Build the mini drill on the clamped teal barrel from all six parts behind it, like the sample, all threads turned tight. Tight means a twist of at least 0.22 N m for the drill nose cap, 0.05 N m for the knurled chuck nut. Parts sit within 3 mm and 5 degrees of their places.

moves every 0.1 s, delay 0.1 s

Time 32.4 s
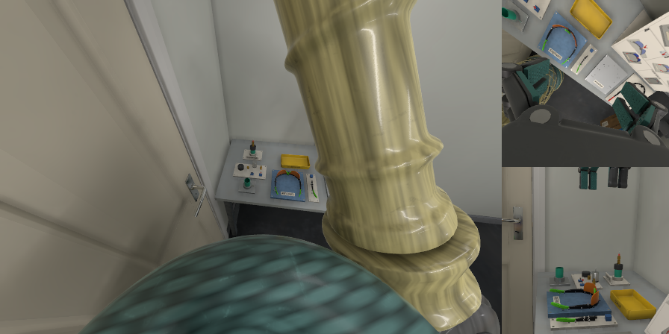C551 R582608383500600500596500527112e506479324

hold
R498498500
R494496501
R486503505500498500500e503495495
R475516509500495500500e508495498
R468527511500493500500e500503504
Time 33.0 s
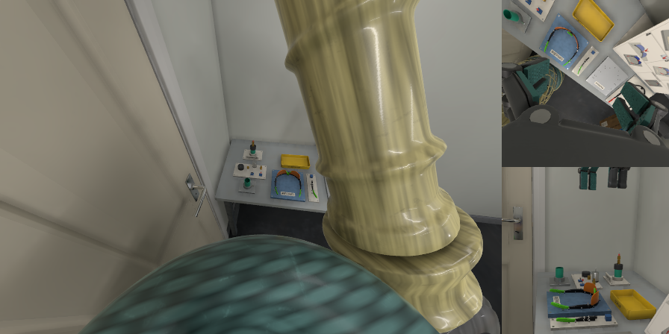C551 R578609384500600500596500529112e506478323

R464532512500491500500e492510509
R461533513500490500500e491513510
R461532513501490500489e495512510
R463533512501491501500e499510511
R463532513501491501471e498512512
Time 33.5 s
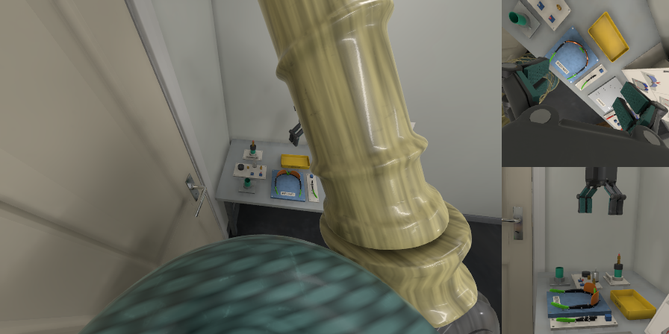C551 R558627391501600499589499545108e503483327

R462533513500490501500e494516513
R462533513500490500476e495516514
R462533512501490500500e498515515
R463532513501490501475e496517514
R463533513501491501500e492521514
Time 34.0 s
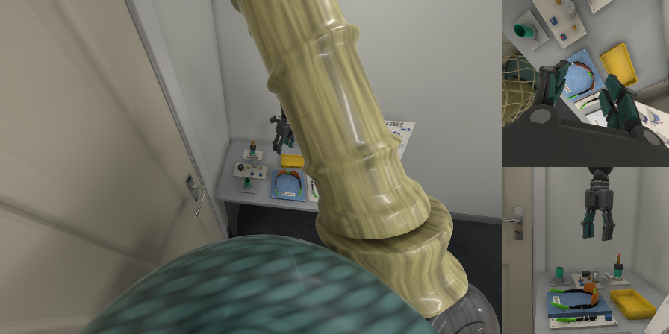C551 R538645398501600499579500561061e499492334

R462533513501491501489e489523513
R462533513501490500500e488524513
R463533512500490500500e491525514
R464533513500490501500e500522516
R465533513501491501500e500523516
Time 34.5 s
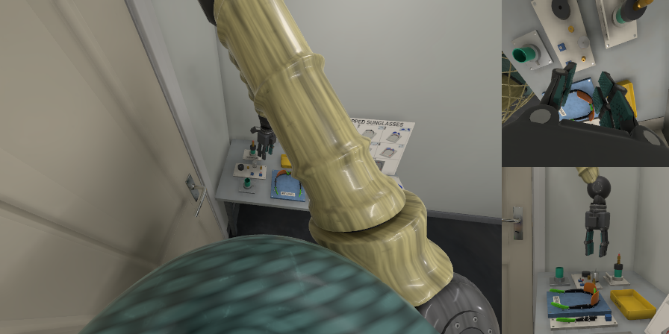C551 R518663405501600499567500574041e493505341

R471528510501491500500e497521512
R480522506500491500500e498517510
R489514503501493501500e500511507
R496507501501496501500e502504504
R500502500
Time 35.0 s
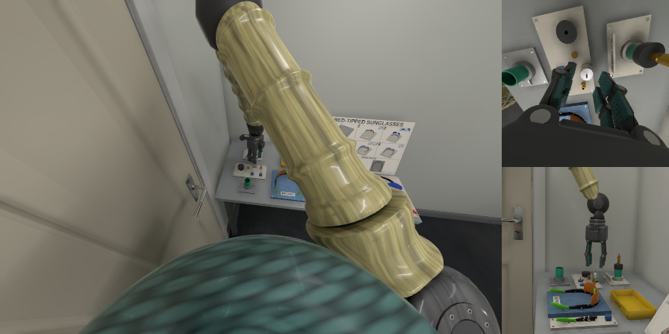C551 R506676409500600500555500584041e491516347

R501500500500499500500
hold
hold
hold
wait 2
R499502500
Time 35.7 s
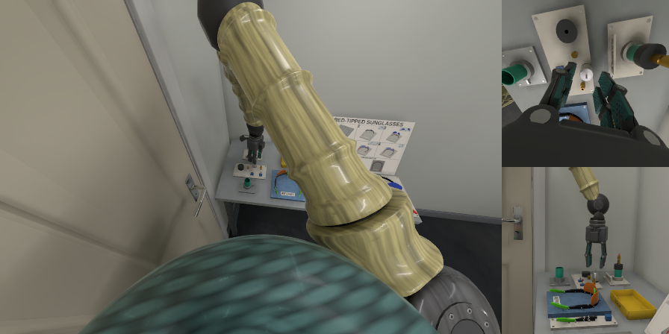C551 R506676409500600500554500584041e492516348

R500506500
R500514500
R500519501
R500516501500501500500
R500508501501501500460
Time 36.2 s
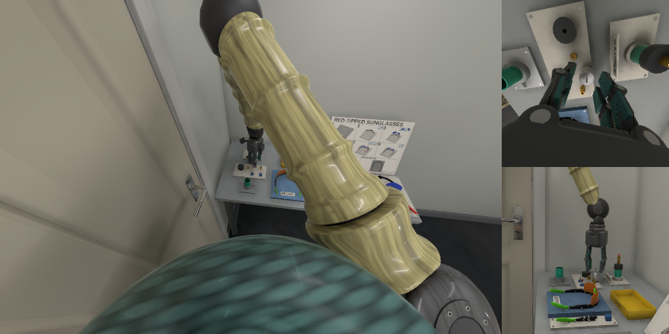C551 R506681409500600500554500584041e491520350

R500503500501500500460
R500501499500499500460
Re504499502
hold
hold
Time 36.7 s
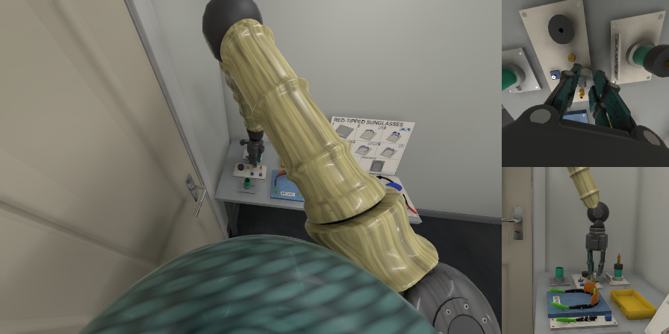C551 R506684410500600500554500584024e492522351

hold
hold
hold
R500495499
R499488497500498500500
R497474490500492500500
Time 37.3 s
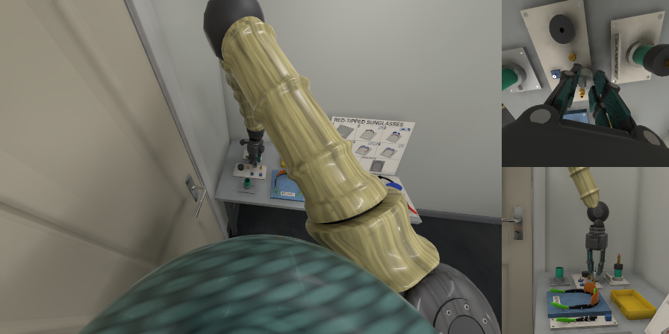C551 R506682409500600500553500584024e492521351

R494463480500487500500e502464479
R490464467500484500500e504460476
R488472458499483500500e503464476
R487485456499483500500e503472480
R486495455499483500500e504480486
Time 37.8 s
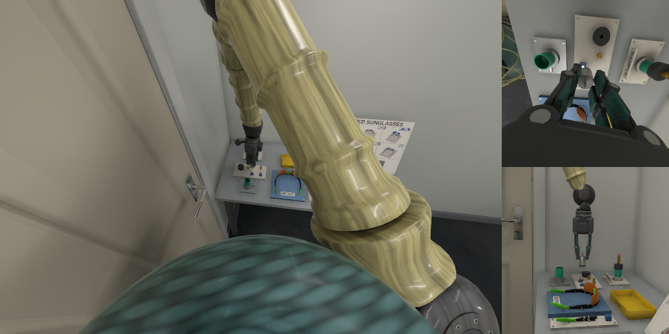C551 R502667394500600501530499596024e494504341

R487501456499483500500e505485491
R488502461500483500500
R492504472500483500500
R495505484499484500500
R498504493499489500500
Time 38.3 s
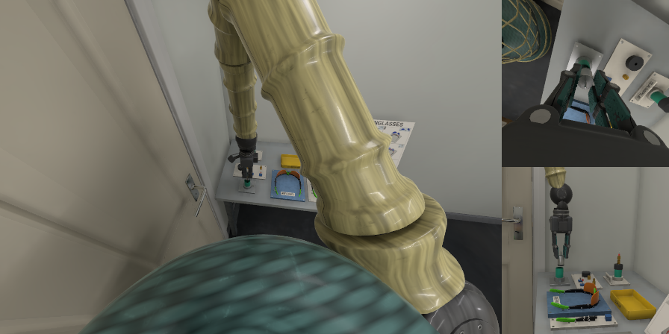C551 R496668375500600501498499600024e496496336

R500503498500494500500
R500501500500497501500
hold
hold
hold
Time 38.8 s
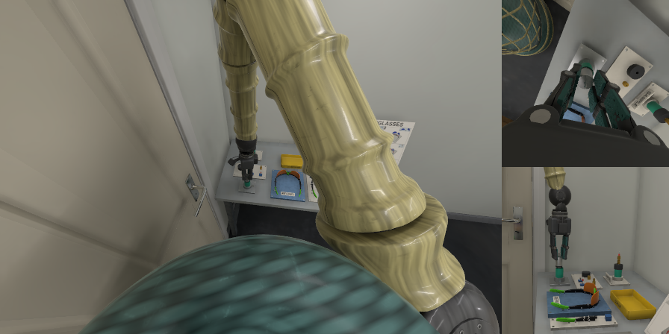C551 R496669373499600500489500599024e498497337

hold
hold
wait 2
R500500500
R500501500500500499500
R500502501
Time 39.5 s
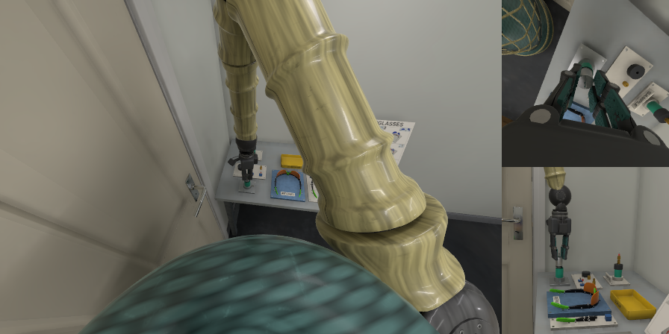C551 R496669374499600500489500599024e498497337

R499502500
R500502500
R500503500
R500504500
R500504499
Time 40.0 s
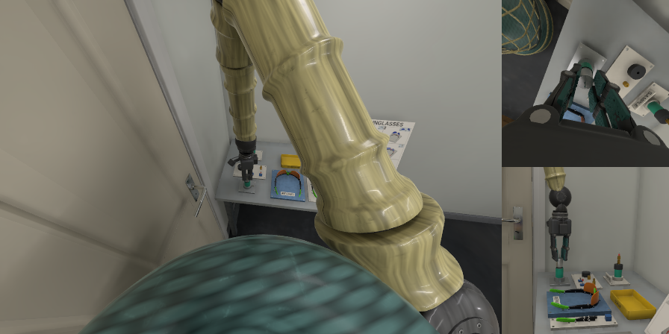C551 R496670374500600500489500599024e496498338

R500504499
R500504499
R499504500
R499504500
R500505499
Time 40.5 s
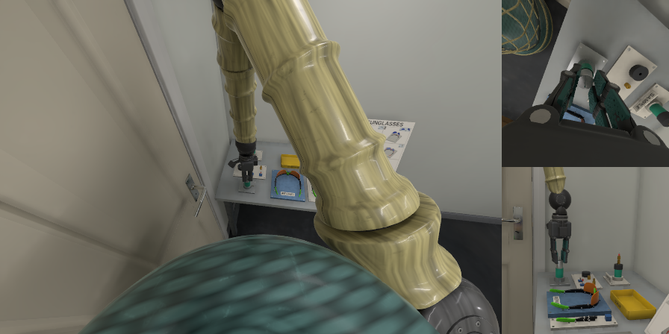C551 R496673374500600500489500599024e496500339

R500505499
R499504499
R499504500
R499504499
R500504499
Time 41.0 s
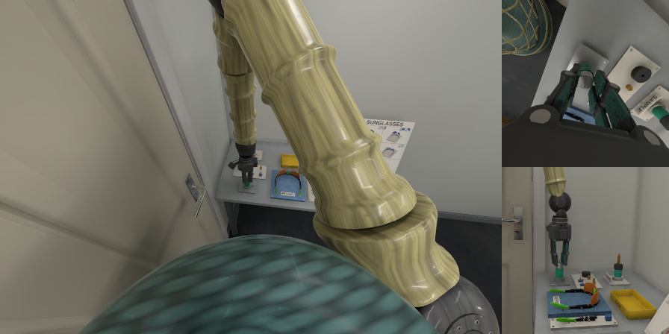C551 R496675374500600500489500599024e496502341

R500505499
R499505500
R499504500
R499503499
hold
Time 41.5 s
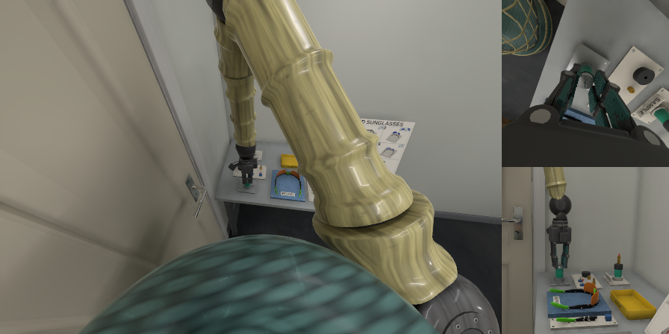C551 R496678374500600500489500599024e496504342

hold
R500500500
hold
hold
hold
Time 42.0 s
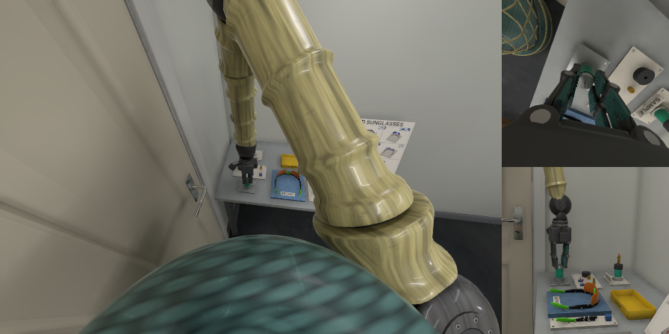C551 R496678374500600500489500599024e496504343

R500500500500500500517
hold
hold
hold
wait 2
R499494499
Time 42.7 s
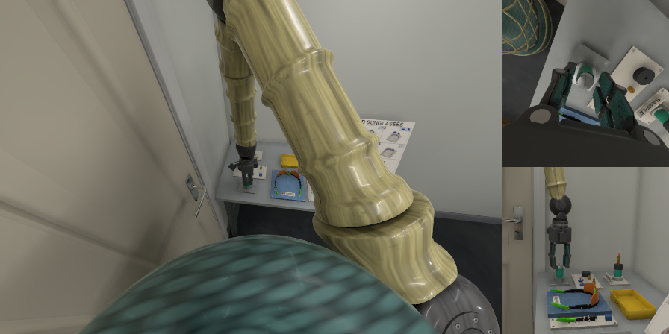C551 R496678374500600500489500599041e496504343

R499487499500499500500
R499473503500495500500
R497465509500492500503
R493480521500491500503e499491492
R490502532500491500504
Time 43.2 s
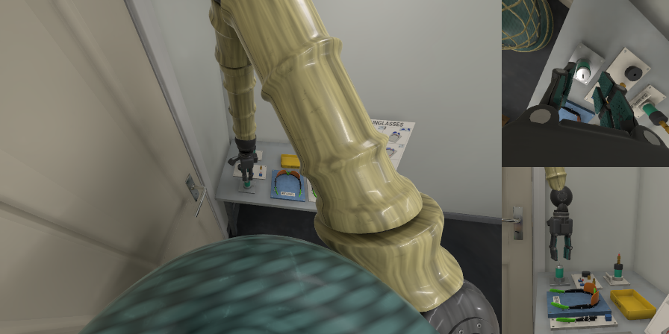C551 R495668376500600500483500598042e495497336

R488520541500491500500
R487528543500491500503
R487530542500491500500e488540521
R488529539501490500500e490539519
R490526531501490500500
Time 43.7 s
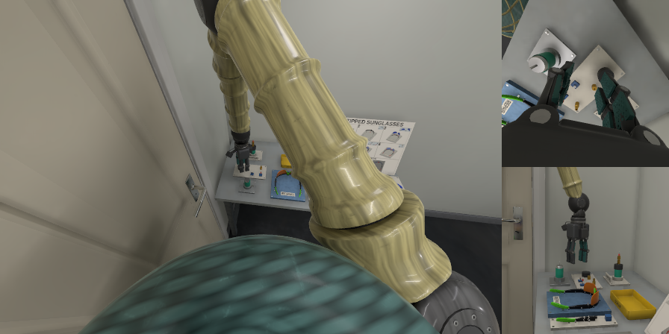C551 R489676396500600499466501594049e491511344

R494520521501491500500
R497512510501494501500
R499505502501497501500
hold
hold
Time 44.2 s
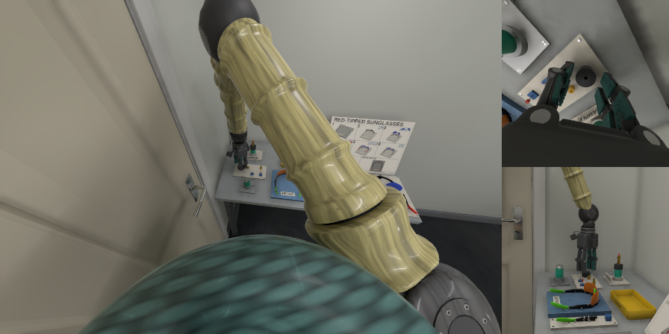C551 R486686406500600499454500589049e491522350

hold
hold
hold
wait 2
R500504500
R499509500
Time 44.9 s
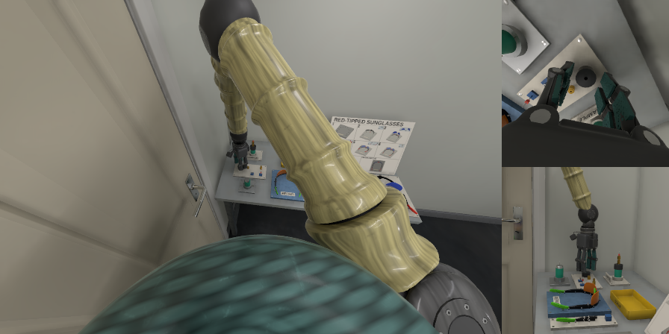C551 R486686406500600500453500589049e491522350

R499511500
R499510500500501500460
R499505500500500500460
R500501499500499500460
R500500499500499500465
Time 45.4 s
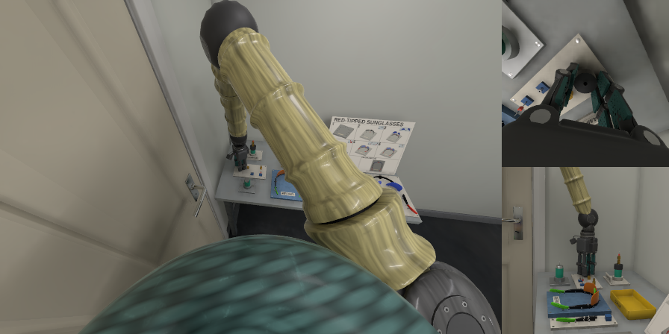C551 R485690406500600500454500589035e490525352

R500500500
hold
hold
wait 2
R500498499
R500494499500498500500
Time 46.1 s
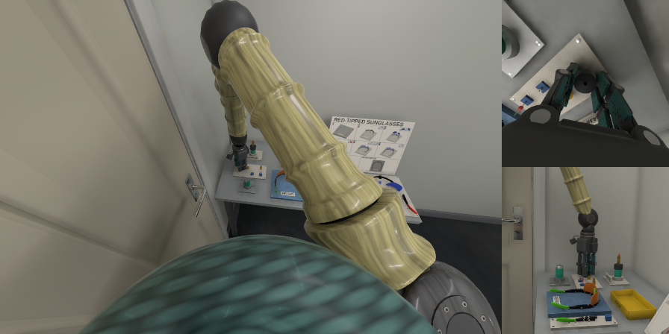C551 R486690406500600500453500588035e490525352

R500485500500492500500
R500475500500487500500e499481490
R501466496500484500500e501472486
R502463490500483500500e502468482
R506464481500482500500e504465480
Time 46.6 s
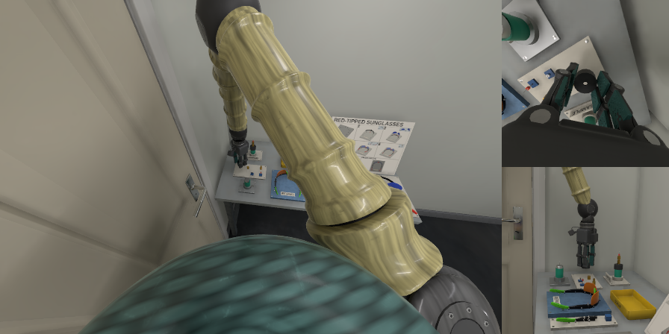C551 R486678405500600500436500577035e491517348

R509469472500482500500
R510478466500482500500e508470483
R511488463499482500500e506478486
R512496462499482499500e505484490
R511500463499482499500e504487492
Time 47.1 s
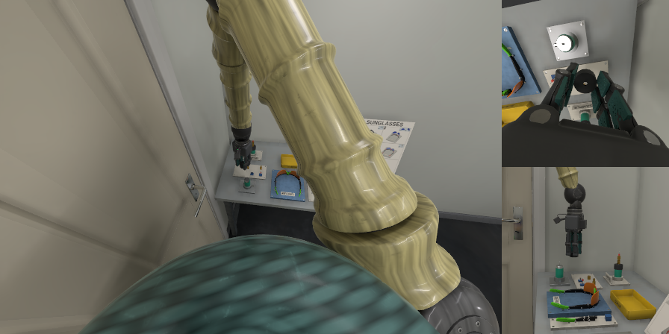C551 R491666388500600501414499551035e494500338

R510502467500482500500e504491495
R508504473500482500500e505495498
R505505484500482500500e504499501
R503505493499483500500e501502502
R502503497499488500500e498502501
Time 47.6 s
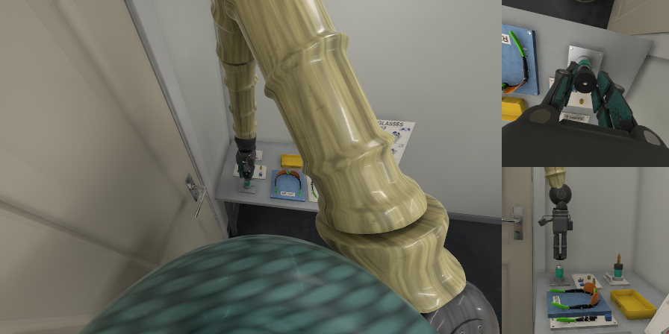C551 R495668374500600501402500519035e497496336

R500502499500494500500
hold
hold
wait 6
R501500499
R501501499
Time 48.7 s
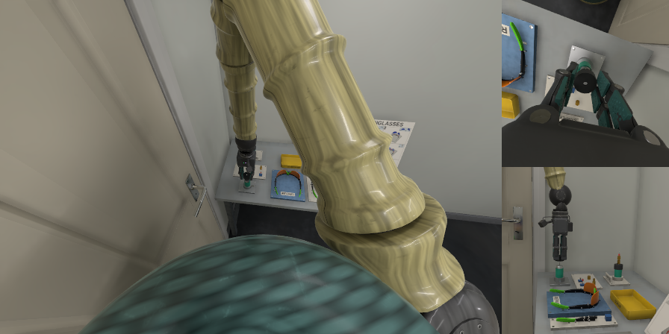C551 R496669374500600500401500510035e497497337

hold
R500501500
R500502500
R500503500
R500504500
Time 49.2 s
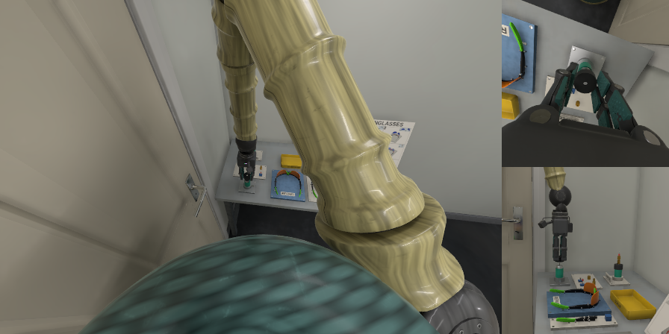C551 R496670374500600500401500510035e497497337

R500505500
R500505499
R500505499
R500505500
R500505500
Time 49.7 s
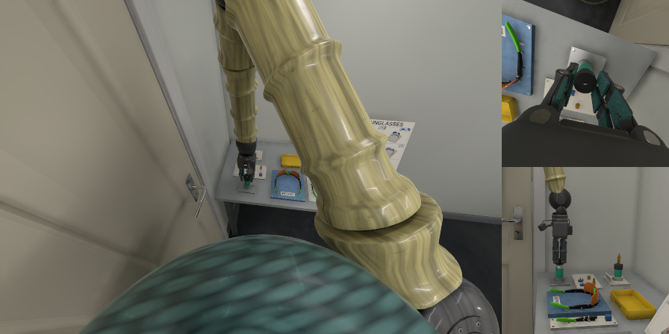C551 R496672374500600500401500510035e497499339

R500505500
R500505500
R500505500
R500505500
R500505500
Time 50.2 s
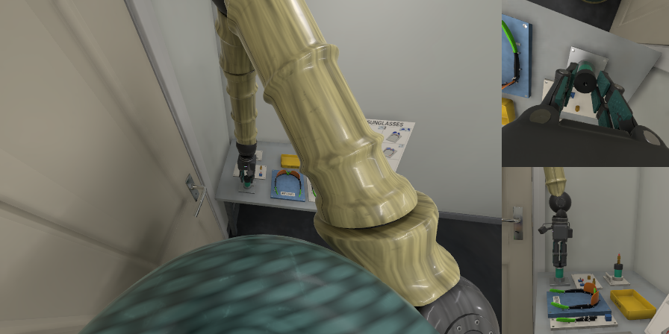C551 R496675374500600500401500510035e497502341

R499504500
R499504500
R500504499
hold
hold
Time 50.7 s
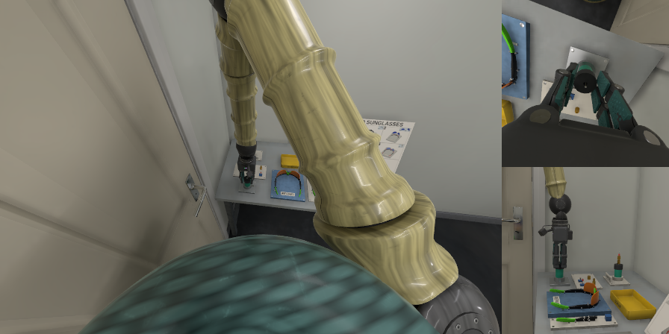C551 R496677374500600500401500511035e497503343

R500503499500511500500
R500503499500524500500
R500503499500538500500e484505494
R500503499500549500500e479506491
R499503499499551500500e479507491
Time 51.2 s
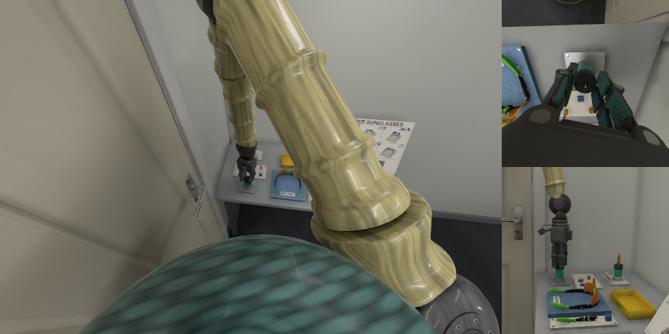C551 R496677374500600500414500551035e493504340

R499503499499549500500e486506494
R499503499500548500500e496503499
R500503499500548500500e498503501
R500503499499548500500e500502502
R499503499499548500500e500503502
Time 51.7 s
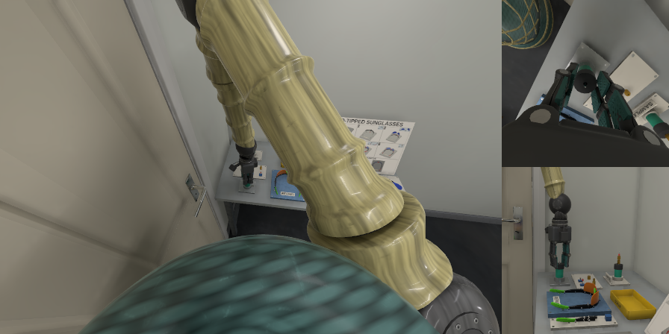C551 R496677374500600500488500599035e486505337

R499503499500548501500e501502502
R499503499500548501500e502502503
R499503499499548500500e503502504
R499503499499548500500e503502504
R499503499499548501500e502502503
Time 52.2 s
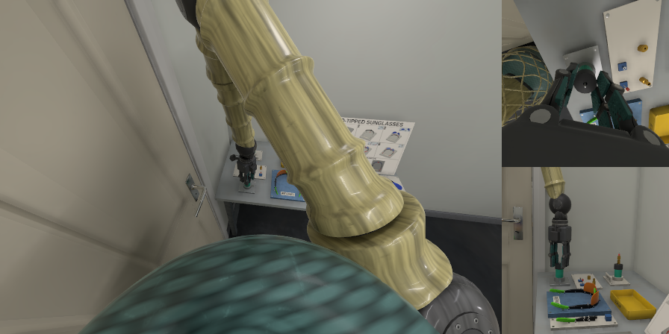C551 R496677374501600500570499572035e486506337

R499503499500544501500e502502503
R499503499500538501500e503502503
R499503499499530501500e504502504
R499503499499520500500
R499503499499511501500
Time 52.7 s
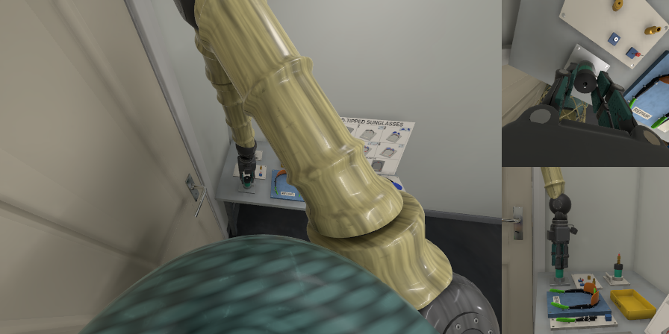C551 R496677374500600500599500511035e486506337

hold
hold
R500500500500500500500
hold
hold
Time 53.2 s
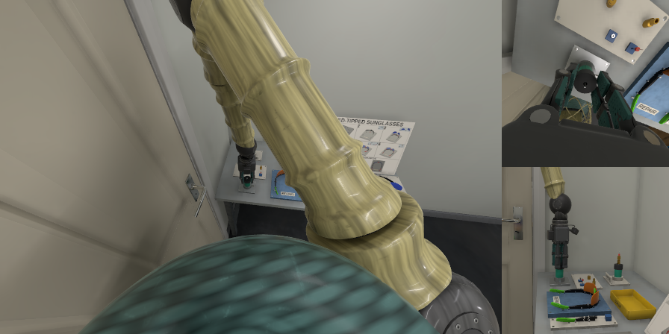C551 R496677374500600500600500505035e485506336

hold
R499501499500500500511
R499503499500497500500
R499503499500488500500
R500501500500477500500e515497509
R500499499500463500500
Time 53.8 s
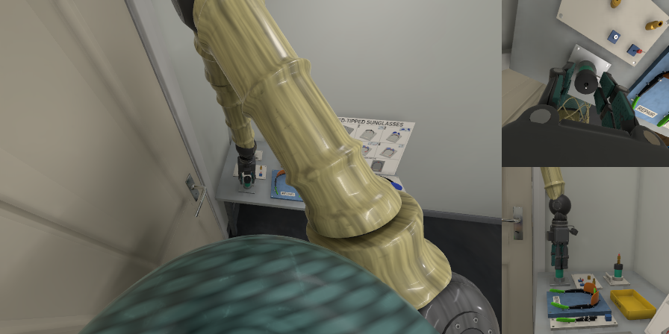C551 R496678374500600500599500512046e486506337

R500499499500453500500
R500500499500448500500e524496512
R500500500500447500500
R500500500500447500500
R500499500500448500500e518498509
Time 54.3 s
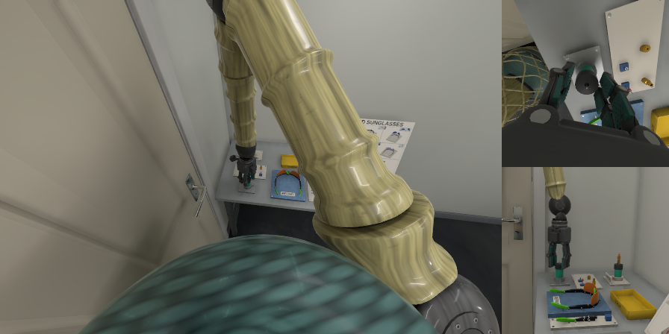C551 R496678374500600500555500583046e497504343

R499499499500449500500
R500500500500450500500
R501500500500450500500
R500500500500450500500
R500499500500450500500
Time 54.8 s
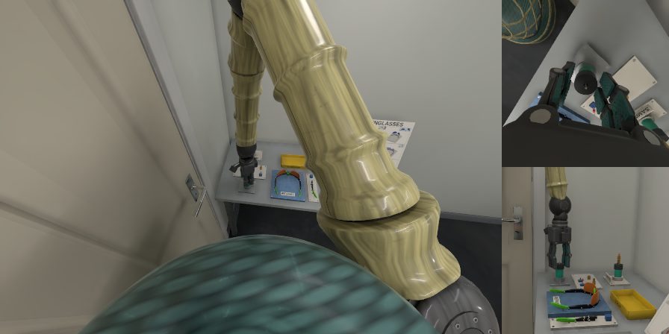C551 R496678374500600500462500592046e503503346

R500500500500450500500
R500500500501450500500
R500500499501449500500
R500499499500449500500
R500499500500450500500
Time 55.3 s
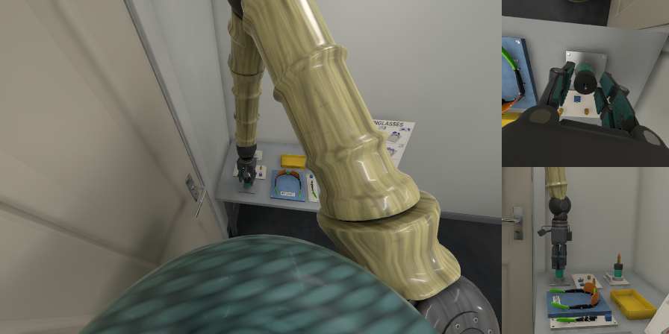C551 R496678374500600500403500523046e503503346

R500500501500450500500
R500500500500450500500
R500500500500449500500
R500499500500449500500
R500499500500450500500
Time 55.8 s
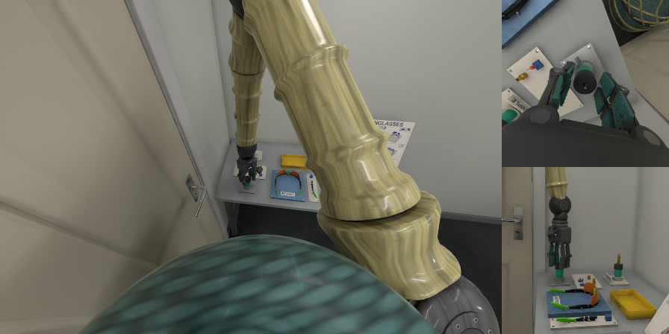C551 R496678374500600500425500434046e504503346

R500500500501450500500
R500500499501450500500
R500500499500449500500
R499499500500449500500
R500500500500450500500
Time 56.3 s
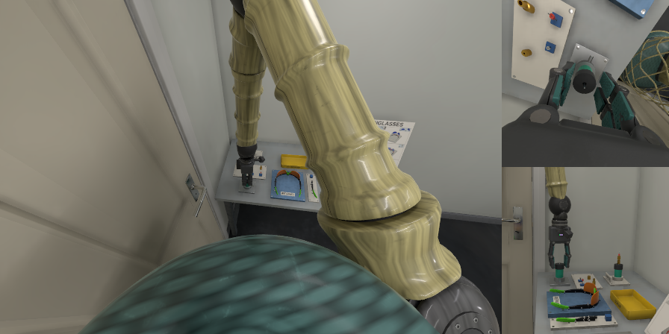C551 R496677374500600500511500401046e504503346

R500500500500451500500
R500500500500457500500
R500499500500466500500
R500499500500477500500
R500500500500486500460e494500497
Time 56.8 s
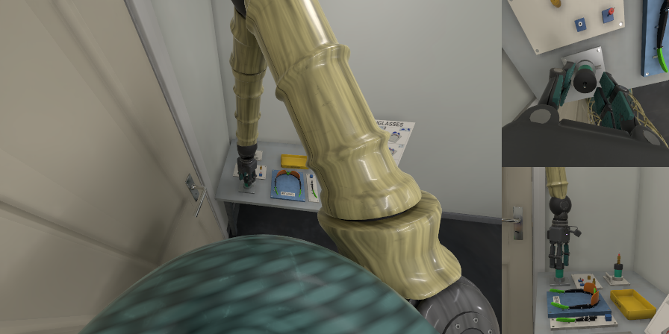C551 R496677374499600500581500441046e505503346

R500500500500493500460
R499500500500497499460
R500500499500499500490
R500500499500500500490
R500500499500500500490
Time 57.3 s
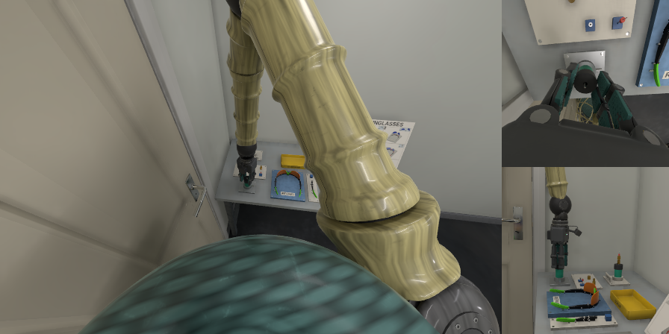C551 R496677374499600500588500453035e503503346

hold
hold
hold
R500500499500512500500e491500496
R500500499500525500500
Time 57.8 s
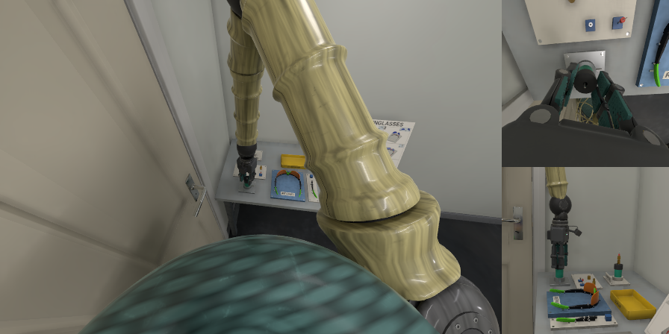C551 R496677374500600500587500452035e503503345

R500500499500538500500
R500500499500547500500
R500500499500550500500
R500500499500550500500e481503490
R500500499500549500500
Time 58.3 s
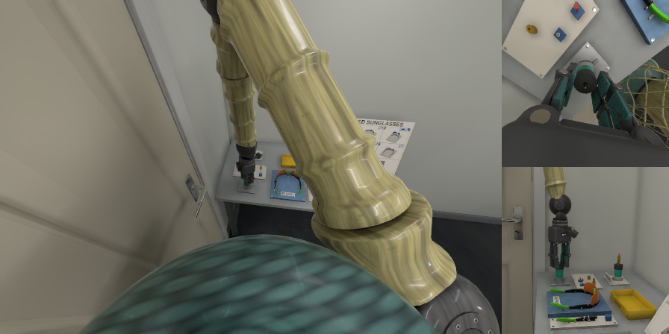C551 R496677374500600500528500404035e494504341

R500500499500547500500e480504489
R500500499500547500500e487503493
R500500499500547500500e497501499
R500500499499547500500e501500501
R500500499499547501500e502500501
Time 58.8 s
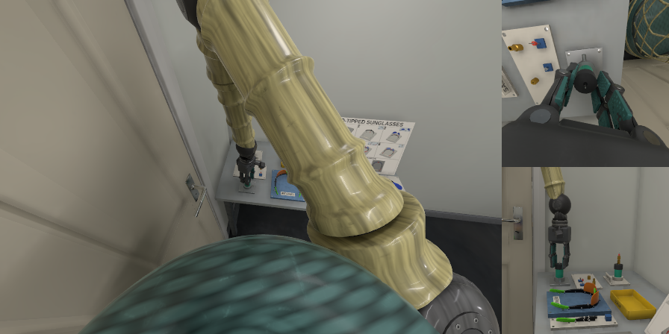C551 R496678374500600501443501418035e487506337

R500500499500547501500e500500500
R500500499500546501500e502500502
R500500499499547501500e504499503
R500500499499547501500e506499503
R499500499500547501500e508498504
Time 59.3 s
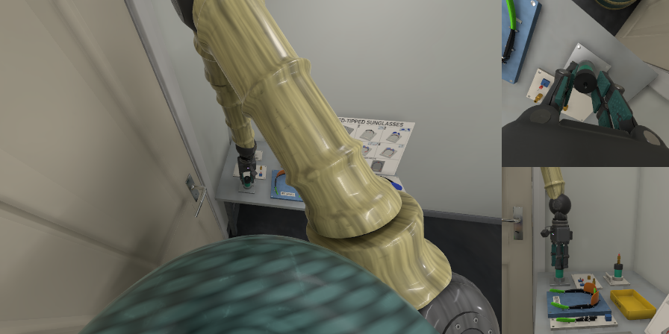C551 R496678374501600500400501491035e485506336

R499500499500546501500e506499503
R499500499500546501500e506499504
R499500499500547501500e505499503
R499500499500547501500e505499503
R499500499500547501500e505499503
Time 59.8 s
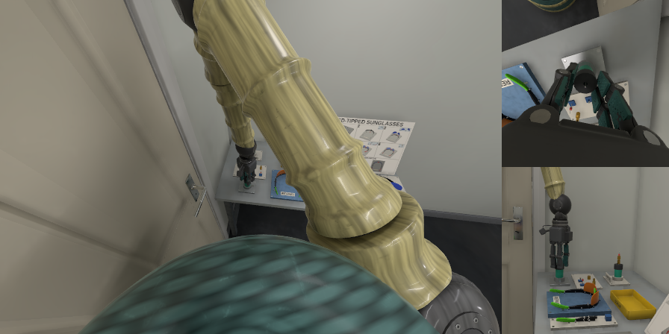C551 R496677374501600500429501571035e485506336

R499500499500546501500e506498504
R499500499500546501500e505498503
R499500499500547501500e505499502
R499500499500547500500e505499502
R499500499500546500500e504499502
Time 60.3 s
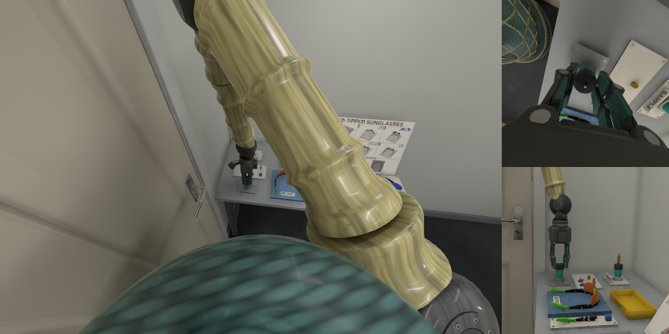C551 R496677374501600500509500600035e485506337

R499500500500546501500e503499502
R499500500500547500500e501500501
R499500500500547500500e503499502
R499500500500546501500e502499501
R499500500500543500500e500500500
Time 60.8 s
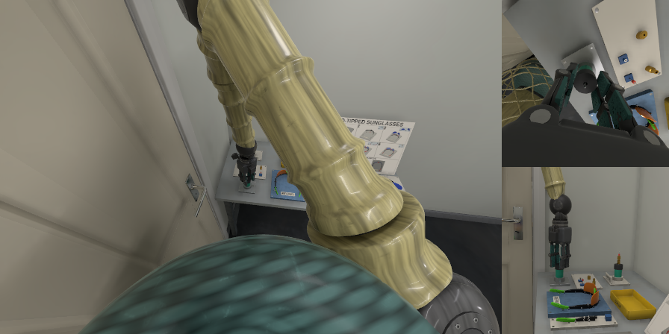C551 R496678374500600500582500557035e487506337

R499500500500537500500e503499502
R500500500500529501500e502499501
R500500500500519501500e501500501
R500500500500510500500e504499502
hold
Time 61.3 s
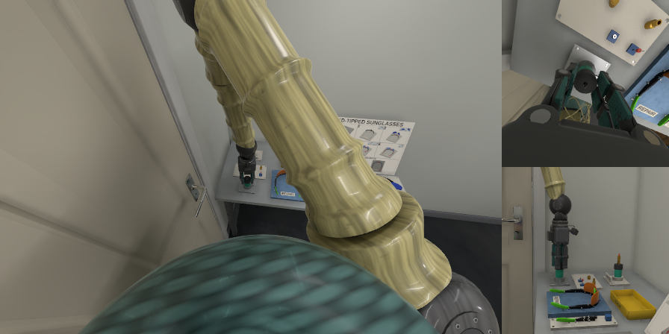C551 R496678374500600500600500506035e486506337

hold
hold
R500500500500499500511
R500500500500497501500
R500500500500488500500
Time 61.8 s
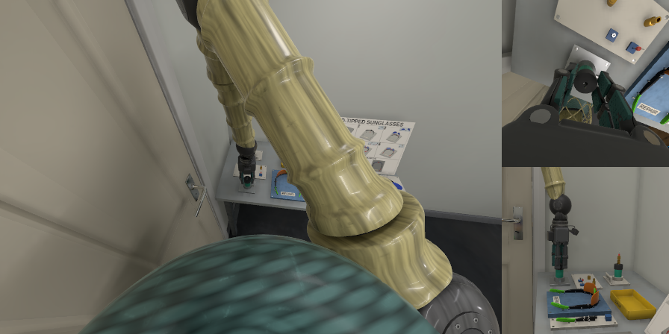C551 R496678374500600500600500505044e487506337

R500499500500477500500
R499499500500463500500e520496510
R500500500500452500500
R501500500500448500500
R500500499500447500500e521497511
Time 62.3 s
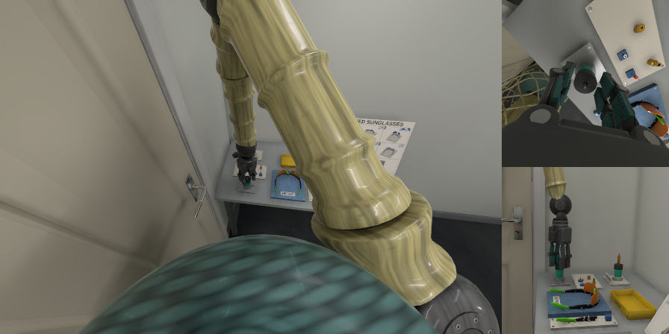C551 R496677374500600500578500563046e494504341

R499500499500447500500
R500500500500448500500
R500500500500449500500
R500499499500450500500
R500499499500450500500
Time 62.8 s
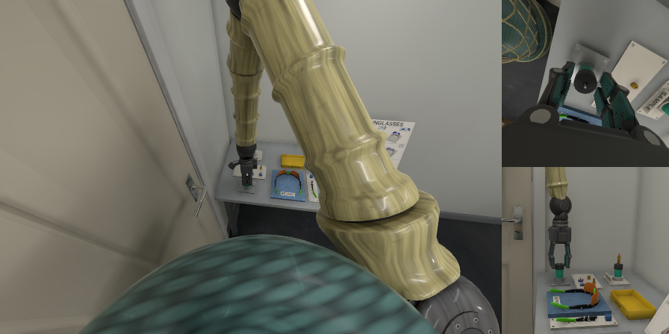C551 R496678374500600500489501599046e503503346

R499500500501450500500
R499500500500450500500
R500500499500450500500
R500500500500450500500
R500500500500450500500
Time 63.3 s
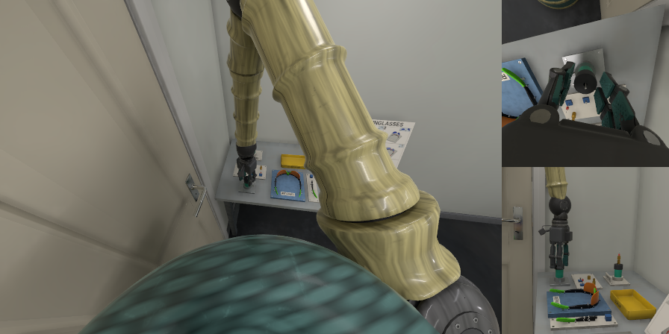C551 R496678374501600500413500549046e503503346

R500500500500449500500
R500500500500449500500
R500499500500450500500
R500499500500450500500
R500500499500450500500
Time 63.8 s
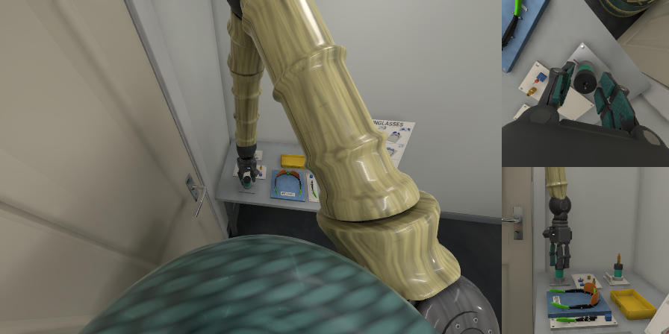C551 R496678374500600500409500458046e503503346

R500500499500449500500
R500500500500449500500
R500500500500450500500
R500500500500450500500
R500500500500449500500
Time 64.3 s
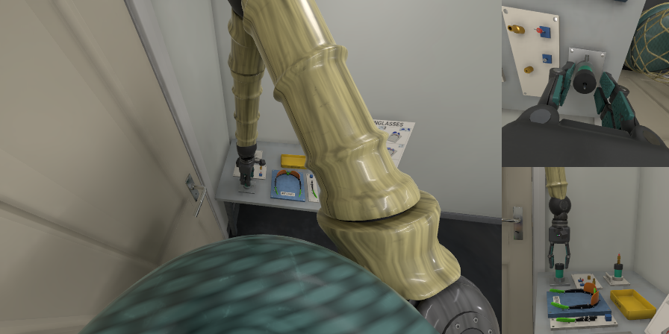C551 R496678374500600500482500402046e504503346

R500500500500450500500
R500500500500450500500
R499499500500451500500
R499499500500457500500
R500500500500465500500
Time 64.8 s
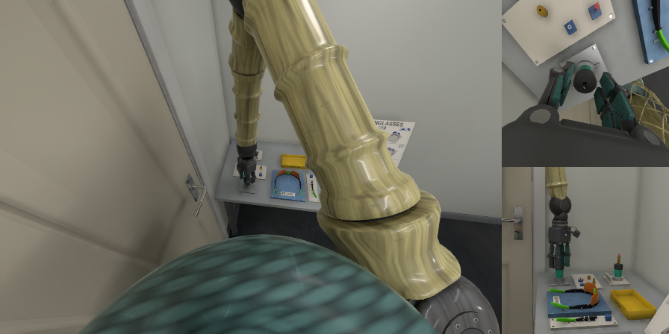C551 R496678374500600500568500427046e504503346

R500500499500476500500
R500500499500486500460e496500498
R500500500500493500460
R500500500500497500460
R500500500500499500490
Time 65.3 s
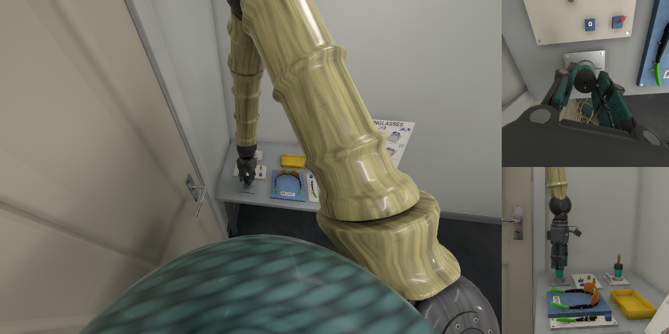C551 R496678374500600500588500453035e503503346

R500500500500500500490
R500500500500501500490
hold
R500500500500500500500
hold
hold
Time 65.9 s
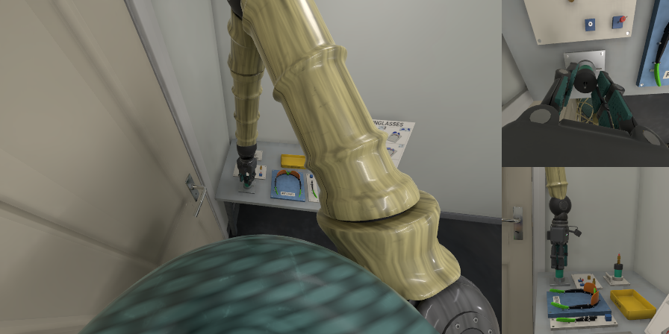C551 R496678374500600500588500453035e503503346

R500500500500511500500e491500495
R500500500500524500500
R500500500500538500500
R500500500500548500500
R500500500500550500500
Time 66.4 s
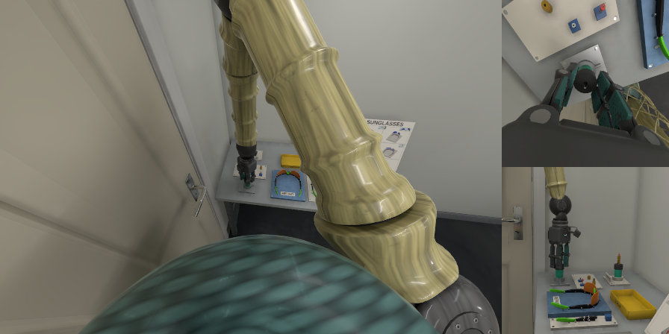C551 R496677374500600500561500420035e499504344

R500500499500549500500
R500500499500548500500
R500500499500546500500e479504489
R500500499500546499500e486503493
R500500499500546499500e494501497
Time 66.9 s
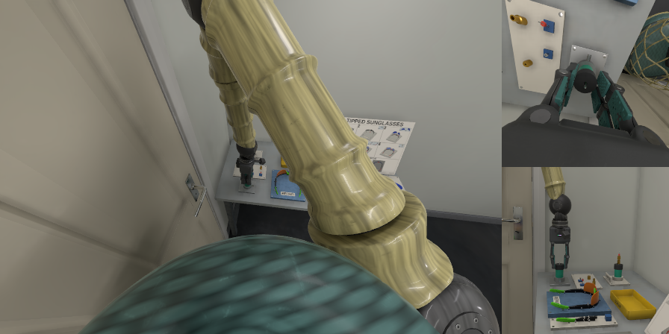C551 R496678374499600500474500403035e488505338

R501500499500546500500e498501499
R501500499500546500500e498501499
R500500499499546500500e499500500
R500500499499546500500e502500501
R500500499499546500500e501500501
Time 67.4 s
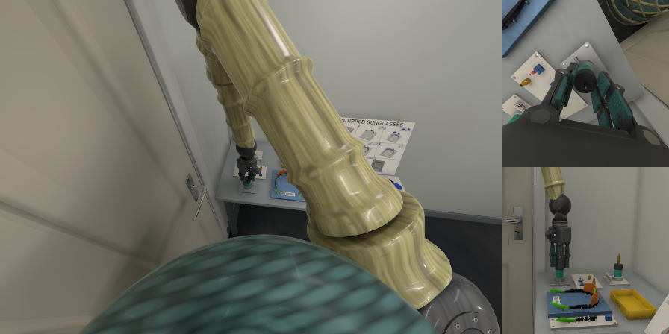C551 R496678374500600501409501458035e486506337

R500500499500546501500e502500501
R500500498500546501500e501500501
R500500498500546501500e503499502
R500500498499546501500e503499502
R499500499499546501500e505499503
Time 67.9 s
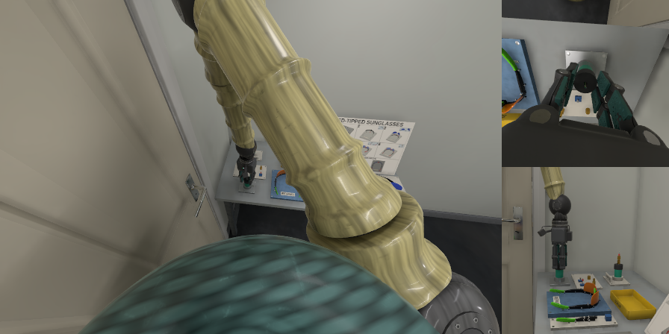C551 R496678374501600501410500543035e485506337

R499500499499546501500e508498504
R499500499500546501500e505499503
R499500499500546501500e504499502
R499500499500546500500e504499503
R499500499500546500500e504499502
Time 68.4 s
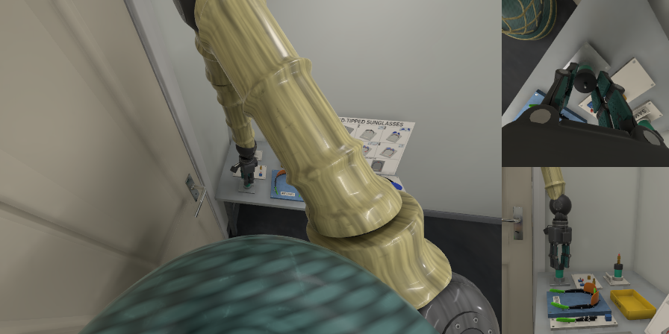C551 R496678374501600500475500597035e486506337

R499500499500546501500e503499502
R499500499500546501500e502500501
R499500499500546501500e504499502
R499500500500546500500e503499502
R499500500500546500500e501500501
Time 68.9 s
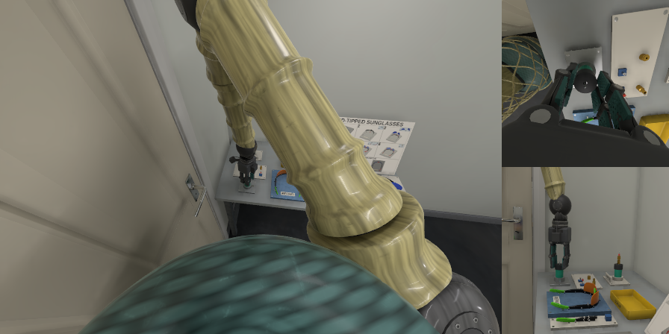C551 R496678374500600500558500581035e486506337

R499500500500546501500e501500501
R499500500500543501500e503500501
R499500500500537500500e504499502
R499500500500528501500e504499502
R499500501500519501500e499500500
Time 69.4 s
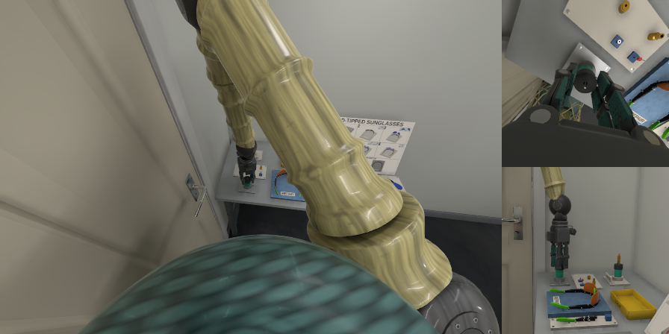C551 R496678374500600500598500517035e486506337

R499500501500510500500
hold
hold
R500500500500500500500
hold
hold
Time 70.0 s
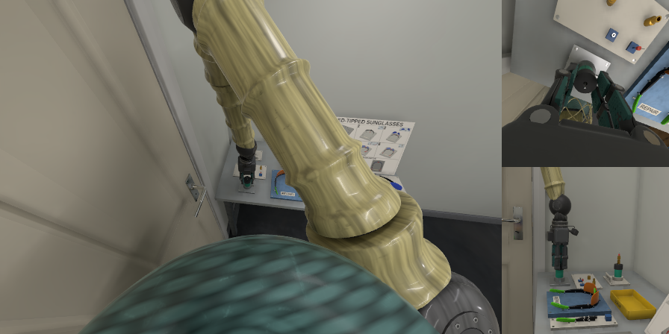C551 R496678374500600500600500504035e485507337

hold
R500500500500499500510
R500500501500497500500
R499500501500488500500
R500500500500477500500
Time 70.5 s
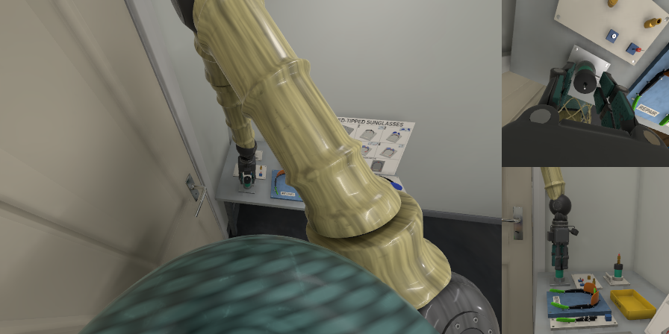C551 R496678374500600500600500508045e485507337

R500500499500464500500e521495511
R500499499500453500500
R500499500500449500500e524495512
R500500500500448500500
R499500499500448500500
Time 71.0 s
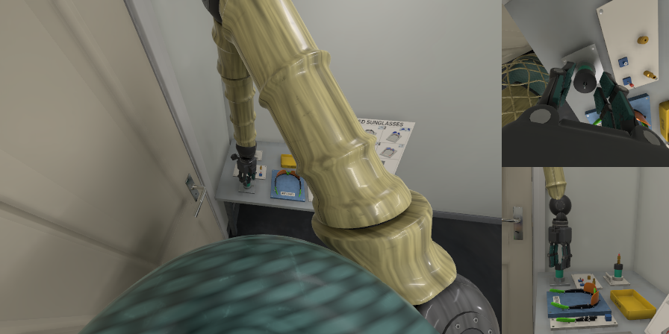C551 R496678374500600500565500576045e495504342

R500500499500449500500e517498508
R500500499500451500500
R500500500500452500500e507500503
R500500500500453500500e502500501
R500499500500453500500
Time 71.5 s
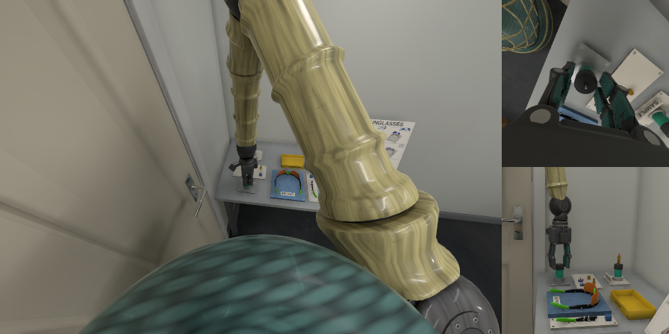C551 R496678374500600500476500597045e502504345

R500499500500452500500
R501500500501450500500
R500500499501449500500
R499500499500450500500
R499500500500451500500
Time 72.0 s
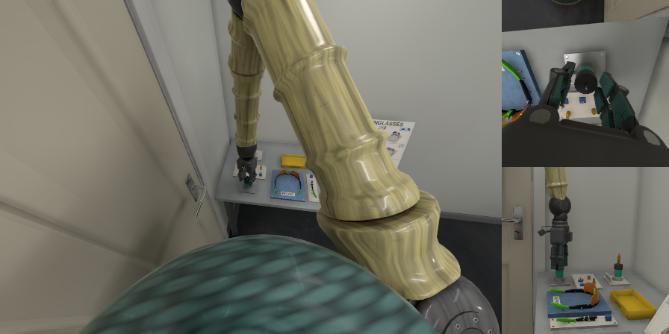C551 R496678374500600500408500538045e504503346

R500500500500451500500
R501500500500450500500
R500499500500450500500
R500499500500451500500
R500500500500451500500
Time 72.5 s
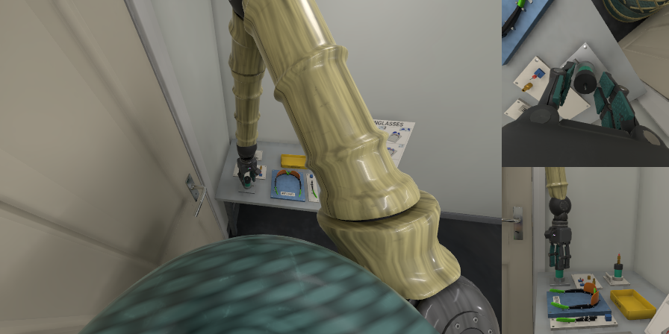C551 R496678374500600500414500448045e504503346

R500500500500450500500
R500500500501450500500
R499500500501451500500
R499500499500451500500
R500500499500452500500
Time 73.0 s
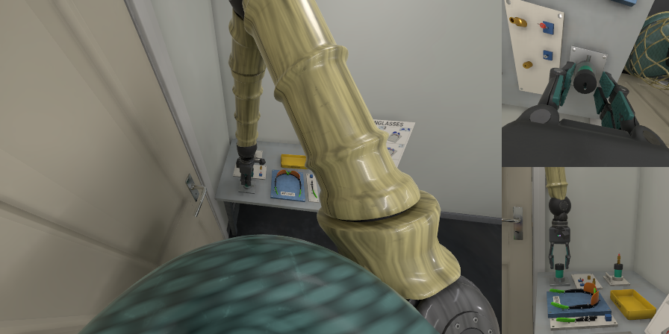C551 R496678374500600501491500400045e504503346

R500500500500458500500
R500499500500466500500
R500499500500477500500
R500500500500486500460e495500498
R500500500500493500460
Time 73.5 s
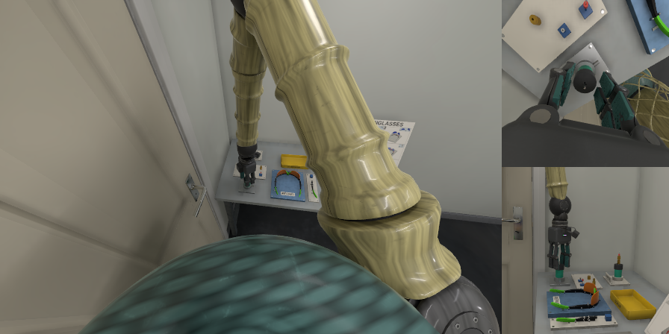C551 R496678374499600500551500414045e505503347

R500500500500497500461
R500500499
hold
hold
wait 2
R500500499500512500500
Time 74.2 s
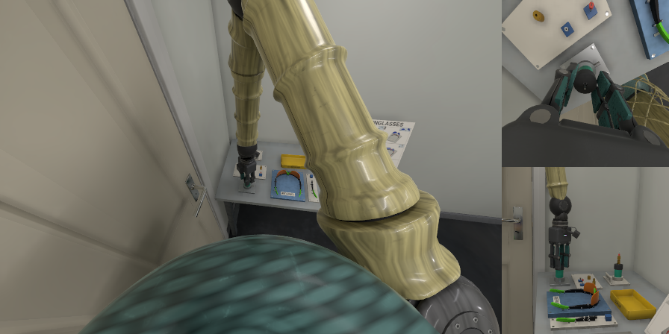C551 R496678374499600500555500417035e503504346

R500500499500525500500
R500500499500539500500
R500500499500550500500
R500500499499554500500
R500500499499555500500
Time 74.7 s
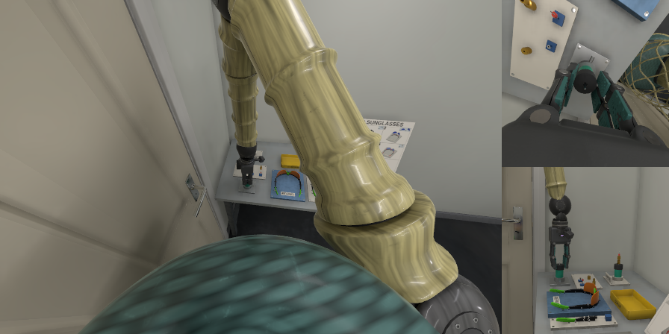C551 R496678374500600500494500400035e498504344

R500500499499552500500
R500500499499549500500e475506487
R500500499499548500500e484504492
R500500500499548500500e494502497
R500500500499548501500e501500501
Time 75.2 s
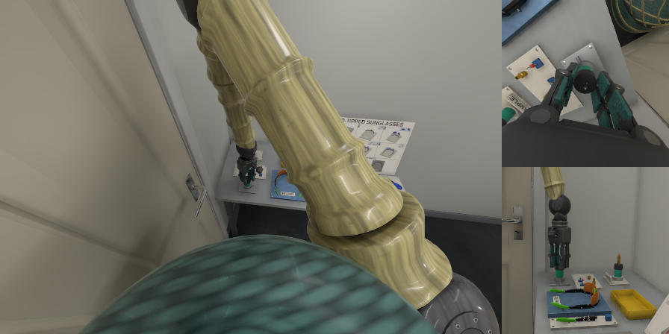C551 R496678374500600501415501447035e487506338

R500500500499548501500e500500501
R500500500500547501500e504499503
R500500499500548501500e506499503
R500500499500548501500e506499503
R500500499500547501500e508499505
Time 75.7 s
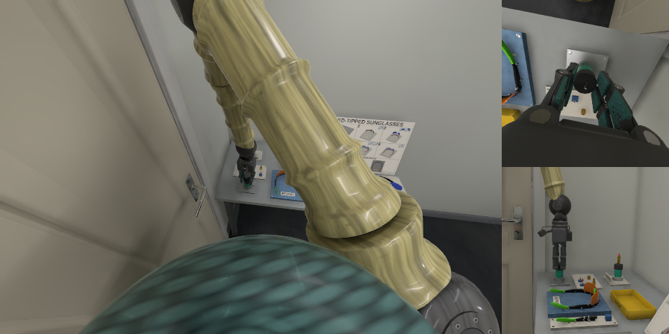C551 R496678374501600500406501534035e485507337

R500500499500547501500e507499504
R500500499500548501500e507499504
R500500499500548501500e505499503
R500500499500548501500e505499503
R500500499500548500500e504499502
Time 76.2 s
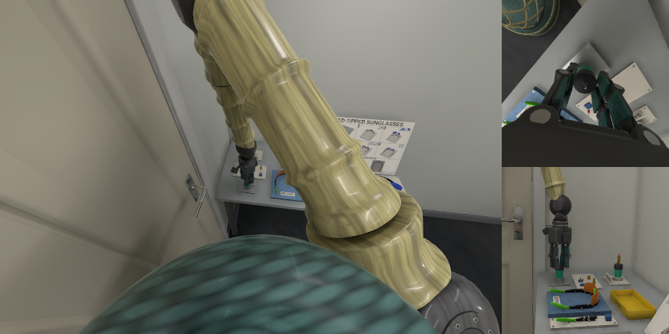C551 R496678374500600500468500595035e485507337

R500500499500547500500e505499503
R500500499500548500500e505499503
R500500499500548500500e502500501
R500500499500544500500e502500501
R500500500500537500500e501500501
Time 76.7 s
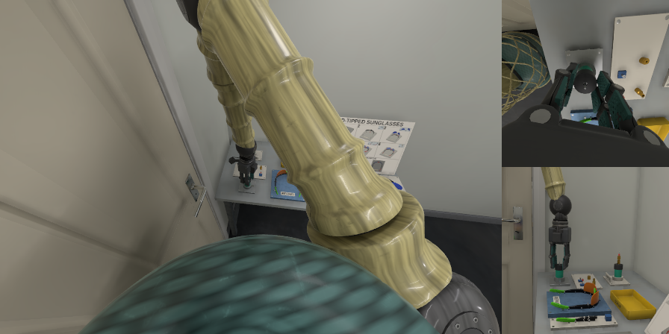C551 R496678374500600500553500585035e487506338

R500500499500528500500e502500501
R500500499500519500500
R500500499500511500500
hold
hold
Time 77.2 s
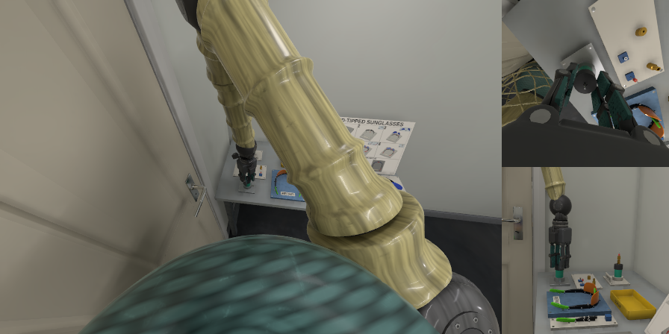C551 R496678374500600500581500559035e486506337

R500500499500501500513
hold
hold
hold
hold
hold
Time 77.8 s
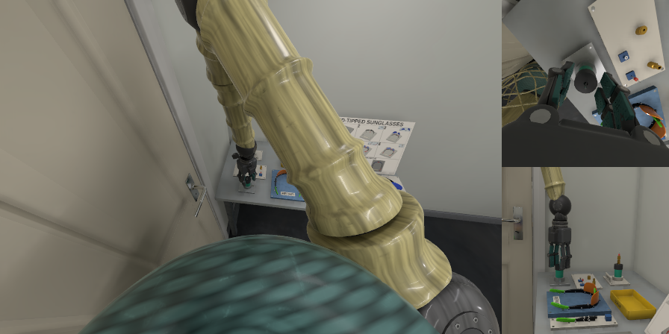C551 R496678374500600500581500558048e486506337

R500493501500499500500
R502484504500498500500e508487496
R509472514500494500500e516479495
R518467527500490501489e516479494
R524478537500488500500e517492505
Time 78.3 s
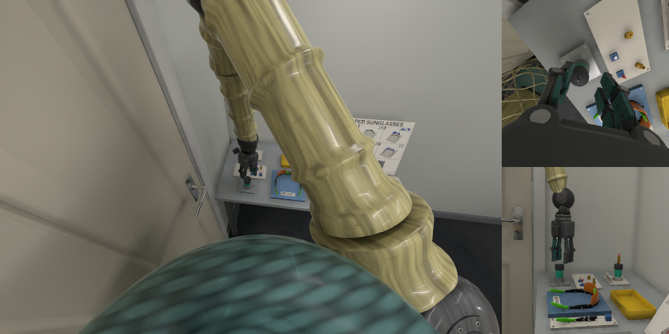C551 R499670378500600500577500563048e489501336

R527495542500488500476
R528511545500488500500
R528520544500488500496
R523530533500488499500e522530533
R515537522501489499500e520532531
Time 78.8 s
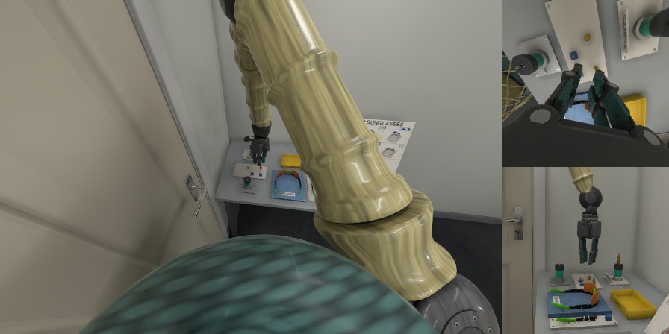C551 R513672401500600499561501579022e500505346

R506531511501492500500e512526521
R501520503501495500500e502516510
R499508500e497507503
R499502499e498502500
hold
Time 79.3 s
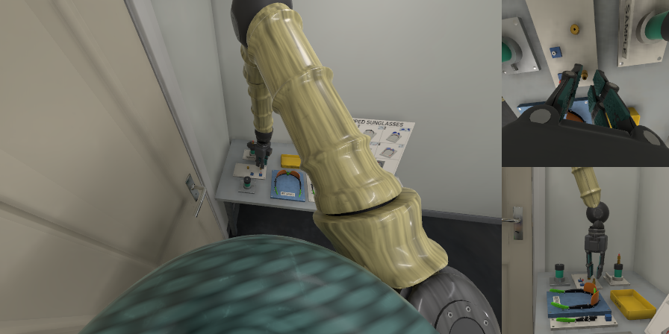C551 R516684405500600499552500585022e505517356

hold
hold
hold
hold
hold
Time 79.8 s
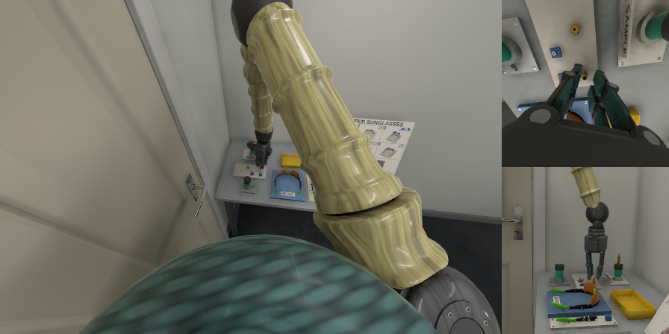C551 R516683405500600500552500585022e505517356

R500503500
R499507499
R499514499
R499518500
R499516500
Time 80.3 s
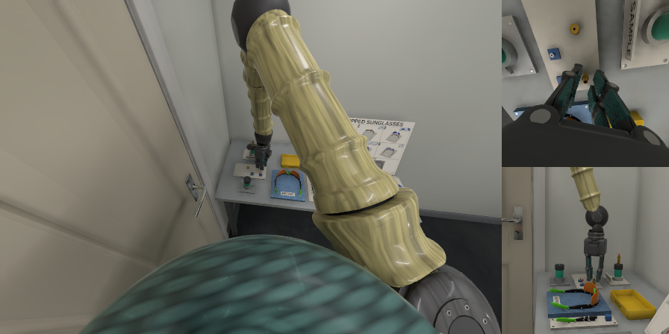C551 R516688405500600500552500585022e505520357

R499510499500501500478
R500503499501500500500
hold
R500500500500499500500
hold
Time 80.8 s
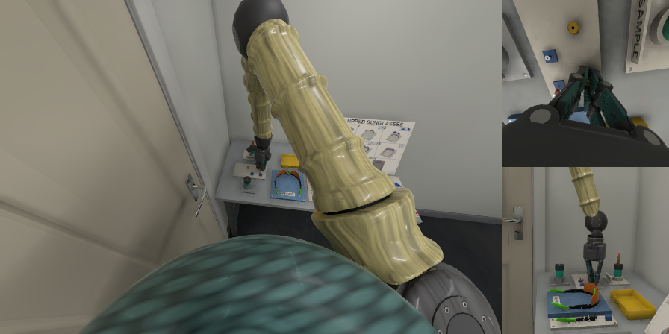C551 R515692405500600500552500585006e505523359

hold
hold
hold
hold
R500496500
R500491500500499500500
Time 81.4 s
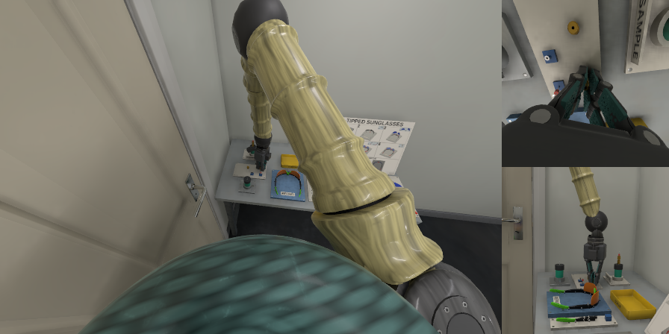C551 R515692405500600500552500586006e505523359

R499479499500496500500e502482492
R498467497500494500500e502472487
R495458491500493500500e498465480
R489457483500491500500e494463474
R482465473499491500500e490466472
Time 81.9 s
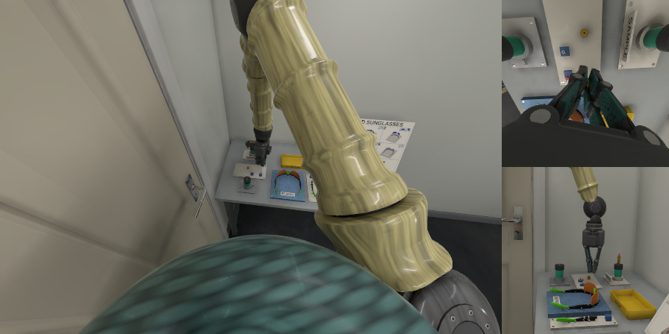C551 R514676402500600501543499590006e505512353

R477476465499491500500e488473474
R475488462499491500500e488480479
R475496461499492500500e489487483
R476501463500492500500
R478503467500491500500
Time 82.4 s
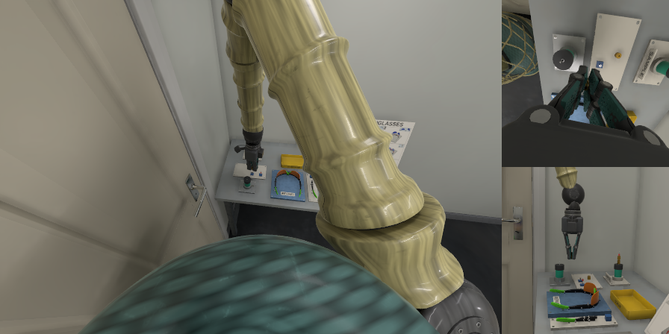C551 R502667383500600500528500596006e500498340

R484504476499491500500
R491505486499492501500
R497505495500495501500
R500503499500497500500
hold
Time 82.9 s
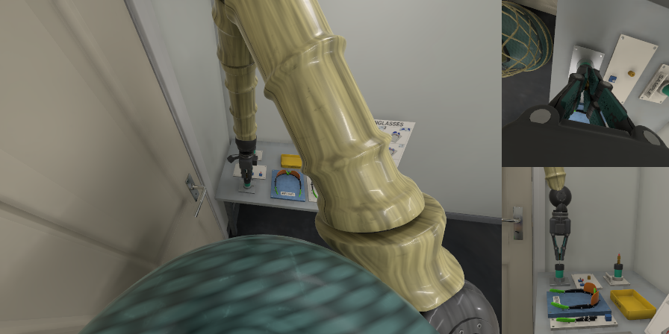C551 R496670374500600500515500599006e497497337

hold
hold
hold
hold
hold
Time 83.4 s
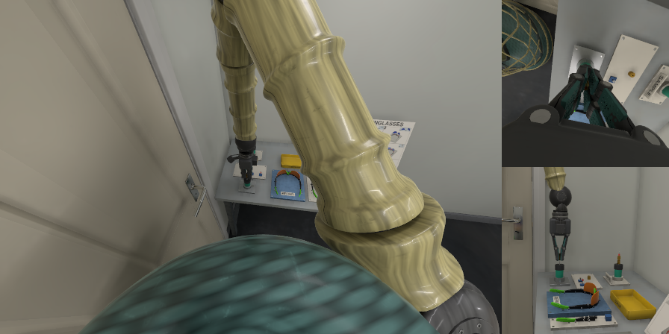C551 R496670374500600500514500599006e497497337

hold
hold
R501501500
hold
R500501500
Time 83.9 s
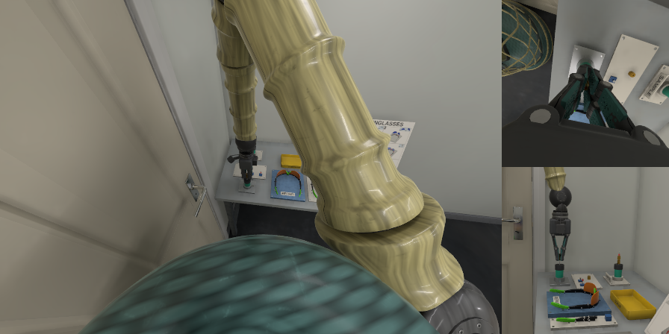C551 R496670374500600500514500599006e497498338

R500502500
R500502500e497502501
R500502500e497502500
R500503500e498503501
R500504500e500503502
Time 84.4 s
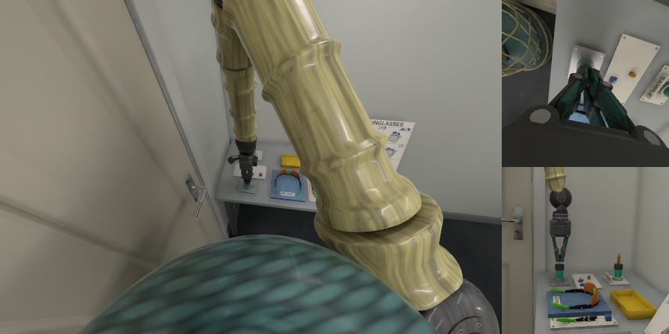C551 R496671374500600500514500599006e496499338

R500503500e501502503
R500503500e501502503
R500503500e501503503
R500503500e501503502
Re500501501
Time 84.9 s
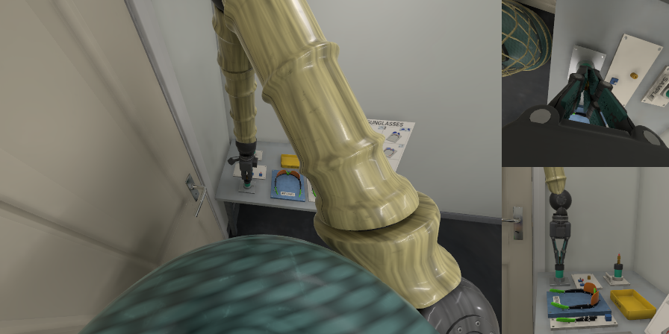C551 R496673374500600500514500599006e496500340

hold
hold
hold
R500501500
R500502500
R500505500
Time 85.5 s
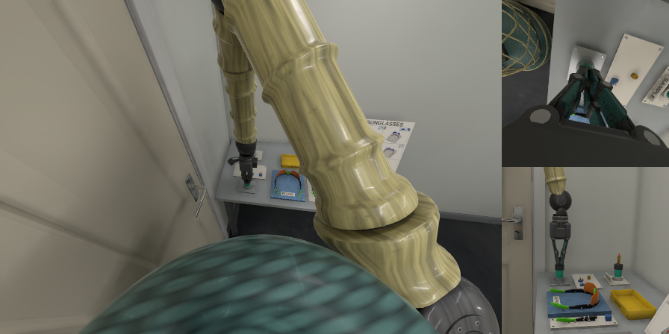C551 R496674374500600500514500599006e496501340

R500508500
R500509500
R501509500
hold
hold
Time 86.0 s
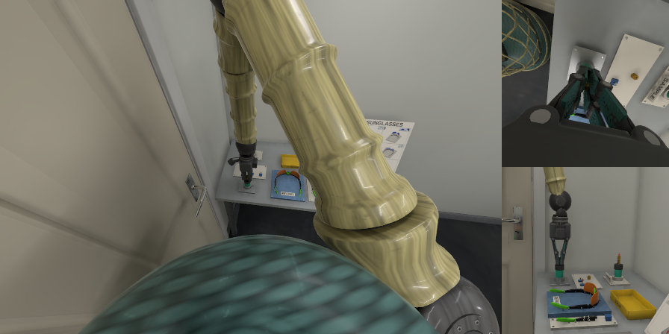C551 R496674375500600500514500599006e496501341

R501507500
R501504500
R501501500
R501499500
R501498500
hold
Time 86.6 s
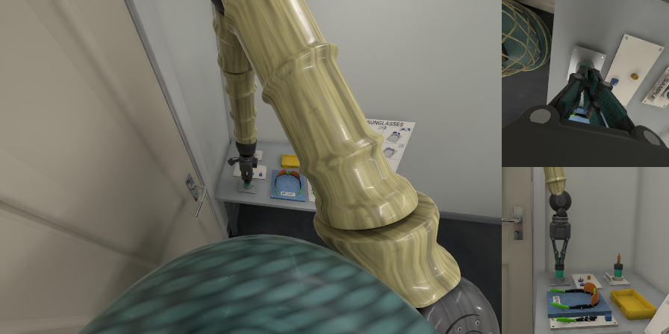C551 R496674374500600500514500599006e496501340

hold
R500500500
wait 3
R500500500500500500516
hold
hold
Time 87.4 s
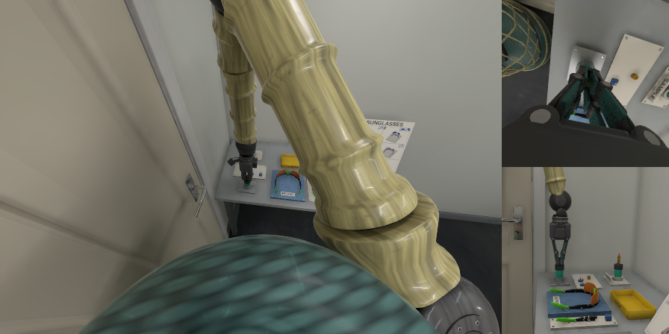C551 R496674374500600500514500599009e496501340

hold
hold
hold
R500493500500499500500
R501485500500498500500
R501473502500494500500
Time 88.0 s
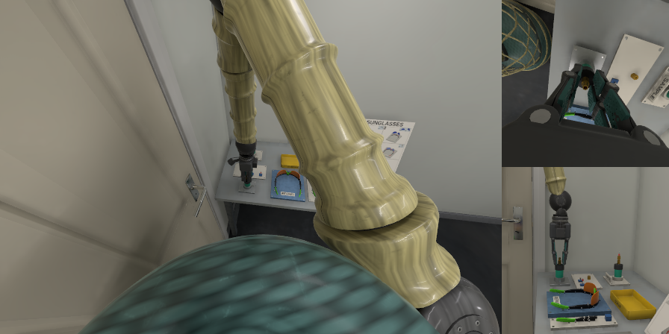C551 R496673374500600500513500599022e496500339

R500466506500490500497
R501477516500489500500e506487491
R502497526500488500494
R502521534499488500500e500525522
R502537536500488500500e496538530
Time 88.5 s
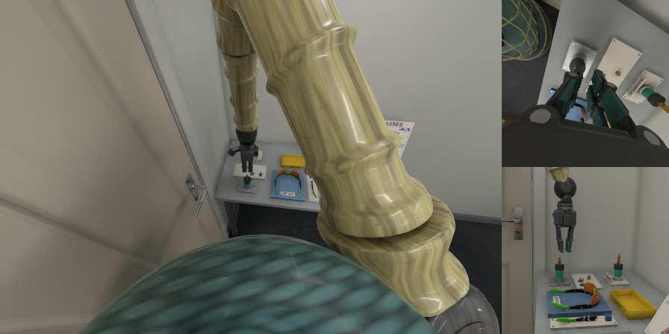C551 R497662381500600500496500600016e498494335

R501548526500488500500e494545532
R501550516501489500500e498544530
R500538506501491500500e502532522
R500522502501495500500e504517513
R500509500501498500500e502507506
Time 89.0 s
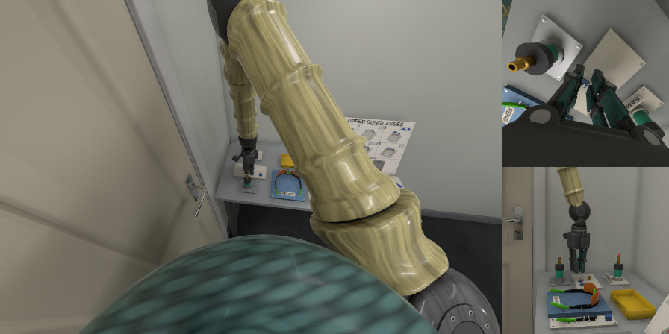C551 R497684393500600499476501597016e497514349

hold
hold
hold
hold
hold
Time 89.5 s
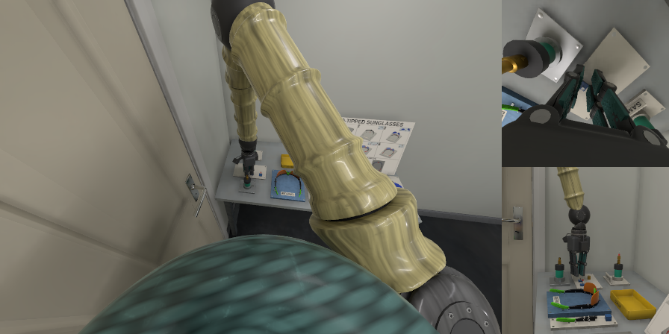C551 R497687393500600500474500597016e497516351

hold
R500503500
R500506501e496506501
R500507501e494508501
R500507500500501500484e495507501
R500504500
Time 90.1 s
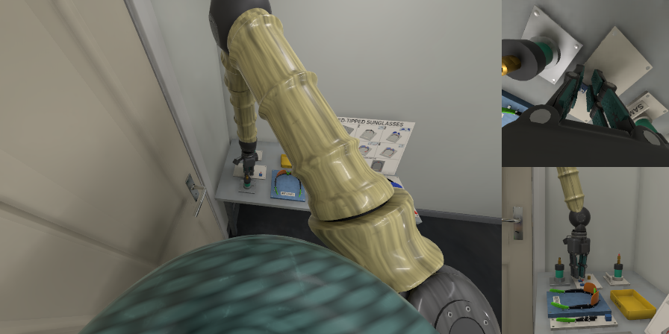C551 R497689393500600500475500597016e496518351

R500501501500499500500
hold
R500500500
hold
hold
R500496500
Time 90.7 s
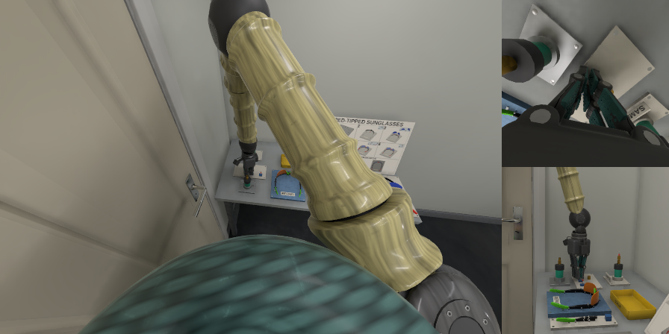C551 R497690393500600499474501597005e495520352

R500491500500499500500
R500479499500495500500
R500467497501492500500
R499459493500491500500e503465479
R497456488500490500500e503463475
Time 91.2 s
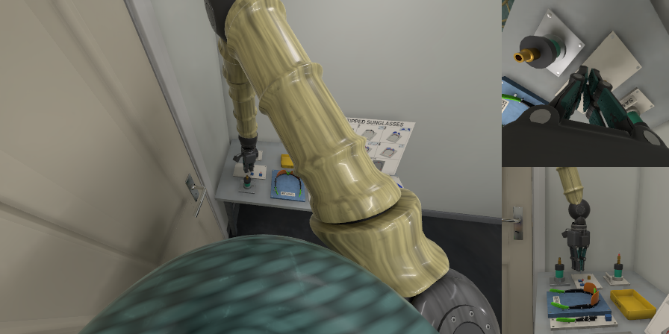C551 R497679392500600501466499594005e496512348

R494459477499490500500e501462471
R490466466499490500500e498465470
R489480460499490500500e498475476
R489493461499490500500e498485484
R492502473500490500500e496495492
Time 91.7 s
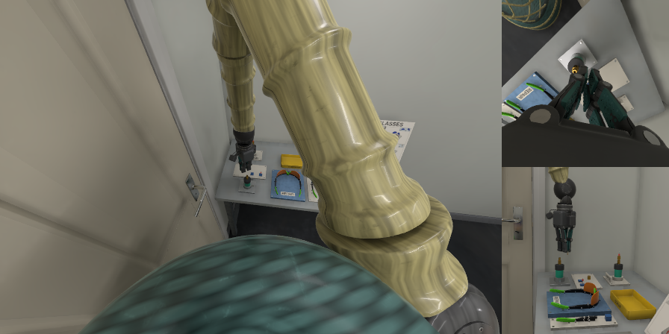C551 R493662377500600500449500586005e496493334

R496505485500490500500e495500498
R499505492499493500500e498502502
R500503497499496500500e501502502
Re501501501
hold
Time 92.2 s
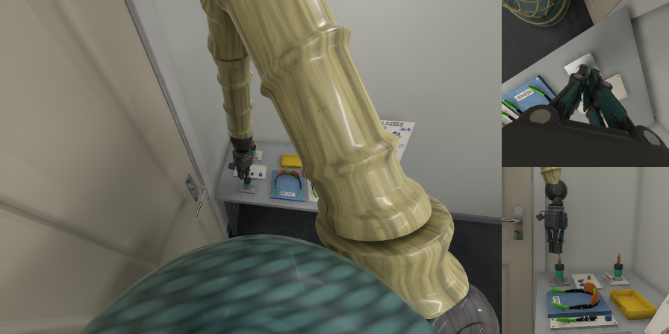C551 R492664371500600500438500579005e495492332

R500500500
hold
hold
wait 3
R500501500501500499500
R500501500501500498500
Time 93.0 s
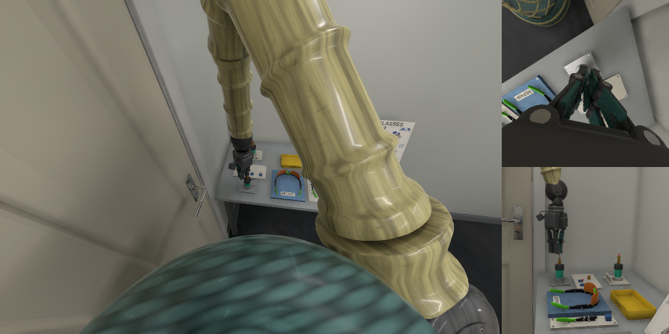C551 R492664371500600500438500579005e495493332

R499501500500500498500
R499501500500500498500
R500503500
R500503500
R500503500
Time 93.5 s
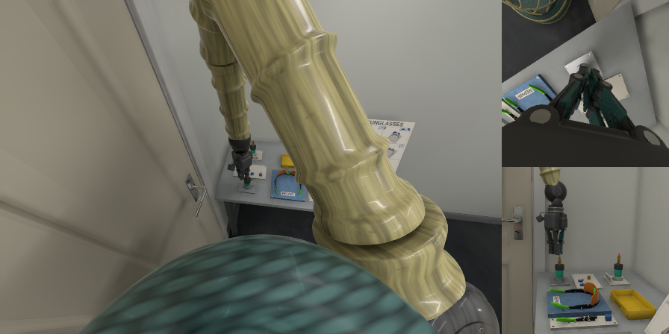C551 R492665371503600500438502579005e490494330

R500504500
R500504500
R500504500
R500504500
R500504500
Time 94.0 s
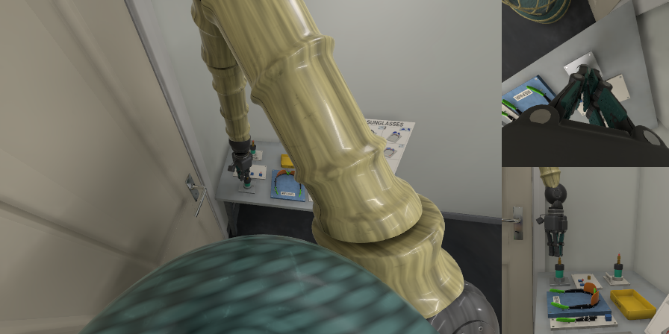C551 R492667371503600500438502579005e490496331

hold
hold
R500500500
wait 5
R500500500500500500510
hold
hold
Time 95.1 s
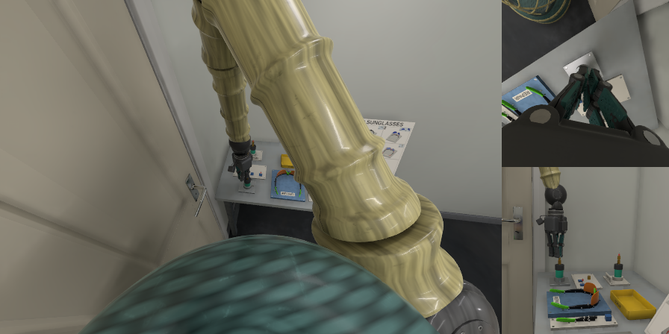C551 R492668371503600500439502579006e490497332

hold
hold
hold
R500493500500499500500
R500486503500498500500e506489494
R502480512500496500500e510487495
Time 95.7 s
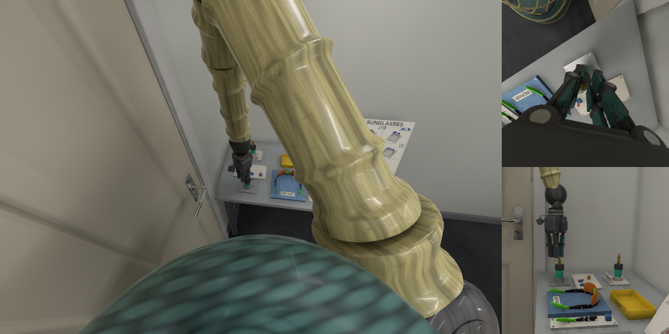C551 R492667371503600500438502578016e490496331

R503480522500493501500e510490498
R504496531500491501500e505505509
R504516537500490500505e502523522
R505531540499490500500e503534532
R505536540500490501504e501539533
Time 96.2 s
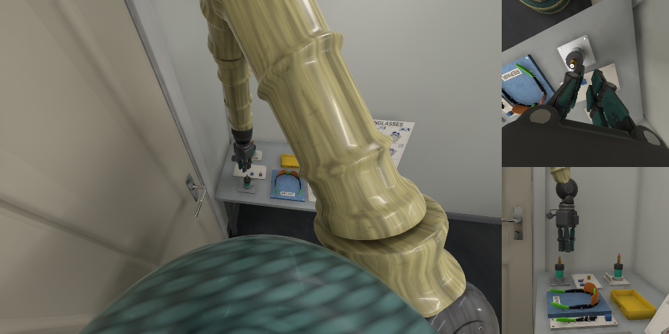C551 R493663384502600500428501570019e494496335

R505538539501490501500
R505537536501490501500e503541529
R504532529501490501500e502535522
R503525519501490500500e504525516
R502514509501493500500e505513510
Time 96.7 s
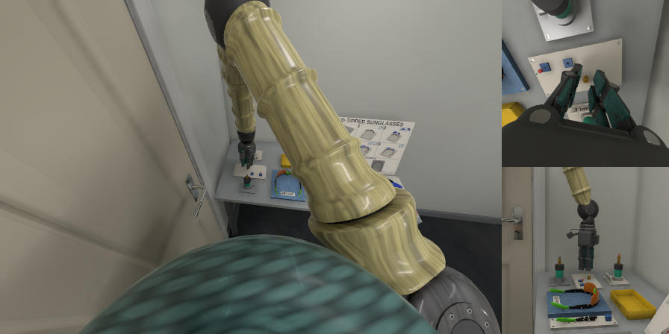C551 R496683403500600499416501555023e495517350

R501505502501496501500e504505505
Re502501502
hold
hold
hold
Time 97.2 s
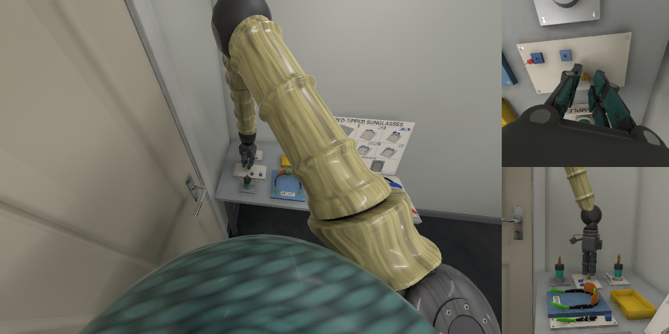C551 R496687406500600500412500548023e496521353

R500500500
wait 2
R500505500
R500509499
R500512499
R499510500500501500477
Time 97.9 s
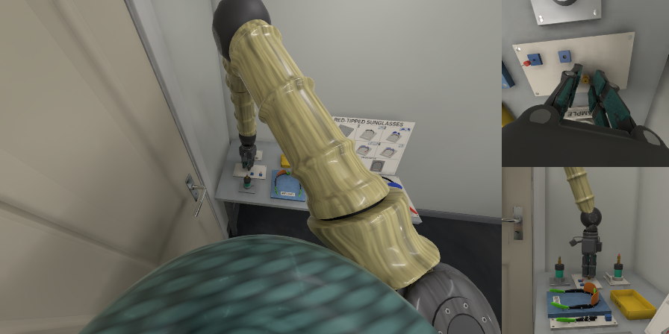C551 R496689406500600500413500548023e496523354

R500506500
R500502500500499500500
hold
hold
R500495500
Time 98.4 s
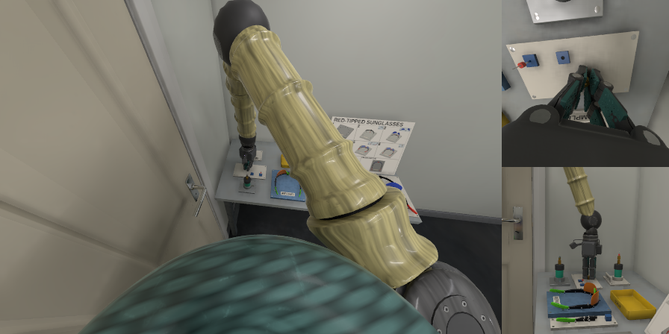C551 R496692406500600500412500548008e496525355

R500488500500499500500e502490496
R499472500500495500500e497479488
R499458498500492500500e493468479
R500449490500491499500e496459474
R499450479500490499500
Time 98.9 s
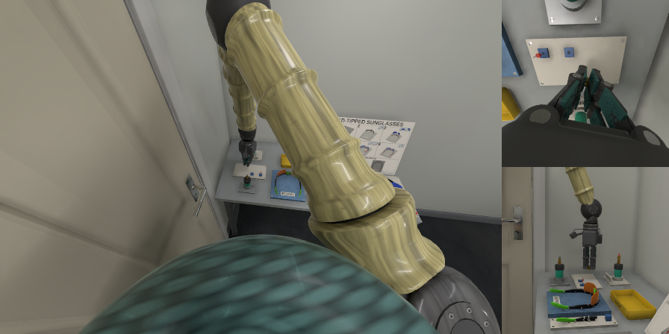C551 R496678405500600501409499541008e495516350

R499460466499490500500
R500473454499490500500
R499487448499490500500e507472480
R499497449499490500500e504482485
R500504461499490500500e499492491
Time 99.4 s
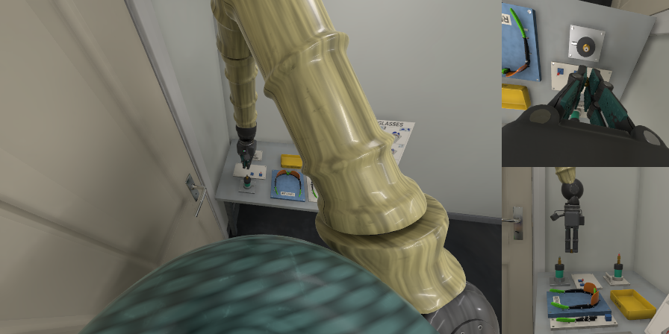C551 R496662384500600501403500523008e497495336

R500507474499490499500e499498498
R499506487499493500500e501500502
R500504496500496500500e501501502
hold
hold
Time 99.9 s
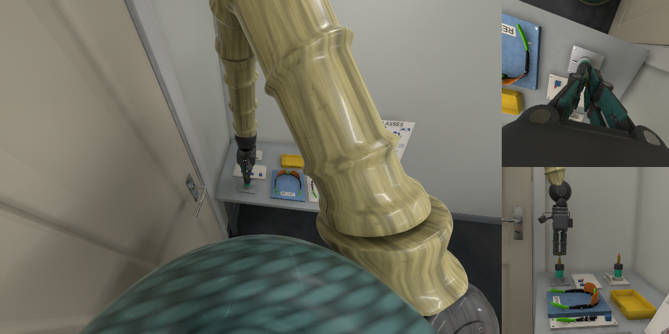C551 R496665374500600500400500510008e497494334

hold
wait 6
R500501500
R500502500
R500502500
R500502500
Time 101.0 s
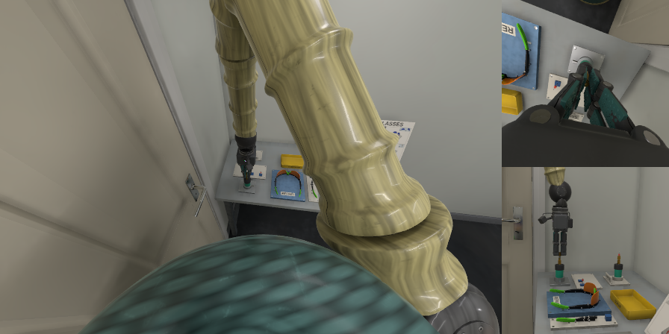C551 R496665374500600500401500510008e497494335

R500502500
R500503499
R500504499
R500505500
R500504500
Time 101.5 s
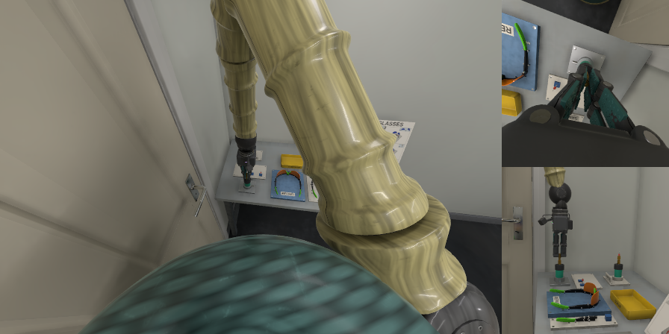C551 R496667374500600500401500510008e497495336

R500504500
R500503500
hold
hold
R500503500500511500500
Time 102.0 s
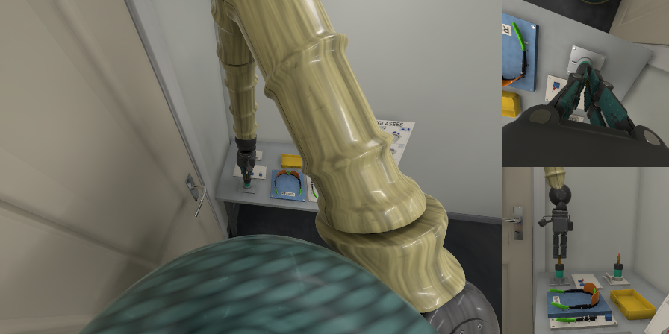C551 R496668374500600500401500510007e497496337

R500503500500524500500
R500503500500535500500e485505494
R500503500500543500500e483506493
R500503500500547500500e486505495
R500503500500548500500e493503499
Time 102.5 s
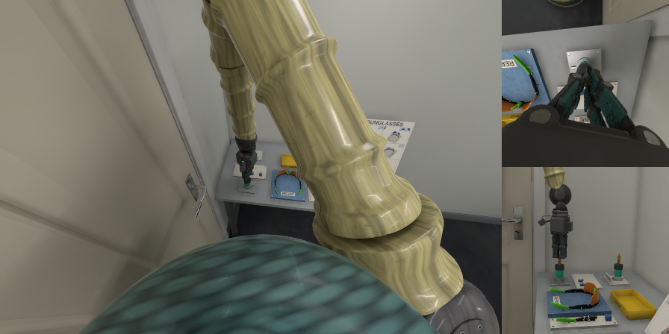C551 R496668374500600500417500556007e492497334

R500502500500548500500e497502500
R500502500499548500500e500502501
R500502500499548500500e503501503
R500502500500548500500e501501502
R500502500500548500500e501501502
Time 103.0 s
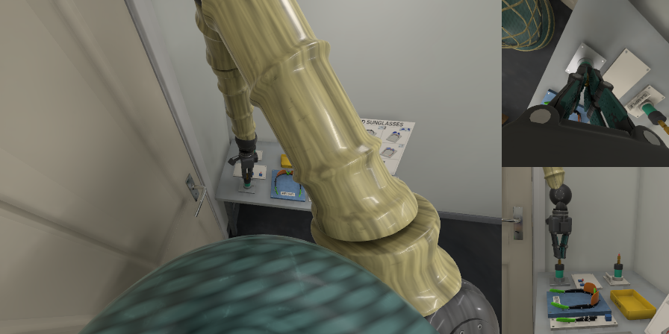C551 R496668374500600500492500600007e490498333

R499502500500548500500e499502501
R499502500500548500500e501501501
R500502500500548500500e502501502
R500502500500548501500e502501502
R500502500500546501500e501501502
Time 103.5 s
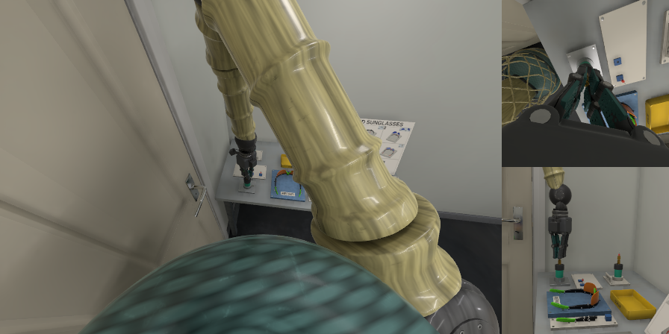C551 R496668374500600500572500569007e490498333

R499502500500540500500e501501501
R499502500500532500500e502501502
R500502500500523500500e502501502
R500502500500514500500
R500502500500506500500
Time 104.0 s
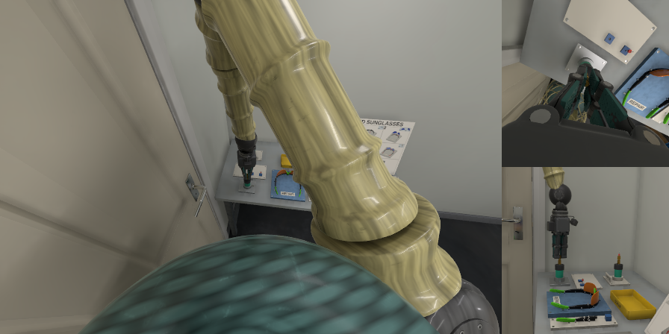C551 R496668374500600500600500510007e490498333

hold
hold
R500500500
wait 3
R500501500500499500513
R500501500500497500500
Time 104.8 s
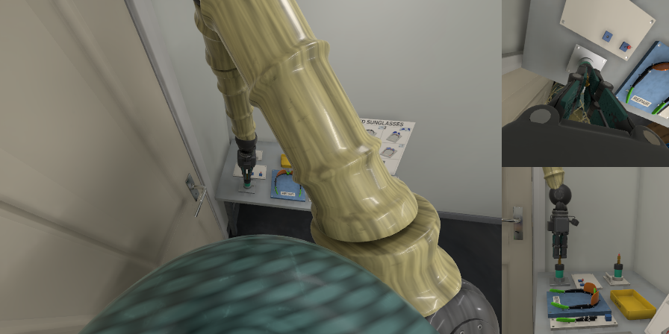C551 R496668374500600500600500504007e489498332

R499501500500488500500
R499500500500477500500
R500500500500464500500e521496511
R501500500500453500500
R501500500500448500500
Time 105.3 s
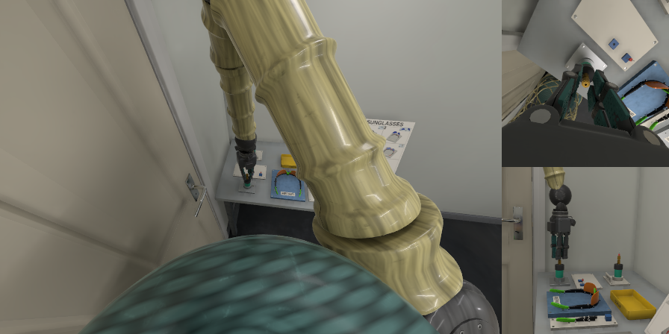C551 R496668374500600500593500538021e494497335

R500500499500447500500e523497511
R499500499500448500500
R500500500500450500500
R500500500500450500500
R499500499500450500500
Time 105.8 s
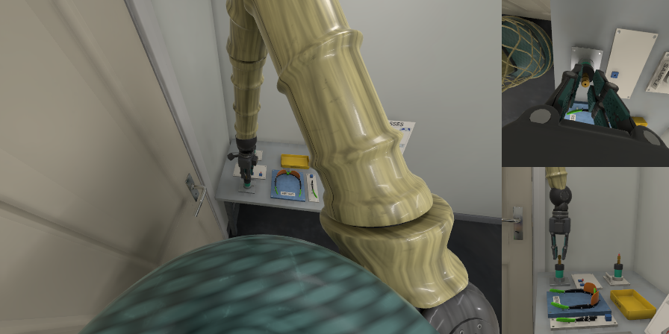C551 R496668374500600500520500598021e504496340

R499499499501450500500
R500499500501450500500
R501500500500450500500
R500500500500449500500
R500500500500449500500
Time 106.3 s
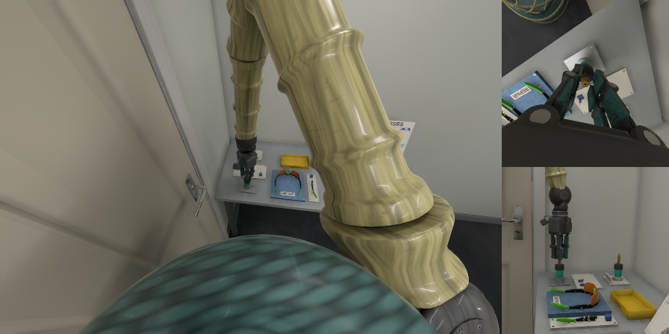C551 R496668374500600500432500574021e504495340

R500500499500449500500
R500500499500450500500
R500500500500450500500
R500500500500449500500
R500500500500449500500
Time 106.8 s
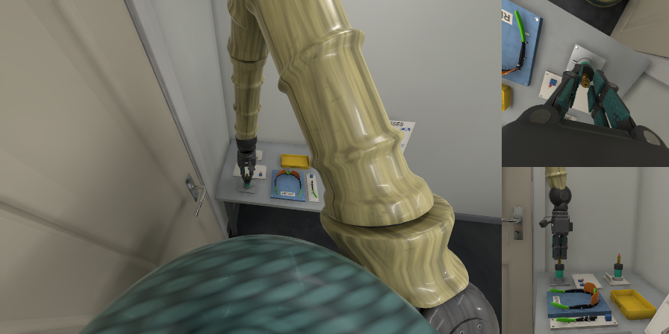C551 R496668374500600500401500487021e505496340

R500499500500450500500
R500499500500450500500
R499500499501450500500
R499500499501449500500
R500500500500449500500
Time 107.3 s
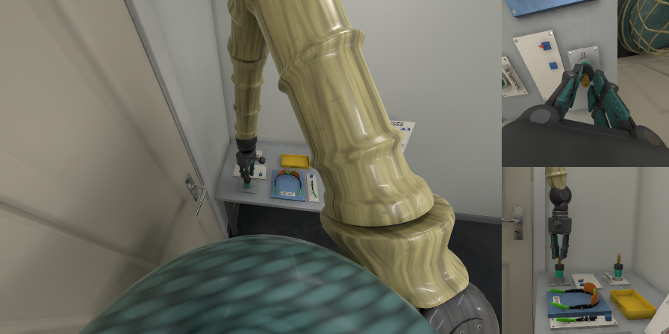C551 R496668374500600500453500412021e505495340

R500500500500450500500
R500500500500450500500
R500499500500449500500
R500499500500450500500
R500500500500457500500
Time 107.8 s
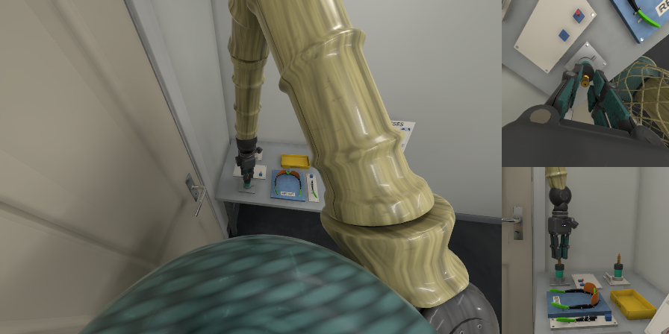C551 R496668374500600500545500411021e505495341

R500500500500465500500
R500500500500475500500
R500500499500485500479
R500500499500493500500
R499500500500497500500e493500497
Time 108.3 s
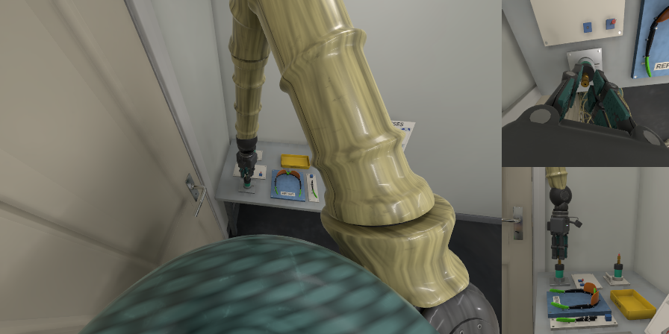C551 R496668374500600500587500450018e506495341

Re493500497
hold
hold
R500500499500511500500
R500500499500524500500e484501492
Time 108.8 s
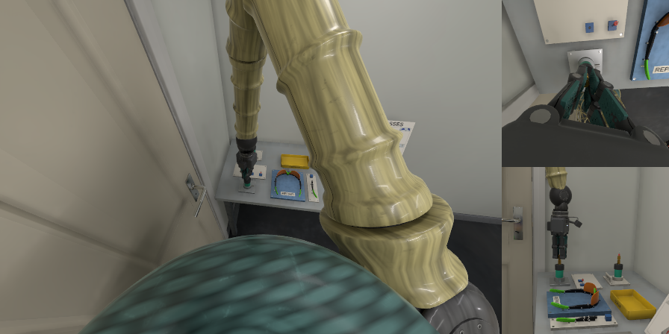C551 R496668374500600500588500453008e504496340

R500500499500538500500
R500500499500548499500
R500500499500550499500e477504489
R500500499500549500500
R500500499500548500500e483504491
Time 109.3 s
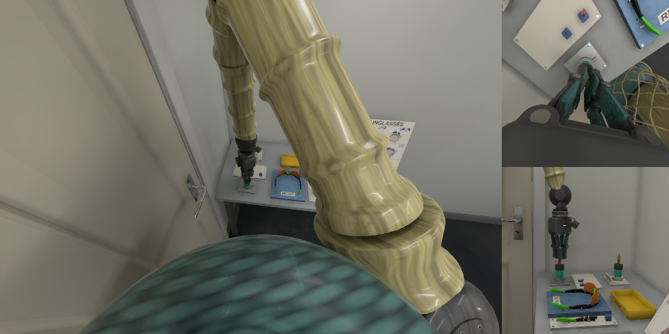C551 R496668374500600500536500407007e494497335

R500500500500547500500e490502495
R500500499499547500500e498501499
R500500500499547500500e500500500
R500500499500546500500e501499500
R500500499500546500500e501500501
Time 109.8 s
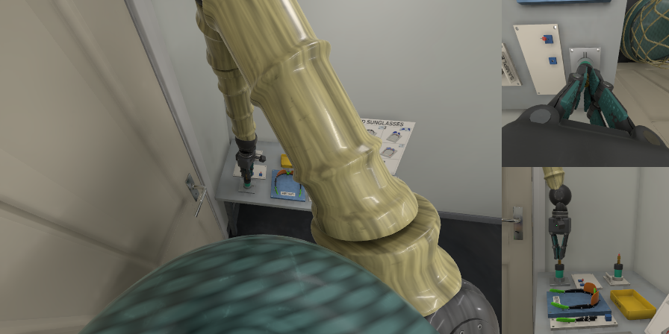C551 R496668374500600500450500413007e490498333

R500500500499546500500e500500500
R500500500499547500500e499500499
R500500499500547500500e499500500
R500500499500546500500e502499501
R500500500500546500500e500500500
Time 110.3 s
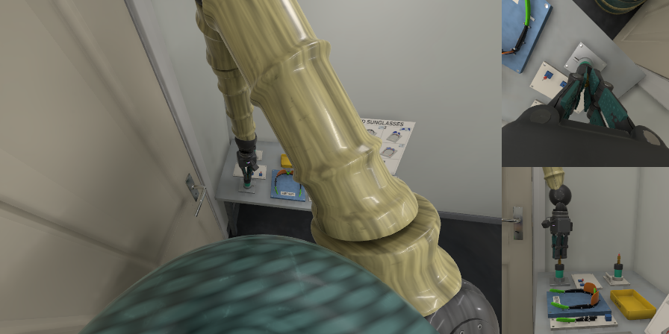C551 R496668374500600500401500483007e490498333

R500500500500546500500e500500500
R500500500500546500500e499500500
R500500500500546501500e500500500
R500500500500547501500e502499501
R500500500500547500500e501500501
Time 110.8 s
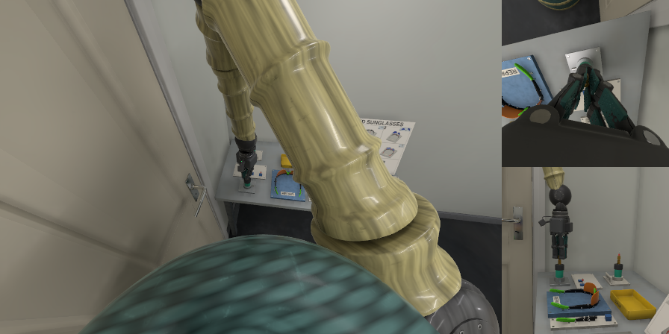C551 R496668374500600500423500564007e490498333

R500500500499546500500e502500501
R500500500500546500500e501500501
R500499500500546500500e500499500
R500500500500546500500e500500500
R500500500500546500500e500500499
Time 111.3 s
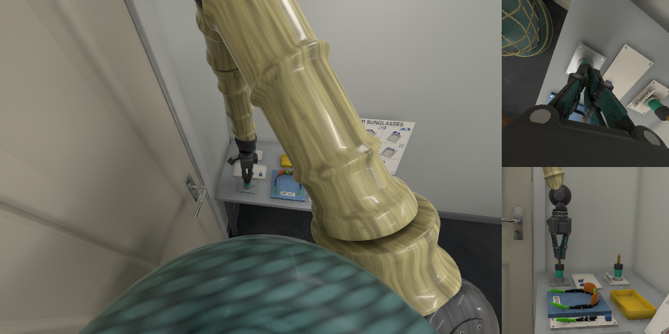C551 R496669374500600500500500600007e490498333

R500499500500547501500e501500500
R500499500500547501500e500500500
R500499500500546500500e501500501
R500499500500546500500e501500501
R500499500500543500500e502500501
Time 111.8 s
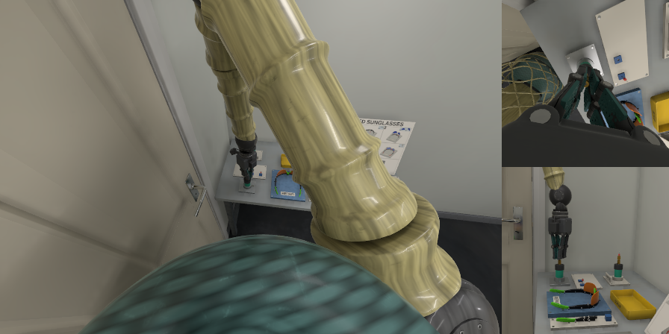C551 R496668374500600500577500564007e489498333

R500499500500537500500e500500500
R500499500500528500500e501500500
R500499500500519500500
R500499500500511500500
hold
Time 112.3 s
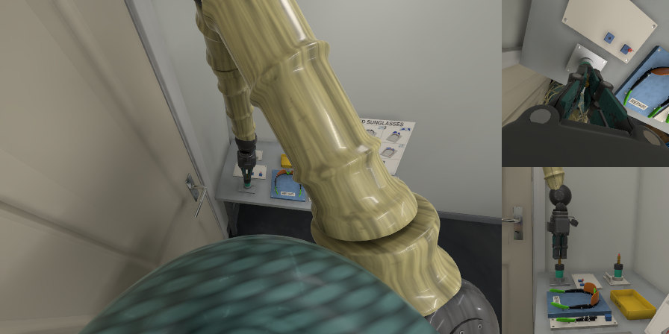C551 R496668374500600500600500508007e489498333

hold
hold
hold
R500499500500499500513
R500499500500497500500
R500499500500488500500e512497506
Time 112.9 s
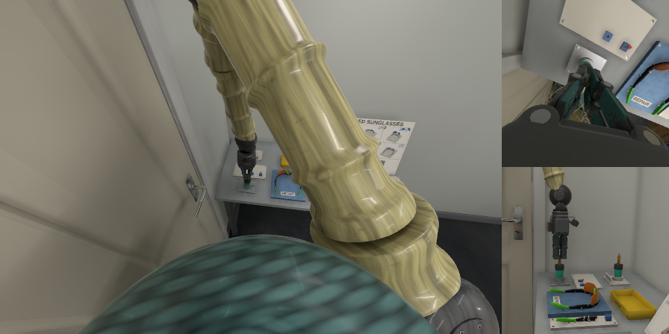C551 R496668374500600500600500505012e488498332

R500500499500477500500
R500500500500463501500
R500500500500452500500e523496512
R500500500500448500500
R500500500500448500500
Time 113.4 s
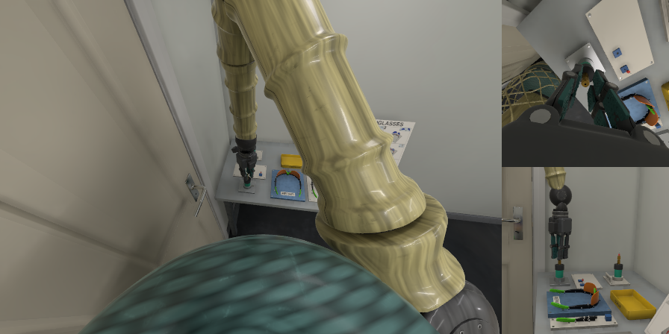C551 R496668374500600500577500563020e497496337

R500500499500449500500
R500500499501449500500
R500500500501449500500
R500500500500450500500
R499500499500450500500
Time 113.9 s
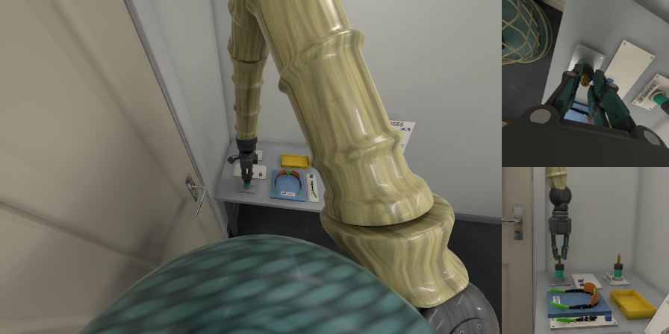C551 R496669374500600500491500600020e505496341

R499500499500450500500
R500499500500450500500
R500499500500450500500
R500500500500450500500
R500500499501449500500
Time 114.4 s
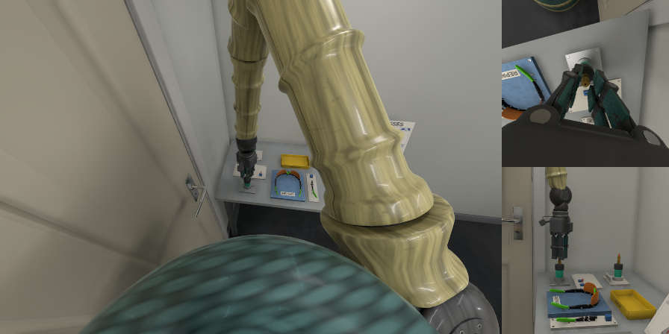C551 R496668374500600500414500551020e505496341

R500500500501449500500
R500500500500450500500
R500500500500450500500
R500500499500449500500
R500500499500449500500
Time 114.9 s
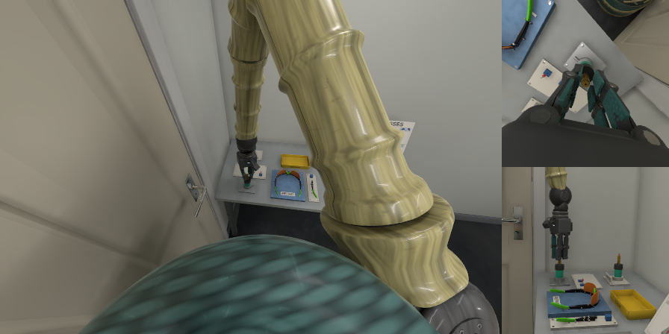C551 R496669374500600500409500460020e505496341

R500499500500450500500
R500499500501450500500
R500500500501449500500
R499500499500449500500
R499500500500450500500
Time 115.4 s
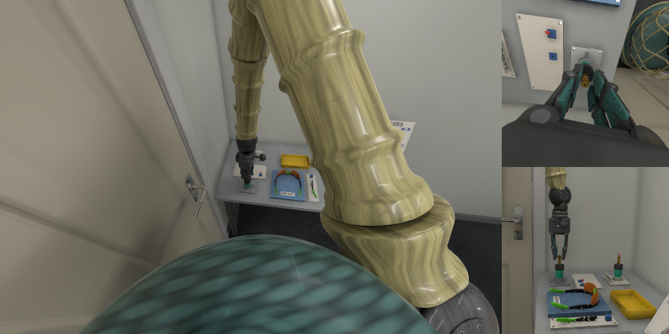C551 R496669374500600500480500402020e505496341

R500500500500450500500
R500500500500449499500
R500500500500450500500
R500500500500457500500
R500500500500465500500
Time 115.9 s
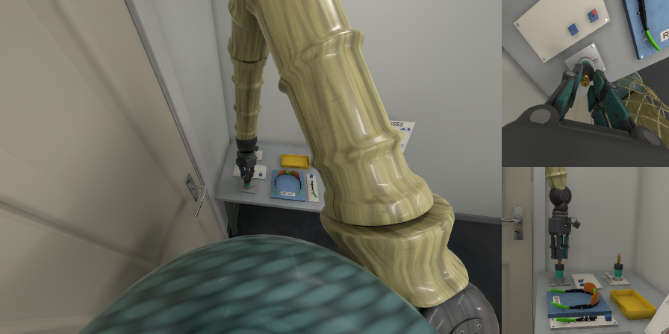C551 R496669374500600500567500426020e505496341

R500500499500475500500
R500499499500485500479
R500499500501492500500
Re495500497
R500500499500499500500
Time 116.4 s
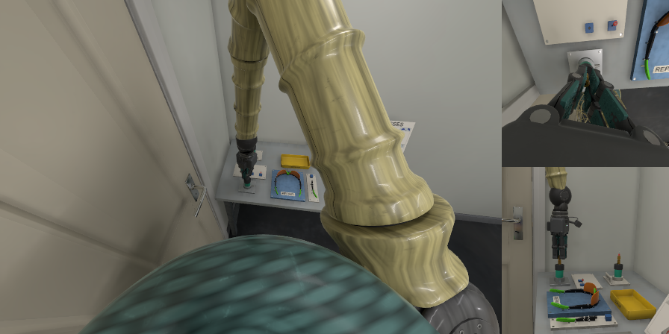C551 R496668374500600500588500453008e505496341

hold
hold
hold
hold
R500500499500511500500e490501496
R500500499499524500500
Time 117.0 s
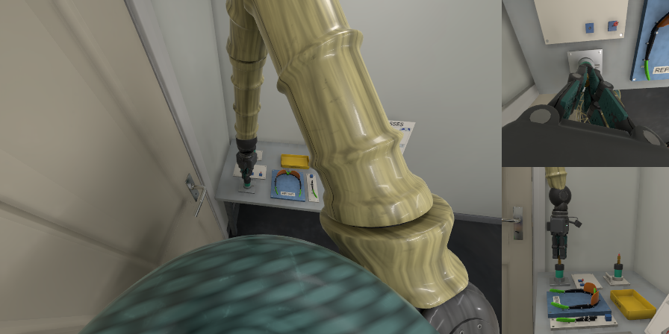C551 R496668374500600500587501451007e504496340

R500500499499538500500
R500500499500548500500
R500500499500551500500
R500500499499550500500e477505488
R499500499499548500500e482504491
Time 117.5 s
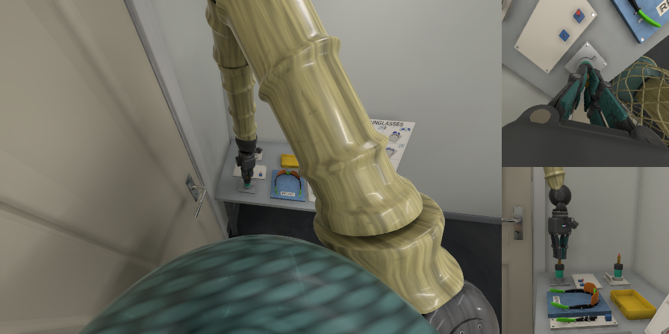C551 R496669374500600500528500404007e494497335

R500500499500548500500e492502496
R500500499500547500500e500500500
R500500500499547500500e500500500
R500500500499547500500e499501500
R500500499500547500500e499501500
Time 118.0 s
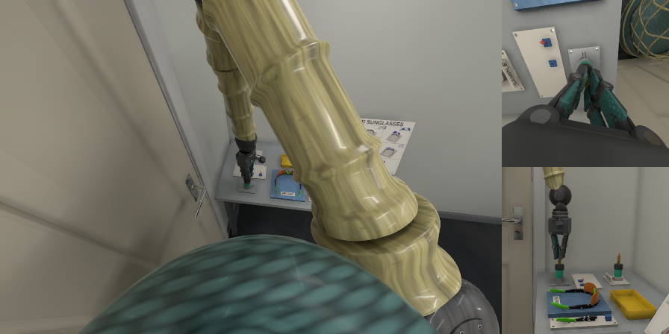C551 R496669374500600500443500418007e490498333

R500500499500547500500e501500500
R500500500499546500500e500500500
R500500500499546500500e500500500
R500500499500546500500e502500502
R500500499500546500500e500500501
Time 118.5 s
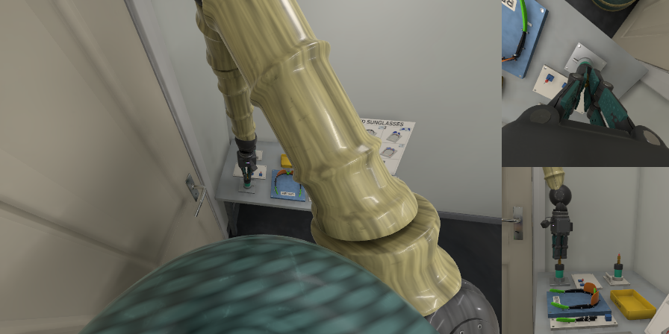C551 R496668374500600500400500491007e490498333

R500500500500547500500e500500500
R500500500500547500500e499501499
R500500500500546500500e500500500
R500500500500546500500e499500500
R500500500500546501500e500500500
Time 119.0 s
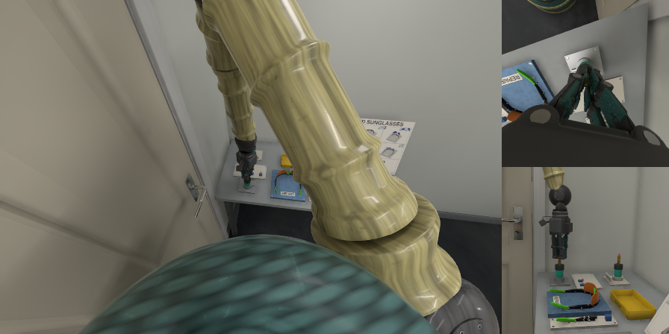C551 R496669374501600500429500571007e490498333

R500500500500546501500e499501500
R500500500500547500500e501500501
R500500500499547500500e503499502
R500500500499546501500e503500502
R500500500500546500500e501500501
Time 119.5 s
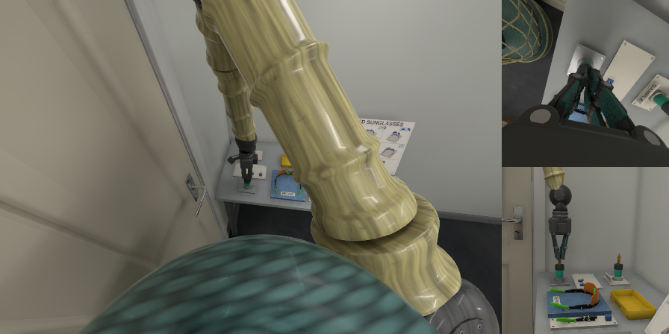C551 R496669374500600500509500600007e490498333

R499500500500546500500e501500500
R500500500500546500500e501500500
R500500500500546500500e501500501
R500500500500547500500e501500501
R500500500500544500500e500500500
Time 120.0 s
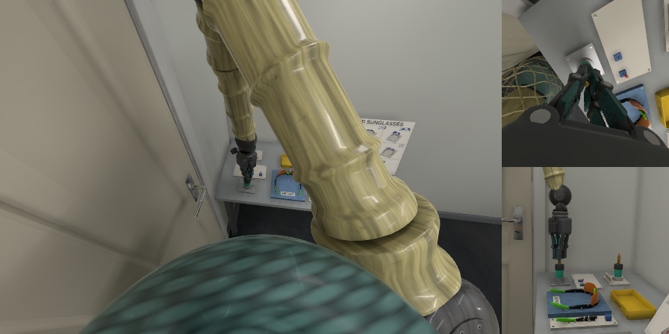C551 R496669374500600500582500557007e490498333

R500500500500537500500e499500499
R500500500500528500500e501500501
R500500500500519500500
R500500500500510501500
R500500500500504500500
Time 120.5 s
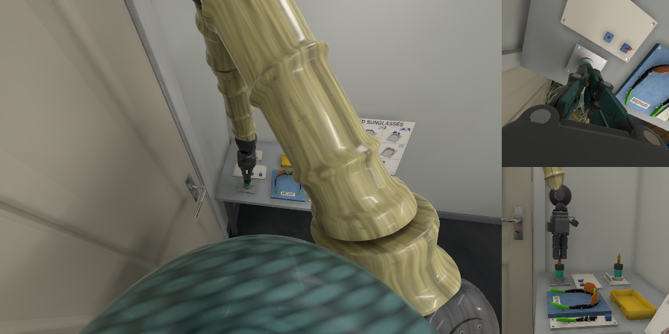C551 R496669374500600500600500506007e489498333

hold
hold
R500500500500500500515
hold
hold
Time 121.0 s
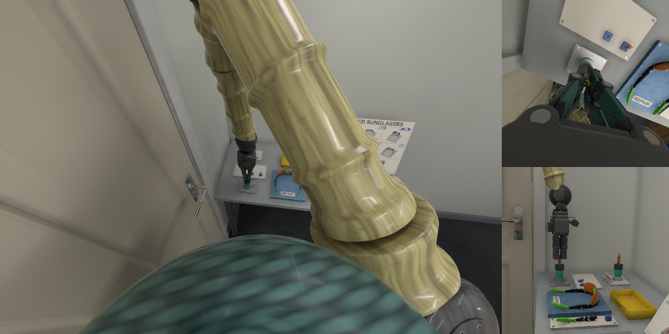C551 R496669374500600500600500504014e489498333

hold
hold
hold
R500496500500499500500
R500492500500497500500e505493497
R500485501500492500500e511487496
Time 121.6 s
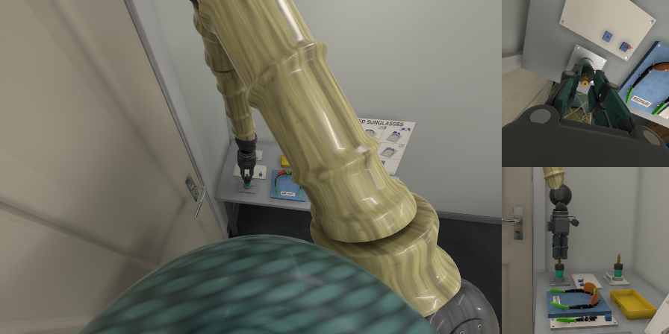C551 R496668374500600500600500505022e489498332

R502481503500487500500e511485493
R506486509500483500500e509491497
R509494514500481500500e511498506
R512503519500480500500
R516509523500481500496
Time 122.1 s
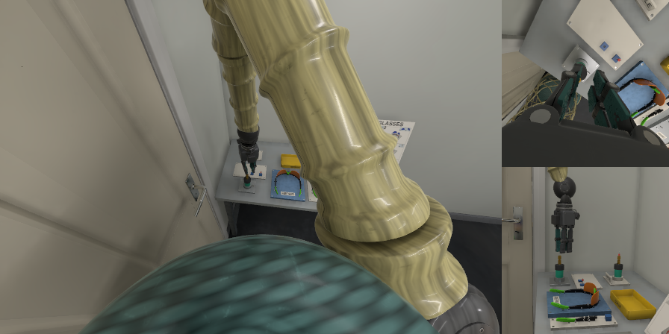C551 R499661379500600500594500533022e494493332

R517511525500481500500
R517512524500481500497e513514520
R515515523500480500500e506517518
R513519521501480500500e506520519
R510522516501481500500e505520518
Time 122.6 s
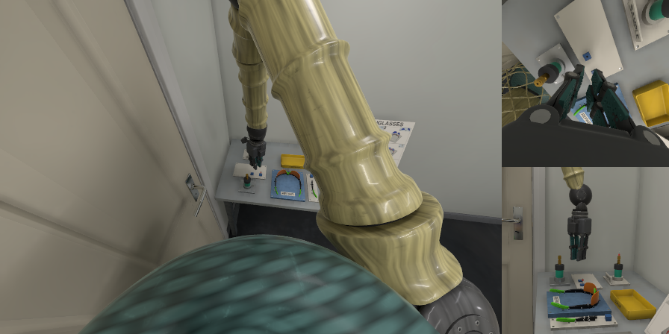C551 R507669392500600499576501565016e502500343

R508523510501481500500e501521515
R503520505501481500500e500517512
R501516501501482500500e504513510
R500509500500488500500e504507506
R500505499500494500500e500504502
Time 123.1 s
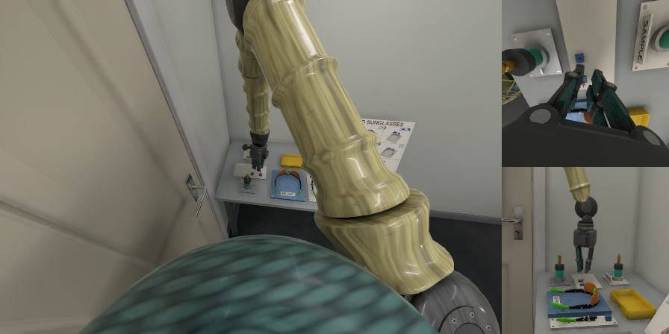C551 R510679396500600500549501587016e504510351

Re498501500
R499500500500499499500
hold
R500500500500500500500
hold
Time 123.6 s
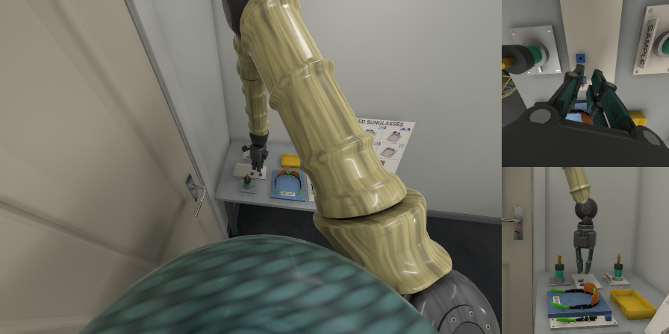C551 R510680396500600499546500589016e503511351

hold
hold
hold
hold
R500506499
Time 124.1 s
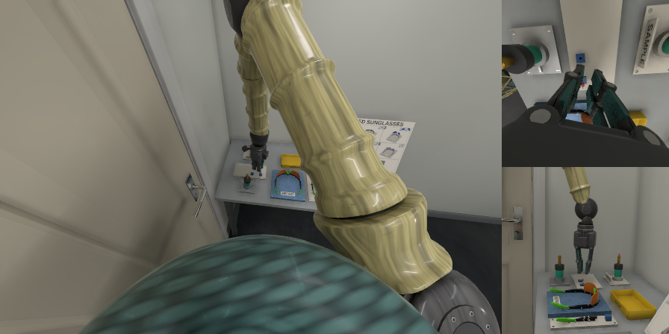C551 R510680396500600499546500589016e503511351

R500513499
R500516500
R500515500500501500484e505511509
R499509499e505506506
R499502499501499500500e502502502
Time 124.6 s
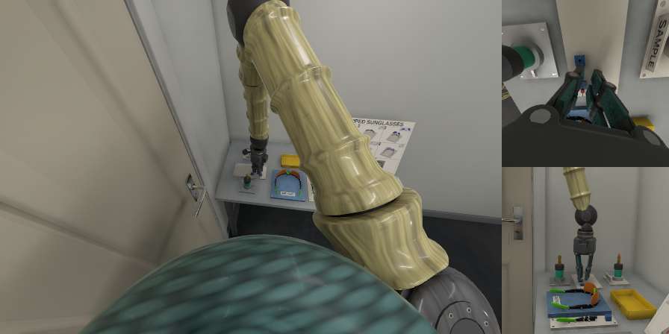C551 R510687395500600499547501588008e504516354

hold
R500500500
hold
hold
hold
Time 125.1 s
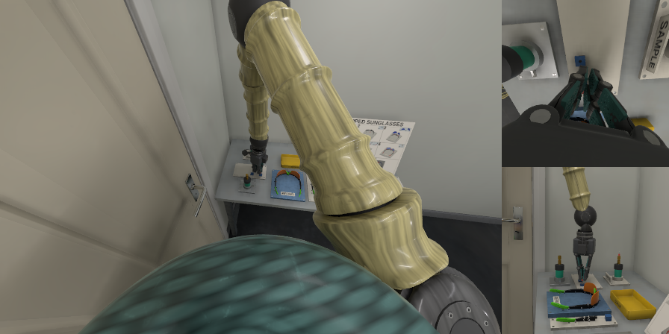C551 R510687395500600500546500589006e504516355

hold
R500498500
R500496499500499500500
R499489499500493500500e498491494
R499481498500488500500e496485489
R499472497500484500500
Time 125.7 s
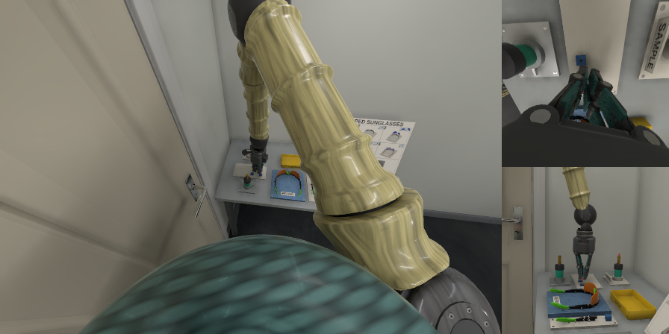C551 R510685395500600500542500591006e504515353

R498467495500482500500
R496464494500482500500e495472478
R494465492499482500500e492473476
R489467487499482500500e494473475
R484470480500482500500e495473474
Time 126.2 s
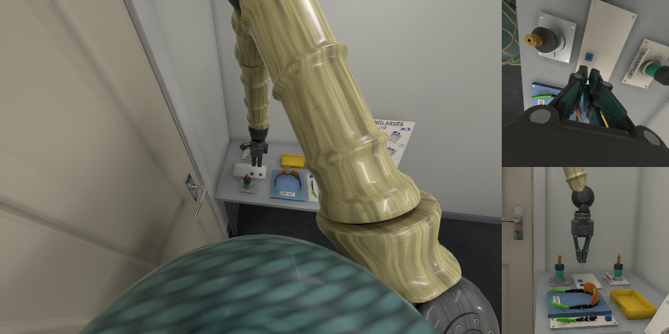C551 R508667392500600500511500599006e503500343

R479477475500482500500e494477476
R476484473500482500500e493482479
R476493473499482500500e487489481
R477499474499482500500
R481502477500482500500
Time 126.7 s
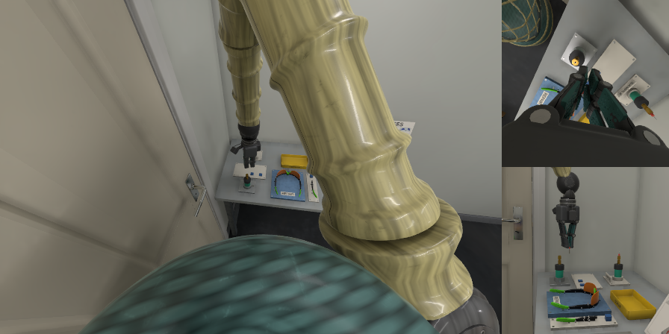C551 R497657380500600500477500597006e498489331

R487504482500482500500e496499496
R494504489500483501500e498501500
R498504494499484500500e502501503
R500503497500489500500e503501503
R501502499500494500500
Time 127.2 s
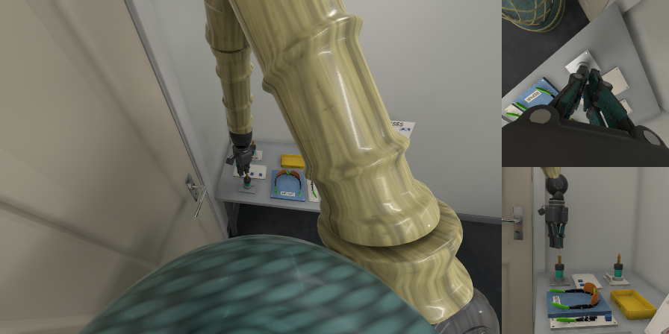C551 R491659371500600500446500584006e496489328

hold
hold
hold
hold
hold
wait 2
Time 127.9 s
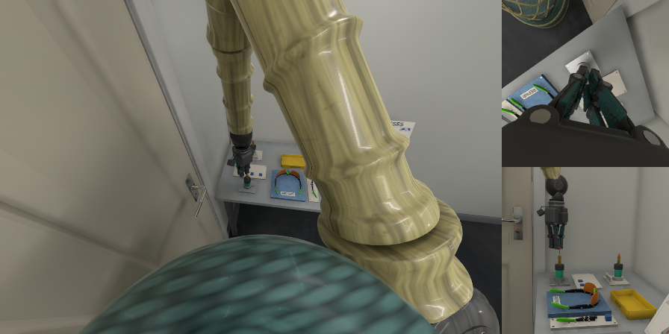C551 R492659371500600500442500581006e496489329

hold
Re506499503
hold
Re509499505
R499500499
R499501499500500499500
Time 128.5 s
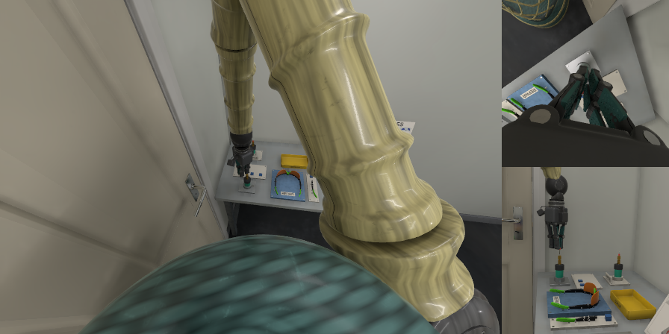C551 R492659371500600500442500581006e498489330

R500502499500500498500e483504492
R499501500500500498500
R499501500
R500503500500500499500
R501504500
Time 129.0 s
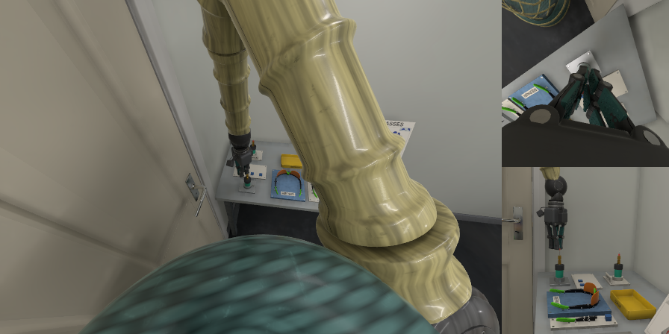C551 R492660371503600500442502581006e494490328

R500504500
R499504500
R500505500
R500504500
R500504500
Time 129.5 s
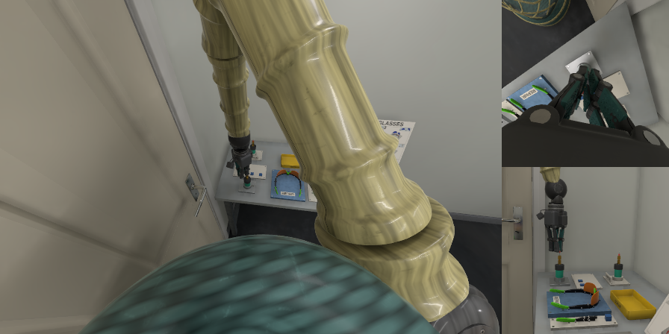C551 R491662371503600500442502581006e492492329

hold
hold
R500501500
hold
hold
R500502500
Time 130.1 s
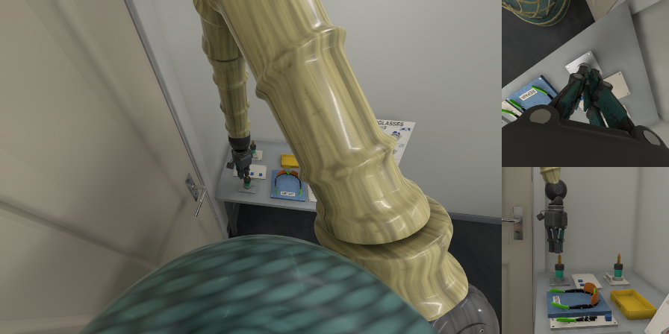C551 R491663371503600500442502581006e492492330

R500503500
R500506500
R500508500
R500508500
R500507500
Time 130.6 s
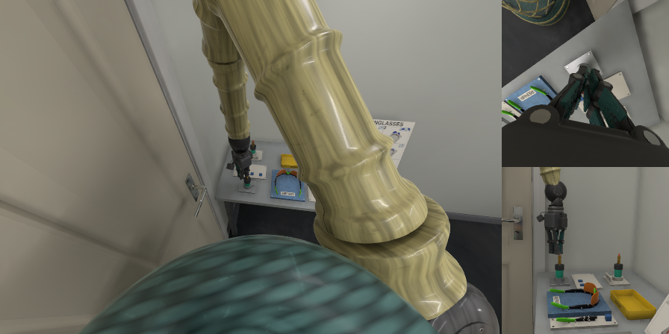C551 R491665371503600500442502581006e492494331

hold
R500503499
hold
hold
R500500500500500500500
hold
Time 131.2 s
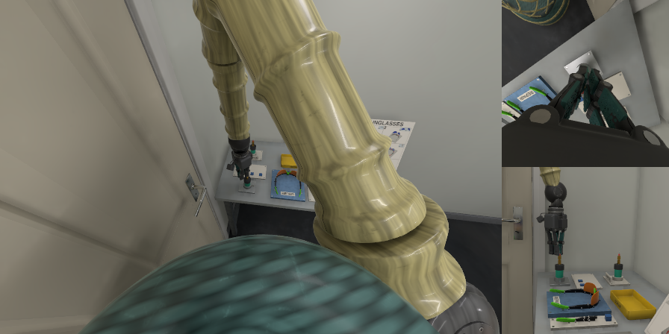C551 R491665371503600500442502581006e491494331

hold
hold
R500500500
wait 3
R500500500500500500515
hold
hold
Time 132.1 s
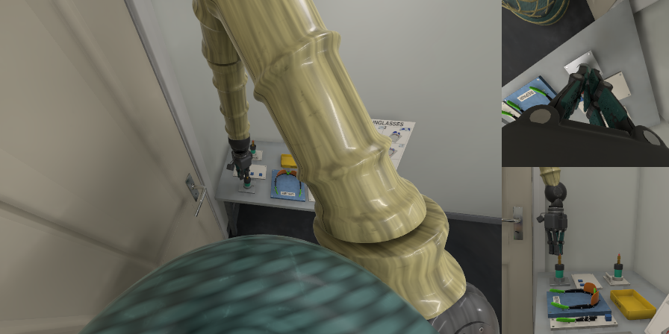C551 R491665371503600500442502581009e491494331

hold
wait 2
R502502501
R504505502500500501500e506503507
R507507504500500502500e511505512
R510507507500500502500e514504514
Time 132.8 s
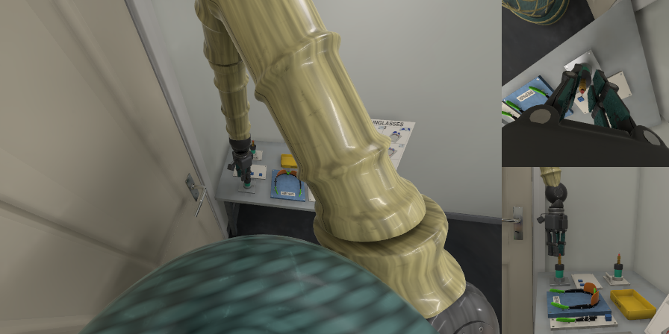C551 R492666372503600500442501581021e493495332

R509505506500500502500e512503511
R506502503500498502500e507502506
R502500501500489501500
R500500500500478500500e502500502
R500500500500466499500
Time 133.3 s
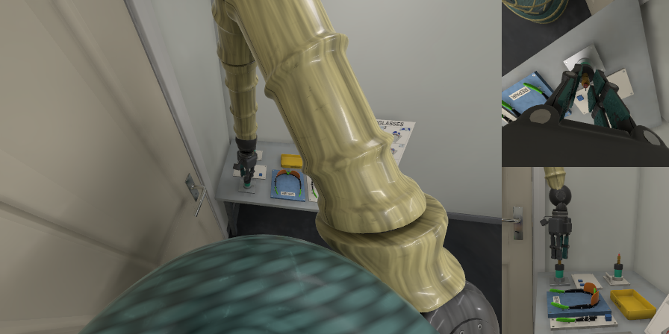C551 R496668374499600500436500577021e498496337

R500500500500458499500
R500500500500455500500
R500500499500454500500e510499504
R500500500500453500500e502500501
R499500500500453500500e499500499
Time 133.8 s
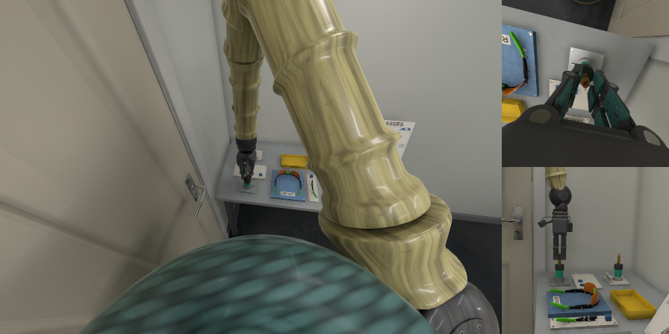C551 R496669374500600500401500512021e502496339

R500499500500454500500e500500500
R501500499500454500500e499500500
R501500500500453500500e500500500
R500500500500453500500e500500500
R499500500500454500500e500500500
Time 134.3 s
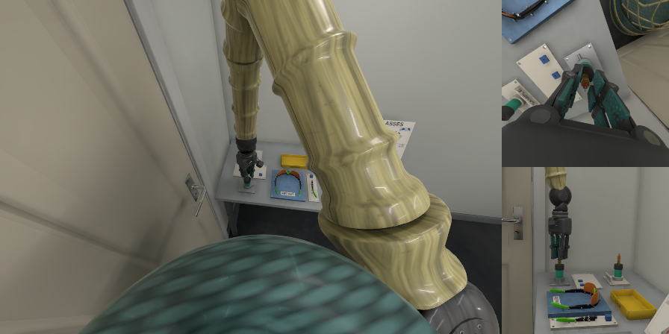C551 R496669374500600500428500431021e501496339

R499500499500454500500e500500500
R500500499500453500500e500500500
R500499500500453500500e501499500
R500500500500457500500e500500500
R500500500500463500500e497500499
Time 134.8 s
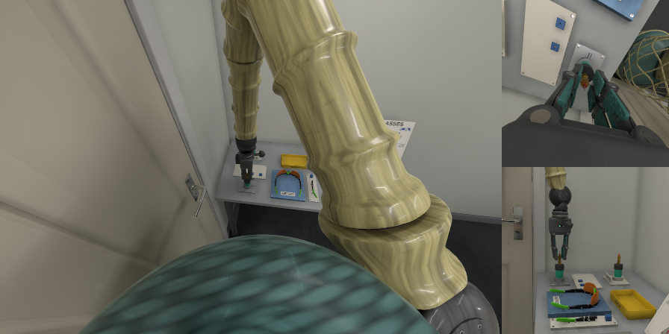C551 R496668374500600500508500400021e502496339

R500500500500471500500e496500498
R500500500500481500500e496500498
R500500500500489500479e495501498
R500499500500495500500
R499500499500498500500e497500498
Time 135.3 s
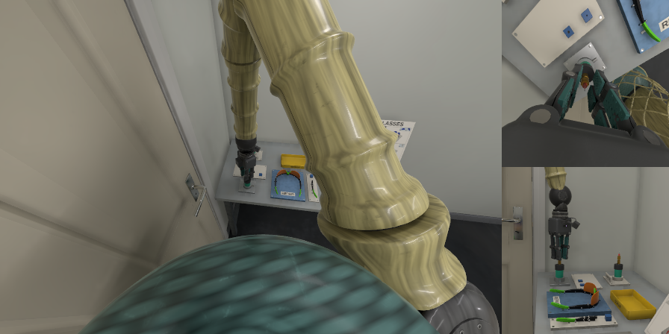C551 R496669374500600500553500415020e500496338

R500500499e498500498
Re499500499
hold
hold
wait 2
R500500499500511500500e492501496
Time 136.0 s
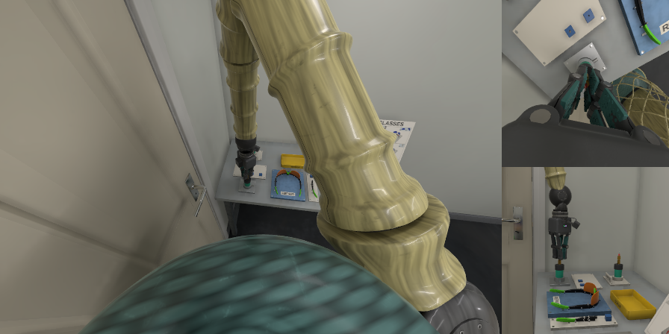C551 R496668374500600500554500416008e499496338

R500500499500523500500
R500500499500536500500
R500500499500546500500
R500500499500549500500e481504491
R500500499500549500500e492502497
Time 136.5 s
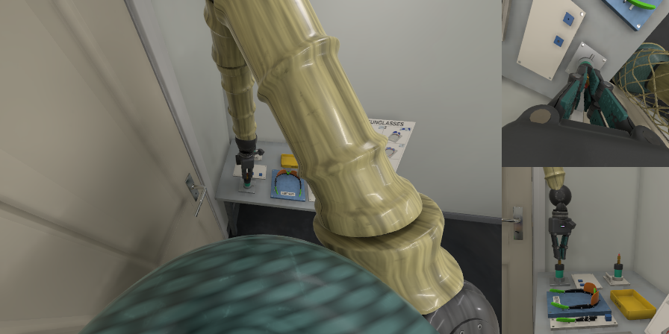C551 R496668374500600500507500400007e492497334

R500500499500548500500e498500499
R500500499499548500500e500500500
R500500499499548500500e500501500
R500500499500547500500e499500499
R500500499500547500500e499500500
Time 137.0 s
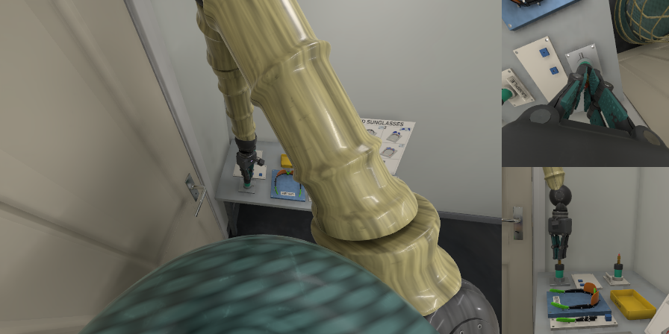C551 R496669374500600500426500432007e490498333

R500500499500548500500e500500501
R500500499500548500500e500500500
R500500500500547501500e501500500
R500500500500547501500e500500500
R500500500499547500500e501500501
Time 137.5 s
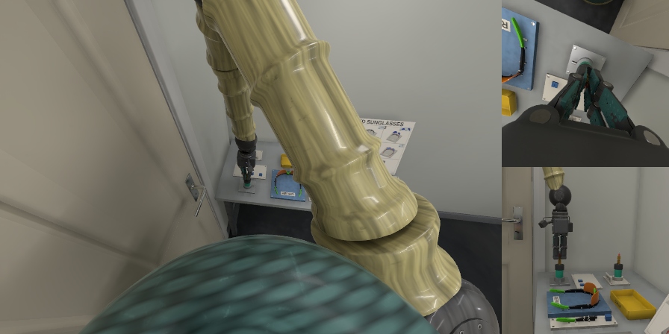C551 R496669374500600500401500514007e490498333

R499500500499548500500e501500501
R500500499500547500500e503499501
R500500500500547500500e501500501
R500500500500547501500e501500501
R500500500500547500500e500500500
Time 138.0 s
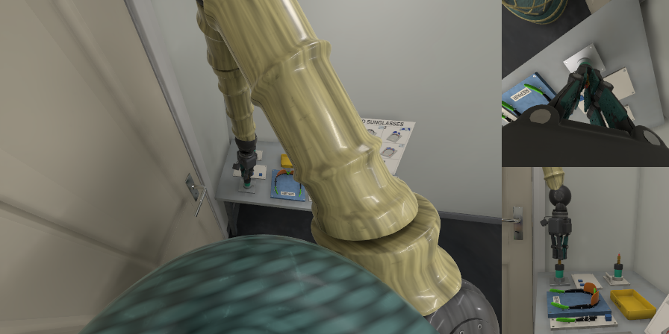C551 R496669374500600500449500586007e490498333

R500500500500547500500e501500500
R500500500500547501500e502500501
R500500500500547501500e500500501
R499500500499547500500e501500501
R499500500499546500500e502500501
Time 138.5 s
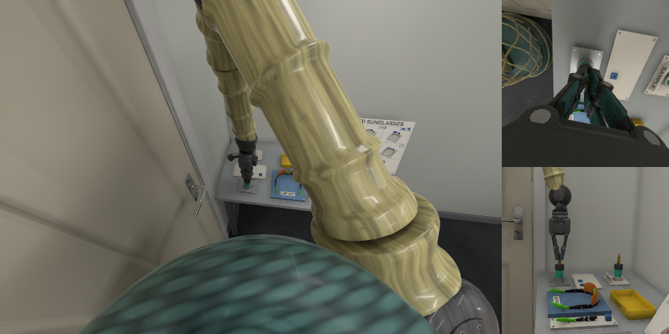C551 R496669374500600500534500594007e489498333

R500500500500540500500e502499501
R500500500500533501500e501499501
R500500500500523500500e501500501
R500500500500514500500
hold
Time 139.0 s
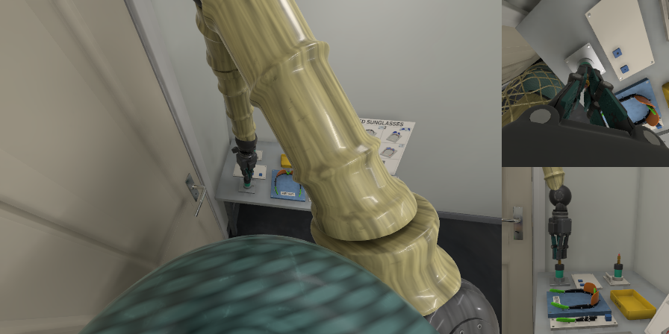C551 R496669374500600500585500552007e490498333

R500500500500502500500
hold
hold
R500500500500500500522
hold
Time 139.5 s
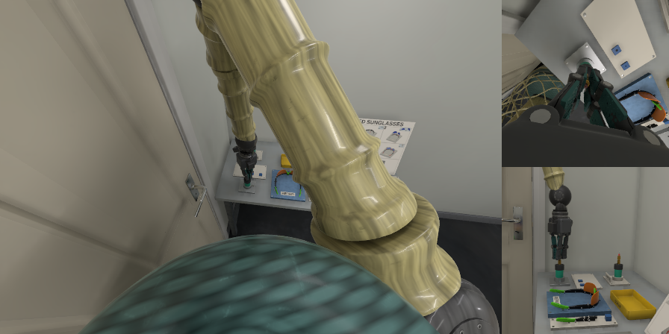C551 R496669374500600500588500547007e490498333

hold
hold
R500497500
R500494500e504495498
R500494499e508494500
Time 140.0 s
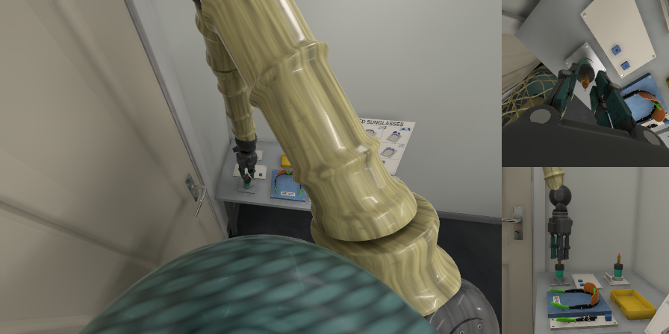C551 R496668374500600500588500547029e489498333

R500496499e510495502
R500499500e510497505
R500497500500500500513e510496503
R499483500e505487491
R499468500500500500530e501477478
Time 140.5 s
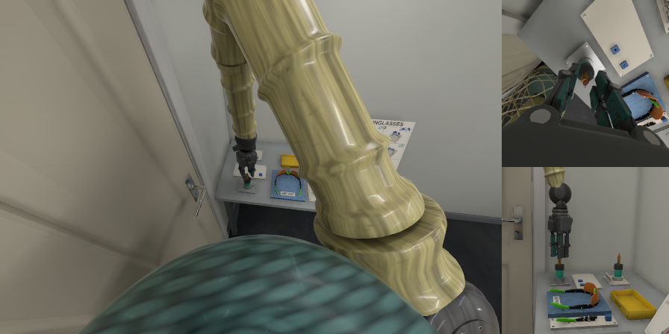C551 R496666374500600500588500547030e494495334

R499460499e505472474
R500462499e512473477
R501473500e512481485
R501486501e508490493
Re503496498
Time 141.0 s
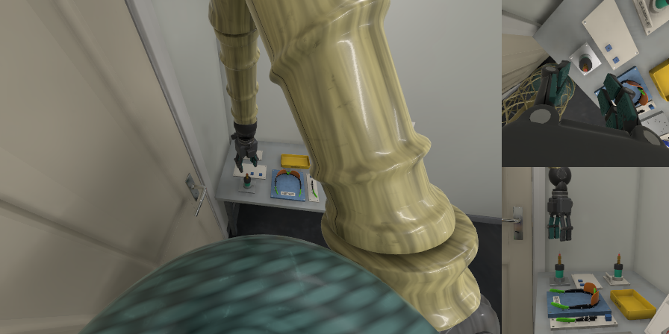C551 R496649374500600501588500547060e498482323

R499499500
hold
hold
hold
hold
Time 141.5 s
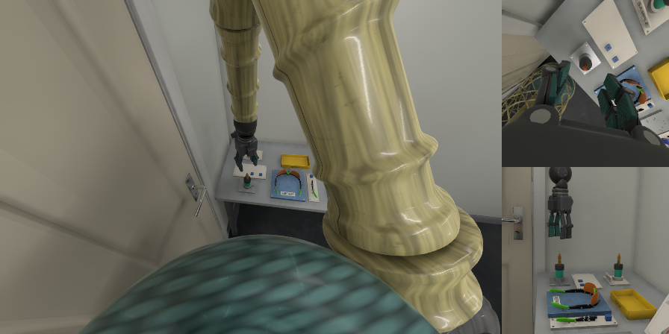C551 R496647374500600500588500547060e499481322

hold
hold
hold
hold
hold
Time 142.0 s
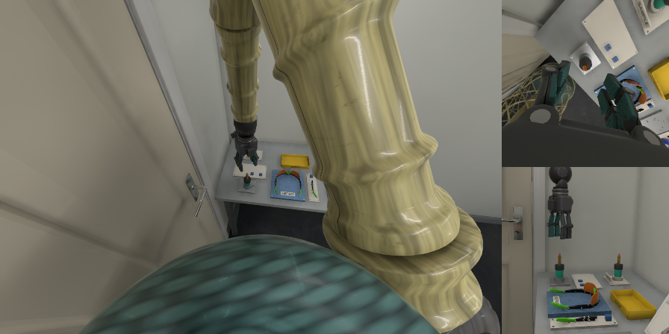C551 R496647374500600500588500547060e499481322

hold
hold
hold
hold
hold
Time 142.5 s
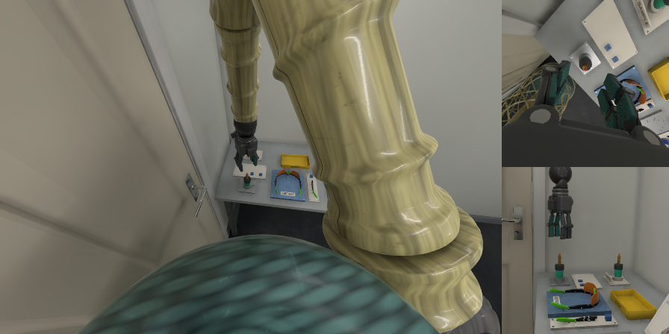C551 R496647374500600500588500547060e499481322

done
